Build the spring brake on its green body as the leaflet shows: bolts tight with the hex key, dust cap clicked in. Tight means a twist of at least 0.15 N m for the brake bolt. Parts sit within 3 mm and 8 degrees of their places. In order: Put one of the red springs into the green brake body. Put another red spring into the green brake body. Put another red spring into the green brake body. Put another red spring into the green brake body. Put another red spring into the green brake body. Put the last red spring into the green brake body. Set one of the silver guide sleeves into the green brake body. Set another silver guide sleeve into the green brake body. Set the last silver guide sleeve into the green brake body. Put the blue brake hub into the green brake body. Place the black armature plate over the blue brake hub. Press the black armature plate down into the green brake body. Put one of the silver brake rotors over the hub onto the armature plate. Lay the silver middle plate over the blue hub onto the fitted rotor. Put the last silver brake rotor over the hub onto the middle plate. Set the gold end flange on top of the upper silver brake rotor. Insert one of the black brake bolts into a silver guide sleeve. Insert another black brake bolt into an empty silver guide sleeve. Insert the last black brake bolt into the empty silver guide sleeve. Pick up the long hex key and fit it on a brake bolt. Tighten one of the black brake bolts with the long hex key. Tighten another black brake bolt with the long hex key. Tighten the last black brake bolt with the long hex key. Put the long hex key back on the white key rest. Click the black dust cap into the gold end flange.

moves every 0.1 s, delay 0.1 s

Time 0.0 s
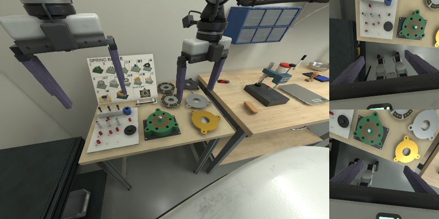C544 R532558335500600500590500543128e599489301 L458545312500600500590500543128e414490252 E474544

hold
R500503500 L500503500
R500510500e500509500 L500510500e500509500
R500516500e500518500 L500516500e500517500
R500517500e500520499 L500517500e501519500
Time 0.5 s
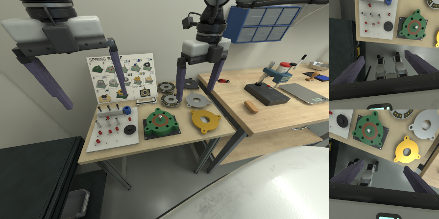C544 R532559335500600500590500543128e599489301 L458546312500600500590500543128e414490252 E474544

R500513500e500514499 L500513500e501514500
R500506500e500506500 L500506500
R500501500
hold
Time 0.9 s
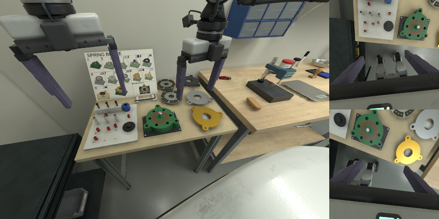C544 R532558335500600500590500543128e599489301 L458545312500600500590500543128e414490252 E474544

hold
hold
B500500499
B498500493
B496500482
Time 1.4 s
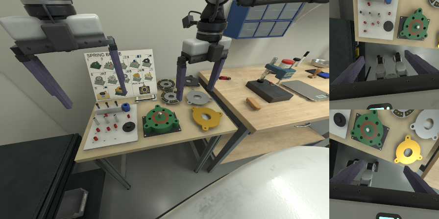C544 R532558335500600500590500543128e600489301 L458545312500600500590500543128e414490252 E474544

B493500469
R502500500 B490500457
L502500500 B488501446
R501500499 B486501438
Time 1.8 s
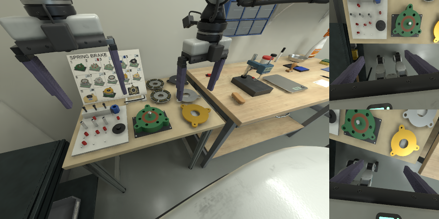C544 R533558335500600500590500543128e600489301 L458545312500600500590500543128e414490252 E474544

B485501432
B484501429
B484501427
B484501428
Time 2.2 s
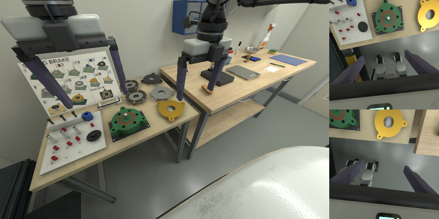C544 R532558335500600500590500543128e600489301 L458545312500600500590500543128e414490252 E474544

B485501431
B486501437
R500500500 B488501445
B490501455
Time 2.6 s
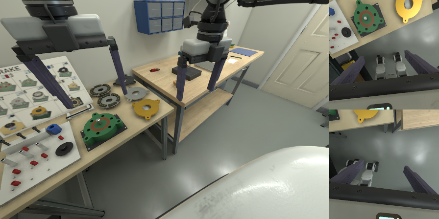C544 R532558335499600500590500543128e600489301 L458545312500600500590500543128e414490252 E474544

L499500500 B492500466
R499500500 B495500478
R499500500 L499500500 B499500490
R498500501 B507500498
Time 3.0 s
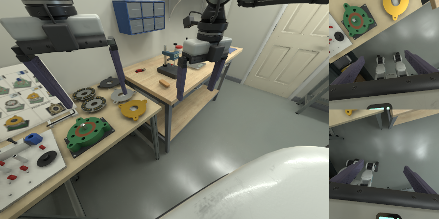C544 R532558335499600500590500543128e599489301 L458545312500600500590500543128e414490252 E474544

R498500501 B521500501
B536500501
B547500500
B553500500
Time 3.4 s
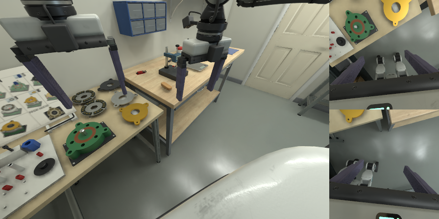C544 R532558335500600500590500543128e599489301 L458545312500600500590500543128e414490252 E474544

B553500500
L500500499 B548500500
B537500500
B523500500
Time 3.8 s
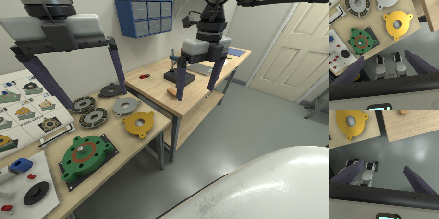C544 R532558335500600500590500543128e600489300 L458546311500600500590500543128e414490251 E474544

hold
hold
hold
hold
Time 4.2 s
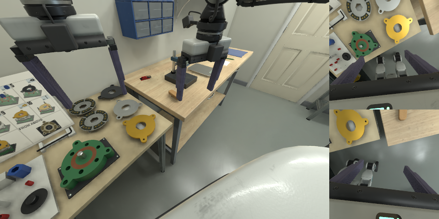C544 R532558335500600500590500543128e599489301 L458545311500600500590500543128e414490252 E474544

hold
hold
hold
E503500
E520502
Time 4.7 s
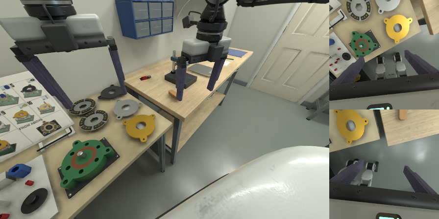C544 R532558335500600500590500543128e599489301 L458545311500600500590500543128e414490252 E474544

E549505
E582508
E610511
E625513
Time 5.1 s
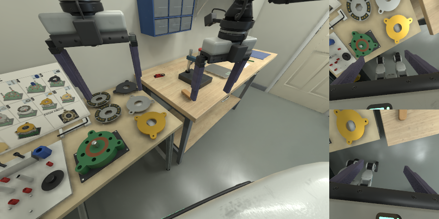C545 R556558325500600500598500521128e613488277 L478545320500600500598500521128e421490273 E488545

E625513
E609511
E579508
hold
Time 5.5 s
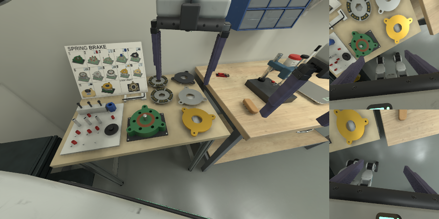C548 R596557287500600500595500469128e621487217 L526544322500600500595500469128e453489309 E518548

hold
hold
hold
hold
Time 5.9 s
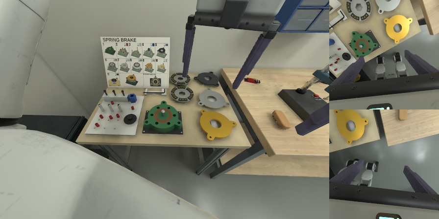C549 R601557278500600500591500459128e619487205 L536544319500600500591500459128e462488314 E524549

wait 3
R502500499500501500500
R506499497500502500500
R510498494501503499500
R514497492501504499500e501501486
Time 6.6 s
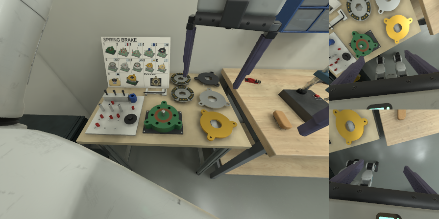C549 R603556277500600500590500457128e620488202 L536544319500600500591500459128e462488314 E524549

R517497489501506499500e500501483
R520497486502508499500e501504480
R523497483502508499500e503508477
R524498481501509500500e503510476
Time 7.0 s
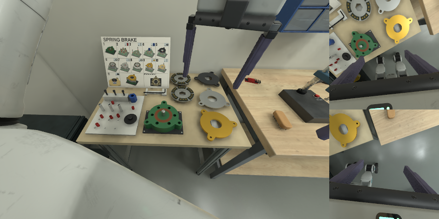C549 R610555272501600503586500449128e620489196 L536544319500600500591500459128e462488314 E524549

R524501479501510501500e503512475
R523503478502510501500e503515474
R520506477502510502500e503518474
R518509478501509503500e504521476
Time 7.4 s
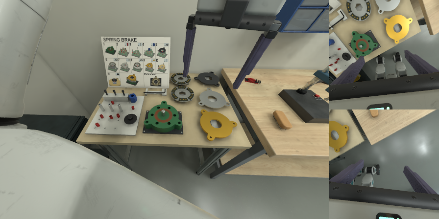C549 R622556262500600506577504436128e622497181 L536544319500600500591500459128e462488314 E524549

R514512479501508504500e504524478
R510515482501507504500e505528481
R506518485501506505500e505530485
R502521489501504506500e506533491
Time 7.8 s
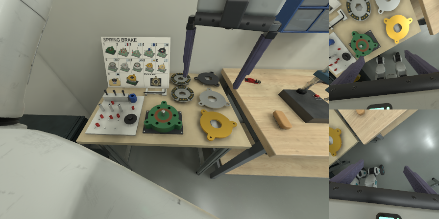C549 R627561254495599509569510428128e624507174 L536544319500600500591500459128e462489314 E524549

R497522495500502506500e507533496
R493522500500500505500e507532501
R489521504500498505500e508533506
R486519508500497505500e509531512
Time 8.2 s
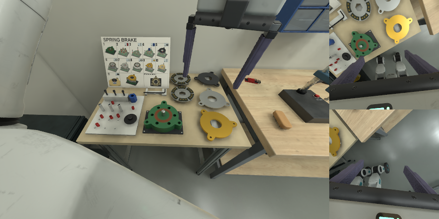C549 R626570252486598511565518426128e627522172 L536544319500600500591500459128e461488314 E524549

R484517512499495503500e508531517
R482515515499493502500e508527522 Le500498500
R481512517499492501500e508521526
R481508519499492499500e507517528
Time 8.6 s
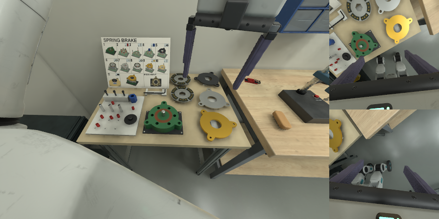C549 R619579257480598509569521431128e630536179 L536544319500600500591500459128e461489314 E524549

R482505519499491498500e506511528
R483503518499491497500e505507527
R484501517499491496500e504504527
R486499516499491495500e503501526
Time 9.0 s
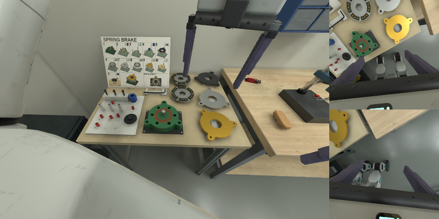C549 R611580265482598504579517441128e633540192 L536543319500600500591500459128e462488314 E524549

R488498514500492494500e501498525
R490497513500493494500e501496521
R492497511499494494500e501494519
R494496509499495495500e500494517
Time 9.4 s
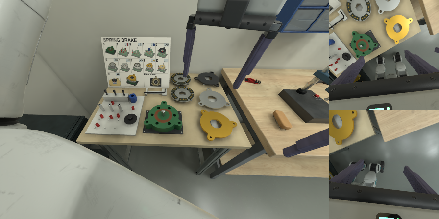C549 R605579272491600501587508452128e634539206 L536544319500600500591500459128e462488314 E524549

R495496508500495495500e499494515
R496497506500496496500e499494512
R497498504500498497500e499495509
R499499502500499498500
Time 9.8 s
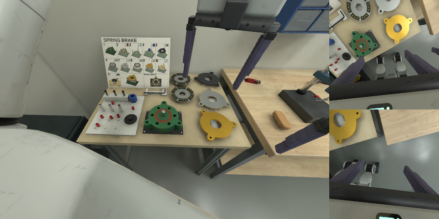C549 R603579275498600500591502458128e634538211 L536544319500600500591500459128e462488314 E524549

R500499501500499499500
hold
hold
hold
L490507504500499500460
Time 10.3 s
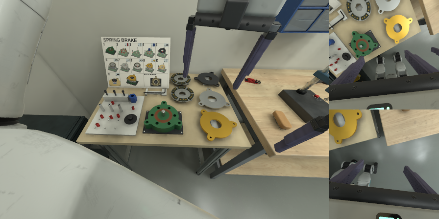C549 R603578276500600500591500459128e634537212 L536544319500600500591500459128e462488314 E524549

L478515510500497500460
L466522516500495500460
L458527519500494500460
L454530519500494500460
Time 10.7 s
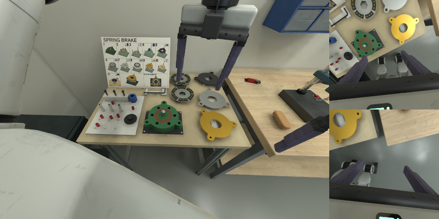C549 R603578276500600500591500459128e634537212 L527550323500600500593500463096e452491317 E524549

L452531520500494500460e454516505
L453531521500494500460e456517501
L453531521500494501471e458519499
L453531521499494501500e460519497
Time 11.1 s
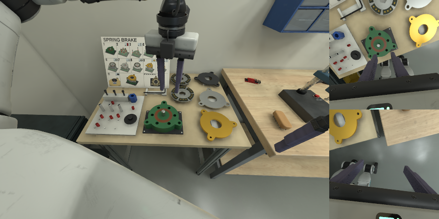C549 R603578275500600500591500459128e634537212 L503565333501600500596499473026e426501320 E524549

L453531520500494501500
L452531520500494501500
L452531521500494500500
L453531521500493500500
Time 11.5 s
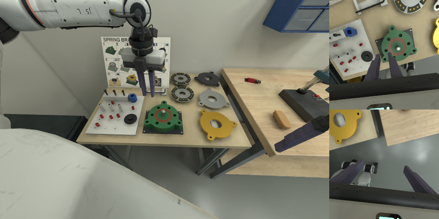C549 R603578276500600500591500459128e634537212 L482579343500600500598500483024e409511316 E524549

L454532520500494501500
L459535518500495501500e478517489
L468538514501495501500e484513491
L481534508
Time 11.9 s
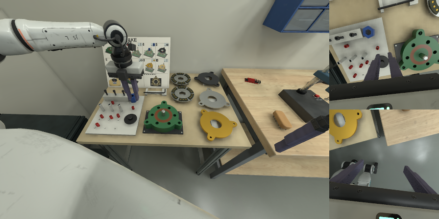C549 R603578276500600500591500459128e634537212 L465593350500600499600500490024e400518312 E524549

L493526503
R500500500 L499514501
L501504500500500500500
hold
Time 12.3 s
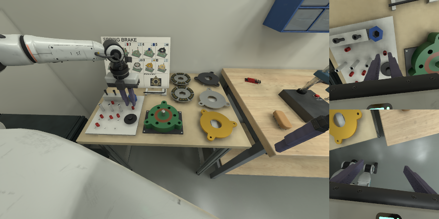C549 R603578276500600500591500459128e634537212 L459604352500600500600500493024e398522312 E524549

hold
L501506501
L503512502
L502513501
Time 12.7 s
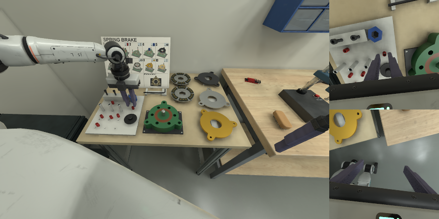C549 R603578276500600500591500459128e634537212 L460606353500600500600500493024e399522312 E524549

L500509500
L500505500
hold
hold
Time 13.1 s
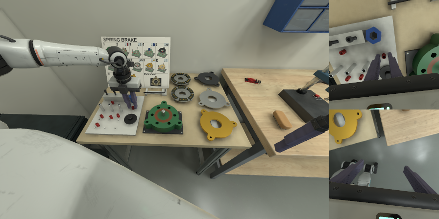C549 R603578276500600500591500459128e634537212 L460610353500600500600500493024e400523313 E524549

L500500500500500500475
hold
hold
hold
L500498499
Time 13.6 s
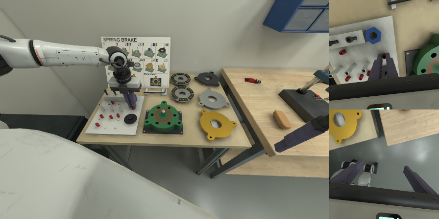C549 R603578276500600500591500459128e634537212 L460610353500600500600500493012e400523313 E524549

L504488498
L511478497
L525477493
L538480488e523485513
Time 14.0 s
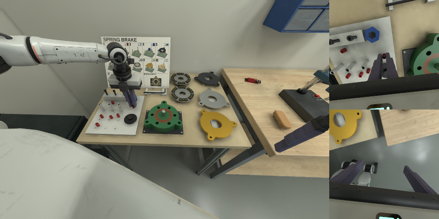C549 R603578276500600500591500459128e634537212 L463604352500600500600500493012e400522313 E524549

L545481486e529483515
L546482486e531485514
L546483486e533487513
L546483486e534487511
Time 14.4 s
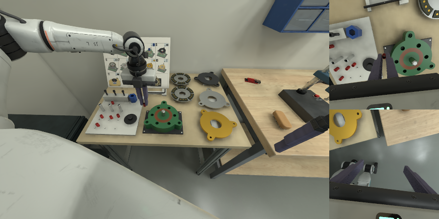C549 R603578276500600500591500459128e634537212 L481596346499600500600501493012e413515320 E524549

L546483486
L546483486
L546484486
L543489486
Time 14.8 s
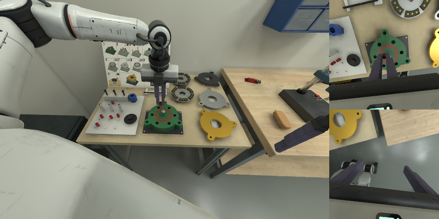C549 R603578276500600500591500459128e634537212 L502588340499600500600501493012e430509324 E524549

L532510490e530501504
L519531494e519510505
L508535498e509514505
L502526500e503511503
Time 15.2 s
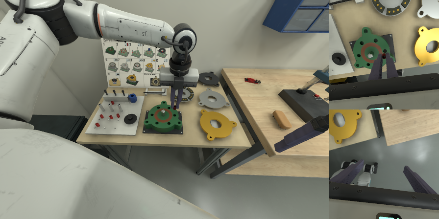C549 R603578276500600500591500459128e633537212 L517594335499600499600501493012e444512327 E524549

L500514500
hold
hold
hold
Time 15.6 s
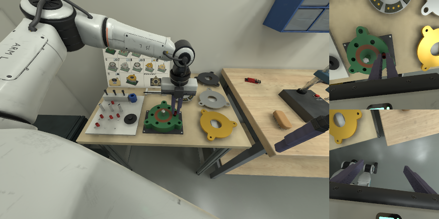C549 R603578276500600500591500459128e634537212 L517599335500600500600500493012e445513327 E524549

L499505500
L498510500
L498512500
L499512500500500500510
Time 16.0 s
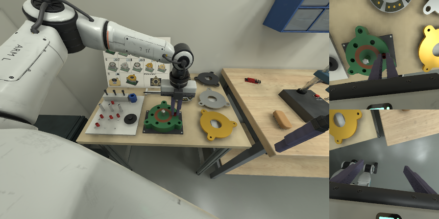C549 R603578276500600500591500459128e634537212 L516602335500600500600500493012e445514327 E524549

L500508500500500500509
hold
hold
hold
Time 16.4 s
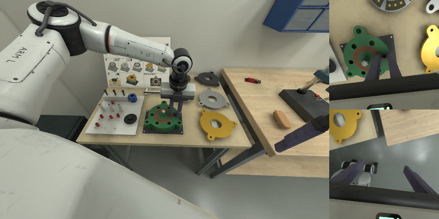C549 R603578276500600500591500459128e634537212 L516605335500600500600500493022e445516328 E524549

hold
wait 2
L500489500
L498476500
L487469501500502500500
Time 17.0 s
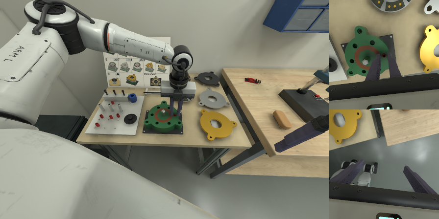C549 R603578275500600500591500459128e634537212 L516601335500600500600500493021e444515327 E524549

L475469502500504500504
L460483502500505500500e460491492
L449498502500507500500
L445505503500508501500
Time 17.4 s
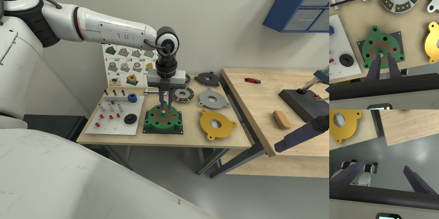C549 R603578276500600500591500459128e633537212 L502592336500600500599500486024e432510325 E524549

L444506503500508501500
L444506503499507501500
L444506503499507501500
L444506503500508501500e456514472
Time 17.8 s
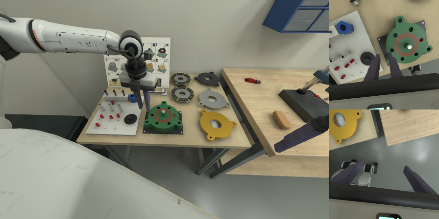C549 R603578276500600500591500459128e634537212 L478594337501600500597499475025e409515317 E524549

L445506503500508501500e458516469
L447505503500507501500e464518469
L450505503500506501500
L461504502500505501500
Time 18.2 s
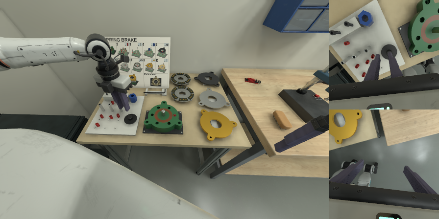C549 R603578276500600500591500459128e634537212 L453596339501600500593499464025e389523304 E524549

L474503502500504501500
L488501502
hold
L500500500
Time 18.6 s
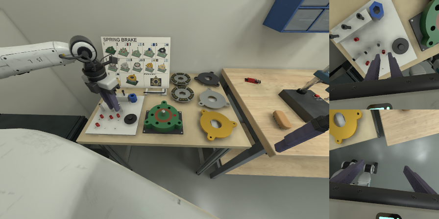C549 R603578276500600500591500459128e634537212 L444597339500600500591500459025e382528296 E524549

hold
hold
L499503501
L498507502
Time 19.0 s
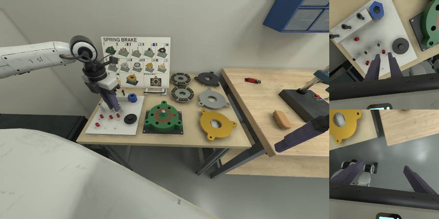C549 R603578276500600500591500459128e634537212 L444598339500600500591500459025e382528296 E524549

L499512501
L500516501
L500518500
L500518500
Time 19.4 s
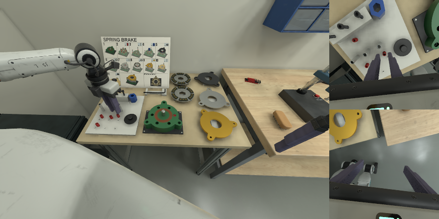C549 R603578276500600500591500459128e634537212 L443605340500600500591500459025e383529296 E524549

L500515500
L500510500
L500505500
hold
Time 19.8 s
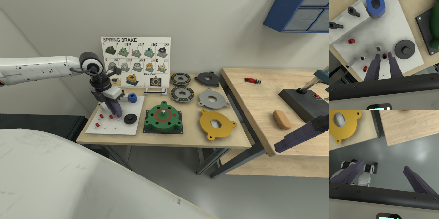C549 R603578276500600500591500459128e634537212 L443609340500600500591500459025e383530297 E524549

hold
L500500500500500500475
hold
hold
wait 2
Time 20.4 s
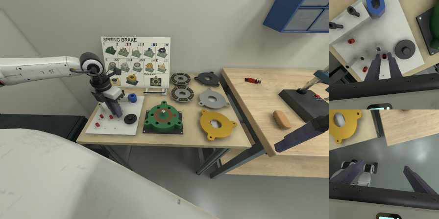C549 R603578276500600500591500459128e634537212 L443609340500600500591500459013e383530297 E524549

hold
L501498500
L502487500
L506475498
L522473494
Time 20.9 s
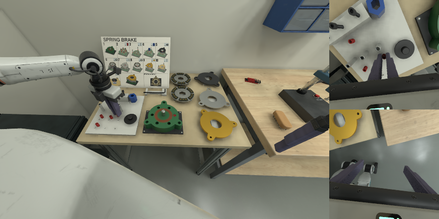C549 R603578275500600500591500459128e634537212 L444607340500600500591500459013e383529297 E524549

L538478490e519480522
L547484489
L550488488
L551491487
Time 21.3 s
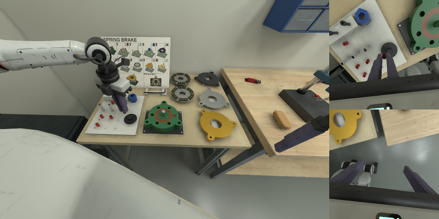C549 R603578276500600500591500459128e634537212 L458597336499600501591501459013e391522305 E524549

L551491487
L551491487e541481523
L551491488e544481520
L550490488e545485517
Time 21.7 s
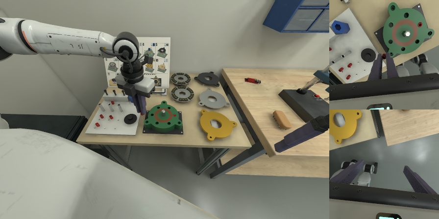C549 R603578275500600500591500459128e634537212 L484592329499600500591501459013e414512319 E524549

L550492487e546488514
L546503488e544494512
L539514490
L523521495
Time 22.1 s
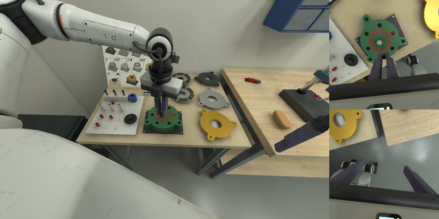C549 R603578276500600500591500459128e633537212 L505592324499600500591501459013e434509325 E524549

L507523499
L500515501
hold
L499500500
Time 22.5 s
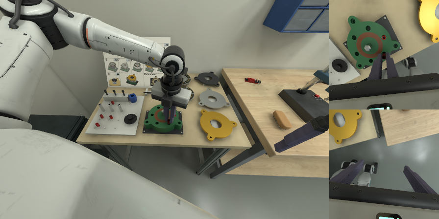C549 R603578275500600500591500459128e634537212 L509599323500600500591500459013e437512326 E524549

hold
L500501501
L500505501
L500510502
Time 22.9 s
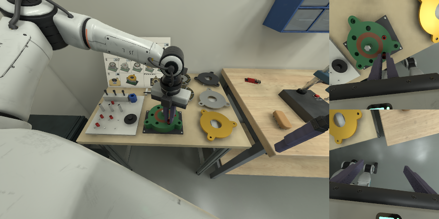C549 R603578276500600500591500459128e634537212 L509599323500600500591500459013e436512326 E524549

L500513502
L500513500500500500510
L500508500500500500508
hold
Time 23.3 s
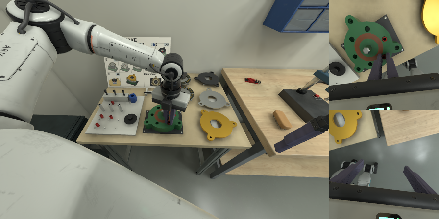C549 R603578275500600500591500459128e634537212 L509604324500600500591500459013e437515327 E524549

hold
hold
hold
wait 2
L500488500
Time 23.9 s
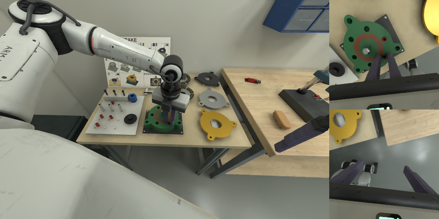C549 R603578276500600500591500459128e634537212 L509605324500600500591500459021e437515327 E524549

L498475500500499500500e494487496
L486470502500495500500e482485493
L472473505500491500504e468488490
L458488508500486500500e457498488
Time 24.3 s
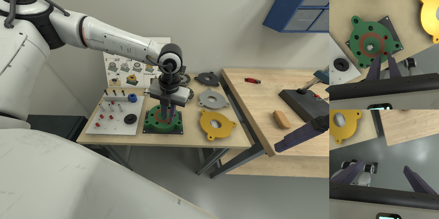C549 R602578276500600500591500459128e633537212 L504595325500600500593500464021e429510324 E524549

L448504509500482500500e450507485
L444511510500481500500e448513481
L444512510499481501500e450517478
L444512509499481501500e453518474
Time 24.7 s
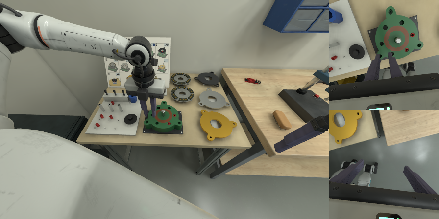C549 R603578276500600500591500459128e634537212 L485595328501600501599499487025e411513318 E524549

L444511509500481501500
L444511510500481501500
L444512510500482501500
L446512510500482501500
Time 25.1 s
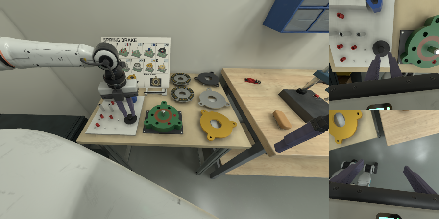C549 R603578276500600500591500459128e634537212 L460600332501600500599499517025e390522305 E524549

L450510509500483501500
L461508507500487501500
L473505505500491501500
L486503503
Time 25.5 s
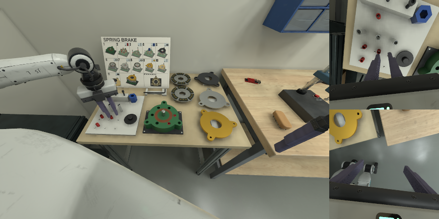C549 R603578276500600500591500459128e634537212 L439605336501600499592499540025e379532290 E524549

L496501501
L500500500500500501500
hold
hold
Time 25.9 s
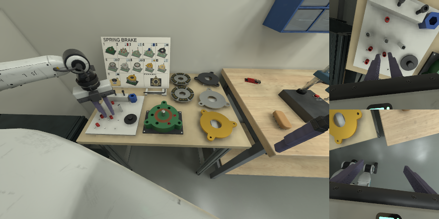C549 R603578276500600500591500459128e634537212 L435606337500600500590500544025e378533288 E524549

L501503500
L501507500
L500509500
L500508501
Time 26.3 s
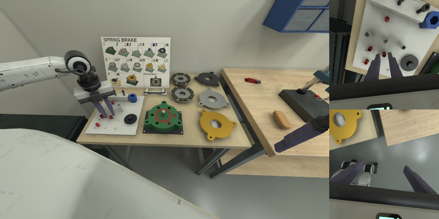C549 R603578276500600500591500459128e634537212 L435608337500600499590500544025e378533289 E524549

L500505500
L500502500
hold
L500500500501500500475
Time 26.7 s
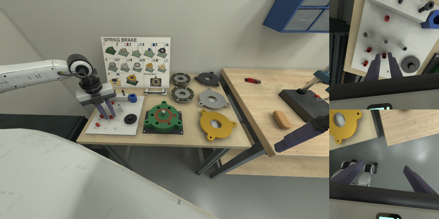C549 R603578276500600500591500459128e634537212 L435610337500600499590500544025e378533289 E524549

hold
L500500500500500500500
hold
hold
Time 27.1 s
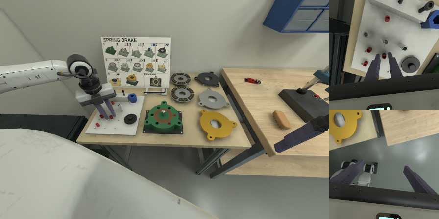C549 R603578276500600500591500459128e634537212 L435610337500600500590500544025e378533289 E524549

hold
hold
hold
hold
hold
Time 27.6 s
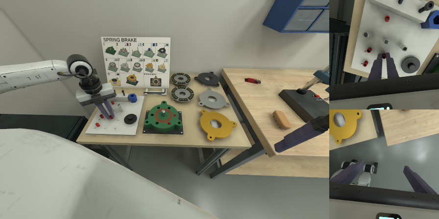C549 R603578276500600500591500459128e634537212 L435610337500600500590500544013e378533289 E524549

L501498500
L504489500
L510480501
L525479504
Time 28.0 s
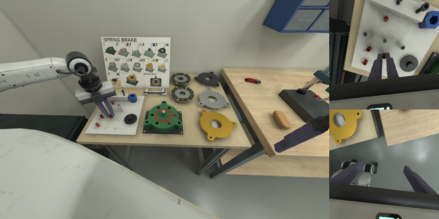C549 R603578276500600500591500459128e634537212 L436606337500600500590500544013e378533289 E524549

L540484506
L547488507
L548490507
L548490508e535478532
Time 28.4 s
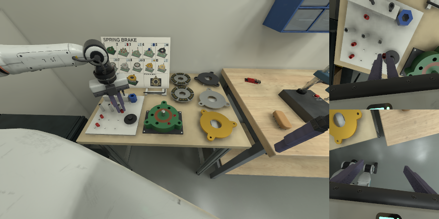C549 R603578276500600500591500459128e634537212 L457599340499600500590501544013e391524305 E524549

L548491507
L548491507
L548491507
L548490507
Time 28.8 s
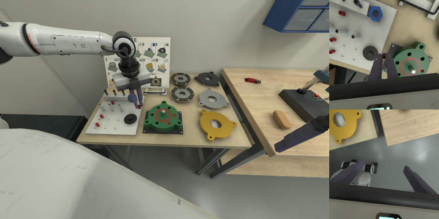C549 R603578276500600500591500459128e634537212 L476595342499600500590501544013e404517315 E524549

L548490507
L548491508
L546493507e543491511
L543502506
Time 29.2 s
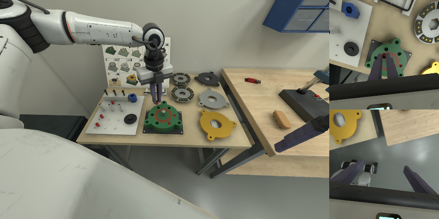C549 R603578276500600500591500459128e634537212 L497591346499600499590501544013e424513324 E524549

L536512506
L521520503
L507521501
L500514501
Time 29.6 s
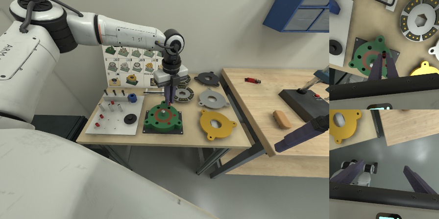C549 R603578276500600500591500459128e633537212 L510598347500600500590500544013e439515327 E524549

hold
L499500500
hold
hold
hold
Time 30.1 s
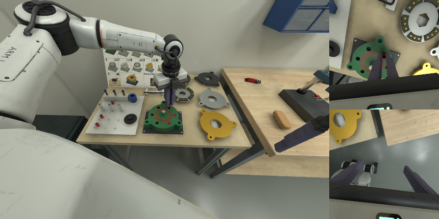C549 R603578276500600500591500459128e634537212 L510599347500600500590500544013e439516327 E524549

L500505500
L500511500
L500513501
L500512501500500500510
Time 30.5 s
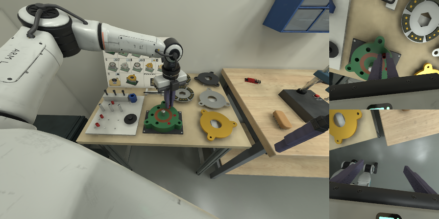C549 R603578276500600500591500459128e634537212 L510602348500600500590500544013e439517328 E524549

L499508500500500500508
hold
L500500500
hold
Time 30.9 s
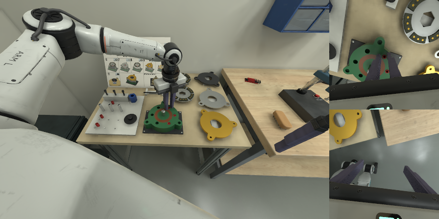C549 R603578276500600500591500459128e634537212 L510605348500600500590500544021e440518328 E524549

hold
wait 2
L497488500
L490478502500502500500
L473480505500505500500
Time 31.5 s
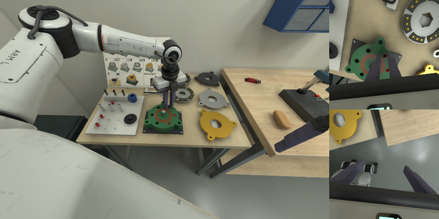C549 R603578276500600500591500459128e633537212 L508600348500600500591500542021e437516327 E524549

L456486508500508500504e460494491
L446492509499510500500e453498487
L444495510499510500500e454503485
L444497510500510501500e456507483
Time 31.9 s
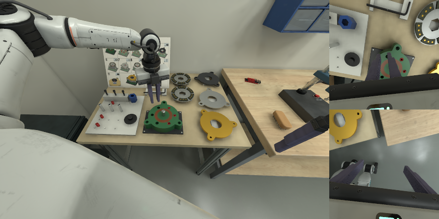C549 R603578275500600500591500459128e634537212 L486596352501600500596499530022e417516322 E524549

L444497510500511501500e459507481
L443496510500511501500e462508479
L443496510500510501500e466507478
L443497510500510501500
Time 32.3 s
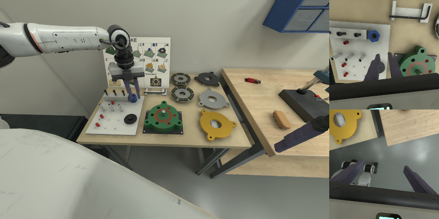C549 R603578275500600500591500459128e634537212 L460594357501600500599499513025e399520312 E524549

L444497511500511501500
L446497510500511501500
L450497509500509501500
L461499507500507501500
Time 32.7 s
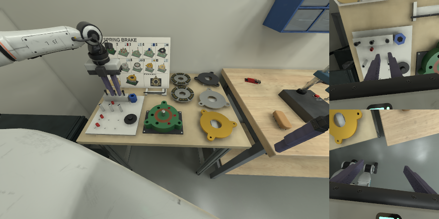C549 R603578276500600500591500459128e634537212 L439593361501600500600499499025e390524305 E524549

L474501505500505501500
L488501502
hold
hold
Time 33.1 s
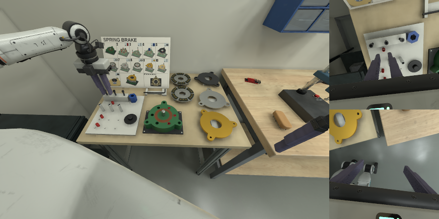C549 R603578276500600500591500459128e634537212 L429593362500600500600500493025e386526300 E524549

L500514501
L499528501
L499533501
L499531500
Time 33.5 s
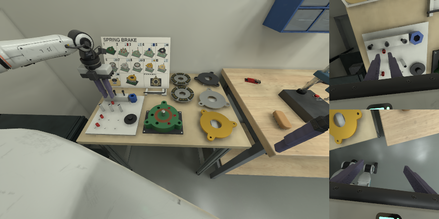C549 R603578276500600500591500459128e634537212 L429603362500600500600500493025e387528301 E524549

L500522500
L500512500
L500505500
hold
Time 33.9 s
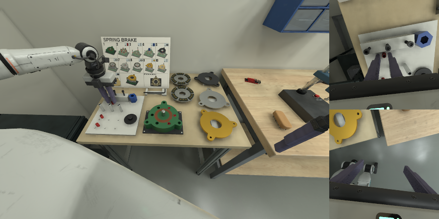C549 R603578276500600500591500459128e634537212 L429609362500600500600500493025e387529302 E524549

hold
L500500500500500500475
hold
hold
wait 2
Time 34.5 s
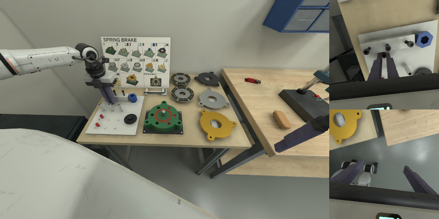C549 R603578276500600500591500459128e634537212 L429610362500600500600500493013e387529302 E524549

hold
L500497500
L500486500
L501473500e500493499
L502461498e500490499
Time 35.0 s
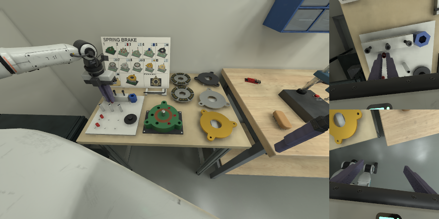C549 R603578275500600500591500459128e634537212 L429605362500600500600500493012e387529301 E524549

L507456495
L522470487
L537489479
L544501475
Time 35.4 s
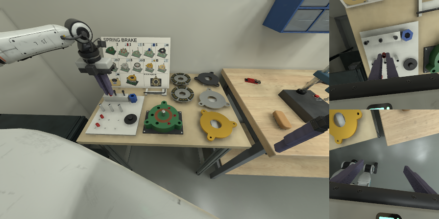C549 R603578276500600500591500459128e634537212 L438591357499600501600501493012e387525302 E524549

L545505474
L545507473e514491513
L545508474
L546507474
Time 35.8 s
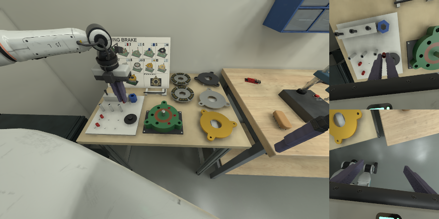C549 R603578275500600500591500459128e634537212 L456593347499600500600501493012e392522306 E524549

L546508473
L545508474e527490519
L545507474e530490519
L545507474e534491519
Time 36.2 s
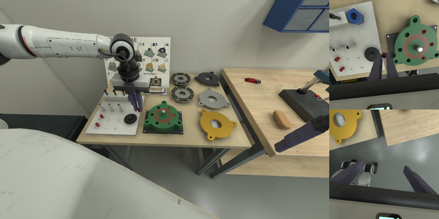C549 R603578276500600500591500459128e634537212 L476596335499600500600501493012e403518314 E524549

L543507475
L535505480
L525504486
L512502493
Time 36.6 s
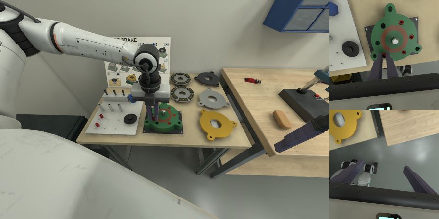C549 R602578276500600500591500459128e633537212 L493599325499600500600501493012e419515322 E524549

hold
L500500500
hold
L500501500
L500505500
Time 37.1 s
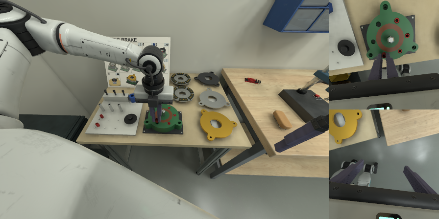C549 R603578276500600500591500459128e634537212 L495599324500600500600500493012e422515323 E524549

L500510500
L500513500
L500512500500500500510
L500508500500500500509
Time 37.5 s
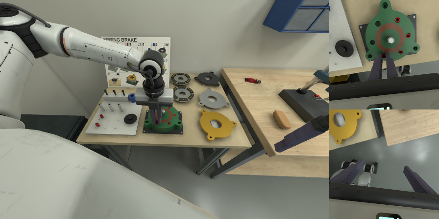C549 R603578276500600500591500459128e634537212 L495603324500600500600500493012e422517324 E524549

hold
hold
hold
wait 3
L496488501
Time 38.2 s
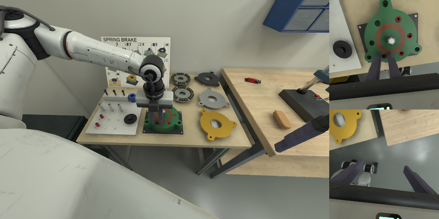C549 R603578276500600500591500459128e634537212 L495605324500600500600500493021e423517324 E524549

L489478502500498500504
L471483505500494500500e469494486
L452494509500490500500e453503478
L442502511500488500500e446512471
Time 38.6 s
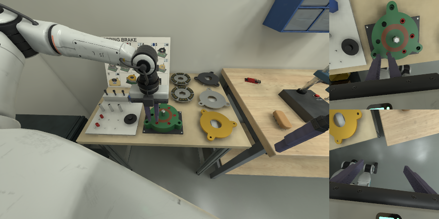C549 R602578276500600500591500459128e633537212 L488599325500600500600500498021e415515321 E524549

L441507511500488500500
L441508511500488501500
L441507511500487501500
L440507512500487501500
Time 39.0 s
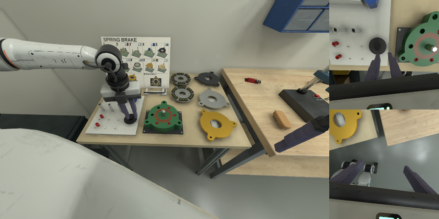C549 R603578275500600500591500459128e634537212 L463601330501600500599499516025e391523306 E524549

L440507512500488501500
L442507512500488501500
L445507511500489502500
L457506509500491502500
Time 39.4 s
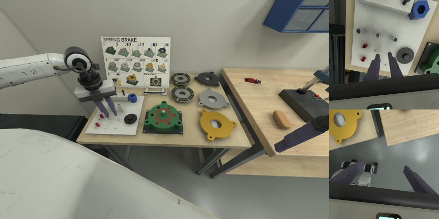C549 R603578276500600500591500459128e634537212 L437604335501600500594499535025e377534287 E524549

L471504506500494501500
L485502503500497501500
L495500501
hold
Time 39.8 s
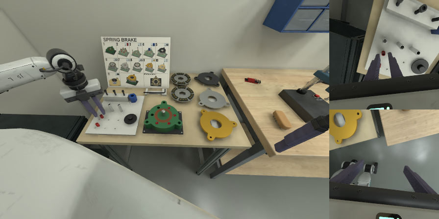C549 R603578276500600500591500459128e634537212 L423605337501600500590500544025e374537280 E524549

hold
L499504502
L499508503
L499509502
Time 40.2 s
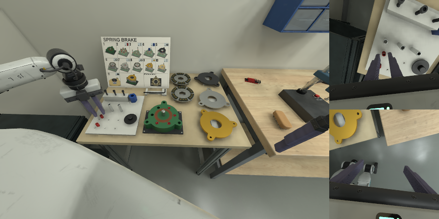C549 R603578276500600500591500459128e634537212 L422606338500600500590500544025e374537280 E524549

L499508500
L500505499
L500502500
hold
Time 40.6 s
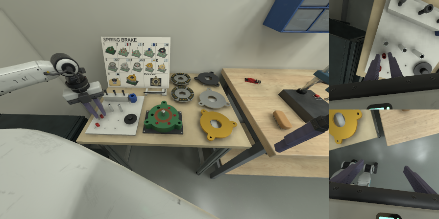C549 R603578276500600500591500459128e634537212 L422609338500600500590500544025e374537281 E524549

L500500500500500500475
hold
hold
hold
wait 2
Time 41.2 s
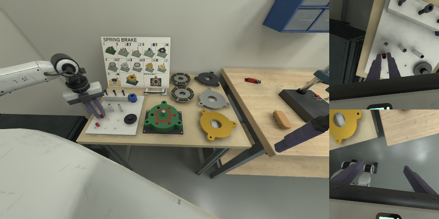C549 R603578276500600500591500459128e634537212 L422609338500600500590500544012e374537281 E524549

L500498500
L500487500
L501475500
L505465501
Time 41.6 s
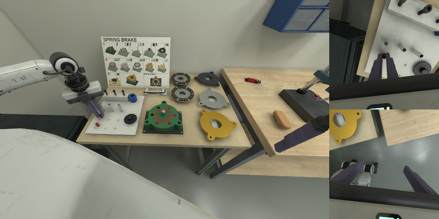C549 R603578275500600500591500459128e634537212 L422607338500600500590500544012e374537280 E524549

L511461502
L527474504
L542491505
L549502507e521480535
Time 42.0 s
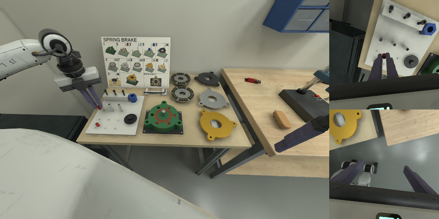C549 R603578276500600500591500459128e634537212 L429593339500600500590500544012e377534286 E524549

L550505507e524478535
L550505507e526479533
L549506507e530482532
L549506507
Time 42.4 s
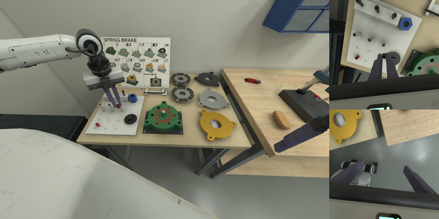C549 R603578275500600500591500459128e634537212 L450594342499600499590501544012e388524302 E524549

L550505507
L550505507
L549506507
L549506507e543493522
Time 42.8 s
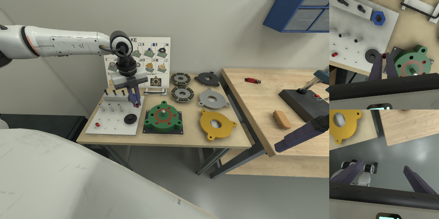C549 R603578276500600500591500459128e634537212 L475597345499600499590501544012e410518319 E524549

L547505507e542494518
L537504506
L526503504
L513501502
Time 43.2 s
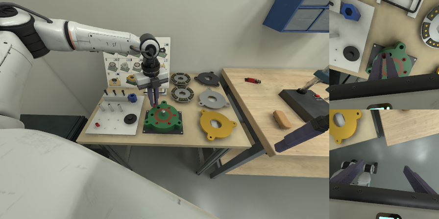C549 R602578275500600500591500459128e633537212 L492599348499600499590501544012e423516324 E524549

hold
L500500500
hold
hold
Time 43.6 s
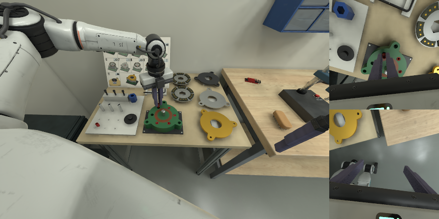C549 R603578276500600500591500459128e634537212 L496599348500600500590500544012e426516325 E524549

hold
hold
L499500500
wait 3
L500505500
L500510500
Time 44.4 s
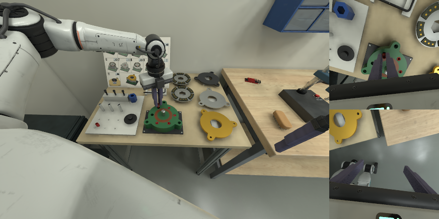C549 R603578276500600500591500459128e634537212 L496599348500600500590500544012e426516325 E524549

L500513500
L500513500500500500510
L500508500500500500509
hold
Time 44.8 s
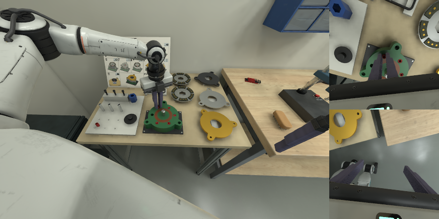C549 R603578276500600500591500459128e634537212 L496604348500600499590500544012e426519326 E524549

hold
hold
hold
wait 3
L495488499
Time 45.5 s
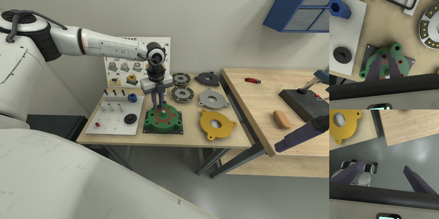C549 R603578276500600500591500459128e634537212 L496605348500600500590500544021e426519326 E524549

L487479496500500500504
L469485490
L451496484
L442503482e446506473
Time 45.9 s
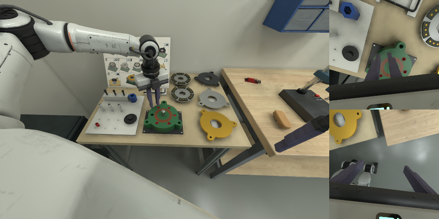C549 R602578276500600500591500459128e633537212 L488599346500600500590500544025e418517323 E524549

L441506481e445510467
L441507480e448515462
L441507480
L441507481
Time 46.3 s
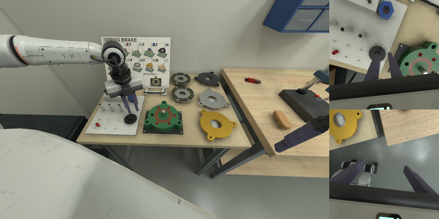C549 R603578276500600500591500459128e634537212 L459601336501600500590499544025e388525303 E524549

L440507481
L442507481
L445506483
L456505486
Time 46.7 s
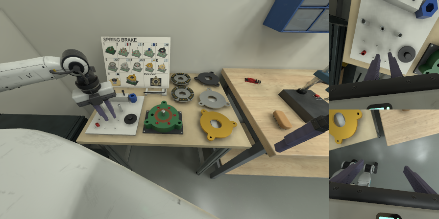C549 R603578276500600500591500459128e634537212 L437604329501600500590499544025e376536284 E524549

L470503490
L484502496
hold
hold
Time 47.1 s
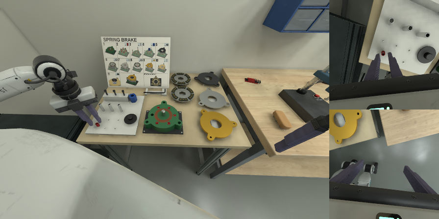C549 R603578276500600500591500459128e634537212 L423605325501600500590500544025e371542270 E524549

hold
L499504501
L498508502
L499509502
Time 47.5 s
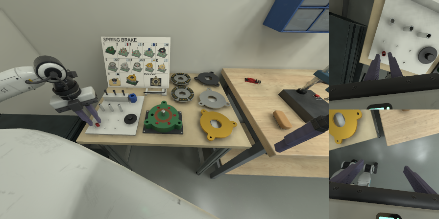C549 R603578276500600500591500459128e634537212 L422606325500600500590500544025e371542270 E524549

L500508501
hold
hold
L500500500
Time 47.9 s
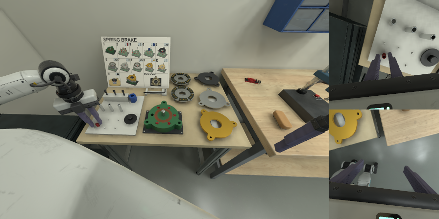C549 R603578276500600500591500459128e634537212 L422609325500600499590500544025e371542270 E524549

L500500500500500500475
hold
hold
hold
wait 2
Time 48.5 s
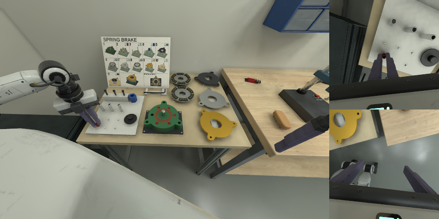C549 R603578276500600500591500459128e634537212 L422609325500600500590500544012e371542270 E524549

L504495501
L510485502
L523481504
L539487506
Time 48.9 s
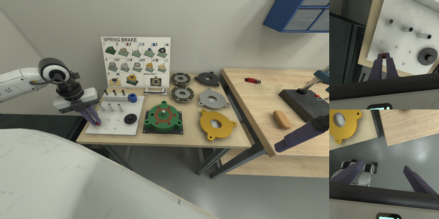C549 R603578276500600500591500459128e634537212 L424606326500600500590500544012e372541272 E524549

L550492508
L553494509
L552494509e529473546
L552494509
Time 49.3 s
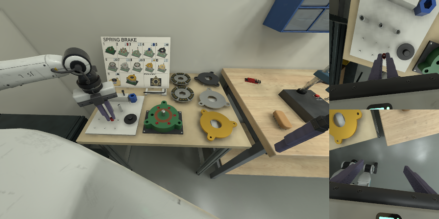C549 R603578276500600500591500459128e634537212 L447601329499600499590501544012e383528297 E524549

L553494509
L553494509
L552494509
L552494509e545484528
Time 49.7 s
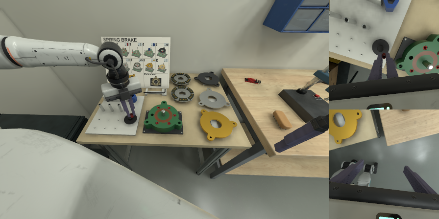C549 R603578276500600500591500459128e634537212 L467599333499600499590501544012e397520311 E524549

L545497507e540487521
L531503506501500499500
L517506504
hold
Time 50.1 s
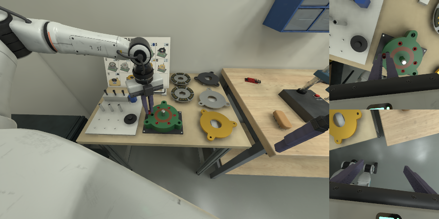C549 R602578275500600500591500459128e633537212 L486598336499600499590501544012e415515321 E524549

hold
hold
L500500500
L500503500
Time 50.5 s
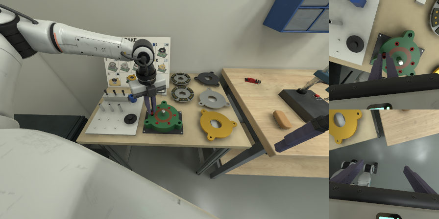C549 R603578276500600500591500459128e634537212 L488599336500600500590500544012e416515321 E524549

L500508501
L500512501
L500513500
L500510500500500500510
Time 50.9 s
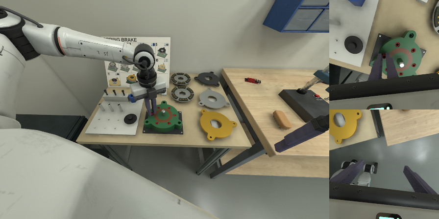C549 R603578276500600500591500459128e634537212 L488603336500600500590500544012e417517322 E524549

L500504500500500500509
hold
L500500500
hold
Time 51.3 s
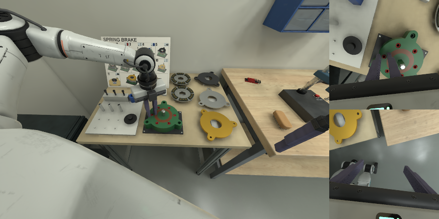C549 R603578276500600500591500459128e634537212 L488605336500600500590500544021e417518322 E524549

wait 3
L496488501
L489478503500500500504
L471481508
L454489513
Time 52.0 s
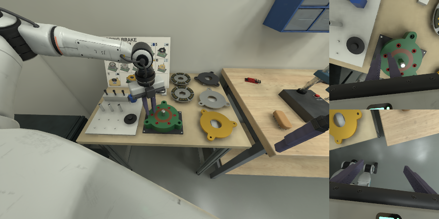C549 R603578276500600500591500459128e633537212 L486600337500600500590500544021e414517321 E524549

L445495516e459507475
L444499517e461509473
L445500516e465514473
L448500515e473513476
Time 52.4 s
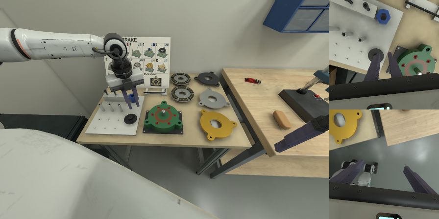C549 R603578276500600500591500459128e634537212 L464597344501600500590500544025e397520310 E524549

L460501511
L474502508
L488502504
L497501501
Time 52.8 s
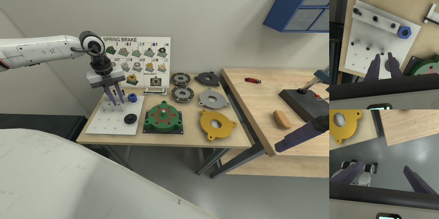C549 R603578276500600500591500459128e634537212 L445597349500600500590500544025e387525301 E524549

L500500500
hold
L500502500
L500511500
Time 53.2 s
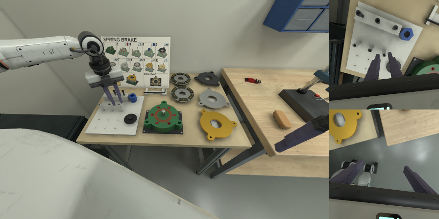C549 R603578276500600500591500459128e634537212 L445597349500600500590500544025e387525301 E524549

L500519500
L500517500
L500511500
L500505500
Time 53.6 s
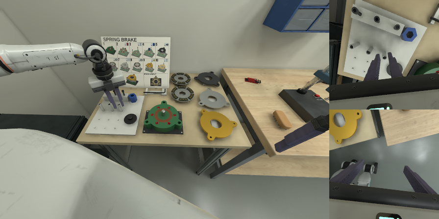C549 R603578275500600500591500459128e634537212 L445603349500600500590501544025e387526302 E524549

hold
hold
L500500500500500500475
hold
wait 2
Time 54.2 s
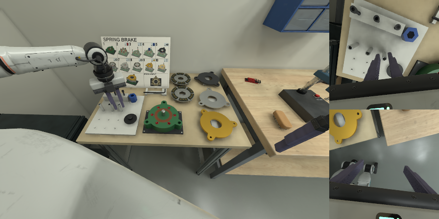C549 R603578276500600500591500459128e634537212 L445605349500600500590501544024e387526302 E524549

hold
hold
L500493500
L501482500
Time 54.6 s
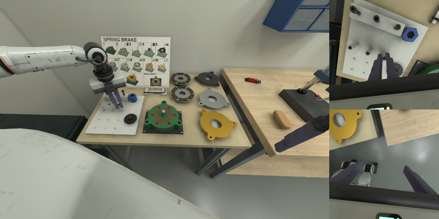C549 R603578276500600500591500459128e634537212 L445604349499600500590501544012e387526302 E524549

L508473497
L520470493
L533475490500500500500e515484514
L542485487e520483518
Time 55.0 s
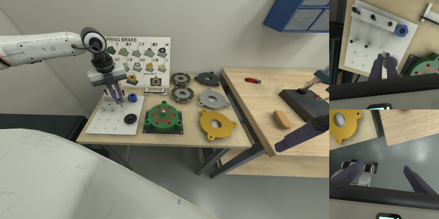C549 R603578276500600500591500459128e634537212 L453592346500600500590500544012e391522305 E524549

L546492485e526484521
L547494485e529485521
L547494485e531485520
L547494484e534486519
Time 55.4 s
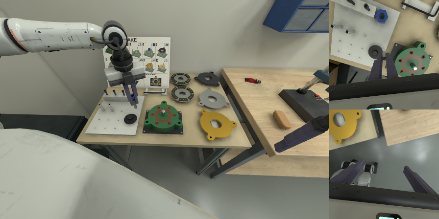C549 R603578275500600500591500459128e634537212 L471589340499600500590501544012e400516312 E524549

L546494485e535487517
L546494485e537488515
L547493485e540487513
L547493485
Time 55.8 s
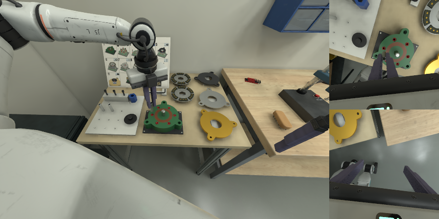C549 R603578275500600500591500459128e634537212 L492586333499600500590501544012e417510320 E524549

L546493485
L546494485
L542502486
L535515489
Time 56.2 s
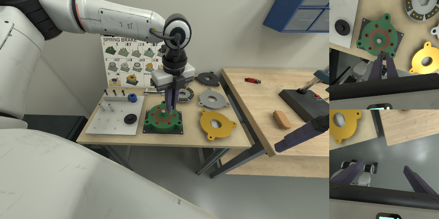C549 R603578276500600500591500459128e634537212 L513584326499600500590501544012e436506324 E524549

L523524493e524506503
L510525498
L502518500
L499508500
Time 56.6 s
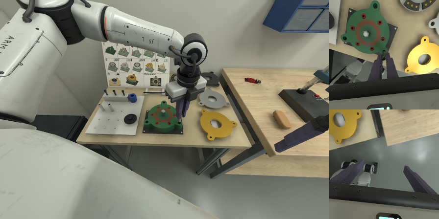C549 R603578276500600500591500459128e633537212 L521594324499600500590501544012e448509326 E524549

hold
hold
hold
L500503500
L500507500
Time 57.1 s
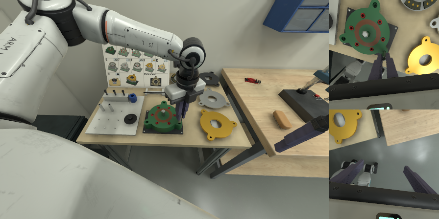C549 R603578276500600500591500459128e634537212 L521595324500600500590500544012e448510326 E524549

L500509500
L500509500
L500506500
hold
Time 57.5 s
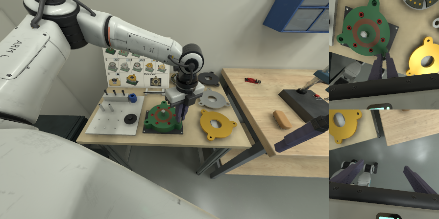C549 R603578276500600500591500459128e634537212 L521598324500600500590500544012e448511327 E524549

hold
L500500500500500500510
hold
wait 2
L500494500
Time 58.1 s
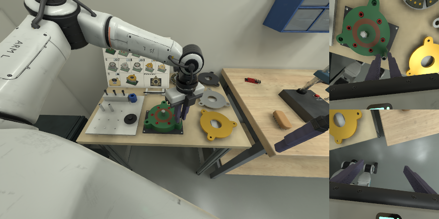C549 R603578276500600500591500459128e634537212 L521598324500600500590500544022e449512327 E524549

L499482501
L489476503500499500500
L471479508500498500500
L456488513500498500503
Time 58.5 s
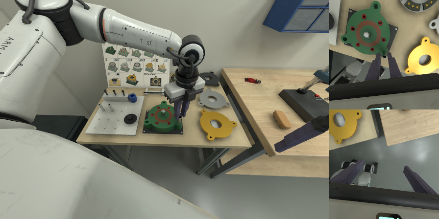C549 R602578276500600500591500459128e633537212 L519592324500600500590500544022e445509326 E524549

L448498515500497500500e449501492
L445505516500497501500e448505489
L445506516500497501500e450510486
L445506516499497501500e451513483
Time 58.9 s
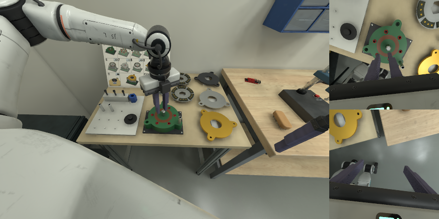C549 R603578276500600500591500459128e634537212 L497590331501600500588499548025e423510322 E524549

L444507516500497501500e454514480
L444507515500497501500e456516477
L444506515500497501500e461516475
L445506516500497501500
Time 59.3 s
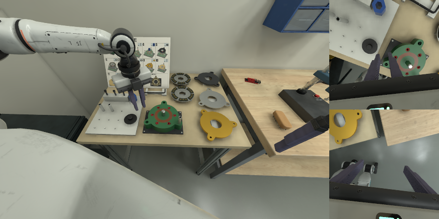C549 R603578276500600500591500459128e634537212 L472593338501600500585500552025e402517313 E524549

L445507516500497501500
L446506516500496501500
L448506515500496501500
L455505514
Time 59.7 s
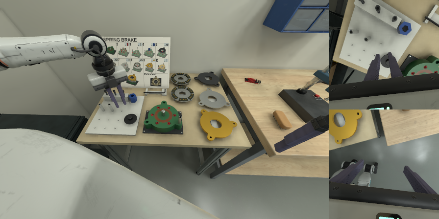C549 R603578276500600500591500459128e634537212 L448596345501600500583500556025e387525301 E524549

L467504510500499501500
L481502506500499501500
L493500503501499501500
hold
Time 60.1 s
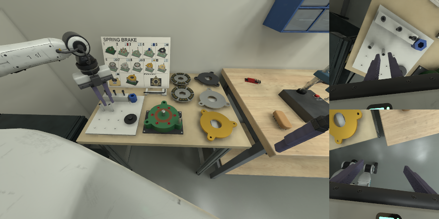C549 R603578276500600500591500459128e634537212 L433597349501600499581500558025e382529294 E524549

L500500500
hold
L500506500
L500516500
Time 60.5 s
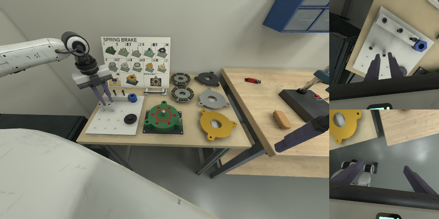C549 R603578276500600500591500459128e634537212 L432597349500600500581500559025e381529294 E524549

L500520500
L500514500
L500508500
hold
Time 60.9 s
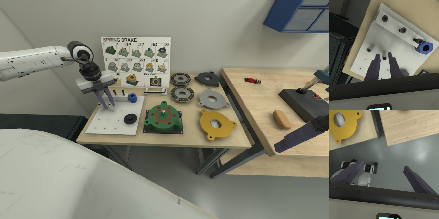C549 R603578276500600500591500459128e634537212 L432605349500600500581500559025e382530294 E524549

hold
L500500500500500500475
hold
hold
hold
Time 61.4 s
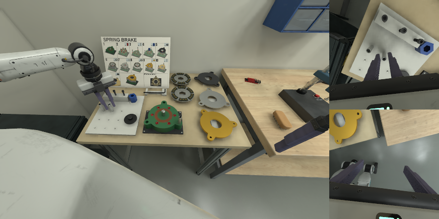C549 R603578276500600500591500459128e634537212 L432605350500600500581500559025e382530295 E524549

hold
hold
L500498500
L501487500
L504476500
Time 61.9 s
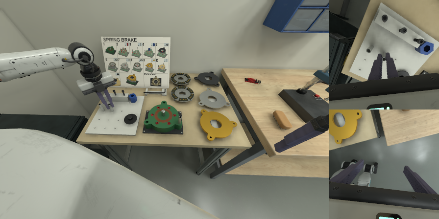C549 R603578276500600500591500459128e634537212 L432605349500600500581500559013e382530295 E524549

L519474502
L535479504e518479522
L545489506e525476528
L549496507
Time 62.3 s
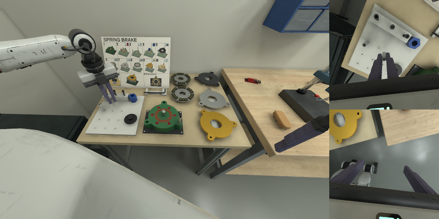C549 R603578276500600500591500459128e634537212 L441595350500600500581500559013e386525299 E524549

L550500505
L550500506
L551500506
L551500506
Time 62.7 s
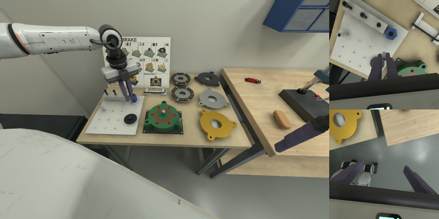C549 R603578276500600500591500459128e634537212 L463594353499600500581501559013e401518313 E524549

L550500506
L550500506e542493518
L550500506e544493515
L547500506
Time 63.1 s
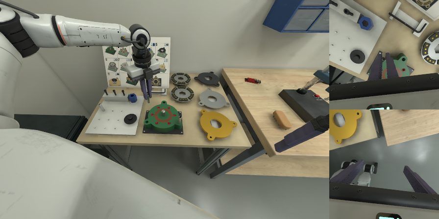C549 R603578276500600500591500459128e634537212 L485594355499600499581501559013e420514322 E524549

L537501504
L525502503
L513501502
hold
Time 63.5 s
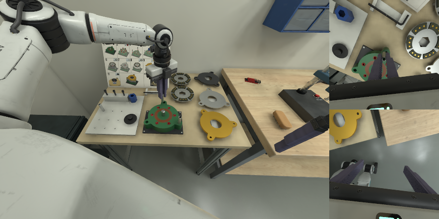C549 R603578275500600500591500459128e633537212 L502595357499600500581501559013e435514326 E524549

hold
L499500500
hold
L500503500
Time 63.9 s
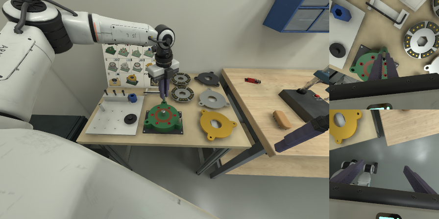C549 R603578276500600500591500459128e634537212 L503595358500600500581500559013e436514327 E524549

L499507500
L499509500
L500509501
L500506500
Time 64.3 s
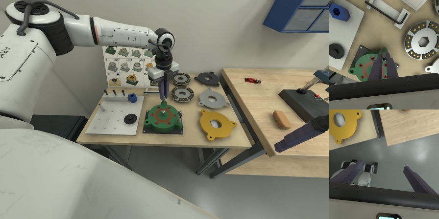C549 R603578276500600500591500459128e634537212 L503598358500600500581500559013e436516327 E524549

hold
hold
L500500500500500500510
hold
hold
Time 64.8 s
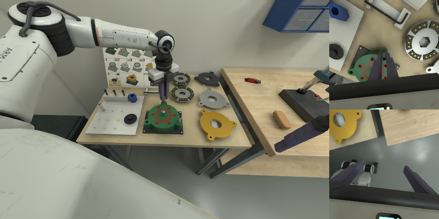C549 R603578276500600500591500459128e634537212 L503599358500600500581500559013e436516327 E524549

hold
L499493500
L499481500
L488475499
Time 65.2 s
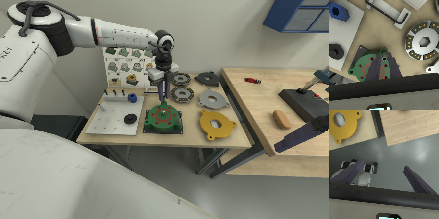C549 R603578275500600500591500459128e634537212 L503596358500600500581500559023e435515327 E524549

L467479497
L451490495499500500503e456495487
L443500494
L441506494
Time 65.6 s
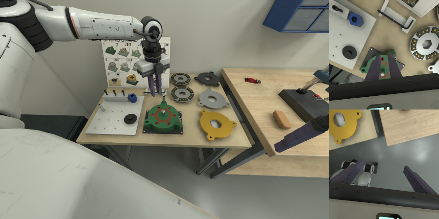C549 R603578276500600500591500459128e634537212 L490589357500600500581500559023e423512323 E524549

L440508494
L440508494
L441507493
L441508493
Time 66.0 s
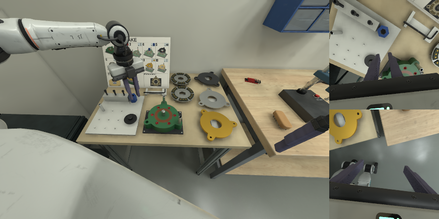C549 R603578276500600500591500459128e634537212 L463592354500600500581500559026e400518313 E524549

L440508494
L441507494
L444507495
L452506496
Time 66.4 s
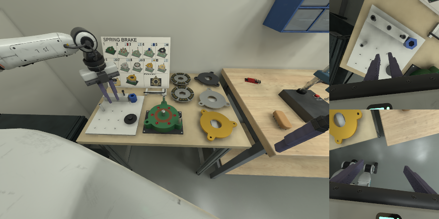C549 R603578276500600500591500459128e634537212 L437595351501600500581500559026e384527297 E524549

L464504496500500501500
L479503498
L491501499
L498500500
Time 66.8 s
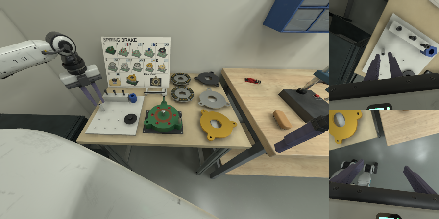C549 R603578276500600500591500459128e634537212 L420598349501600500581500559026e378533288 E524549

hold
hold
hold
L500511501
L500520502
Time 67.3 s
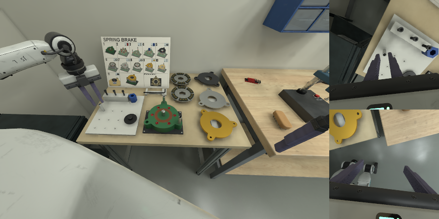C549 R603578276500600500591500459128e634537212 L420598349500600500581500559026e377533288 E524549

L500518502
L500511501
hold
L500501500
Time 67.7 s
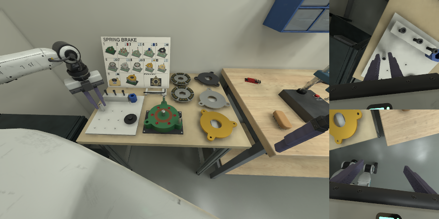C549 R603578276500600500591500459128e634537212 L420605350500600500581501559026e378533288 E524549

L500500500500500500474
hold
hold
hold
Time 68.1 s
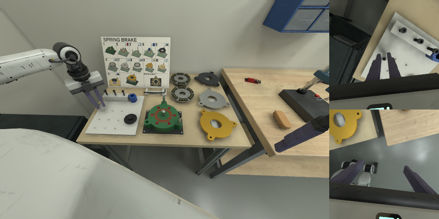C549 R603578276500600500591500459128e634537212 L420605350500600500581501559013e378533288 E524549

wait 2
L500498500
L501488500
L504478499
L516476494
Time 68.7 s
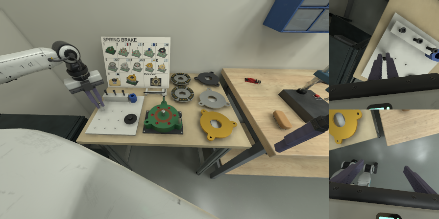C549 R603578275500600500591500459128e634537212 L420603350500600500581500559013e378533288 E524549

L530479488500500500500
L539488484
L543496483e510488515
L545501482e513486518
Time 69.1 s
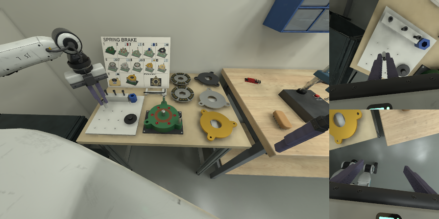C549 R603578276500600500591500459128e634537212 L434594344499600500581501559013e381529293 E524549

L546501483e515484520
L545500483
L545500482
L545501482
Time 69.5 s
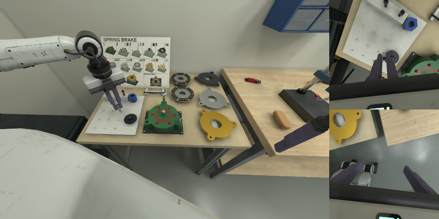C549 R603578275500600500591500459128e634537212 L452594338499600500581501559013e387524301 E524549

L545500483
L545500483e533483524
L543500484e534484522
L534500487e528489516
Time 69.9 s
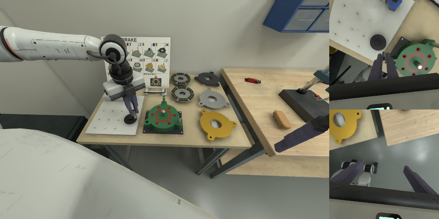C549 R603578276500600500591500459128e634537212 L474595329499600500581501559013e404515315 E524549

L523501490
L512500495
hold
hold
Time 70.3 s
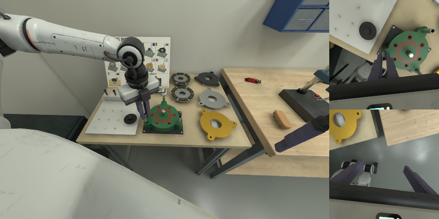C549 R603578276500600500591500459128e634537212 L483595325500600500581500559013e410513317 E524549

hold
L500503501
L500506502
L500509501
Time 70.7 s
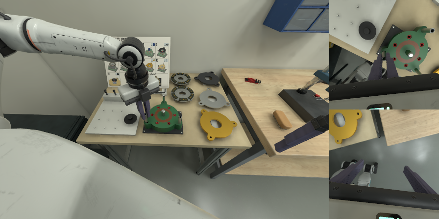C549 R603578276500600500591500459128e634537212 L483595325500600500581500559013e410513318 E524549

L500509500
L500506501
hold
hold
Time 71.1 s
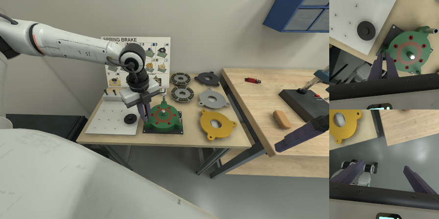C549 R603578276500600500591500459128e634537212 L483598325500600500581500559013e410515318 E524549

L500501500500500500510
hold
hold
hold
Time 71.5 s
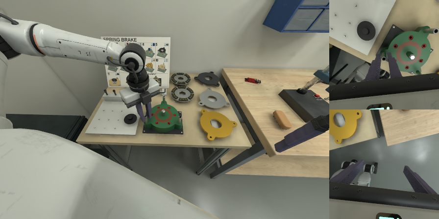C549 R603578276500600500591500459128e634537212 L483598325500600499581501559023e410515318 E524549

L500493501
L500480501
L494475510500492500500
L485479526500481500500
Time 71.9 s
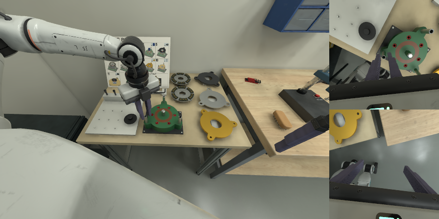C549 R603578276500600500591500459128e634537212 L483593326500600500580500560023e410514318 E524549

L478488538500472500531e487499492
L475499543500468500500e490501494
L474505546501467500500
L473506546501466501500
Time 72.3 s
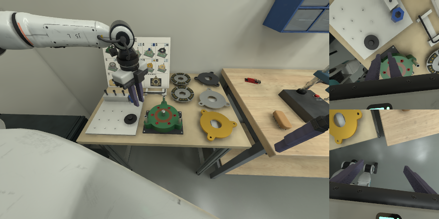C549 R603578276500600500591500459128e634537212 L473589343500600499547500588023e404513314 E524549

L473506546500466501500
L474506545500467500500
L478506539501471500500
L483504530502478501500
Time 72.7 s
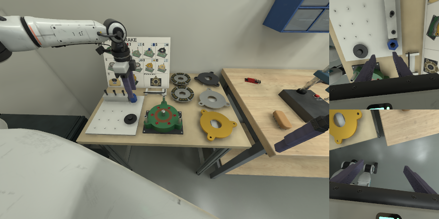C549 R603578275500600500591500459128e634537212 L461592363501600499497501600054e404516315 E524549

L490503519501487501500
L496501508
L500500502501499500500
L500500500
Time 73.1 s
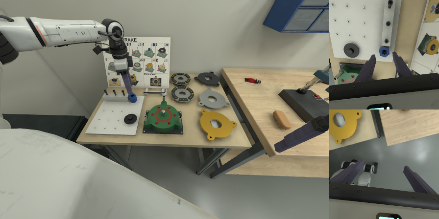C549 R603578275500600500591500459128e634537212 L457593370500600499480501598054e406517316 E524549

hold
L500507500
L500520500e502503502
L500529500
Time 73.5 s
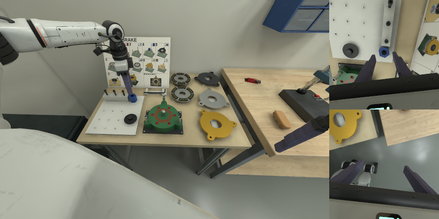C549 R603578276500600500591500459128e634537212 L457597370500600500480500598054e406518317 E524549

L501531501
L501526500
L500516500
L500508500
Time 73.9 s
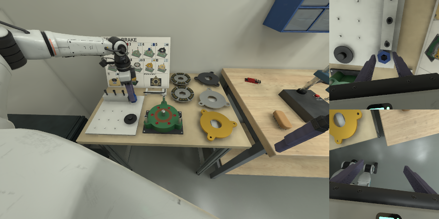C549 R603578276500600500591500459128e634537212 L457608370500600500480500598054e407521318 E524549

hold
hold
L500499500500500500460
L499499500500500500460
L500500500500500500460
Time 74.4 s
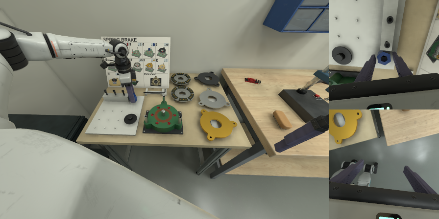C549 R603578276500600500591500459128e634537212 L457609370500600500480500598054e407522318 E524549

hold
L500500500500500500460
hold
L500498500
L500489500
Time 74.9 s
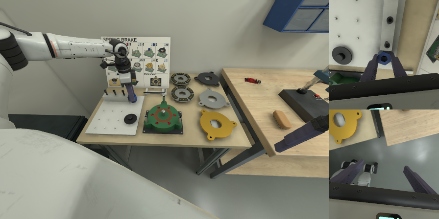C549 R603578276500600500591500459128e634537212 L457609370500600500480500598037e407522318 E524549

L500476500
L501464499
L504458498e500483496
L514465489500498501500
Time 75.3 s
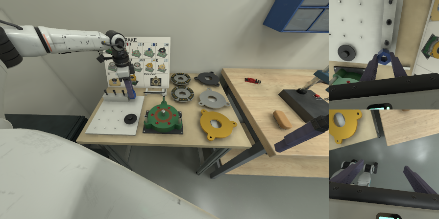C549 R603578275500600500591500459128e634537212 L458599370501600500480500598037e406519317 E524549

L526477479500495501500
L534490474500493500500
L537499472499493499500
L539502471499493500500
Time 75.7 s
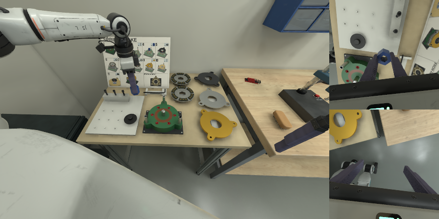C549 R603578276500600500591500459128e634537212 L468588362500600501474499596037e408513317 E524549

L539502471499493500500e520492508
L538502471500493499500e521490507
L537502471500493499500e522490506
L537502471500493499500
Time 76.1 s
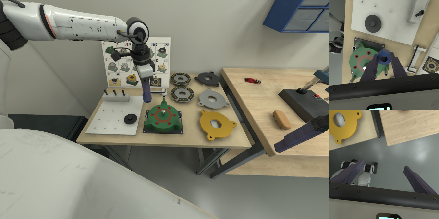C549 R603578276500600500591500459128e633537212 L485589349500600500463500593037e417510320 E524549

L536501473500494500500
L528501478499495500500
L520501485499496499500
L510500492
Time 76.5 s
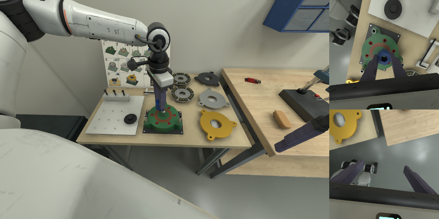C549 R602578276500600500591500459128e633537212 L500590338499600500454499589037e428506323 E524549

hold
hold
hold
L500507500
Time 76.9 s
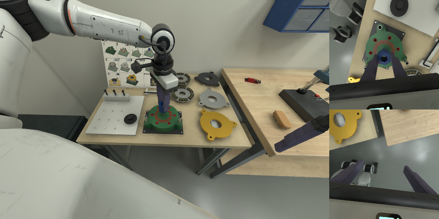C549 R603578276500600500591500459128e634537212 L502590336500600500453500588037e430506323 E524549

L500515500
L500518500
L500517500
L500514500
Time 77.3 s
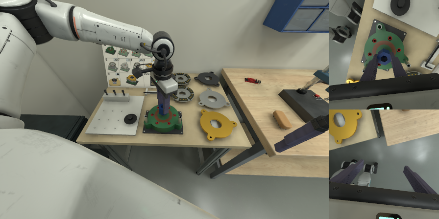C549 R603578275500600500591500459128e634537212 L502596336500600500453501588037e431509324 E524549

L500511500
L500506500
L500502500
hold
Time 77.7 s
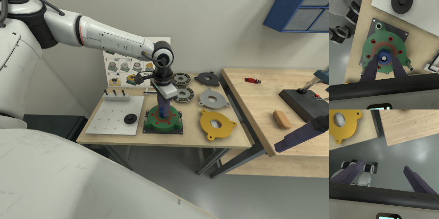C549 R603578275500600500591500459128e634537212 L502600336500600500453500588037e431511325 E524549

hold
L500501500500500500511
hold
hold
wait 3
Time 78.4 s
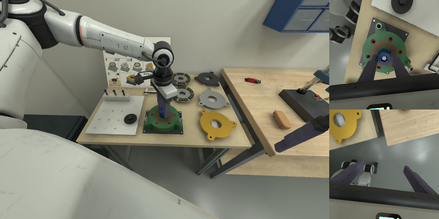C549 R603578276500600500591500459128e634537212 L502600336500600500453500588048e431511325 E524549

L500494500
L500483500
L500476500e498487495
L500476500
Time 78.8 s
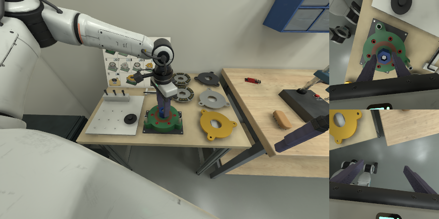C549 R603578275500600500591500459128e634537212 L503596336500600500453500588048e430508324 E524549

L500483500
L500492500
hold
hold
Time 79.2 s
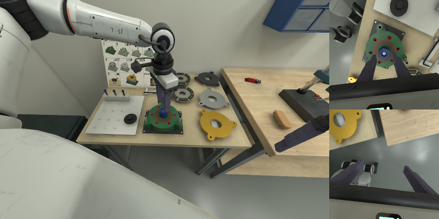C549 R603578276500600500591500459128e634537212 L502589336500600500453500588048e430506323 E524549

hold
hold
L501501500
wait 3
B501500503
B506500512
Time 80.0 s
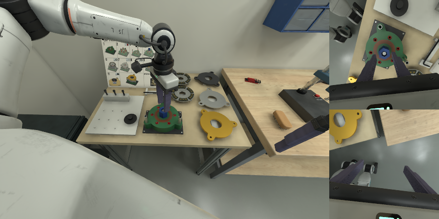C549 R603578276500600500591500459128e634537212 L503590336500600500453500588048e430506323 E524549

B513500525
R499501502 L499501502 B521501537
B527501548
R500500502 B532502558
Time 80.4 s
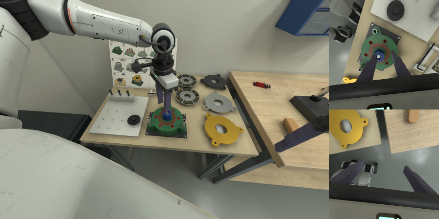C549 R602578276500600500591500459128e633537213 L502590336500600500453500588048e430506323 E524549

R500500501 B536502565
B538502570
B540503573
L499500500 B540503573
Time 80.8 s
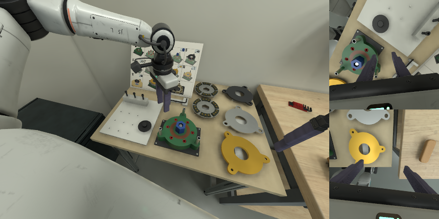C549 R602578276500600500591500459128e634537219 L502590336500600500453500588048e427506323 E524549

B539503570
B536502566
B532502560
B528501552
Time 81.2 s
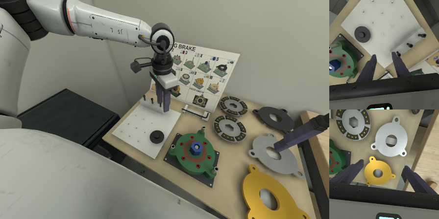C549 R602578276500600500591500459128e633537213 L502590336500600500453500588048e430506323 E524549

B522501541
L501500499 B516501529
B509500516
R501499498 L501499499
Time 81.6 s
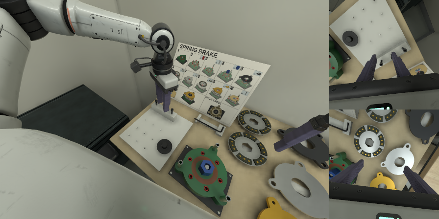C549 R602578276500600499591500459128e634537213 L502590336500600500453501588048e430506323 E524549

R501500498
hold
hold
hold
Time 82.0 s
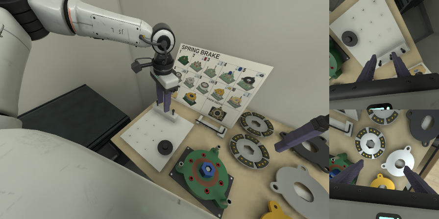C549 R602578276500600500591500459128e634537213 L503590336500600500453500588048e430506323 E524549

hold
hold
R511506505500503500460e501496495 L505495490
R524513510500507500460e501496493 L509490481
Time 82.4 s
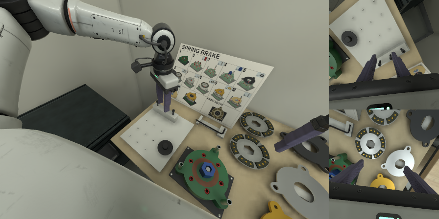C549 R604579276500600500590500457128e634536212 L504589334500600500453500588048e431505323 E524549

R537519514500510500460 L511489479
R546524518500512500500 L510491482
R550527521501513499500 L506495490500500500500
R552528522501514499460
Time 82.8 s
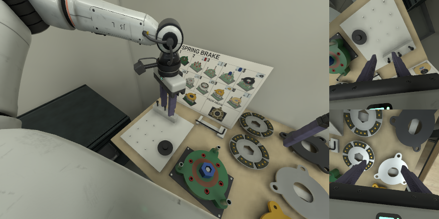C549 R621588283499600499583500444100e634538211 L507586327500600500453500588048e433503322 E524549

R552527522501514499460 L500500499
R552527521501514499460
R550527520501513499468
R547525520501512498500
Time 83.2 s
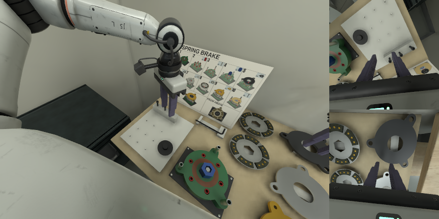C549 R646602293498600500567501426018e632542220 L507585326500600500453500588048e434502322 E524549

R538519517501510498500
R526513512501507498500
R513506506
R504501502500501499500
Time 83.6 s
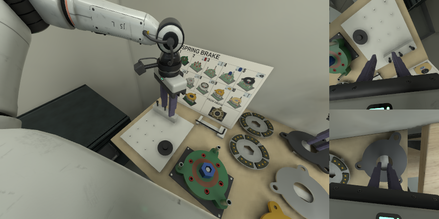C549 R658608298499600500559500419018e629543229 L507585326500600500453500588048e434502322 E524549

hold
R500500501
hold
R499502501
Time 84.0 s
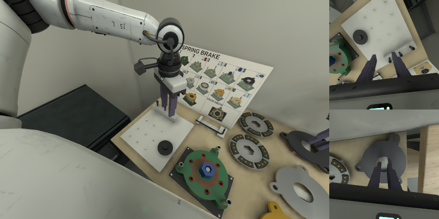C549 R658608298500600500558500419018e629543229 L507585326500600500453500588048e434502322 E524549

R498507501
R498513501
R499513501
R500510501
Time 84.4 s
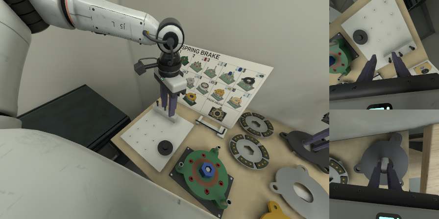C549 R658612298500600500558500419018e628545229 L507585326500600500453500588048e434502322 E524549

R500505500
R500502500501500500527
hold
R501500499500500500500
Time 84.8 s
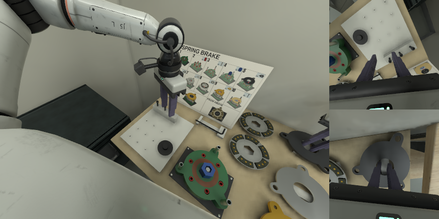C549 R658614299500600500558500419018e629546229 L507585326500600500453500588048e434502322 E524549

hold
hold
hold
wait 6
R498486500
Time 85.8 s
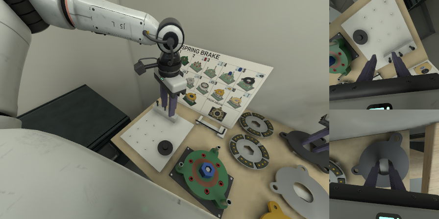C549 R658614298500600500558500419029e629546229 L507585326500600500453500588048e434502322 E524549

R494474499500499500500
R481467497501497500500
R464470492501495500500
R455478490500494500500
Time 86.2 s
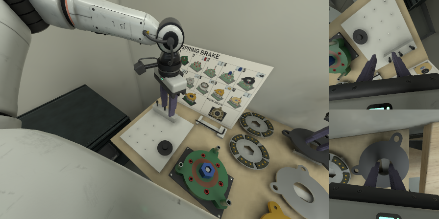C549 R654607297500600500560500420029e630543226 L507585326500600500453500588048e433502322 E524549

R452485490500494500500
R451488490500493500500
R451487489500493501500
R451487490500493501500
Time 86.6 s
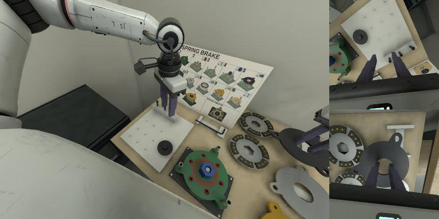C549 R630600292501600500569499428029e632543217 L507585326500600500453500588048e433502322 E524549

R451488490500493501500
R450488490500493501500 L499500500
R451487490500493501500e500495505
R451487490500493501500
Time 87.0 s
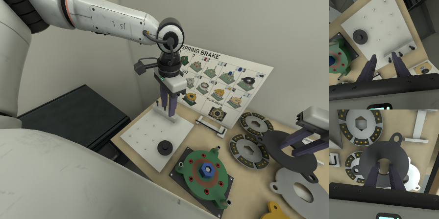C549 R611597288500600500575500434029e632543217 L507585326500600500453500588048e433502322 E524549

R450488490500493500500
R450488490500493500500
R451487490500493501500
R451487490500493501500e492488526
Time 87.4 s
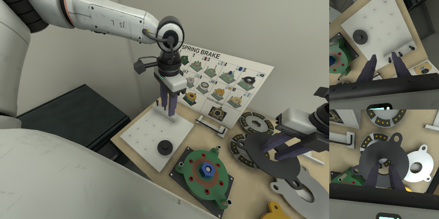C549 R587592283501600500583500444029e630541225 L507585326500600500453500588048e433502322 E524549

R451488491500493501500e490486529
R450488491500493501500e488485531
R450488490500492501500e485480533
R451488489500492500500e481482535
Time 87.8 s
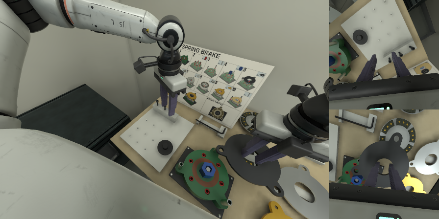C549 R565587279500600500588500453029e625534239 L507585326500600500453500588048e433502322 E524549

R451489490500493500500
R452495490499493501500
R456501491500494501500
R472511494500496501500
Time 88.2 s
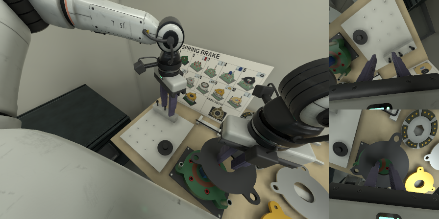C549 R546585275501600500593499462029e617531252 L507585326500600500453500588048e434502322 E524549

R488517498
R497512499
hold
hold
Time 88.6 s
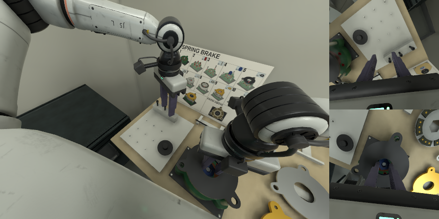C549 R539592273500600500594500465029e611535257 L507585326500600500453500588048e433502322 E524549

hold
hold
hold
R500499501
R501501501
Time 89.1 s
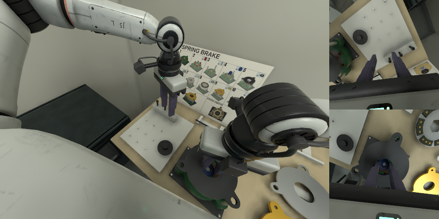C549 R539592273500600500594500465029e612535257 L507585326500600500453500588048e433502322 E524549

R501502500500499500500
R500502499
hold
R500499500
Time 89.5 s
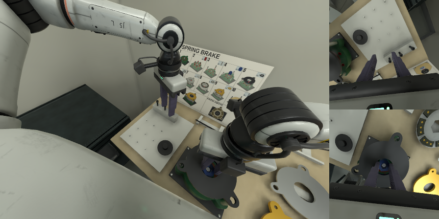C549 R539594273500600500594500466029e612536257 L507585326500600500453500588048e433502322 E524549

hold
hold
hold
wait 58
R499499500500500500490
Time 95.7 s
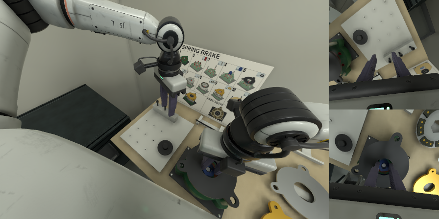C549 R539594273500600500594500466029e612536257 L507585326500600500453500588048e433502322 E524549

R499499500500500500490
R500499500500500500490
hold
R501496500 L498500497500505500497
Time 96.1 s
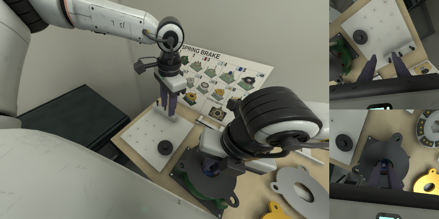C549 R539594273500600500594500466019e612536257 L507585326500600500453500588048e434502322 E524549

R501487501500501500500 L495501490500517500500
R505482507500503500500 L491501485500527500500
R512484520500508500500 L488501482500532500500
R519491529500511500526 L488501480500535500500e489502498
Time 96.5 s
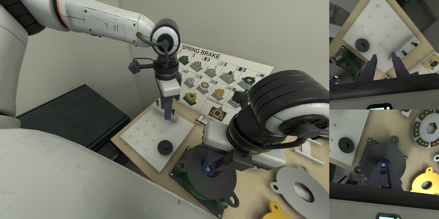C549 R541588276500600500593500463019e612533257 L504585322501600500481500598045e431503322 E524549

R523499533500513500500 L489501480500535501500
R521504530500512500500 L490501480499535501500
R515505522500508500500 L492501481499535500500
R508503514501505499500 L495501482500535500500
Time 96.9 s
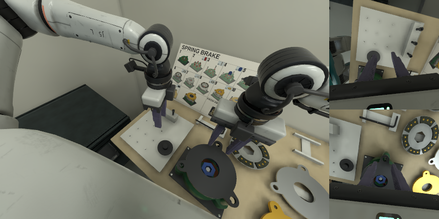C549 R550588289499600499584500446045e615533254 L499586313500600500536500593045e426505322 E524549

R503501506 L497501482500535500500e501501500
R501500501 L498501482499535501500e503500501
L500501482499535501500e505501502
L501501482500535500500
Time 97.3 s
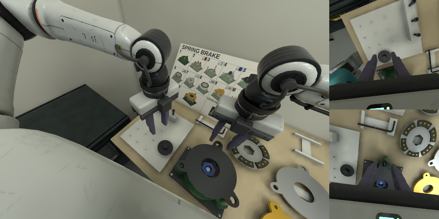C549 R551588292500600500583500444045e615533254 L498586305500600500579500561045e426506322 E524549

L502501482500535500500
L502501483500535500500
L503501483499535500500
L504501483499535500500e512501503
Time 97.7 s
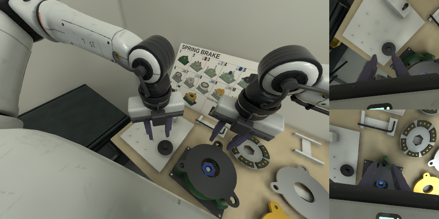C549 R551588292500600500583500444045e615533254 L499586297500600500599500511045e429507323 E524549

L505501483500535500500e515498502
L506501483500535500500e516500503
L508501484500535500500e517503504
L509501484500534500500e520503503
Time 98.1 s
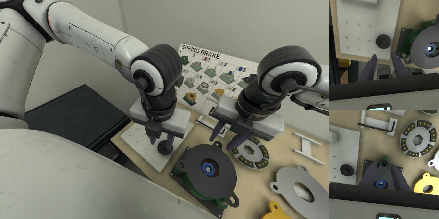C549 R551588292500600500583500444045e615533254 L502587289500600500590500457045e435508325 E524549

L511501484500534500500e521502503
L513501485499535500500e523503502
L516501486499535500500e525505502
L517501486500535500500e527504501
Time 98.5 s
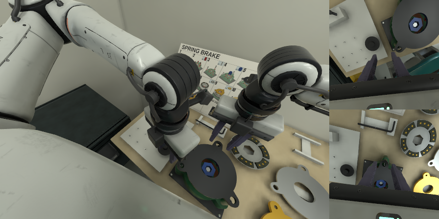C549 R551588292500600500583500444045e615533254 L507587282500600500555500417045e445509326 E524549

L518501485500535500500e528504500
L517501486500533500500e526505499
L515501488500529500500e523505498
L511501492500521499500e515503498
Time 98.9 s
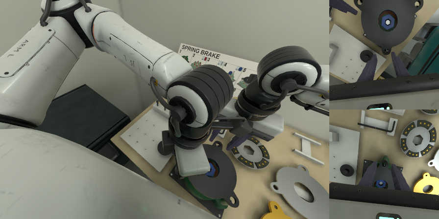C549 R551588292500600500583500444045e615533254 L514588276499600500506500400045e458511326 E524549

L505501496500510499500
hold
hold
R500507500 L500507501500499500500
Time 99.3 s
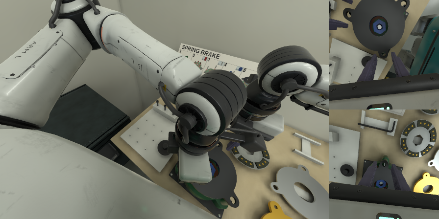C549 R551588292500600500583500444045e615533254 L517588274500600500492500400045e462511325 E524549

R500514501 L501514501
R501514501 L501514501
R501510500 L500509501
R500505500 L500505499
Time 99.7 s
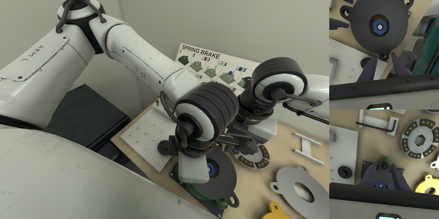C549 R551593292500600500583500444045e615535254 L517593275500600500493500400045e463514325 E524549

hold
L500500500
R500500500500500500460 L500499501500500500460
R500500500500500500460 L500500500500500500460
R500500500500500500460 L500500500500500500460
hold
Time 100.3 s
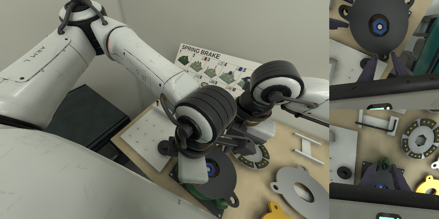C549 R551594292500600500583500444045e615536254 L517594275500600500493500400045e463515326 E524549

hold
R500500500500500500490 L500500500500500500490
R500500500500499500490 L500500500500500500490
R500500500500499500490 L500500500500500500490
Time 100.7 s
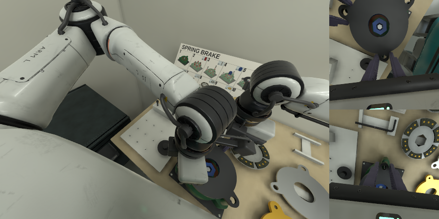C549 R551594292500600500583500444032e615536254 L517594275500600500493500400033e463515326 E524549

hold
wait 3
R500495499499501500500 L500495501
R501492498499502500500 L500492501499502499500
R502491497498505499500 L501491503497504498500
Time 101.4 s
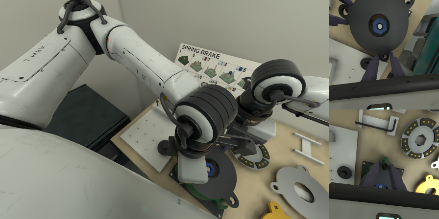C549 R551593292500600500583500444032e615536253 L517593275500600500492500400033e463514325 E524549

R502493496497506498500 L500493504497506499500
R501495497498504499500 L500494503498504499500
hold
hold
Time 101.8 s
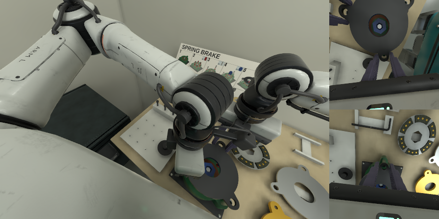C549 R552591290501600498579498438032e616535253 L516591276501600497485497401033e459515326 E524549

hold
R500502500 L501502500
R500505500 L501505500
R500507500 L501507499
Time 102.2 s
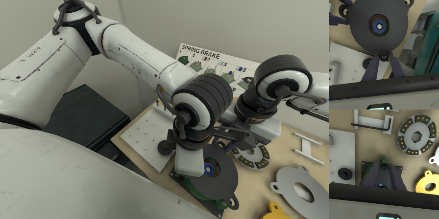C549 R553592291501600498579498438032e616535253 L517592276501600497486498401033e459515326 E524549

R499509499 L501509499
R499513499 L500513499
R499517499 L500516500
R499518499 L501518500
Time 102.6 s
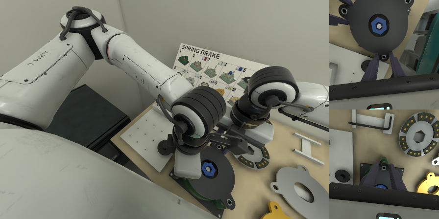C549 R553598291501600498579498438032e616538253 L517597276501600498486498401033e460518327 E524549

R500517499 L501517499e502508501
R499512499 L501511499e502504500
R499506499 L500505500e501502499
L501501500
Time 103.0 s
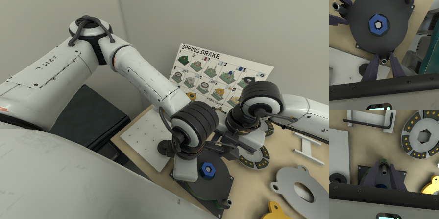C549 R552605290501600498579498439032e616541252 L517604276501600498486498401033e462522327 E524549

L501499500
hold
hold
R499500500499500500511 L501500500499500500511
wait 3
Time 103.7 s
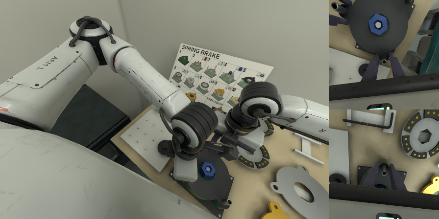C549 R553605291501600498579498439032e616542252 L517605276501600498486498401033e462522327 E524549

R500500499
hold
R501493500 L499494499
R501482500 L499483499
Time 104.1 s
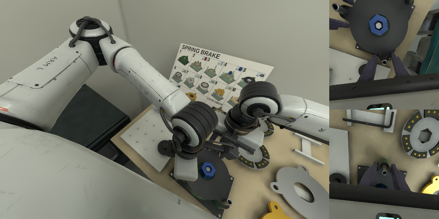C549 R552604290501600497579498439043e616542253 L517605276501600497486497401044e462522327 E524549

R500469500 L499469501500499500500
R500456501500501500500e499473504 L499457502
R510459506500508500500 L495458507500492500500
R527477515500519500500 L488470515500480501500
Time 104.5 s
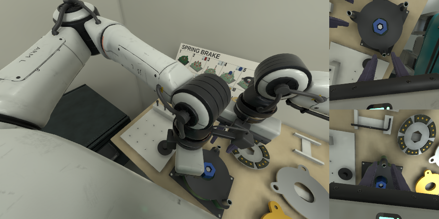C549 R553589291501600498577498437043e616534253 L517589277502600497488497401044e459515327 E524549

R539497522500527500518 L484485522500472501500
R545511525500531499500 L482496525500470501500e467494499
R545517526500532499500 L481500526500469501500e467496498
R545518526501532499500 L481501526501468501500e469500498
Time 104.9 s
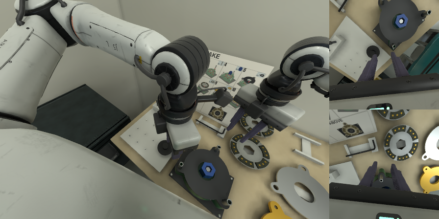C549 R571589301500600497544497410052e620532248 L509583286502600498530497405044e445510326 E524549

R546518526502532499500 L481502526501468502500e471500497
R546518526502532499500 L482502526500469502500e473499495
R545518526501532499500 L482501525500469501500
R546518526501532499500 L481501525501469501500
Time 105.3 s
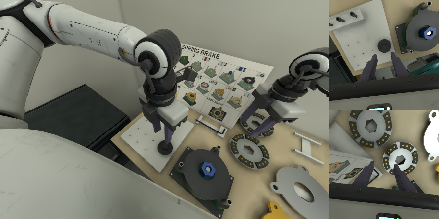C549 R591596312499600498496498400061e622535245 L501584298501600498572498431044e432510325 E524549

R545517526501531499500 L482502524501471501500
R543517525502530499500 L486501520501475501500
R536515522502526499500 L490501514501483501500
R527511516501519499500 L496500506500493500500
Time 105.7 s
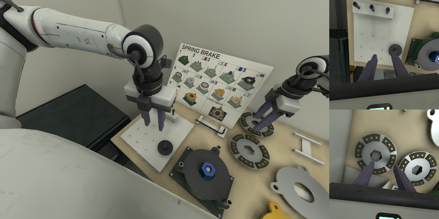C549 R610604323499600499451499413061e620538248 L494585308500600500594500466044e421512322 E524549

R516506510501511498500 L499500501500499500500
R506503505 L500500500
R501501502501501499500
hold
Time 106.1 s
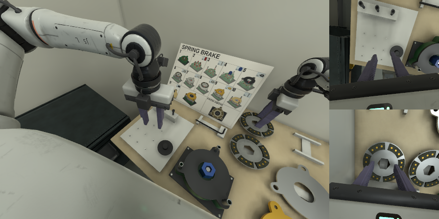C549 R616606327500600500439500421061e617539251 L493585309500600500595500469044e419513322 E524549

hold
R500504501500500500500
R501508502
R501509502
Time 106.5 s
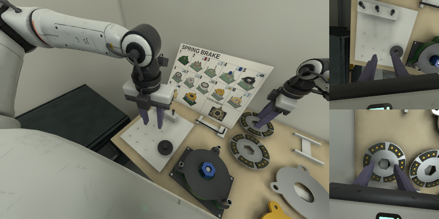C549 R616608327500600500438500421061e617539252 L493585309500600500595500469044e419513322 E524549

R500508501
R500505500
R500503500500501500522
R500501499
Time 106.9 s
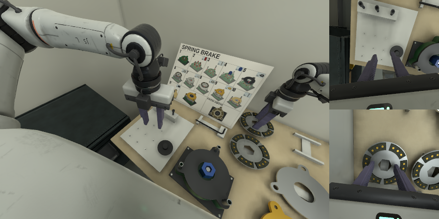C549 R616610327500600500438500421061e616541252 L493585309500600500595500469044e419513322 E524549

R499500498
hold
hold
hold
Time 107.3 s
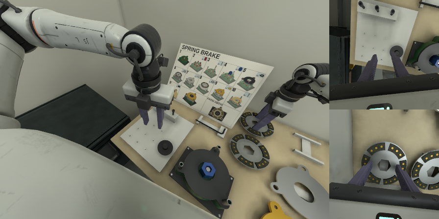C549 R616611327500600500438500422074e616541252 L493585309500600500595500469044e419513322 E524549

R500500500
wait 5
R499487499
R497474495
R490466484
R482469469
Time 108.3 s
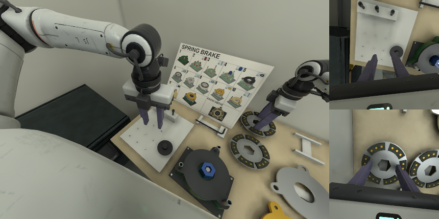C549 R615604325500600500438500422074e619538248 L493585308500600500595500469044e419513322 E524549

R478478461
R475484459
R470486461
R466486464
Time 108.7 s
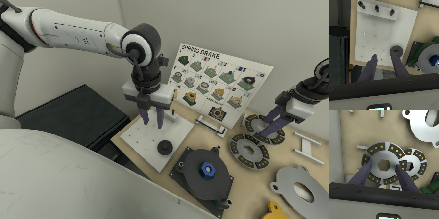C549 R606597310501600500438501422074e626536237 L493585308500600500595500469044e419513322 E524549

R463486467
R461486469
R459486471
R458486473500499501500
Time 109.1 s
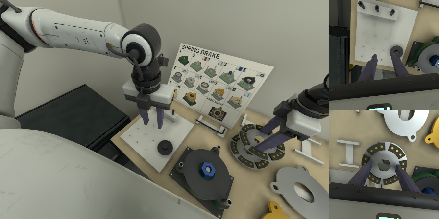C549 R591593295501600500438501422075e629535231 L493585308500600500595500469044e419513322 E524549

R457487474e497492508
R456487475e494491515
R455487478e490491521 Le500500500
R453488481
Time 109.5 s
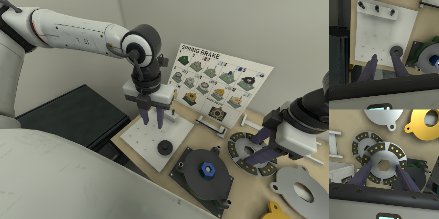C549 R572588283501600501438501422075e628533234 L493585309500600500595500469044e419513322 E524549

R452488485
R451490488
R452496489
R457503489
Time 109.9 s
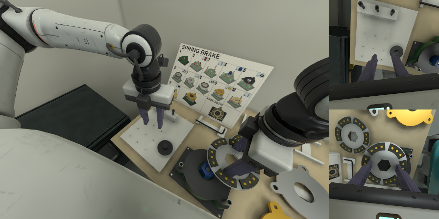C549 R551584276500600501438501422075e620529248 L493585308500600500595500469044e419513322 E524549

R473512493
R488518497
R497513499
hold
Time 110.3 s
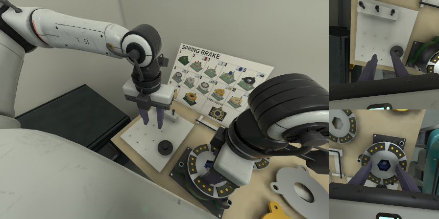C549 R539590273500600500438501421075e612531257 L493585309500600500595500469044e420513322 E524549

hold
hold
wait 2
R500498500
R500502501
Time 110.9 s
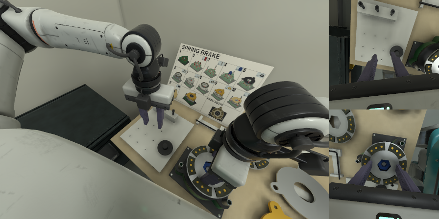C549 R539591273500600500438500421075e612532257 L493585308500600500595500469044e419513322 E524549

R500506501500501500500
R500507501
R500507500
R500508500
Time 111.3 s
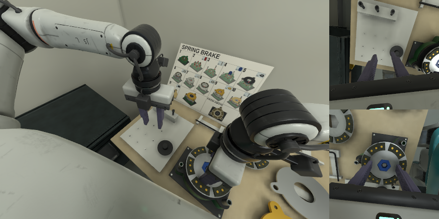C549 R539595273500600500438500422075e612534257 L493585308500600500595500469044e419513322 E524549

R500509500
R500508500
R499506499
R499502500
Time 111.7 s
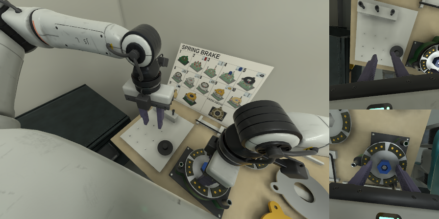C549 R539600273500600500438500422075e612538257 L493585308500600500595500469044e419513322 E524549

hold
R500500500
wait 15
R500500500500500500490
R500500500500500500490
R500500500500500500490
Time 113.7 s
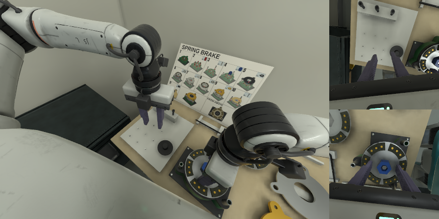C549 R539600273500600500438500422075e612538257 L493585309500600500595500469044e419513322 E524549

R500500500500500500497
R500494500
R500483500
R500477500
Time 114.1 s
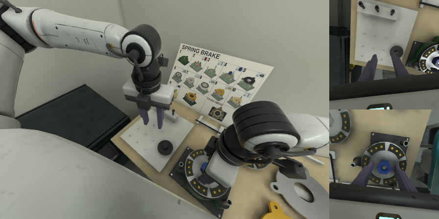C549 R539599273500600500438500422065e612537257 L493585309500600500595500469044e419513322 E524549

R500477500
R500483500
R500492500
hold
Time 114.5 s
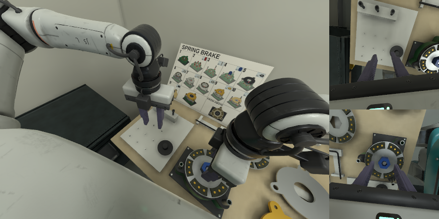C549 R539589273500600500438500422062e612532257 L493585309500600500595500469044e419513322 E524549

hold
B499500499
B497500492
B493500480
B487500466
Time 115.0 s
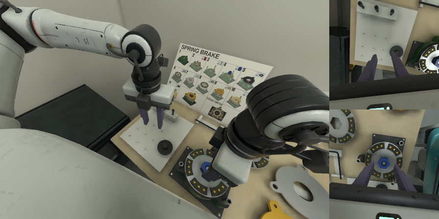C549 R539589273500600500438500422062e612532255 L493585308500600500595500469044e420513322 E524549

L501500499 B482501453
B479501442
R500500499 B477502435
B475502431
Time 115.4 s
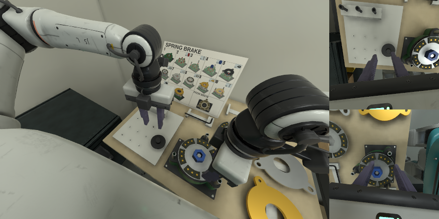C549 R539589273500600500438500422062e612532257 L494585308500600500595500469044e420513322 E524549

B474502430
B474501431
B476501436
B480501444
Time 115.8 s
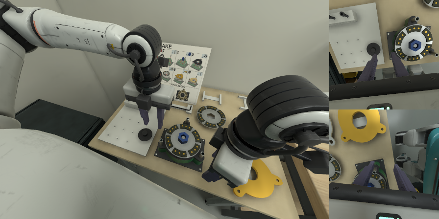C549 R539589273500600500438500422062e612532257 L493585308500600500595500469044e420513322 E524549

B484501454
L500500501 B488501466
B493500480
hold
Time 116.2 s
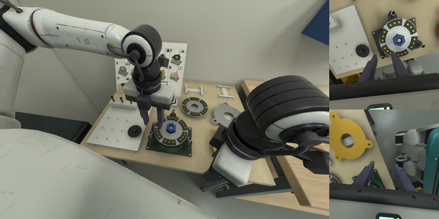C549 R539589273500600500438500422062e612532257 L494585309500600500595500469044e420513322 E524549

R500500502 L499500501
hold
R499500500
hold
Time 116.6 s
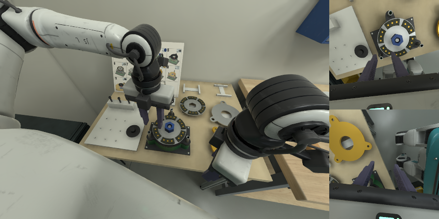C549 R539589273500600500438500422062e612532257 L493585309500600500595500469044e419513322 E524549

hold
R509503508500500500484
R520506517
R530509525
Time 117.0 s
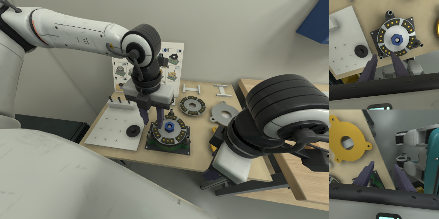C549 R540590275500600500438500422062e613532256 L493585309500600500595500469044e420513322 E524549

R538511532 L502500501
R542512535 L510497503500503500500
R543512536 L521496507500508500503
R543512537 L536504513500513500500
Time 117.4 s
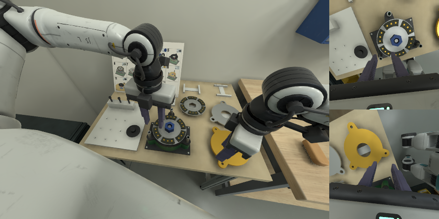C549 R556595288499600500438499422046e620536248 L495584309500600500594500467044e421512323 E524549

R543512537501499499500 L549514518500517500500
R544513537 L556520520500519500500
R544513537 L557520520500519499500e555510506
R543512538 L557520520501519499500
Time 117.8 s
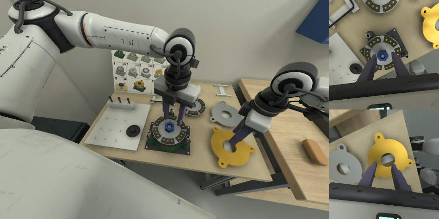C549 R578601306500600499438499421046e621538245 L518590317499600499581500442047e448516328 E524549

R542511538 L557520521501520499500
R541512536 L557520521501520499500
R538511534 L556519520501519499500
R529508526 L554518519501518499500
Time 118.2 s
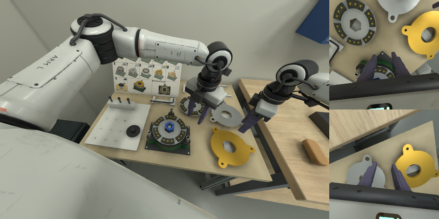C549 R597607322500600499438499421046e617540251 L544599326499600499561500420047e473524324 E524549

R519505518 L550517518501517498500
R509502511 L540515515501514498500
L529512511502510499500
L516507507502506499500
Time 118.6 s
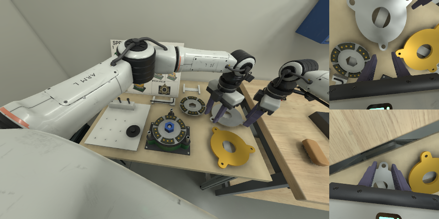C549 R604609328500600500438499421046e614540254 L562606332499600498542499409047e489531317 E524549

hold
R500500500500500500500
L500500501
hold
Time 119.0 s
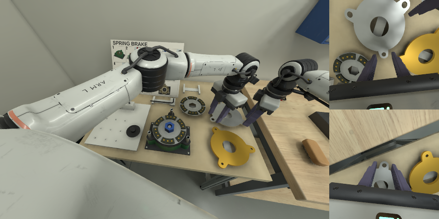C549 R604609329500600500438500421046e615540254 L566608334500600500537500407047e494532313 E524549

hold
hold
R499500501 L500499501
hold
hold
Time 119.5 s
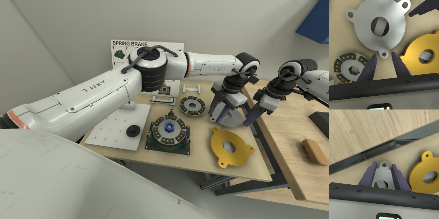C549 R604609329500600500438500421046e614540254 L566607334500600500537500407047e494532314 E524549

R500506500 L500509500
R499512500 L499517500
R499514500 L499516500
R500510500500499500500 L500511500
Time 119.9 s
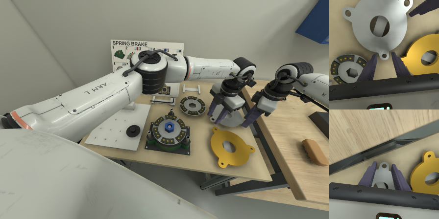C549 R604612329500600500438500421046e614541254 L565612334500600500537500407047e494534313 E524549

R500505500
R500501500500500500500
L500500500
R500500500500500500460 L500500500500500500460
R500500500500500500460 L500500500500500500460
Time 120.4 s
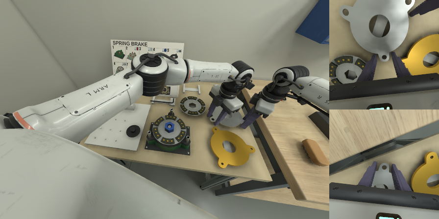C549 R604614329500600500439500421046e614543254 L566614334500600500537500407047e494536313 E524549

R500500500500500500460 L500500500500500500460
R500500500500500500460
R500500500500500500490 L500500500500500500466
R500500500500500500490
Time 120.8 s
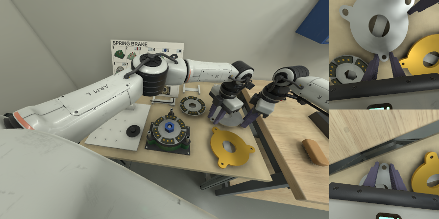C549 R604614329500600500439500421032e614543254 L566614334500600500537500407033e494536313 E524549

R500500500500500500490
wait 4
R500487500 L500487500
R500473500 L500473500
R500461501 L500462500
R498458499 L498459499
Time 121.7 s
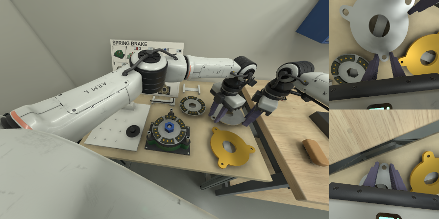C549 R604609328500600499439499421032e614540254 L566609334500600500537500407033e494533313 E524549

R492460497 L491461497
R484466494 L483467494
R473479490501500500500 L473479491
R465492487 L465492487
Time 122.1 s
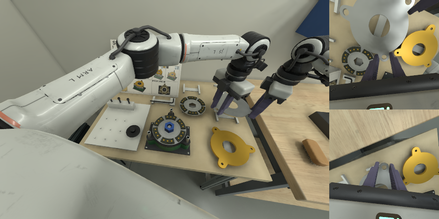C549 R599591327500600500439500421032e615532253 L560591332500600500537500407033e484522319 E524549

R462498486 L462498485500500500500
R462499486 L461498485e462489513
R461499486501500500500e498498502 L461498485e463491510
R461499485 L461499485501501501500
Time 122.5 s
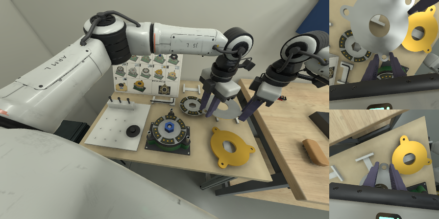C549 R582590320500600500438500421032e615532253 L544590326501600501538500407033e466518326 E524549

R462498486 L462499486
R462499486 L462499486
R461499486 L462499486
R461499485501500500500 L462499485
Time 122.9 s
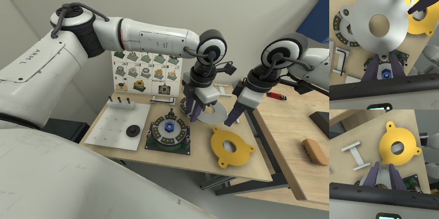C549 R565590314501600501438501421032e612532257 L526590319501600502537501407033e449517328 E524549

R461498485 L462499485
R462498486 L462499486501500500500
R461499486 L462499486e464497495
R461499486501499501500 L462499486e466496493
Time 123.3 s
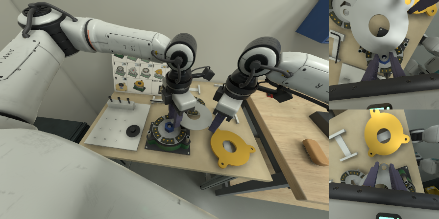C549 R550590308501600502438502422032e608532261 L511590314501600502537502407033e437517327 E524549

R462499485 L463498486501501501500
R463499486 L464499486
R469501489 L470502488
R477503492501499500500 L478504492
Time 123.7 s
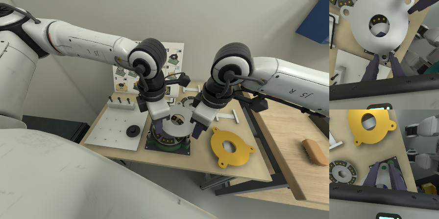C549 R533590302501600503438502421032e599532267 L494590308501600503537503407033e421517324 E524549

R488503495 L489503496
hold
R500499500
L501499500
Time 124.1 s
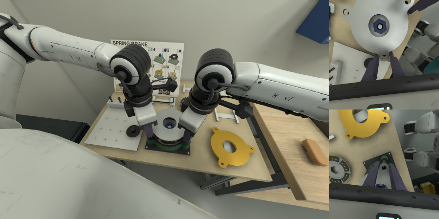C549 R527592300501600503438503421032e596532270 L488591305500600503537502407033e415519322 E524549

R499499500
R500502500 L501503500
R500506500 L501506500500500500500
R500508500 L501508500
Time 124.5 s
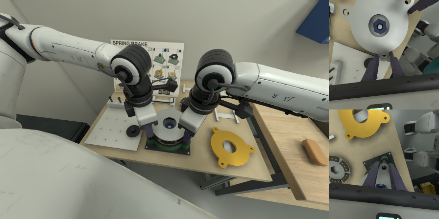C549 R527593300501600503439503421032e596533270 L488593305500600502537502407033e415520322 E524549

R500509500500500500500 L501509500
R500511500 L501511500
R499513500 L500513500
R499510500 L500510500
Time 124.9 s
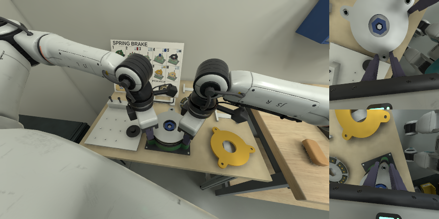C549 R527597300501600503439502421032e596535270 L488597305500600502537502407033e416522322 E524549

R499506500 L501506500
hold
hold
hold
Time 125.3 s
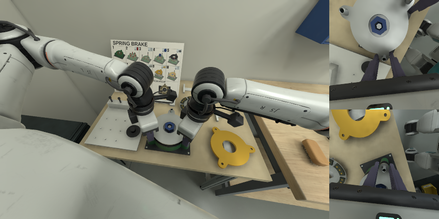C549 R527600300501600503438503421032e596537270 L488600305500600502537502407033e416523323 E524549

R500500500500500500512 L501501500500500499511
hold
L500501500500500500500
hold
R500501500
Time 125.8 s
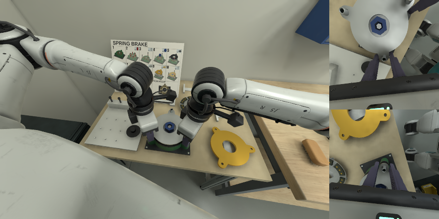C549 R527600300501600503438502421043e596537270 L488600305500600503537502407037e416523323 E524549

hold
R500493500 L500493500
R501480500 L500481500e500487497
R508472505500499500500 L499472503500495500500
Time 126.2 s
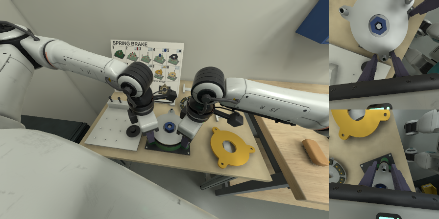C549 R527599300501600503438503421044e596537270 L488599305500600502537502407044e416523323 E524549

R520469514500497500500 L498468508500485500500
R532477524499496500518 L496474514499476500500
R542491531499495500500 L496486519499471500500
R547501535499494500500 L496495521499468500500
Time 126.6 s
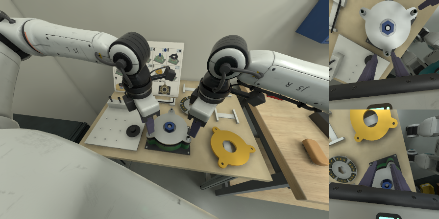C549 R535587306501600502441502419044e599530268 L487586309500600502556502417044e413517320 E524549

R548504536499493500500 L495499520500466500500e494499497
R548503536500493500500 L494500520500466500500e493497496
R548503536500494499500 L495500520500467500500
R548504536500494499500 L496500520500467500500
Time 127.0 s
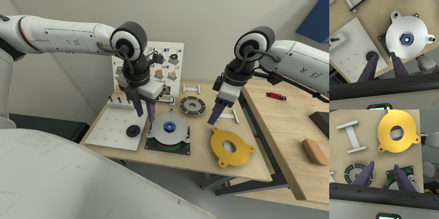C549 R556588321499600500450500413062e604531264 L485585318500600501589501455044e410516319 E524549

R546503535501494499500 L495500520500467499500
R540502529501495499500 L495499519499470499500
R529502522501496499500 L496499516499474500500
R517501514501497499500 L498500511500482500500
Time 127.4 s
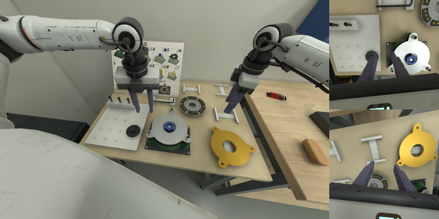C549 R576589336500600499458499409062e602530266 L483585327500600500600500504044e409517318 E524549

L499500505501492500500
R501500501
hold
hold
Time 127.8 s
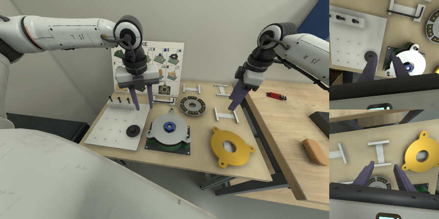C549 R581589339500600500460500408062e600530267 L483585330500600500598500521044e409517318 E524549

B500500505
B500500518
B500500535
R498500501 B500500549
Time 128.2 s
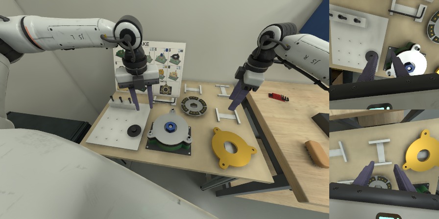C549 R581590339500600500460500408062e599530269 L483585330500600500598500520044e406517316 E524549

R497500501 L499500500 B500500558
L499500500 B500500559
B500500554
R501499500 B500500543
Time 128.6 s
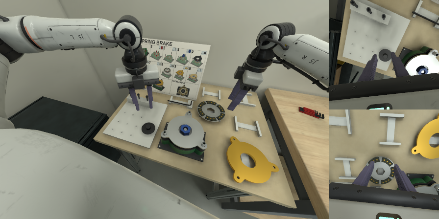C549 R580590340500600500460500408062e600530267 L482585330500600500598500520044e408517318 E524549

B500500526
R501500500 B500500509
R502501499 L502500500
hold
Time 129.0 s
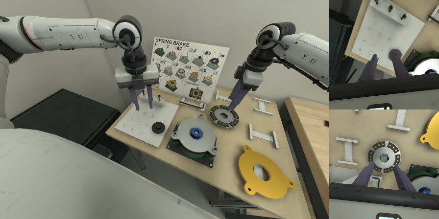C549 R580589340501600500460500408062e600530267 L483585330500600500598500520044e408517318 E524549

hold
hold
R500509500
R500519500
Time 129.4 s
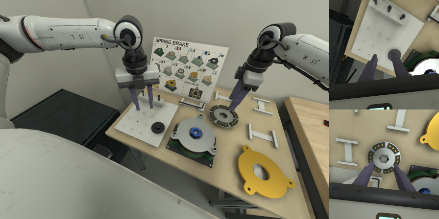C549 R581589339500600500460500408062e600530267 L483585330500600500598500520044e409517318 E524549

R501528500
R501532500
R500528500
R500520500
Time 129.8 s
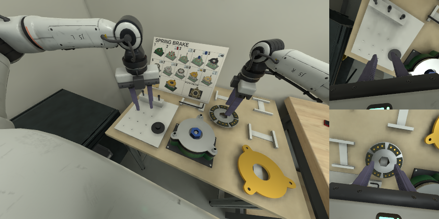C549 R581602339500600500460500408062e600537267 L483585330500600500598500520044e409517318 E524549

R500510500
hold
hold
hold
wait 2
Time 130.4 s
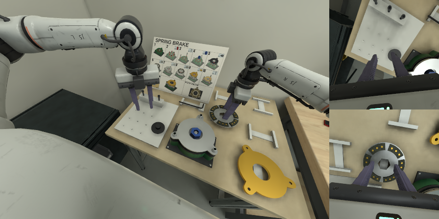C549 R581606339500600500460500408062e600538267 L483585330500600500598500520044e409517318 E524549

R500499499
hold
hold
hold
R500505502
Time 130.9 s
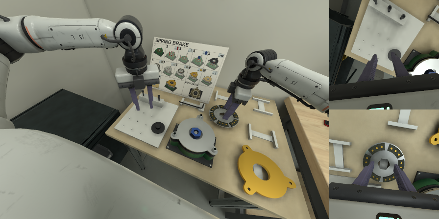C549 R581606339500600500460500408062e601538266 L483585330500600500598500520044e409517318 E524549

R500509503
R500510502
R500509500
R500506500
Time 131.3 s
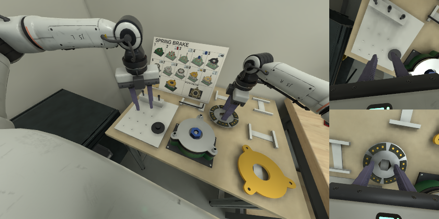C549 R581609340500600500460500408062e600540267 L483585330500600500598500520044e409517318 E524549

R500503500500501500522
R500501499
R499500498
hold
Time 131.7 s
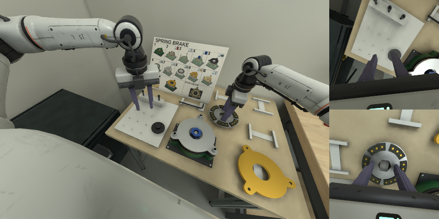C549 R581611339500600500459500409062e600541267 L483585330500600500598500520044e409517318 E524549

hold
hold
hold
hold
hold
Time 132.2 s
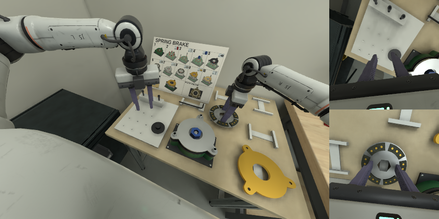C549 R581611339500600500459500409073e600541267 L483585330500600500598500520044e409517318 E524549

hold
hold
R500487500
R500473500
R499457501
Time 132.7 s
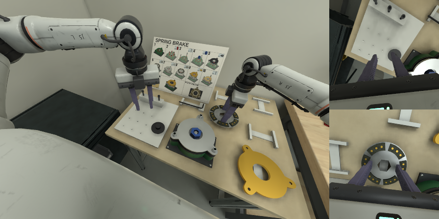C549 R581608339500600500459500409074e600538266 L483585330500600500598500520044e408517318 E524549

R496451498
R486459490
R474472481
R466485475
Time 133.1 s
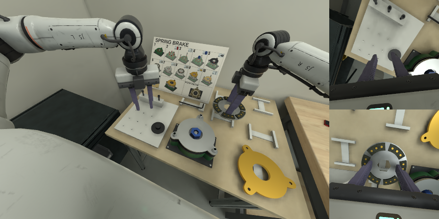C549 R578592337500600500459500409075e601532266 L483585330500600500598500520044e408517318 E524549

R462492472
R460496470
R461497471
R461497472
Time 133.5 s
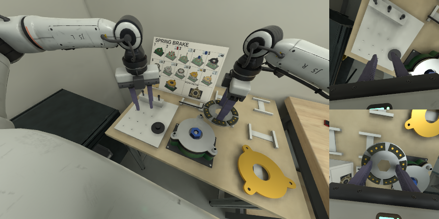C549 R562589325501600500459501409075e604531264 L483585330500600500598500520044e408517318 E524549

R461497471
R461497471
R462497473
R471501479
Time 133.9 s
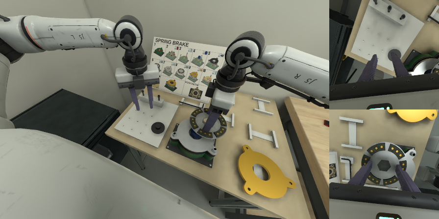C549 R545589313501600501459501409075e602531265 L483585330500600500598500520044e408517318 E524549

R482505487
R492504494
hold
hold
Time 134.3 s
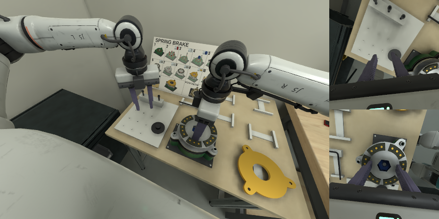C549 R536591306500600500459500409075e599533267 L483585330500600500598500520044e408517318 E524549

hold
hold
hold
R499502500
R498506500
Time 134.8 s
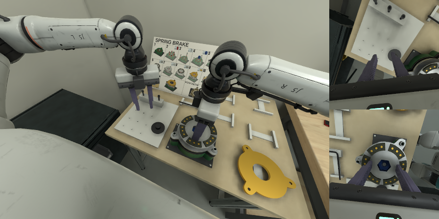C549 R536591306500600500459500409075e599533267 L483585330500600500598500520044e408517318 E524549

R499505499500501500500
R499501499
R500502500
R500505500
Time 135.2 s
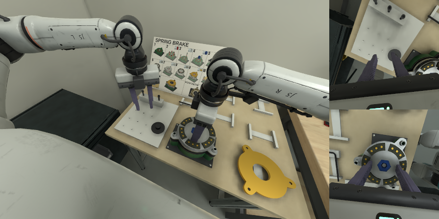C549 R535594306500600500458500409075e599534268 L483585330500600500598500520044e408517318 E524549

R500503500
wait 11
R500499500500500500490
R500499500500500500490
R500499500500500500490
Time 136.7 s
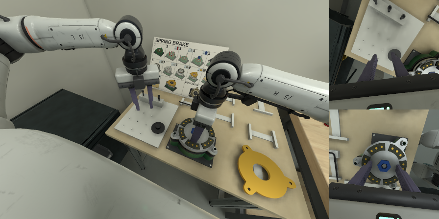C549 R535596306500600500458500409073e599535268 L483585330500600500598500520044e409517318 E524549

R500499500500500500490
R500500500500500500497
hold
R500498499
R502486498
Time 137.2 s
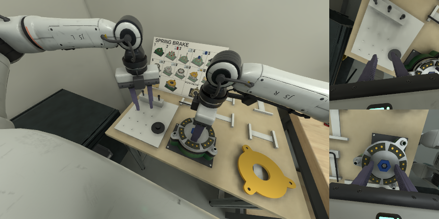C549 R535595306500600500458500409062e599535268 L483585330500600500598500520044e409517318 E524549

R509476495
R528483485
R545494475499500500460
R552502470499500500460
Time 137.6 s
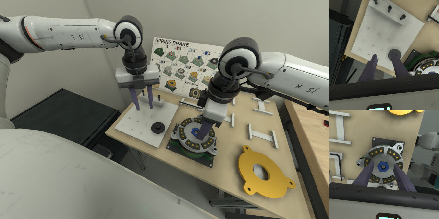C549 R541588303500600501458501409062e605532264 L483585330500600500598500520044e409517318 E524549

R554507469500500500477
R554509469
R555509469
R555509469
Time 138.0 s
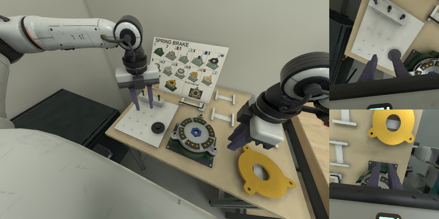C549 R565590290500600501458501409022e623534243 L483585330500600500598500520044e408517318 E524549

R552511470
R545521474
R536529480
R520530489
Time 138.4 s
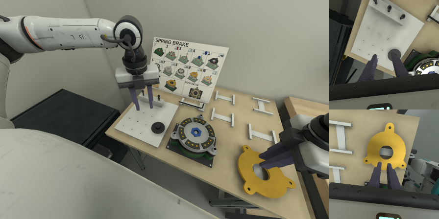C549 R587597277500600501458501409017e633537217 L483585330500600500598500520044e408517318 E524549

R506525497
R500514500
hold
hold
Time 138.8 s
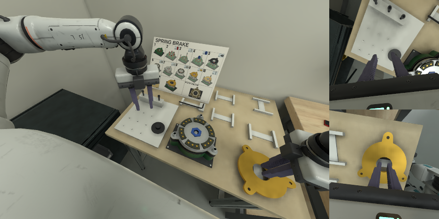C549 R593607274500600500458500409017e634540210 L483585330500600500598500520044e409517318 E524549

hold
R500507502
R499514503
R499514502e499501504
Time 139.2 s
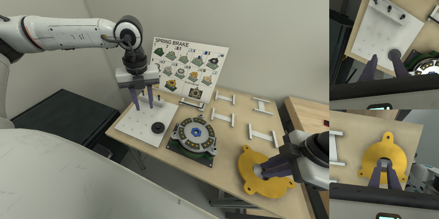C549 R593609274500600500458500409017e633542211 L483585330500600500598500520044e409517318 E524549

R500510500
R500505500500500500500
R500502499500500500527
hold
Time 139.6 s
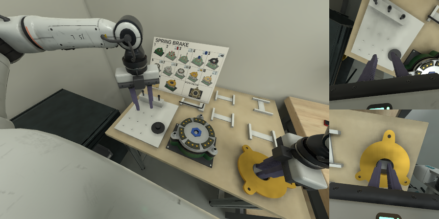C549 R592613275500600500458500409017e633542212 L483585330500600500598500520044e409517318 E524549

R499500499
R499500499
hold
R500500500
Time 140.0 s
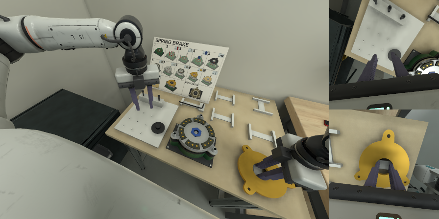C549 R592613274500600500458500409029e633542211 L483585330500600500598500520044e409517318 E524549

hold
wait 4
R500488500
R500474500
R500458502
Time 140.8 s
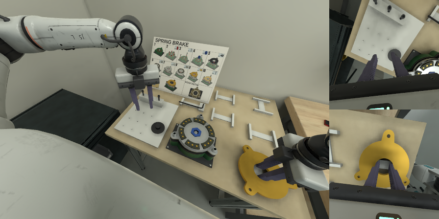C549 R592609274500600500458500409029e633540211 L483585330500600500598500520044e408517318 E524549

R497452502
R486458508500503500500
R474469515500507500500
R465482521500509500500
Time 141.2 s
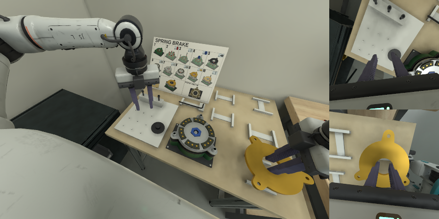C549 R586593277500600500453500411029e632535219 L483585330500600500598500520044e408517318 E524549

R460492523501510500500
R459496523501511500500e483496545
R459497523500511500500e479494545 Le501499500
R459496523500510500500
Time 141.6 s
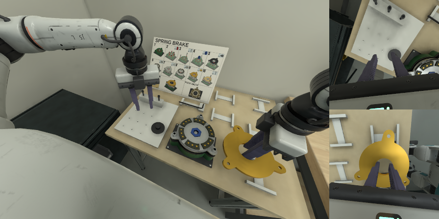C549 R568592288500600499439500421029e625535240 L483585330500600500598500520044e409517318 E524549

R458496523501510500500
R458496523501510500500
R459496523501510500500
R459496523501511501500
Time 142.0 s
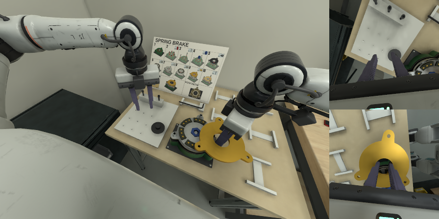C549 R552592297501600499428500430029e615534253 L483585330500600500598500520044e409517318 E524549

R461496522501510501500
R469497517501508500500
R478498512501505500500
R489498506
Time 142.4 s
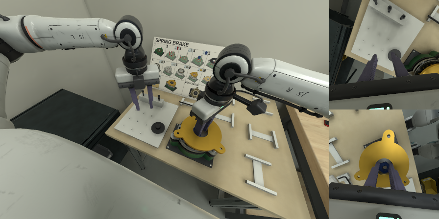C549 R537592305501600500419500442029e601533266 L483585330500600500598500520044e409517318 E524549

hold
R501496499500500500500
hold
hold
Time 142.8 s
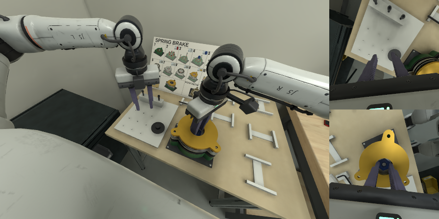C549 R535592306501600500418500442029e599533268 L483585330500600500598500520044e409517318 E524549

hold
R500498500
R501500500
R501502499
R500502499
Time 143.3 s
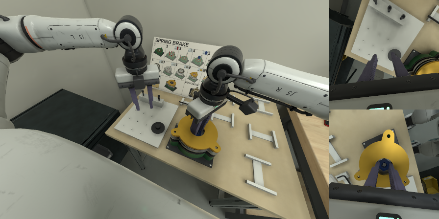C549 R535594306501600500418500442029e599534268 L483585330500600500598500520044e409517318 E524549

R499501499
R499499500
R500499500
hold
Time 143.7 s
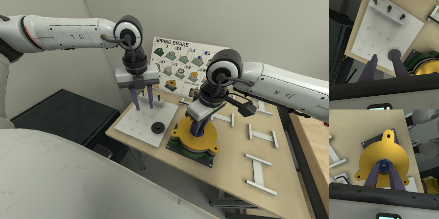C549 R535595306500600500418500442029e599535268 L483585330500600500598500520044e409517318 E524549

hold
hold
hold
R500499499500500500490
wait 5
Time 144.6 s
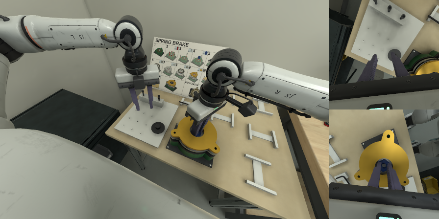C549 R535594306500600500418500442019e599535268 L483585330500600500598500520044e409517318 E524549

R501495500 L502501505500500500480
R502485500 L506503514
R510477496 L512507526
R526476488 L517510539
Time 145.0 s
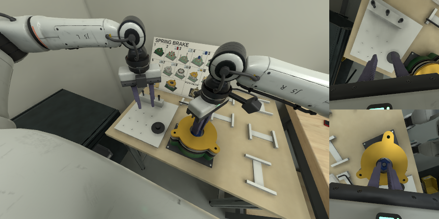C549 R537589305501600500418501442019e601532267 L486587336500600500598500520035e413518320 E524549

R539480482 L520511545
R547487480 L521511546
R550491478e537492461 L518510541
R551493477e535486456 L513508531
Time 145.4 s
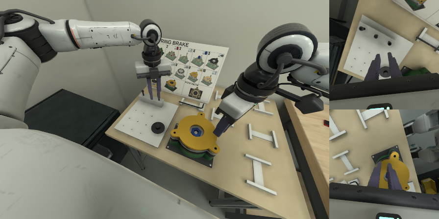C549 R554582298500600501418500442019e612530257 L493591354499600499598501520024e423520325 E524549

R551493477e531490454 L508505519
R550493477e526499455 L503502508
R550493477
R550493477 L500499500
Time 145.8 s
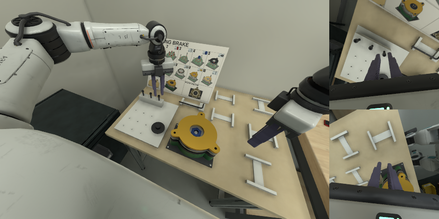C549 R580579286500600501418500442019e629527231 L496593360500600500598500520024e429521327 E524549

R550493478
R548493479
R541494482
R530495487
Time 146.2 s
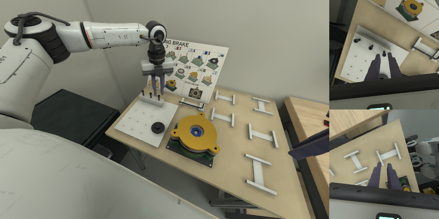C549 R600576277500600500418500442019e633528212 L496593361500600500598500520024e429521327 E524549

R518497492
R507499497
hold
R500500500
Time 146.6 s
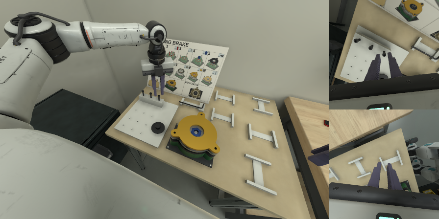C549 R605575275500600500418500442019e634528209 L496593360500600500598500520024e429521327 E524549

hold
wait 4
L501506500
L501512501
L500513501
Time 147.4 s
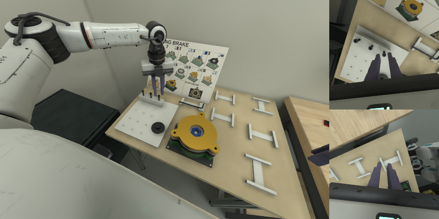C549 R605575275500600500418500442019e634528209 L496594361500600500598500520024e429522327 E524549

L500510500
L500505500
hold
hold
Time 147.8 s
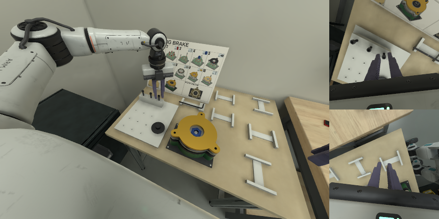C549 R605575275500600500418500442019e634528209 L496598361500600500598500520024e430523327 E524549

L500500500500500500476
hold
hold
hold
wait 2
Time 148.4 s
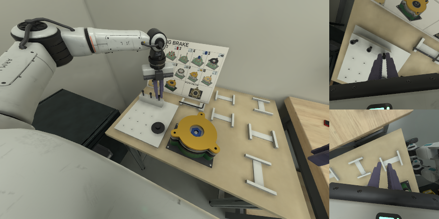C549 R605575275500600500418500442019e634528209 L496598361500600500598500520012e430523327 E524549

L500492500
L500479500e500487498
L500464499
L501453498
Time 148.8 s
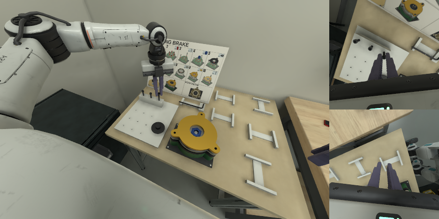C549 R605575275500600500418500442019e634528209 L496589361500600500598500520012e429519326 E524549

L508456489499499500500
L519471474499496500500
L527486462500495501500
L531495457500495500500
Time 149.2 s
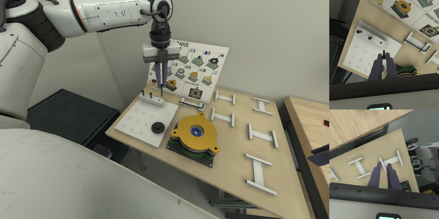C549 R605575275500600500418500442019e634528209 L502576353500600500597500524012e431513326 E524549

L532499456499494500500
L532500456499494500500e523490500
L532500456500494499500e525490499
L532500456500494499500e527491498
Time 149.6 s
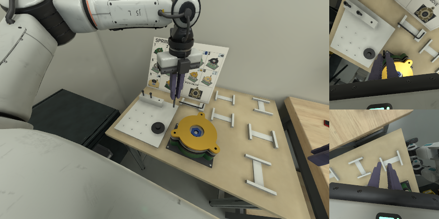C549 R605575275500600500418500442019e634528209 L518575331500600501594500534012e443509326 E524549

L532500456499495500500
L532499456499495500500
L531500455499494499500
L531500456500494499500
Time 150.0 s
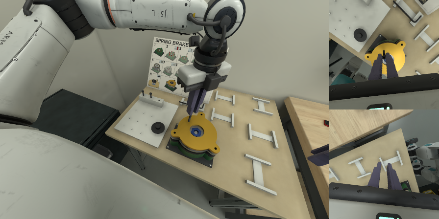C549 R605575275500600500418500442019e634528209 L532575310499600500591501542012e458505324 E524549

L532500457500494499500
L532500456499494499500e539491484
L528500461499495500500
L521499471500496500500
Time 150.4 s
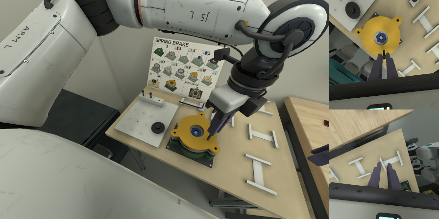C549 R605575275501600500418500442019e634528209 L544575293499600500587501549012e472502319 E524549

L513500482500498499500
L506500493
hold
L500500500
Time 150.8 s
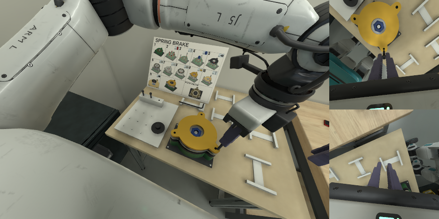C549 R605575275500600500418500442019e634528209 L549575287500600500586500552012e480501315 E524549

hold
L499501502
L498503505
L498506505
L498508502
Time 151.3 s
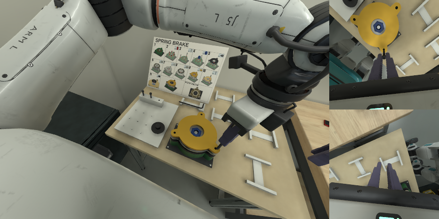C549 R605575275500600500418500442019e634528209 L549576288500600500586500551012e479502315 E524549

L499513500
L500520500
L500524500
L500524500
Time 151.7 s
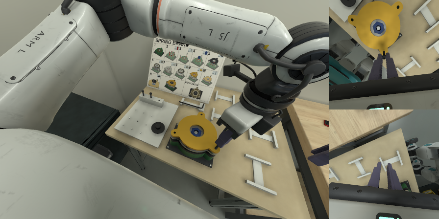C549 R605575275500600500418500442019e634528209 L549583288500600500586500551012e480506317 E524549

L500520500
L500513500
L500508500
L500506500
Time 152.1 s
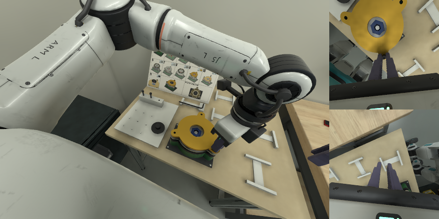C549 R605575275500600500418500442019e634528209 L549591288500600500586500551012e481509317 E524549

L500504500
hold
hold
L501503500500500500510
L501503500500500500509
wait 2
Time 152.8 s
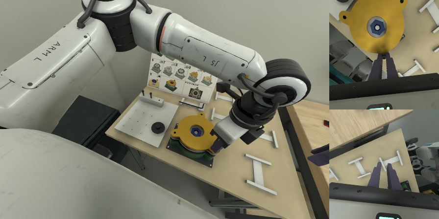C549 R605575275501600500418500442019e634528209 L549592288500600500586500552012e481509318 E524549

hold
hold
L500493500
L499480501
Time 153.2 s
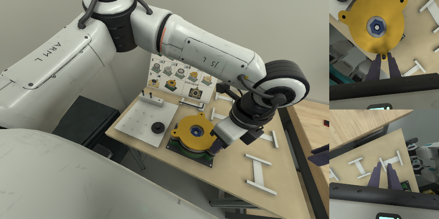C549 R605575275500600500418500442019e634528209 L549592288500600500586500552021e481509318 E524549

L491475511
L477481528
L466492541500500500503
L462501546e454502515
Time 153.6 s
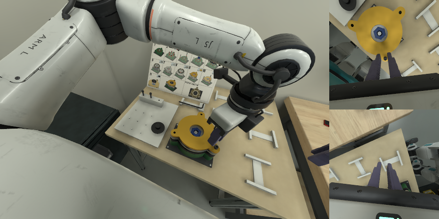C549 R605575275500600500418500442019e634528209 L542583297500600500586499551021e468506322 E524549

L461506546e454505512
L461507546e455508509
L461507547e457509506
L461507547e460509503
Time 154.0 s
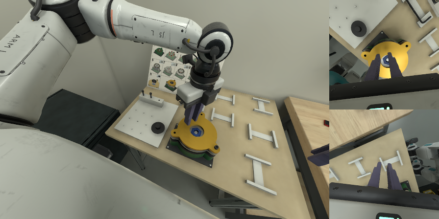C549 R605575275500600500418500442019e634528209 L524586318501600500586499551024e447509326 E524549

L461507547e463510501
L461507547e466510499
L461507548e470510498
L461507547e474509497
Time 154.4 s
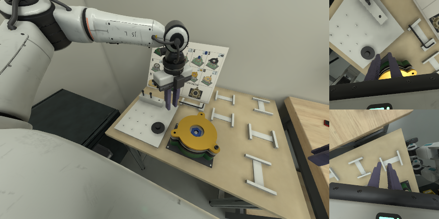C549 R605575275500600500418500442019e634528209 L509588336501600500586500551024e435513326 E524549

L461507546
L463507546
L468505539
L476504528
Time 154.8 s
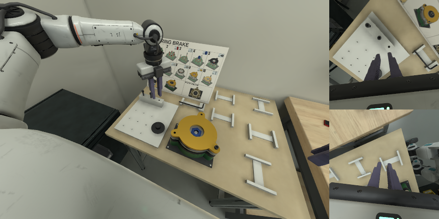C549 R605575275500600500418500442019e634528209 L492592357501600500586500551024e424518325 E524549

L486502517
L495501507
hold
hold
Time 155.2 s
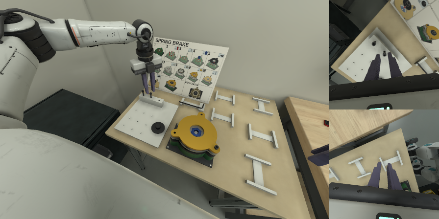C549 R605575275500600500418500442019e634528209 L485593365500600500586500551024e422519324 E524549

hold
hold
L501506501
L501511502
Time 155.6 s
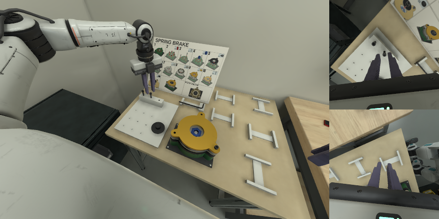C549 R605575275500600500418500442019e634528209 L485593366500600500586500551024e422519324 E524549

L500512501
L500509501
L500505500
hold
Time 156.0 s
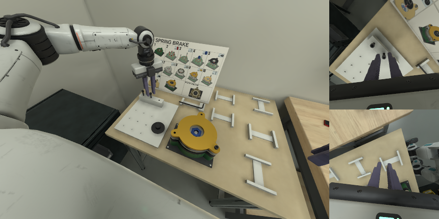C549 R605575275500600500418500442019e634528209 L485598366500600500586500551024e422521325 E524549

hold
L500500500500500500476
hold
hold
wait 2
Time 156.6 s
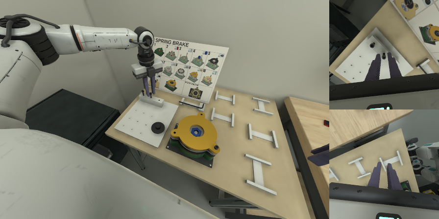C549 R605575275500600500418500442019e634528209 L485598366500600500586500551012e422521325 E524549

hold
L500498500
L500488500
L500475500
L502462499e502482497
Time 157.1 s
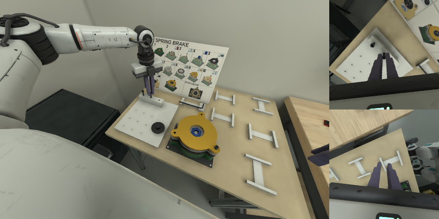C549 R605575275500600500418500442019e634528209 L485596366500600500586500551011e422521325 E524549

L506455496499499500500
L519464487499496501500
L532479479500494501500
L539491474500493500500
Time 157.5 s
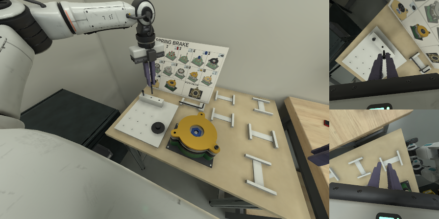C549 R605575275501600500418500442019e634528209 L489579363500600500584500554011e425513324 E524549

L542496472500492499500
L542498472500492499500e528490502
L542498472500492500500
L543498472500492500500
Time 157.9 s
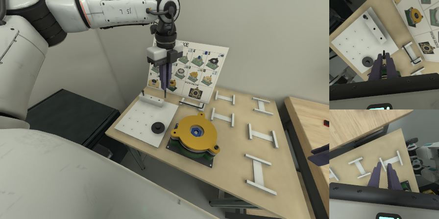C549 R605575275501600500418500442019e634528209 L507576351500600500577500563011e437509325 E524549

L543498472499492499500
L542498472499492499500
L542498472500493499500
L542498472500493500500
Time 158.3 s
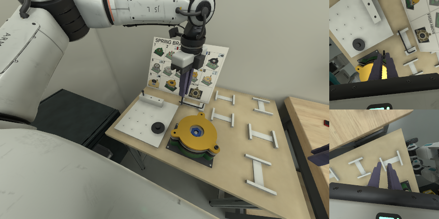C549 R605575275501600500418500442019e634528209 L526575338500600499569501573011e453507325 E524549

L540498474500492500500
L531500479500494499500e528495491
L521501486500496499500
L510501494
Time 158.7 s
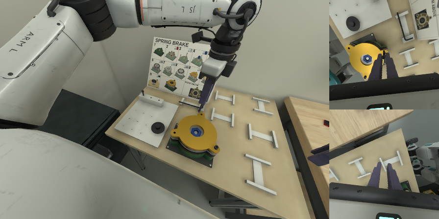C549 R605575275500600500418500442019e634528209 L543575327499600500560501580011e468505321 E524549

L503501498
hold
hold
L498502502
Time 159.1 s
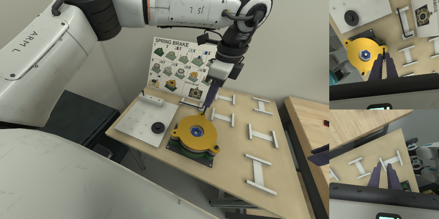C549 R605575275500600500418500442019e634528209 L546575325500600499559500581011e471505320 E524549

L496504504
L497507503
L499510501
L500517500
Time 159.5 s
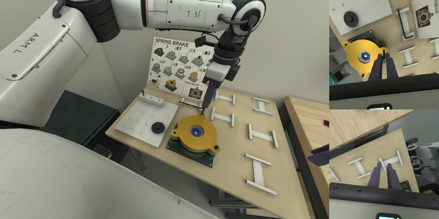C549 R605575275500600500418500442019e634528209 L545577326500600499559501581011e470506321 E524549

L500523500
L499525500
L500522500
L500516500
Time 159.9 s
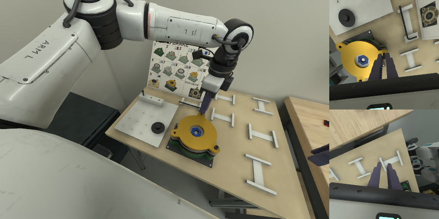C549 R605575275500600500418500442019e634528209 L544587326500600499559501581011e470510322 E524549

L500510500
L500507500
L500505500
hold
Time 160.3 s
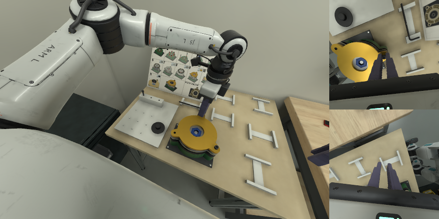C549 R605575275500600500418500442019e634528209 L545591326500600500559500581011e470513323 E524549

L501503501
hold
hold
L501503501500501500510
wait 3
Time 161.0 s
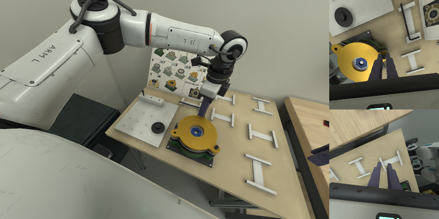C549 R605575275500600500418500442019e634528209 L545591326500600499560501580011e471513323 E524549

L500501500
hold
L499493500
L499481501
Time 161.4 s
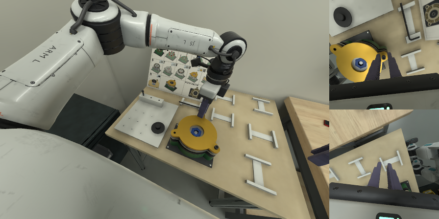C549 R605575275500600500418500442019e634528209 L545592327500600499560501580021e471513323 E524549

L489476507
L471482518
L457492526500500500503
L451502530e455500507
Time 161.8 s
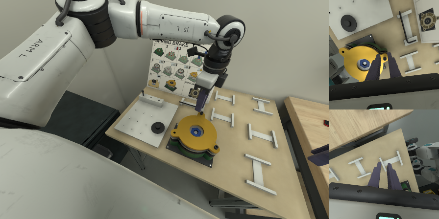C549 R605575275500600500418500442019e634528209 L538584331500600500560500580021e464510324 E524549

L449507531e454501504
L449507531
L449508531
L449509531
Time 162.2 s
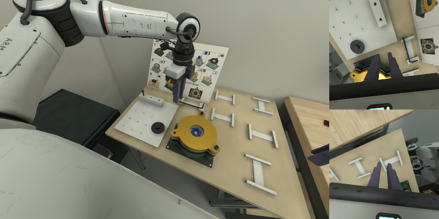C549 R605575275500600500418500442019e634528209 L516586344501600500560500580024e443510326 E524549

L449508532
L450508532
L451508531
L451508530e475505493
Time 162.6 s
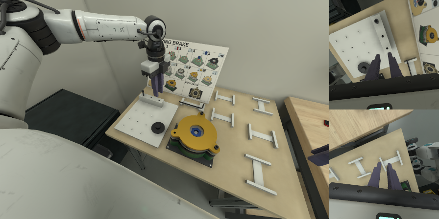C549 R605575275500600500418500442019e634528209 L491590360500600499560500580024e423516324 E524549

L458507525
L470504519
L482503511
L493501504
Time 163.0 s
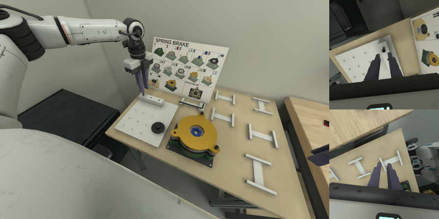C549 R605575275500600500418500442019e634528209 L475592369500600499560500580024e417518322 E524549

L499500501
hold
hold
L501506501
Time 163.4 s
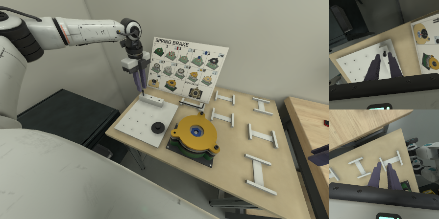C549 R605575275500600500418500442019e634528209 L473593371500600500560500580024e417518322 E524549

L501512501
L501513501
L500510501
L500505500
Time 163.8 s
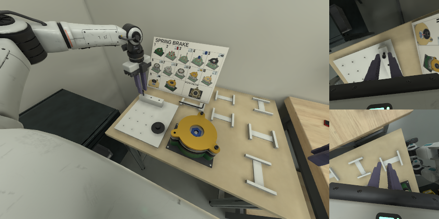C549 R605575275500600500418500442019e634528209 L474597371500600499560501580024e417520323 E524549

hold
hold
L500500500500500500475
hold
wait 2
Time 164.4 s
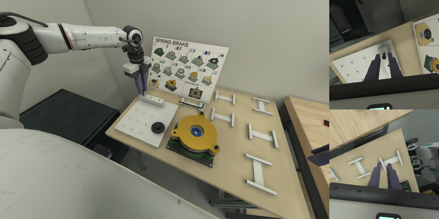C549 R605575275500600500418500442019e634528209 L474598371500600500560500580024e417520323 E524549

hold
hold
L500497501
L500486501
L501471500
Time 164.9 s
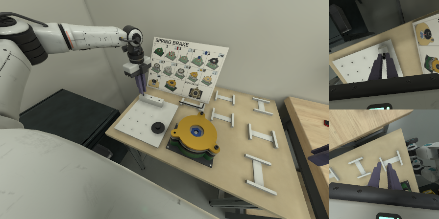C549 R605575275500600500418500442019e634528209 L474597371500600499560501580012e417519323 E524549

L501458497
L504453493
L513465478500501500500e500482495
L522481463500503500500
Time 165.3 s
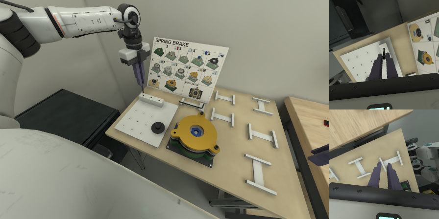C549 R605575275500600500418500442019e634528209 L475579369500600500560500580012e417512321 E524549

L526492456500504500500
L528498453499504500500
L529500453499503500500
L529500453499503500500
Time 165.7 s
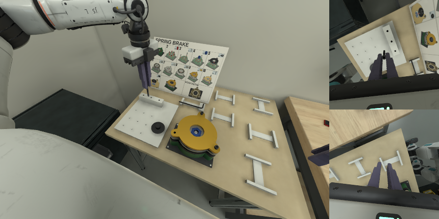C549 R605575275500600500418500442019e634528209 L485576351500600501564500577012e417510320 E524549

L529499453499504500500e514490502
L529499453499504499500e518488502
L528500453499503499500e521489503
L528499453499503500500e525489503
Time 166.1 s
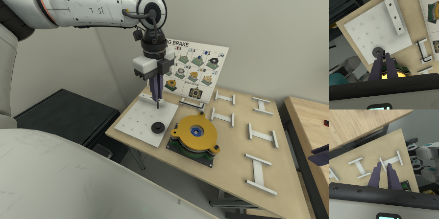C549 R605575275500600500418500442019e634528209 L498575330500600501568500573012e424505321 E524549

L528499454499504500500e530489502
L528499455499504499500e531489501
L522500463499503499500
L515500474
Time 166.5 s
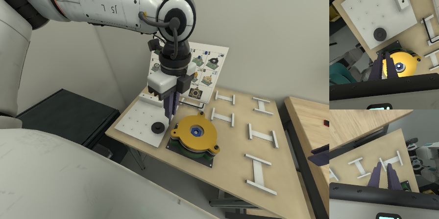C549 R605575275500600500418500442019e634528209 L512575308500600500572500569012e440499322 E524549

L508500487499501500500
hold
hold
hold
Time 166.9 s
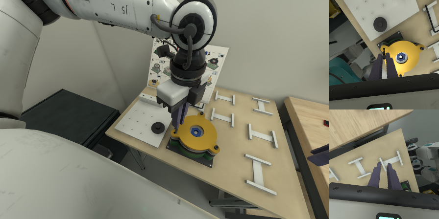C549 R605575275500600500418500442019e634528209 L515575303500600500573501568012e443499322 E524549

L498502502
L496504504
L497507503
L499510501
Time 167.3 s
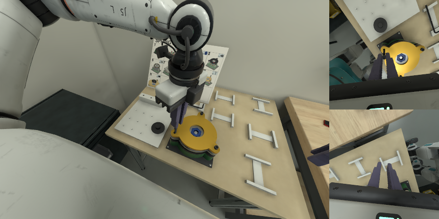C549 R605575275500600500418500442019e634528209 L514576304500600499573501568012e441500322 E524549

L500517500
L500523500
L500525500
L500522500
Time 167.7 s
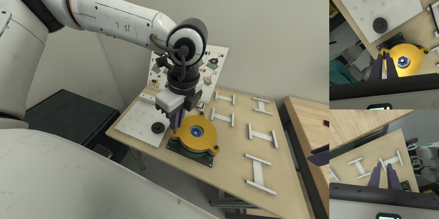C549 R605575275500600500418500442019e634528209 L514583304499600499573501568012e442503324 E524549

L500516500
L500510500e501501500
L500507500
L500505500
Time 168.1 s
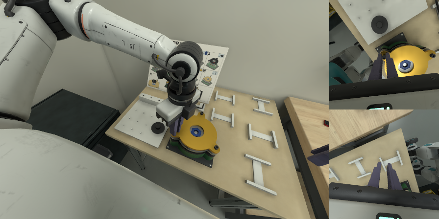C549 R605575275500600500418500442019e634528209 L514591304500600500573501568012e444506325 E524549

hold
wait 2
L500502500500500500510
L500502500500500500509
hold
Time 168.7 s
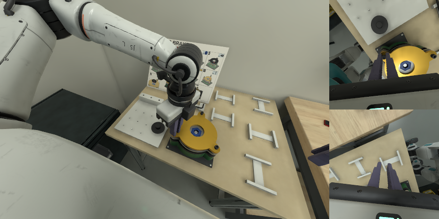C549 R605575275500600500418500442019e634528209 L514591304500600500573500568012e444506325 E524549

L500502500
L500494500
L500482500
L507475510502498498500
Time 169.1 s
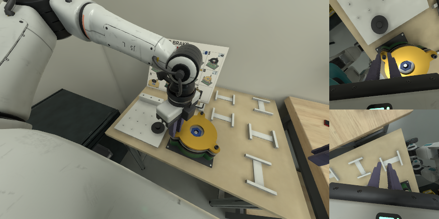C549 R605575275500600500418500442019e634528209 L514591304500600500573500568021e444506325 E524549

L517477527504494497500
L526486540506491496494
L531497548508490495500e515498500
L533503551508489494500e518501501
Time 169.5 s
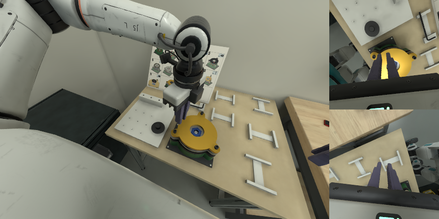C549 R605575275501600500418500442019e634528209 L520582314504600505567494574015e445503324 E524549

L533504551508489494500e520505501
L533504551509489494500e522507501
L533504552509489494500e524507500
L531509550509490494500
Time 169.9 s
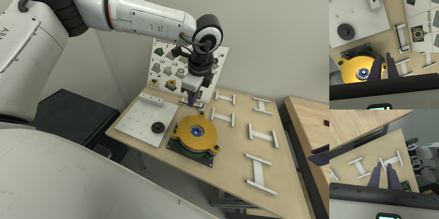C549 R605575275501600500418500442019e634528209 L535583337510598518553480582015e454505324 E524549

L529518545508491494500
L521531533506493496500
L510544516504496498500
L502545504
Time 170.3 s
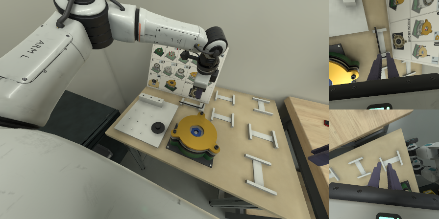C549 R605575275501600500418500442019e634528209 L547591356513595529539468586015e465512324 E524549

L500535499
L500522499
hold
hold
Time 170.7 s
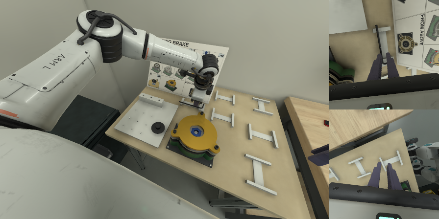C549 R605575275500600500418500442019e634528209 L547607357513594531538466586015e468519325 E524549

hold
hold
L500505500500501500500
L500510500
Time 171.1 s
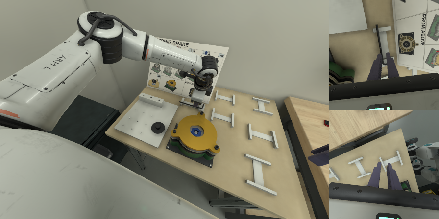C549 R605575275500600500418500442019e634528209 L548607357514594531538466586015e468520326 E524549

L499512499
L499511498
L500509500
L501507502
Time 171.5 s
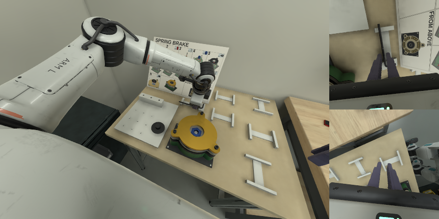C549 R605575275500600500418500442019e634528209 L547612356514594531539466586015e468522326 E524549

L501504501
hold
L500500500
L500500500500500499485
hold
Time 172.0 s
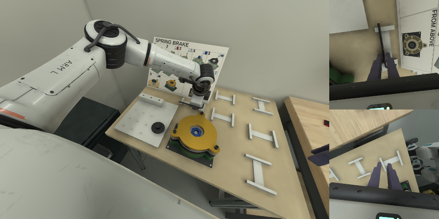C549 R605575275500600500418500442019e634528209 L547614357514594531539466586015e469523326 E524549

hold
hold
hold
hold
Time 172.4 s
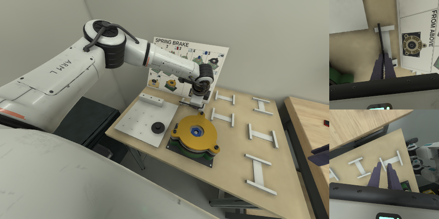C549 R605575275500600500418500442019e634528209 L548613357515594531538465586005e468523326 E524549

hold
L500488500
L500474500
L500461500
L499453500e495474496
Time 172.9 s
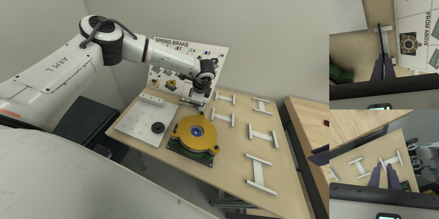C549 R605575275500600500418500442019e634528209 L547606357515594531539466586005e466518326 E524549

L499450500499500501500e496473494
L499453498497498501500
L496465489487493501500
L493477480477488502500
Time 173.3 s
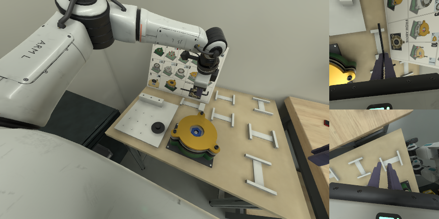C549 R605575275500600500418500442019e634528209 L547587356514595529538468587005e465509324 E524549

L492489476473485502500
L492496475471484502500
L491499474471484502500
L492499474471484502500
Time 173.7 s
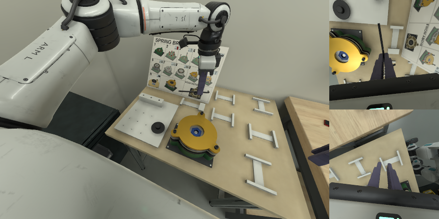C549 R605575275500600500418500442019e634528209 L544580346509599493518506598005e468513324 E524549

L493498475471484502500
L494497475471484502500
L493496476471484502500
L493495477471485502500
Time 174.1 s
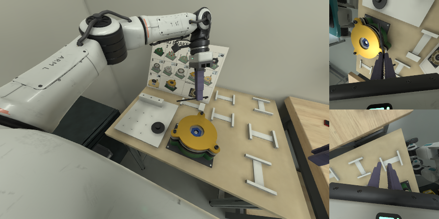C549 R605575275500600500418500442019e634528209 L540579334514584448490554584005e468524326 E524549

L494495477471485502500
L495495478472485502500
L496498482476487502500
L497501487482490501500
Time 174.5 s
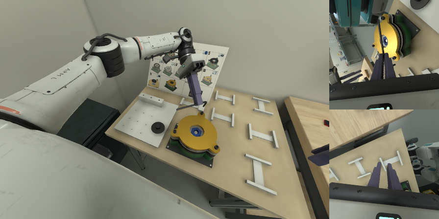C549 R605575275500600500418500442019e634528209 L537576324528556422472582549005e460536328 E524549

L499501493491495500500
L500500498497499500500
hold
hold
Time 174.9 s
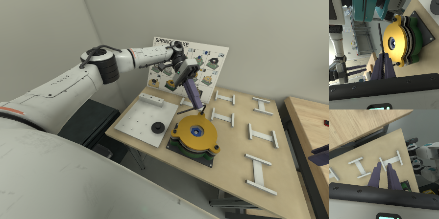C549 R605575275500600500418500442019e634528209 L537577321533546417469588536005e458539329 E524549

L499503500501497501500
L499504499501495502500
L499504499
L500504500
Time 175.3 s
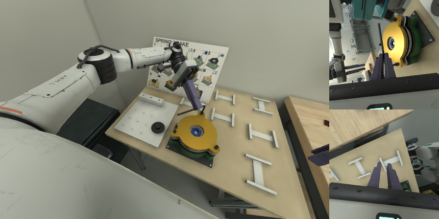C549 R605575275500600500418500442019e634528209 L537578321535547419466587536005e454539329 E524549

L502503500
L502502499
L502502500
L501502501500500500500
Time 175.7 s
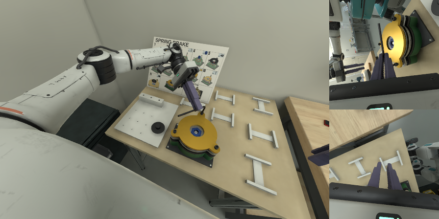C549 R605575275500600500418500442019e634528209 L537579321536547419466587536005e454539329 E524549

L499503500502500496500e493498501
L498504499505500491500
L498505499505500492500
L498505499503500495500
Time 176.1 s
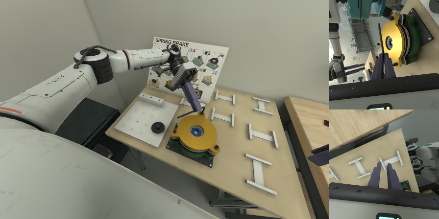C549 R605575275500600500418500442019e634528209 L537580321539548421473588540005e450539329 E524549

L499503500501500497500
hold
hold
L500501500500500501515
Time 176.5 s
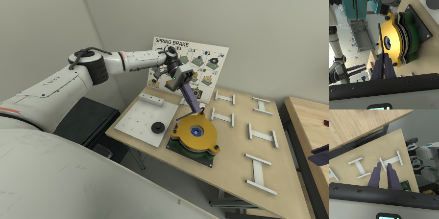C549 R605575275500600500418500442019e634528209 L536581320541547422477588541005e448540329 E524549

hold
hold
hold
L500499501501500500500
L497496506504499502500
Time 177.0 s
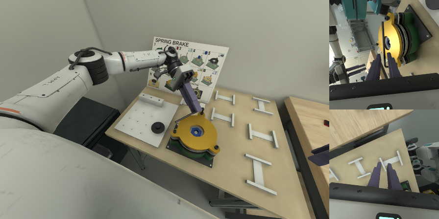C549 R605575275500600500418500442019e634528209 L536581320541548422476588541020e448540329 E524549

L494493511508499505500
L494492510518498511500
L497492507527498517500
L499492505531497519500
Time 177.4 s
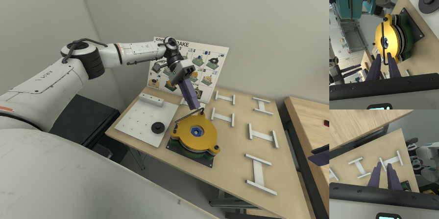C549 R605575275500600500418500442019e634528209 L535579324538562431468578553020e446532329 E524549

L502493501532497519500
L512495490530497518500
L523498478527497516500
L527504473524497514500
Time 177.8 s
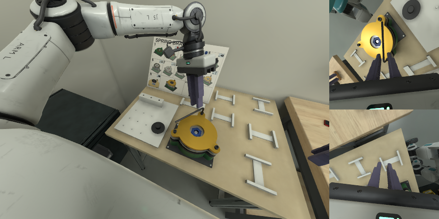C549 R605575275501600500418500442019e634528209 L537576323517594471448534579020e452510326 E524549

L524509475520498512494e552473475
L512517485511499507500e533489485
L502522495
L498516500
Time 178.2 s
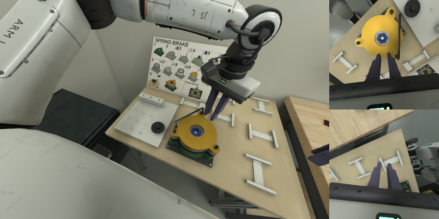C549 R605575275500600500418500442019e634528209 L546580314500600500443500582020e472499318 E524549

hold
L500500499500500500500
hold
hold
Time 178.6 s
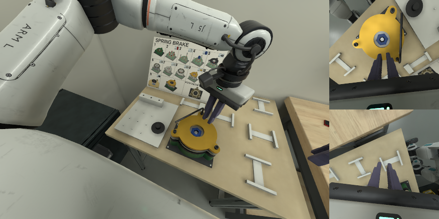C549 R605575275500600500418500442019e634528209 L545584313500600500443500582014e472501318 E524549

hold
L479500509
L460500520
L466500535
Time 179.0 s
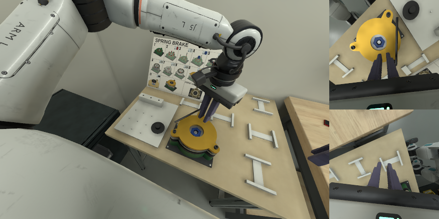C549 R605575275500600500418500442019e634528209 L537584317500600500443500582014e463501321 E524549

L484501546
L509501547
L529501539
L543500519
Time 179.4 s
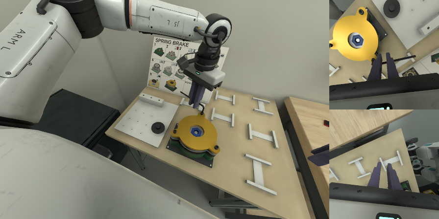C549 R605575275501600500418500442019e634528209 L539585337500600499443501582014e466506322 E524549

L549500498
L543500476
L529500460e522493486
L506500453
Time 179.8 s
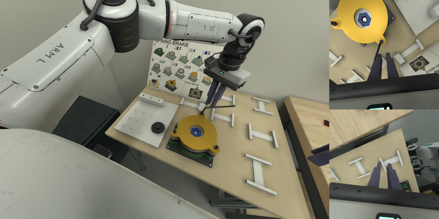C549 R605575275501600500418500442019e634528209 L556585328499600499443500582014e482508316 E524549

L484500454
L465500469
L453500487
L453501511
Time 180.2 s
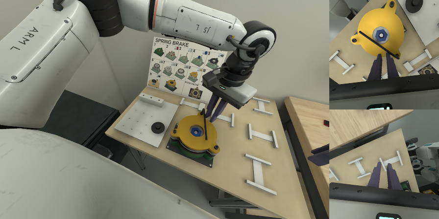C549 R605575275500600500418500442019e634528209 L545585315500600501443500582014e474502318 E524549

L462501531
L481501544
L503500549
L525501540
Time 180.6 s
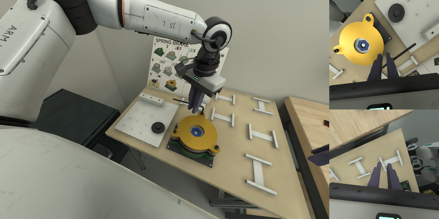C549 R605575275500600500418500442019e634528209 L533585329501600500443501582014e459503323 E524549

L541501525
L548500502
L546500480e543503482
L531500462
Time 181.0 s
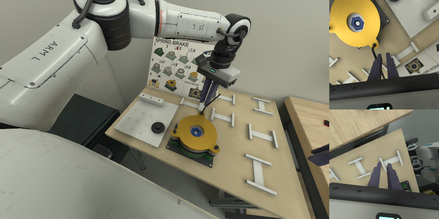C549 R605575275501600500418500442019e634528209 L551585336500600499443501582014e476509320 E524549

L511500453
L487500455
L467500464
L455500485
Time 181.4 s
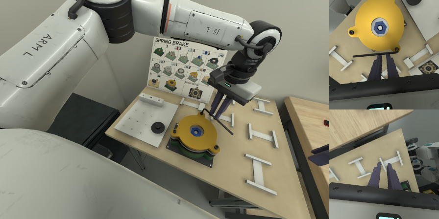C549 R605575275500600500418500442019e634528209 L551585317500600501443499582014e479505317 E524549

L453500503
L470500506
L490500502
hold
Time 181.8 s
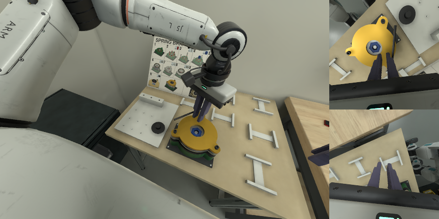C549 R605575275500600500418500442019e634528209 L536585316501600500443500582014e463501321 E524549

hold
L491501522
L486501543
L500501550e501509504
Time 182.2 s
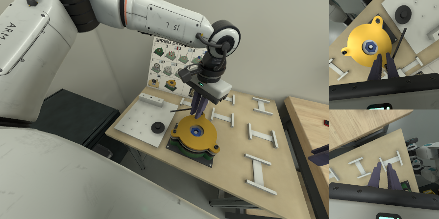C549 R605575275500600500418500442019e634528209 L534585323500600500443500582014e461501322 E524549

L521501545
L539500527
L549500507
L546500484
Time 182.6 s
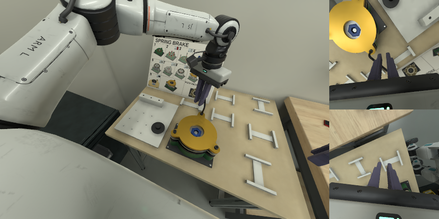C549 R605575275501600500418500442019e634528209 L547586338500600499443501582014e475509320 E524549

L535501465
L514500454
L492500452
L471500463
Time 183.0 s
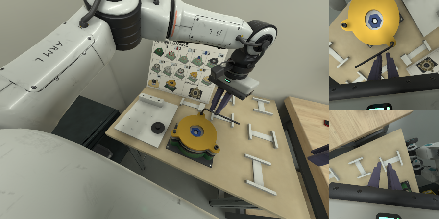C549 R605575275500600500418500442019e634528209 L555586322500600500443500582014e482508316 E524549

L456500480
L452500503e455488511
L457500523e458496510
L474501540e474505508
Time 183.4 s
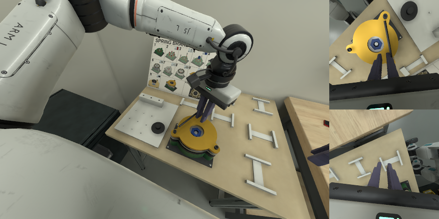C549 R605575275500600500418500442019e634529209 L535586319501600501443500582014e462501321 E524549

L494501549
L518501544
L536501531
L547500510
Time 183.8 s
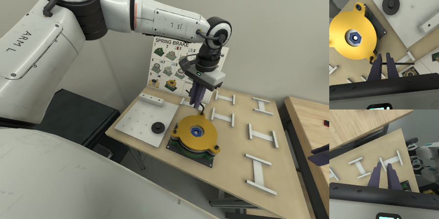C549 R605575275501600500418500442019e634528209 L541587337500600499443501582014e469507322 E524549

L548500489
L536500469
L520500455
L496500452
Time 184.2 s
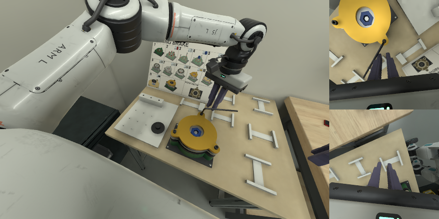C549 R605575275500600500418500442019e634528209 L556587326499600500443500582014e483509316 E524549

L475500459
L458500478e461481509
L453501494
L469500500
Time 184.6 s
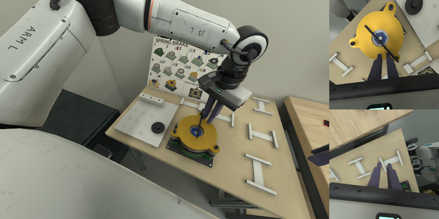C549 R605575275500600500418500442019e634528209 L543587315500600501443500582014e473502318 E524549

hold
L499500500
hold
hold
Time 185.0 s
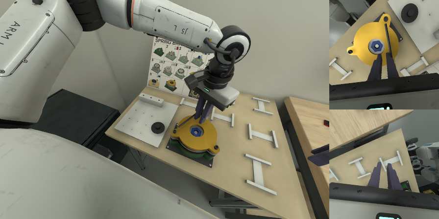C549 R605575275500600500418500442019e634528209 L538587315500600500443500582014e465501320 E524549

hold
hold
hold
hold
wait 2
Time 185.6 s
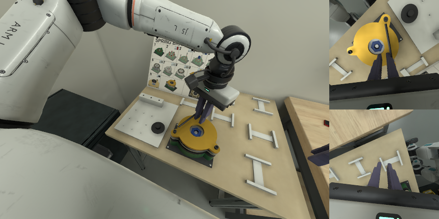C549 R605575275500600500418500442019e634528209 L538587315500600500443500582014e465501320 E524549

L502494499
L503488498
L503485500502499498500
L501486505503498496504
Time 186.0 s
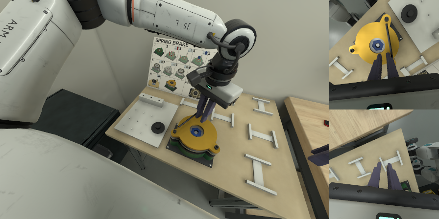C549 R605575275500600500418500442019e634528209 L539582315501600501442500582014e465499319 E524549

L499491516503497496500
L498498524503497496500
L499506517
L500510506
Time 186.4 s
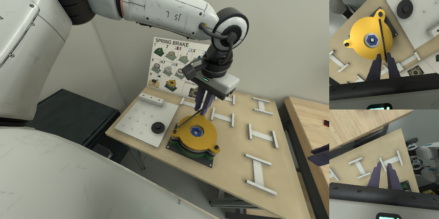C549 R605575275500600500418500442019e634528209 L539581322506600505439500579018e461498320 E524549

L501509500
L501507499
L500504500
hold
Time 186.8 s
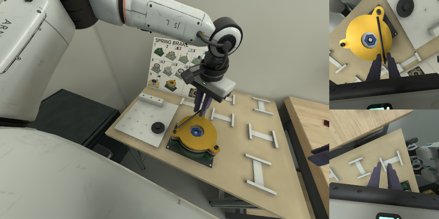C549 R605575275500600500418500442019e634528209 L539584322506600505439500579018e461500321 E524549

hold
L500500500500500499482
hold
L500500500500500500500
hold
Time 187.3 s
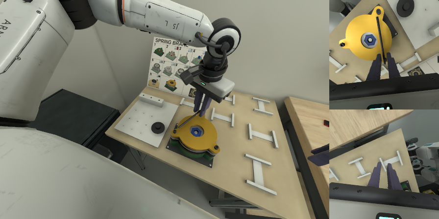C549 R605575275500600500418500442019e634528209 L539584322507600505439500579018e461500321 E524549

L500500500
hold
hold
hold
L500500501499504501500
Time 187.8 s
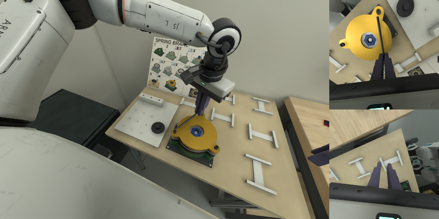C549 R605575275500600500418500442019e634528209 L539584322507600505439500579005e461500321 E524549

L499499502498510503500
L499499503498515504500
L499500504498516505500
L500500504498516504500
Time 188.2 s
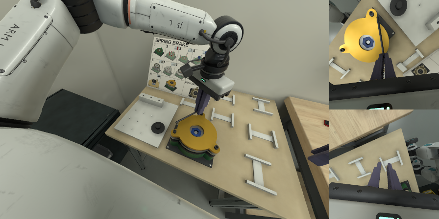C549 R605575275500600500418500442019e634528209 L539584324501600501456500590005e464503321 E524549

L499500503499517502500
L499501503500517500500
L499501504500517499500
L499501504500517500500
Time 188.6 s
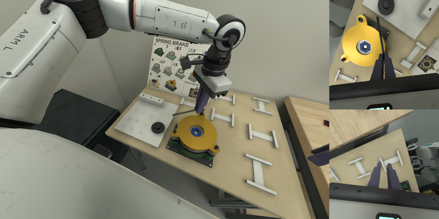C549 R605575275500600500418500442019e634528209 L538584325500600500477500597005e464504322 E524549

L499501504501517500500
L500501504501517500500
L500501504500517500500e500501500
L500501503500514500500
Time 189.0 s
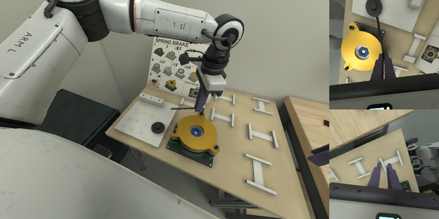C549 R605575275500600500418500442019e634528209 L538584327500600499504501600005e464506323 E524549

L500501502
hold
hold
L500501500500497500500
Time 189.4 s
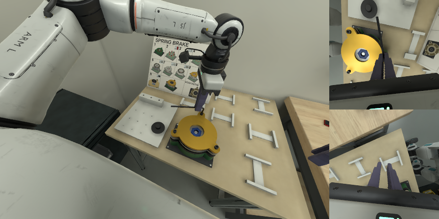C549 R605575275500600500418500442019e634528209 L538584327500600500509500600005e464506323 E524549

L500499499500493500500
L500490499500494500500
L498480497500496500500
L489477489500489501500
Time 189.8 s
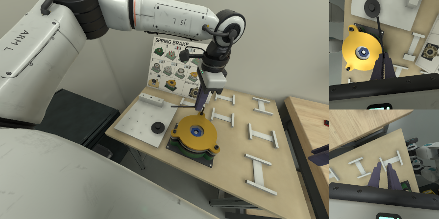C549 R605575275500600500418500442019e634528209 L538579326500600500501500600005e463504322 E524549

L480481481499479502500
L473491476498474504500
L471501473497471504500
L471506471497470504500e481488496
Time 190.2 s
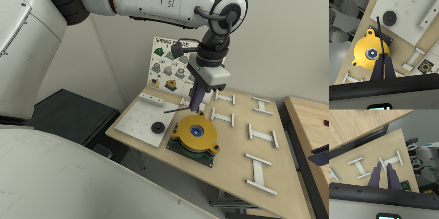C549 R605575275500600500418500442019e634528209 L527575316496600497464501593005e455497321 E524549

L470506471497470505500
L470506472497471505500
L472506473498472504500
L478505478498477503500
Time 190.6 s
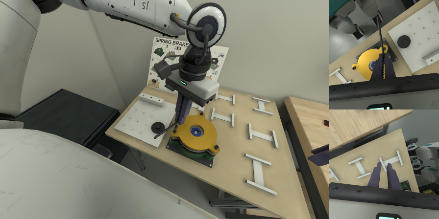C549 R605575275500600500418500442019e634528209 L515578305493599492430501572005e448494319 E524549

L485505485498484502500
L493503493499492502500
L498501498
hold
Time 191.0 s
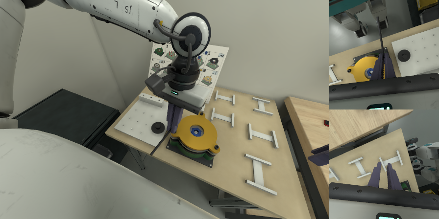C549 R605575275500600500418500442019e634528209 L510579299492599489417500556005e443492318 E524549

hold
L501503500500500499500
L501505500
L502503500
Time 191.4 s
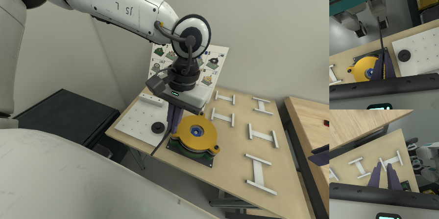C549 R605575275500600500418500442019e634528209 L510580299493599489417500556005e444492318 E524549

L503501500
L502502501
L500502502501500499500
L500503501504500497500
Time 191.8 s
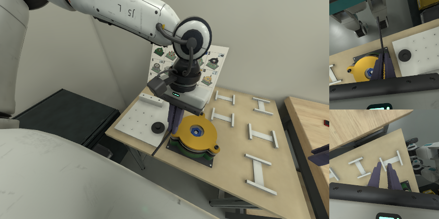C549 R605575275500600500418500442019e634528209 L511581300493599489417500556005e444492318 E524549

L499503498508500495500
L499503498508500495500
L499503498505500496500e496492495
L500502499502500498500
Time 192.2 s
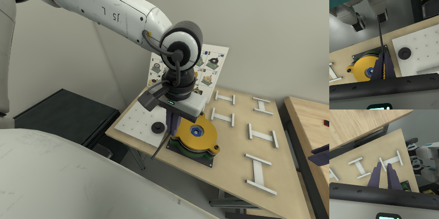C549 R605575275500600500418500442019e634528209 L510582299499600499417500556005e442490317 E524549

hold
L500501500
hold
L500501500500500500510
L500501500500500500509
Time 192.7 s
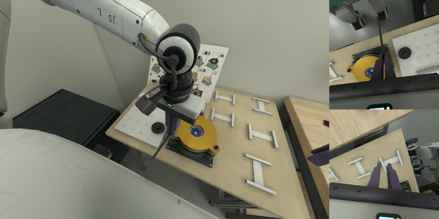C549 R605575275500600500418500442019e634528209 L510583299501600500417500556005e441489316 E524549

hold
hold
L502501503
L513502519
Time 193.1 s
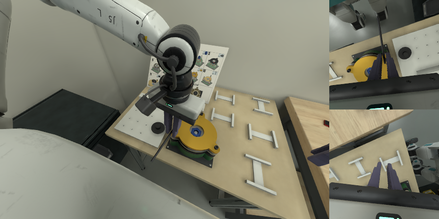C549 R605575275500600500418500442019e634528209 L510583299501600500417500556014e441489316 E524549

L525503533
L534503523
L536502501
L520501474
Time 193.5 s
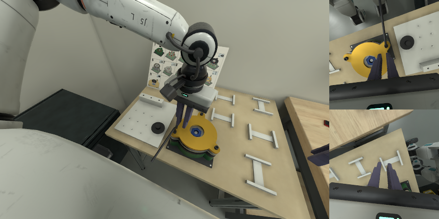C549 R605575275501600500418500442019e634528209 L522584308500600500417500556014e449493318 E524549

L496501457e509486489
L473500462
L457500476500499500500
L452500500
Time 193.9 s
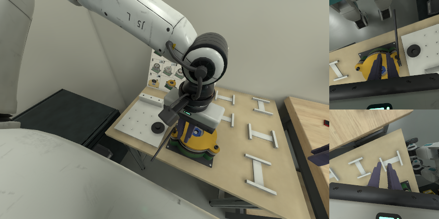C549 R605575275500600500418500442019e634528209 L517585293500600501417500556014e453488315 E524549

L455500522
L470501538
L492501548
L516501545500499501500e510508507
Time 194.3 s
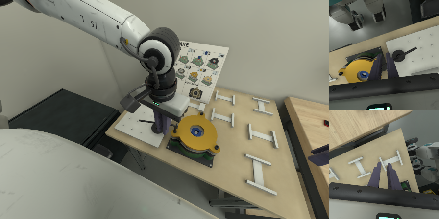C549 R605575275500600500418500442019e634528209 L502585304501600500417501555014e433491316 E524549

L535500534
L547500512
L548500489
L536500468
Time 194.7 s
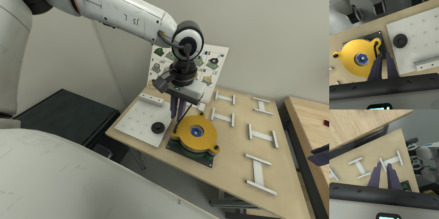C549 R605575275501600500418500442019e634528209 L518585315500600500416500555014e444494319 E524549

L519500454500499499500
L495500453e506484489
L473500459e487484490
L457500477500499500500
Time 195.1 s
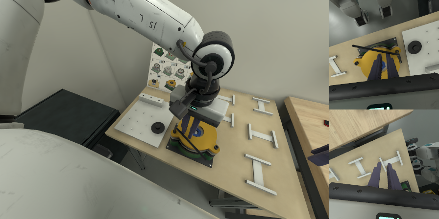C549 R605575275500600500418500442019e634528209 L522585296500600500416500554014e456490316 E524549

L451500499
L458501522
L471501539
L493501547
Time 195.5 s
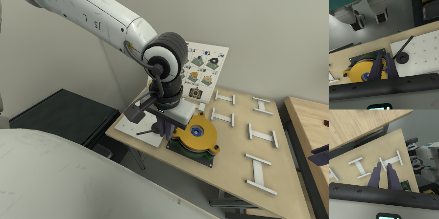C549 R605575275500600500418500442019e634528209 L502585302501600500415501553014e433491316 E524549

L515501546500499501500
L535501533e532503508
L547500514e547498504
L547500489
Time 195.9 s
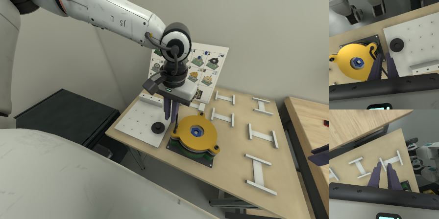C549 R605575275501600500418500442019e634528209 L512586315500600499415500552014e439494319 E524549

L539500469501499499500
L519500456
L496500451
L473500460
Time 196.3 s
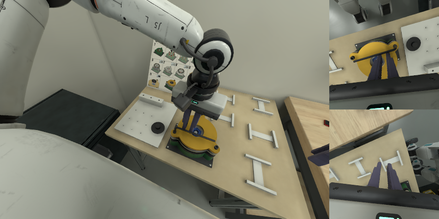C549 R605575275500600500418500442019e634528209 L524586301500600500414500552014e456491317 E524549

L460500473
L472500487499499500500
hold
hold
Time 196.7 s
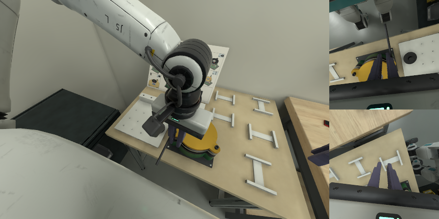C549 R605575275500600500418500442019e634528209 L513586291501600501414500551014e449487315 E524549

L500500500
hold
L489500507e487499500
L470501518e463503501
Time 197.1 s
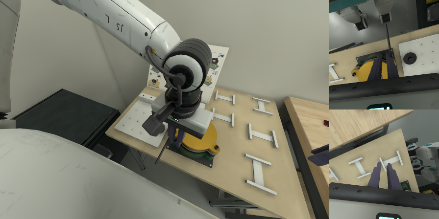C549 R605575275500600500418500442019e634528209 L512586291500600500414500551014e448487315 E524549

L466501532e454510502
L481500545
L504500548
L527501541500499501500
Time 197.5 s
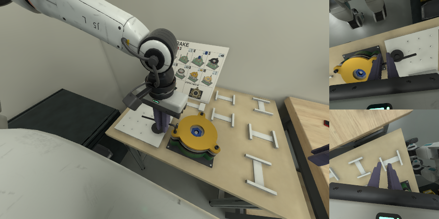C549 R605575275501600500418500442019e634528209 L502586307501600500414501551014e432491316 E524549

L542501524
L549500502
L544500479e547493496
L530500460501499499500
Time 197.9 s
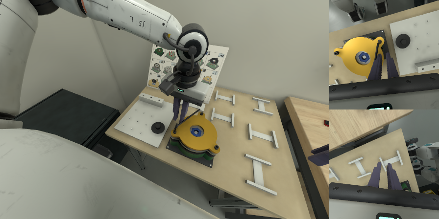C549 R605575275501600500418500442019e634528209 L520586313499600499414500550014e447494319 E524549

L508500453
L484500453
L465500467
L453500487500499500500
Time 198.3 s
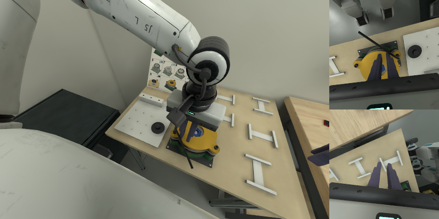C549 R605575275500600500418500442019e634528209 L517586293500600501413500550014e452487315 E524549

L453501510
L462501531
L481501544e468513504
L504501549e495510506
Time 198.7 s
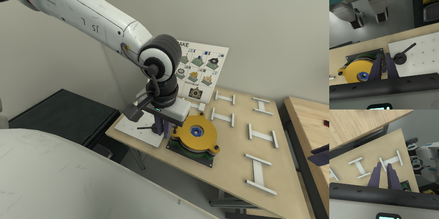C549 R605575275500600500418500442019e634528209 L502586301501600500413501549014e435490316 E524549

L526500541500499501500
L542500525
L548500502
L545500478
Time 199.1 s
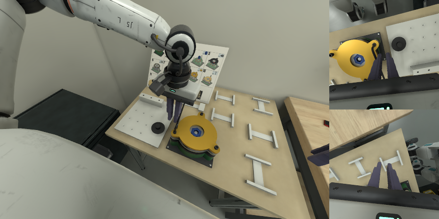C549 R605575275501600500418500442019e634528209 L515587316500600499412500548014e441494319 E524549

L530500461
L508501452501499499500
L485500455e499483488
L464500466
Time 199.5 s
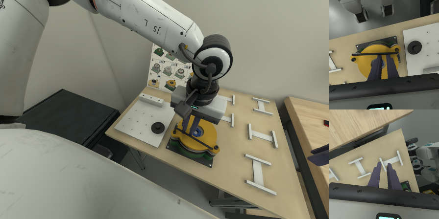C549 R605575275500600500418500442019e634528209 L523587298500600501412500548014e457491316 E524549

L464500480
L482500492
hold
hold
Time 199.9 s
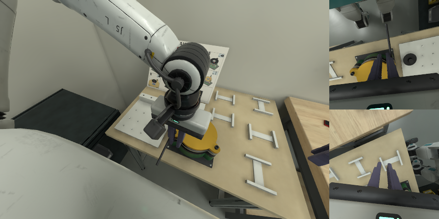C549 R605575275500600500418500442019e634528209 L513587291501600501412501547014e449486314 E524549

hold
L502494499
L504488499500499500500
L503485502503498498500
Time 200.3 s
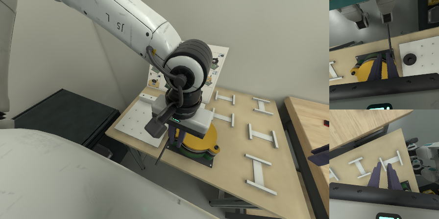C549 R605575275500600500418500442019e634528209 L514584291501600500412500547014e449485313 E524549

L499486506505498495504
L492491513506498493500
L486498519506498494500
L490506514503498496500
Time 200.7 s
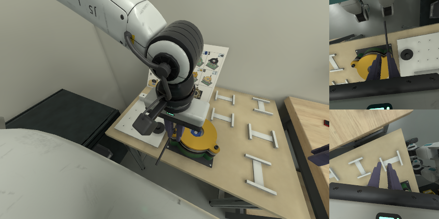C549 R605575275500600500418500442019e634528209 L511580295508599508410504544018e442483311 E524549

L498511506501499499500
L501510501
L501507500
hold
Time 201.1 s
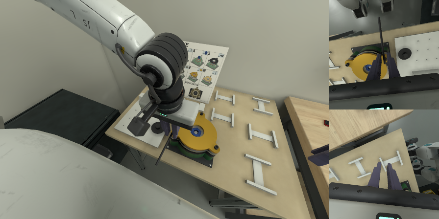C549 R605575275500600500418500442019e634528209 L510584298510599510410505543018e439484312 E524549

L500501500
L500500500500500500482
hold
hold
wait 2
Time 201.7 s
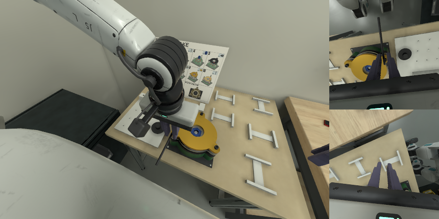C549 R605575275500600500418500442019e634528209 L510585298510599510410505543018e439484312 E524549

hold
L500500500
hold
L500500501500501500500
L499500502498507502500
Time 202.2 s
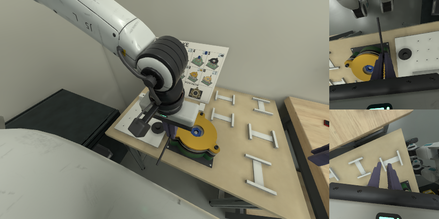C549 R605575275500600500418500442019e634528209 L510585298510599510410505544005e439484312 E524549

L498499503497513504500
L498499503497516505500
L498500503497516505500
L498500503497516505500
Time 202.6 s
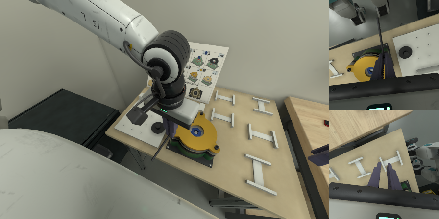C549 R605575275500600500418500442019e634528209 L509584298506600504419502558005e439488315 E524549

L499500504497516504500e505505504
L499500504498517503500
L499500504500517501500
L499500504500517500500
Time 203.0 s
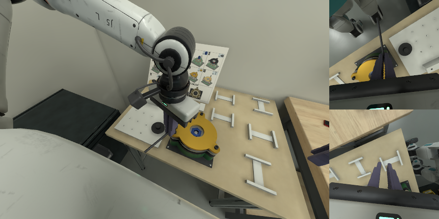C549 R605575275500600500418500442019e634528209 L508584300500600500435501576005e440491317 E524549

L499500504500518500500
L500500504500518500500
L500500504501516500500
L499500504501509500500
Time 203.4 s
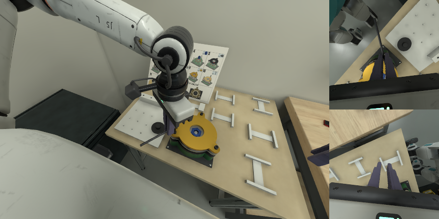C549 R605575275500600500418500442019e634528209 L508584301500600499457501590008e438493318 E524549

hold
hold
hold
L500500501500505500500
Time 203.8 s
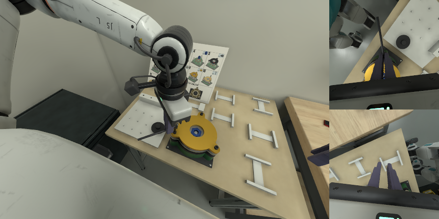C549 R605575275500600500418500442019e634528209 L508584302500600500464501593005e438494319 E524549

L500500502500510500500
L500500502500511500500
L500500503501513500500
hold
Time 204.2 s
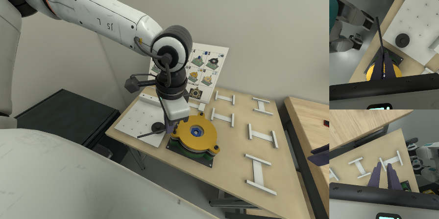C549 R605575275500600500418500442019e634528209 L507584302500600499473501596005e437495319 E524549

L500500501500505500500
hold
hold
L500500500500498500500
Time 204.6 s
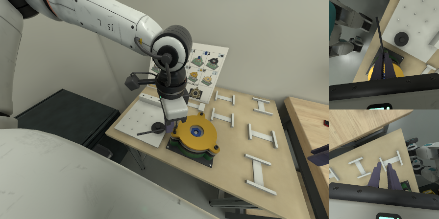C549 R605575275500600500418500442019e634528209 L507584303500600500479500598005e437496320 E524549

L501498499500494500500
L502487498500494500500e500490494
L505475497
L520477490500497501500
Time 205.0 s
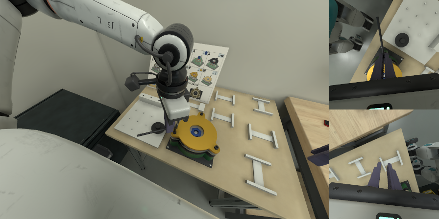C549 R605575275500600500418500442019e634528209 L508582302500600499473501596005e437494318 E524549

L535488484499495504500
L544498481498494505500
L546504479498493505500
L546507478498493504500e559503488
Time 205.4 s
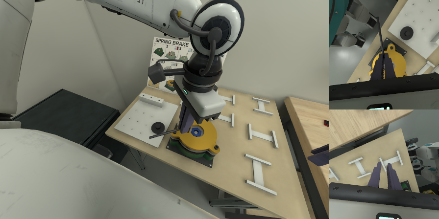C549 R605575275501600500418500442019e634528209 L523576295494600497465500594005e461490315 E524549

L544508480498494503500e553505485
L535508484498495503500
L524507489499496502500
L512504495
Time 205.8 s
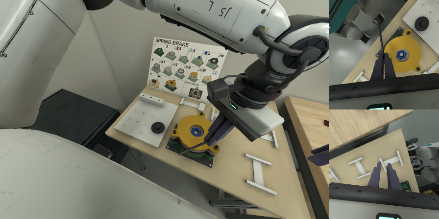C549 R605575275501600500418500442019e634528209 L539579287488599494458500591005e478492310 E524549

hold
hold
hold
hold
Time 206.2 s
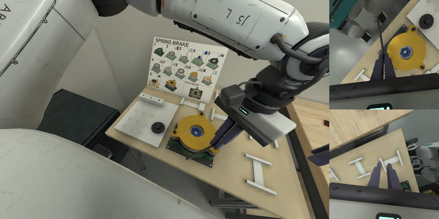C549 R605575275501600500418500442019e634528209 L543580286488599494456500590005e481493309 E524549

L501502500500500499500
L501504500501500499500
L501503500501500499500
L502501499
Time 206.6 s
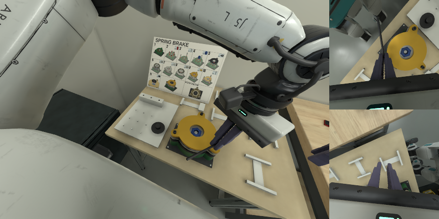C549 R605575275500600500418500442019e634528209 L543581286489599495456500590005e481493309 E524549

L502500501
L501501502500500499500
L499502501502500495500
L498504500505500491500
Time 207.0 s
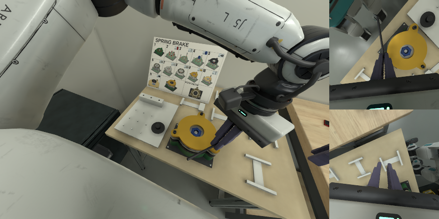C549 R605575275500600500418500442019e634528209 L543581286493600496456500590005e479492310 E524549

L498505499505500492500
L499505500503500495500
L499504500
L500501500500500499500
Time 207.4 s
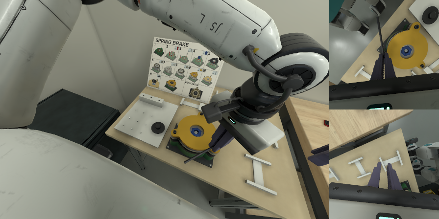C549 R605575275500600500418500442019e634528209 L542583286501600501457500590005e476490310 E524549

hold
hold
L500500500500500500510
L500500500500500500509
hold
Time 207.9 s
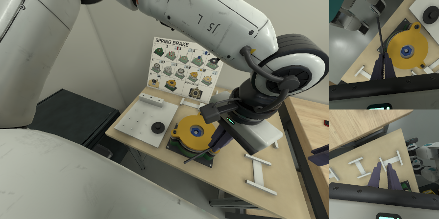C549 R605575275500600500418500442019e634528209 L542583286502600501456500590005e475490310 E524549

hold
L503500502
L521502511
L539504516
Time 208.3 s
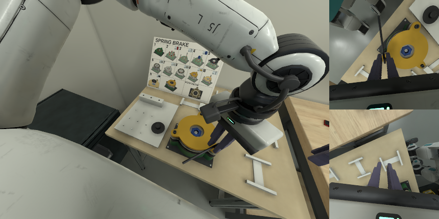C549 R605575275500600500418500442019e634528209 L543583286502600501456500590014e475490310 E524549

L542504502
L532502483
L504501468500500500500
L475501464500499501500
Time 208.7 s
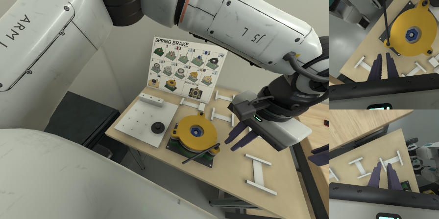C549 R605575275500600500418500442019e634528209 L559584284501600500456500590014e489495305 E524549

L457500480
L451500501e462484513
L458500524e459492518
L472500541e463502520
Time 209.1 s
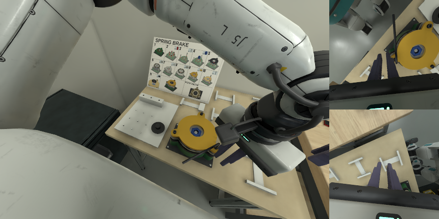C549 R605575275500600500418500442019e634528209 L541584279501600501456500590014e475489309 E524549

L495501548499499501500e481510516
L517501545
L536501530
L547501511
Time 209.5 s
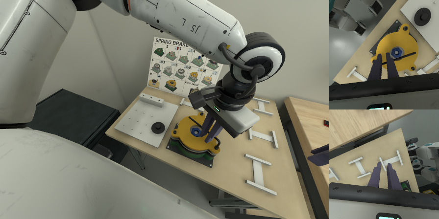C549 R605575275501600500418500442019e634528209 L540585297501600499455501589014e471493314 E524549

L546500487
L537500467501499499500
L517500454501499499500
L494500451
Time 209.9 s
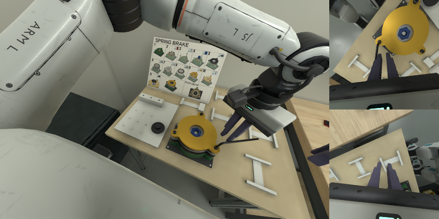C549 R605575275501600500418500442019e634528209 L560585290500600500454500589014e490497306 E524549

L472500462
L456500479e473479504
L452500501499499500500
L457500522
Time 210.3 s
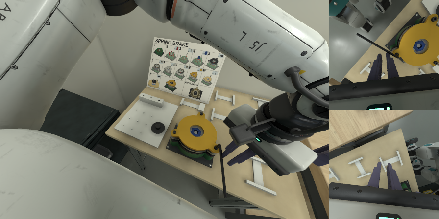C549 R605575275500600500418500442019e634528209 L549585277501600501454500589014e484491305 E524549

L474500540
L494501550
L518501545500499501500
L536501532
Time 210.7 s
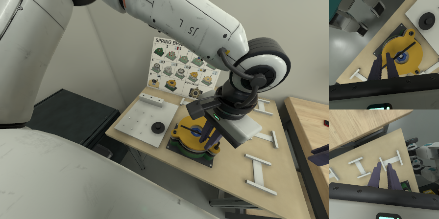C549 R605575275500600500418500442019e634528209 L537585292501600500453501589014e470491313 E524549

L546501510
L548501488
L536500467
L518500453501499499500
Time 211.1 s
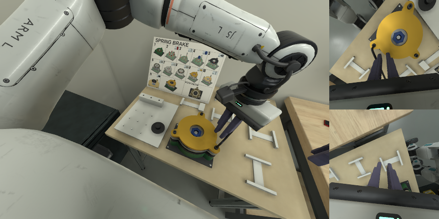C549 R605575275501600500418500442019e634528209 L555585298499600499453500588014e484498310 E524549

L494500452e506484485
L473500459e489479493
L457500479e473480505
L452500497499499500500
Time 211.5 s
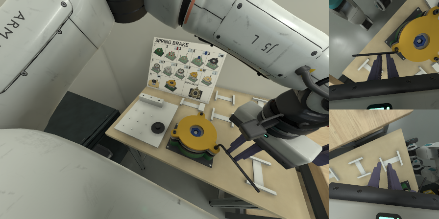C549 R605575275500600500418500442019e634528209 L554586278500600501452499588014e488493304 E524549

L469500503
hold
hold
L500500500
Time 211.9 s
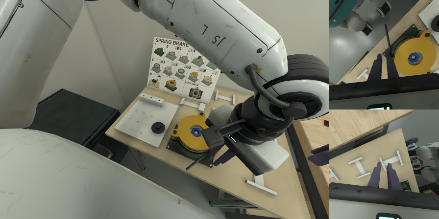C549 R605575275500600500418500442019e634528209 L541586278501600500451500587014e478489307 E524549

L498500502
L490500517
L482500537
L492501547
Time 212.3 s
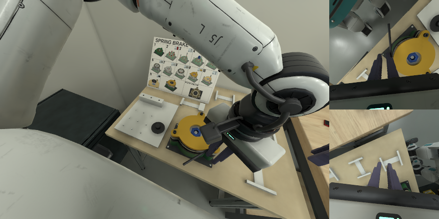C549 R605575275500600500418500442019e634528209 L538586283500600500451500587014e472490311 E524549

L512501547500499500500
L533501534
L547501516
L548500492
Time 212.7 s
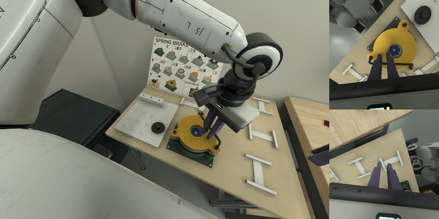C549 R605575275501600500418500442019e634528209 L544586299500600499450501587014e474495314 E524549

L541500470
L521500456501499499500
L499500450e511486482
L477500458
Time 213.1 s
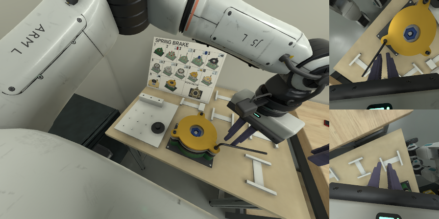C549 R605575275500600500418500442019e634528209 L559586289499600500450500587014e489498307 E524549

L459500473
L452500496
L454500519499499500500
L469501537
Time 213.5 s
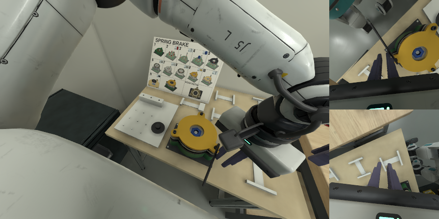C549 R605575275500600500418500442019e634528209 L542586279501600500450500586014e476489309 E524549

L489501548
L513501546
L533500537500499501500
L545500516501499501500
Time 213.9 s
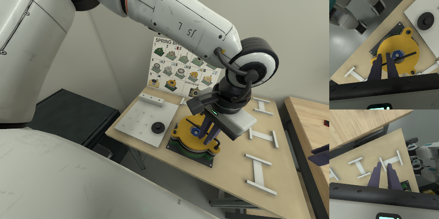C549 R605575275501600500418500442019e634528209 L541586298501600499449501586014e474495314 E524549

L549501493e545509482
L539501470
L523500455
L499500452501499499500
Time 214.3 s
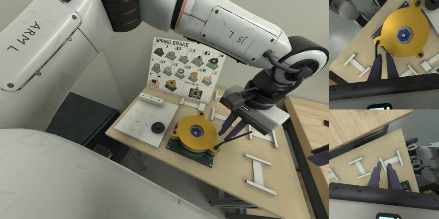C549 R605575275501600500418500442019e634528209 L558587294499600499448500586014e487498308 E524549

L477500457
L460500474
L452500493
L465500502
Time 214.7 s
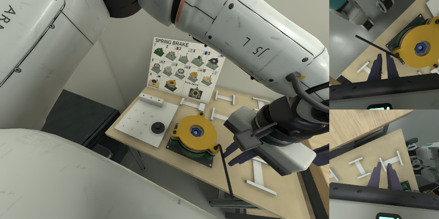C549 R605575275500600500418500442019e634528209 L550587277500600501448499585014e486492305 E524549

L486500502
hold
hold
hold
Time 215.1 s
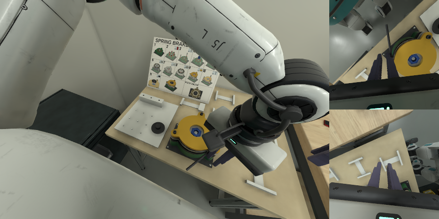C549 R605575275500600500418500442019e634528209 L541587278500600500447500585014e479489308 E524549

hold
hold
hold
hold
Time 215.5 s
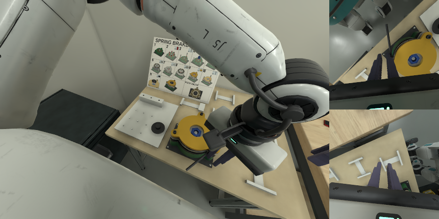C549 R605575275500600500418500442019e634528209 L541587278500600500447500585014e479489307 E524549

hold
hold
L502494498
L503488497
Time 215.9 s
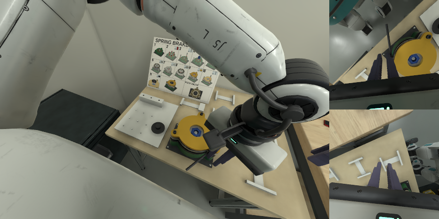C549 R605575275500600500418500442019e634528209 L541587278500600500447500585014e479489307 E524549

L502486500500499497500
L501487505500498495504
L497492514501498495500
L494498520501498495500
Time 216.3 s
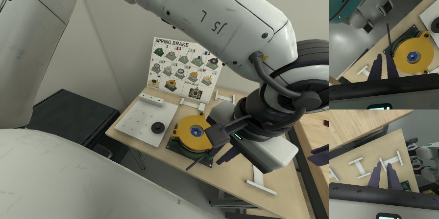C549 R605575275500600500418500442019e634528209 L542581278504600500446502584014e476487307 E524549

L496505514
L499511505500500499500
L501511501
L501507500
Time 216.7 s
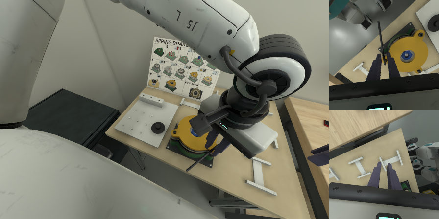C549 R605575275500600500418500442019e634528209 L540583284509600501445504583018e471487310 E524549

hold
hold
L500500500500500500482
hold
hold
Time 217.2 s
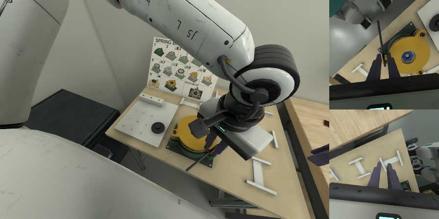C549 R605575275500600500418500442019e634528209 L541585284509600502445504583018e471488310 E524549

hold
hold
L500500500
L500500500500501500500
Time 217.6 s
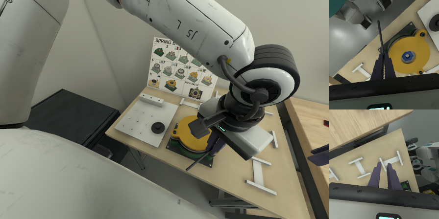C549 R605575275500600500418500442019e634528209 L541585284509600502445504584005e471488310 E524549

L500499502500507502500
L499499504499513505500
L500499504500515506500
L500499504500516505500
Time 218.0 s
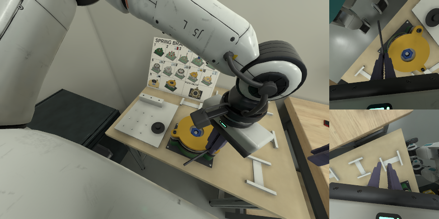C549 R605575275500600500418500442019e634528209 L540584285504600500457502590005e472490312 E524549

L499500505500516503500e503504501
L499501505500516500500
L499501505501516499500
L499501505501516500500
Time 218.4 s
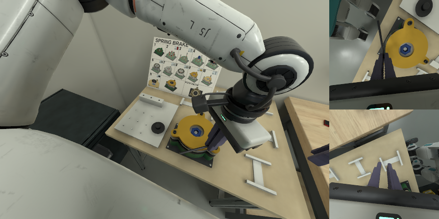C549 R605575275500600500418500442019e634528209 L540584287500600499479501598005e473492313 E524549

L500501505500517500500
L500501505500517500500
L500501505500517500500
L500501505500516500500
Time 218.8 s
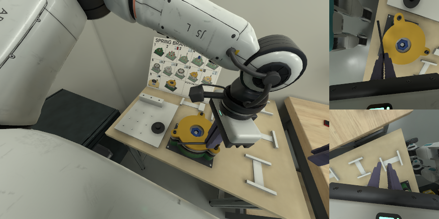C549 R605575275500600500418500442019e634528209 L540584289500600499504501600005e473495315 E524549

L500501504501510500500
hold
hold
L500501501500502500500
L500501500500499500500
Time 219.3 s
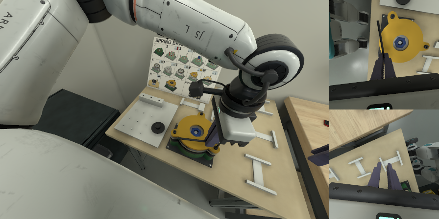C549 R605575275500600500418500442019e634528209 L540584290500600500514500599005e472497316 E524549

L500501499500494500500
L500493499500493500500
L500480502
L502475515503501499500
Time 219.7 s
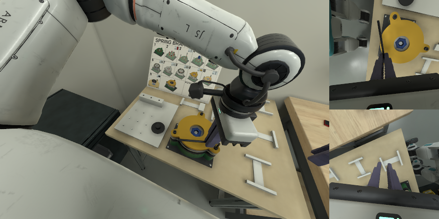C549 R605575275500600500418500442019e634528209 L540583289500600499508501600005e472496315 E524549

L505483534506505499500
L508493548507506499500
L508502554508507498500e495505505
L508506556509508498500e495506505
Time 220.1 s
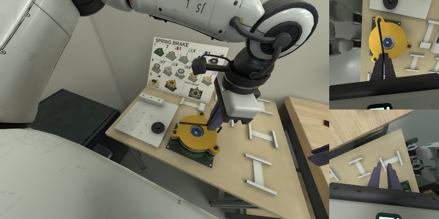C549 R605575275500600500418500442019e634528209 L542575303502600506514493599005e469494316 E524549

L508506555509508497500e496508506
L509506555508507497500e497509506
L509507555509507498500
L509506555509508498500
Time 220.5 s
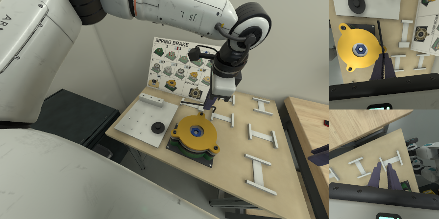C549 R605575275501600500418500442019e634528209 L546578330507598519526479594005e468499319 E524549

L509506555509508497500
L509509554509507497500
L508516550508507498500
L507528537506505498500
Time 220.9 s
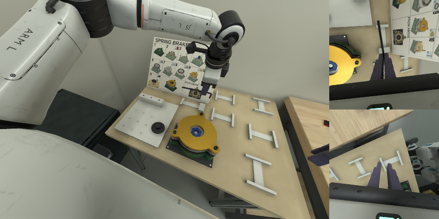C549 R605575275501600500418500442019e634528209 L549582352512595529535468588005e468505321 E524549

L504542518
L502545505502501499500
L501536499
L500524498
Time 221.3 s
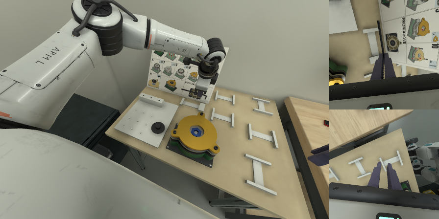C549 R605575275500600500418500442019e634528209 L551600362515593534538463584005e470516324 E524549

L500514499
L500506500
L500502500
hold
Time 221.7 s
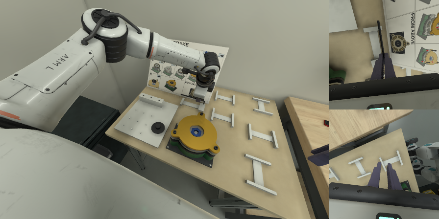C549 R605575275500600500418500442019e634528209 L551605362516593534538463584005e471518324 E524549

hold
hold
L500501499500500500508e502497499
L500503498
L499503496498500501500
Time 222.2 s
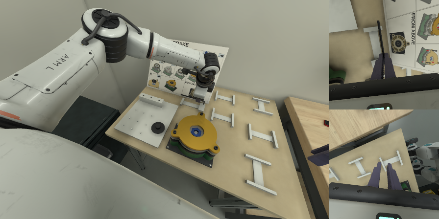C549 R605575275500600500418500442019e634528209 L551606362516593534538463584005e471518324 E524549

L497504495497500502500
L496505493497500502500
L496507492496500502508
L497508494496500502500
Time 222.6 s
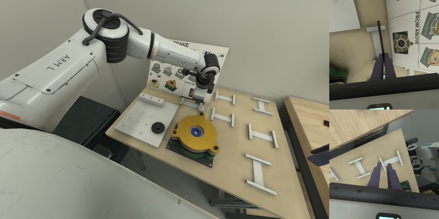C549 R605575275500600500418500442019e634528209 L550607360514594531539466586006e471518324 E524549

L498507495497500501500
L499508495497500501508
L498509496
L499509498499500501500
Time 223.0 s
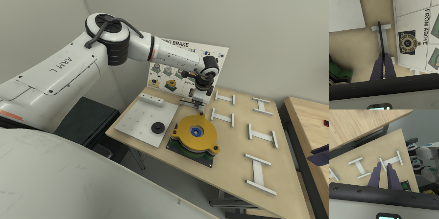C549 R605575275500600500418500442019e634528209 L549611357512596525540472587006e472521325 E524549

L499508499
hold
L500502499
hold
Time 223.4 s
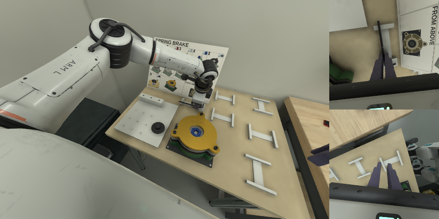C549 R605575275500600500418500442019e634528209 L549613357511596525540472587006e472522325 E524549

hold
L500501500500500500510
hold
hold
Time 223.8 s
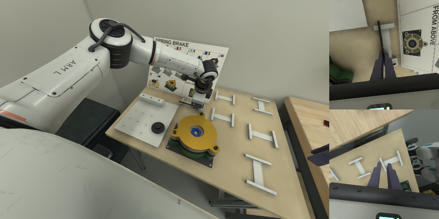C549 R605575275500600500418500442019e634528209 L549614356511596525540472587006e472522325 E524549

L500500500
hold
hold
L500497500
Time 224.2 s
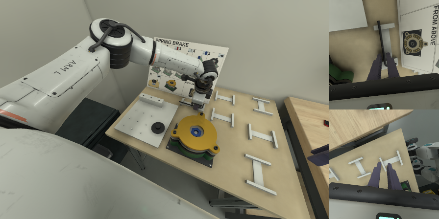C549 R605575275500600500418500442019e634528209 L549614356511596525540472587016e472522325 E524549

L500486500
L500472500
L498456500
L494448496499500500500
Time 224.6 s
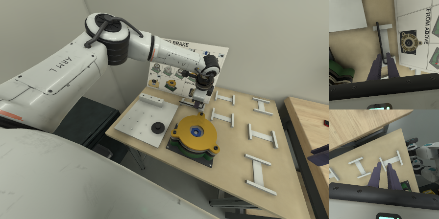C549 R605575275500600500418500442019e634528209 L549607356511596525540472587016e471519324 E524549

L478460484496500501500
L459478473494500503522e463477501
L449492468493500504500
L446499465492500504500
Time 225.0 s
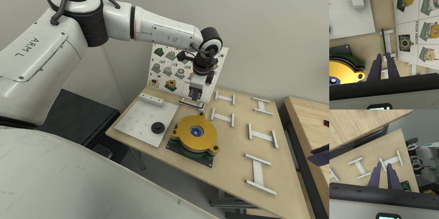C549 R605575275500600500418500442019e634528209 L539590350510597521540477589016e460508324 E524549

L445501464491500504500
L445501464491500504500
L446501464492500504500e456498494
L447505465492500505500e459499492
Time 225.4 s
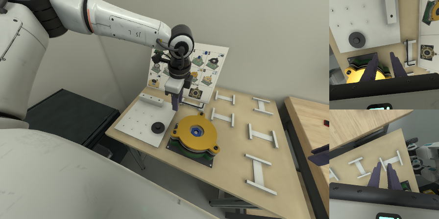C549 R605575275500600500418500442019e634528209 L512589332505600509541490590038e433504323 E524549

L458520472493500504500
L471535480495499503500
L484536489497499502500
L495528496498500501500
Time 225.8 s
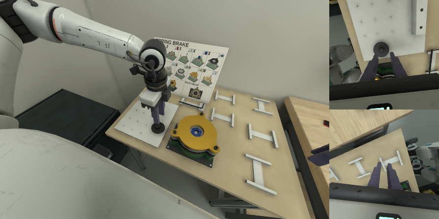C549 R605575275500600500418500442019e634528209 L497597322501600501541498591038e424508322 E524549

L499516499
L500505500
hold
hold
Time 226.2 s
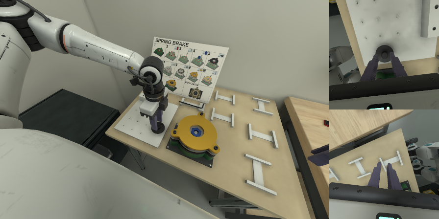C549 R605575275500600500418500442019e634528209 L495605321500600500541500591038e425512323 E524549

L501508501
L502515501
L502515500
L501510499
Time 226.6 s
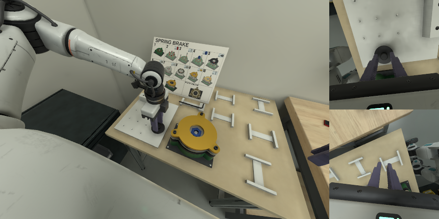C549 R605575275500600500418500442019e634528209 L496610322500600499541500591038e426514325 E524549

L500505499
hold
hold
L500500500500500500462
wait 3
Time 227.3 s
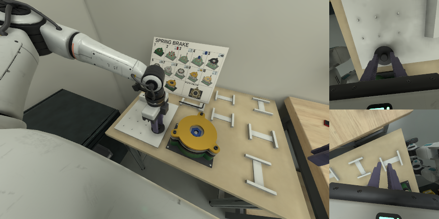C549 R605575275500600500418500442019e634528209 L496611321500600500541500591038e427515325 E524549

hold
hold
L500498500
L500488500e499491497
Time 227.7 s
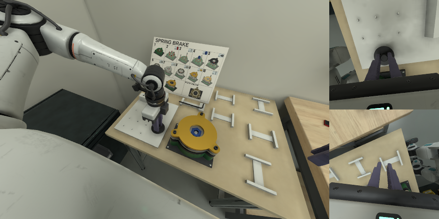C549 R605575275500600500418500442019e634528209 L496611321500600500541500591022e427515325 E524549

L500476500
L500464500
L502456500
L510457497
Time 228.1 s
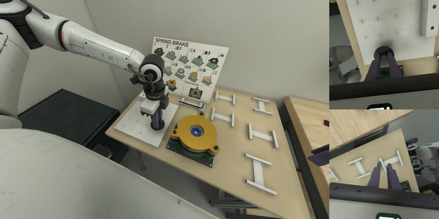C549 R605575275500600500418500442019e634528209 L496598321501600500541500591022e424508322 E524549

L520465492
L533480487e533483502
L542494484e545488504
L545500483e548493503
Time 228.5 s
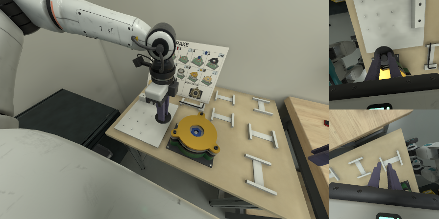C549 R605575275501600500418500442019e634528209 L507586317500600500541500591022e437501322 E524549

L545501483
L545501483
L543502484
L533504488
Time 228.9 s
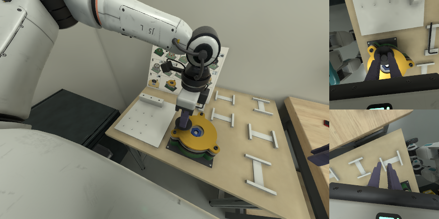C549 R605575275501600500418500442019e634528209 L525586310499600499541501591022e454500322 E524549

L521505492
L510503496
L502501499
hold
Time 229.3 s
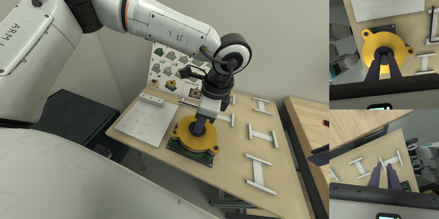C549 R605575275501600500418500442019e634528209 L535588306500600500541500591022e464502321 E524549

hold
L500503500
L500505500
L500506501
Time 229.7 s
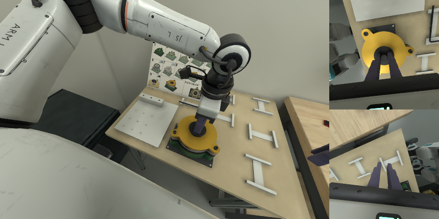C549 R605575275500600500418500442019e634528209 L535589306500600500541500591022e464502321 E524549

L500506500
L501507500
L500508500
L500508501
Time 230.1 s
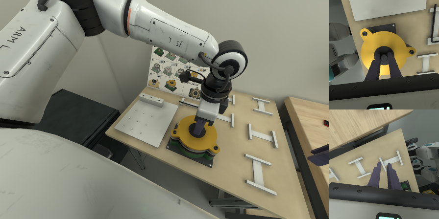C549 R605575275500600500418500442019e634528209 L536591306500600500541500591022e465503322 E524549

L499511500
L499511501
hold
L499508501
L499504501e501497498
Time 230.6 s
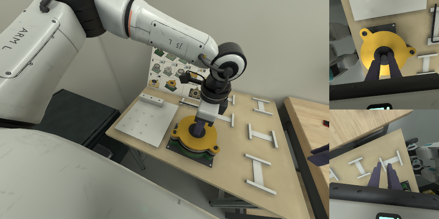C549 R605575275501600500418500442019e634529209 L536592307501600500541500591022e465504322 E524549

L499500501e501496498
L499497501
hold
hold
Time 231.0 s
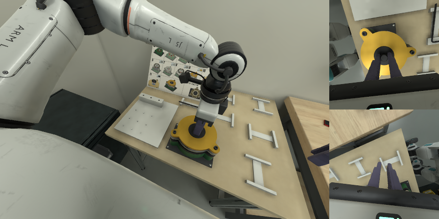C549 R605575275500600500418500442019e634528209 L535591306501600500541500591022e464502321 E524549

L500496501500500500514
hold
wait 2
L499497500
L499489500
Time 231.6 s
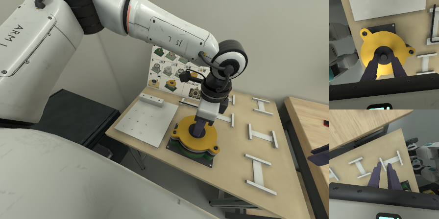C549 R605575275500600500418500442019e634528209 L536591306501600500541500591036e464502321 E524549

L498478500
L492469502
L483464505
L472469508
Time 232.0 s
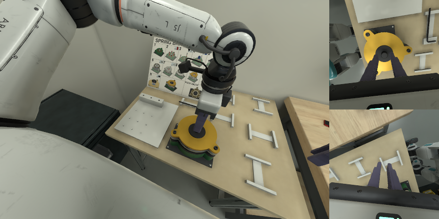C549 R605575275500600500418500442019e634528209 L534582307501600500541500591036e461498320 E524549

L463477511500500501500
L459483512
L458486512e457497496
L458487512e457499494
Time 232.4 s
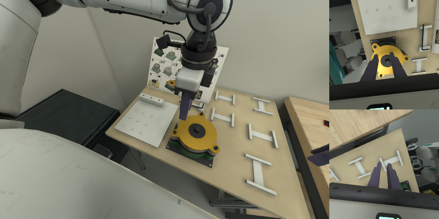C549 R605575275500600500418500442019e634528209 L519570311501600500541500591036e444495320 E524549

L460487511e460502493
L468490509
L478494507
L489497504
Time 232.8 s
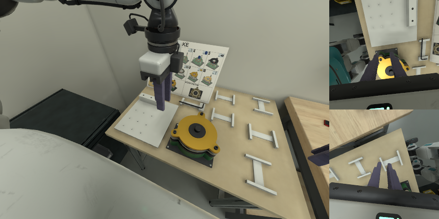C549 R605575275500600500418500442019e634528209 L502564316501600500541500591036e426496317 E524549

L497499501
hold
hold
hold
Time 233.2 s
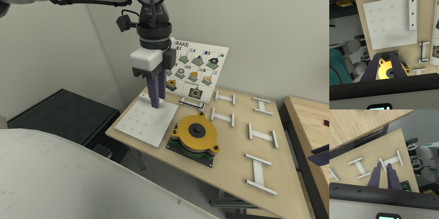C549 R605575275500600500418500442019e634528209 L499564317500600500541500591036e424496316 E524549

hold
hold
hold
hold
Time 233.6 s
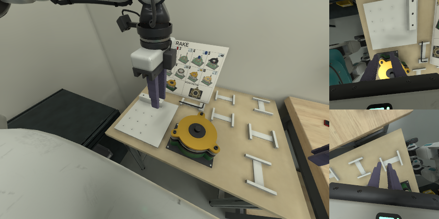C549 R605575275500600500418500442019e634528209 L499564317500600500541500591036e424496316 E524549

hold
hold
hold
hold
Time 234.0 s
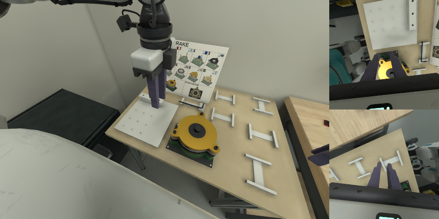C549 R605575275500600500418500442019e634528209 L499564317500600500541500591036e424496316 E524549

done
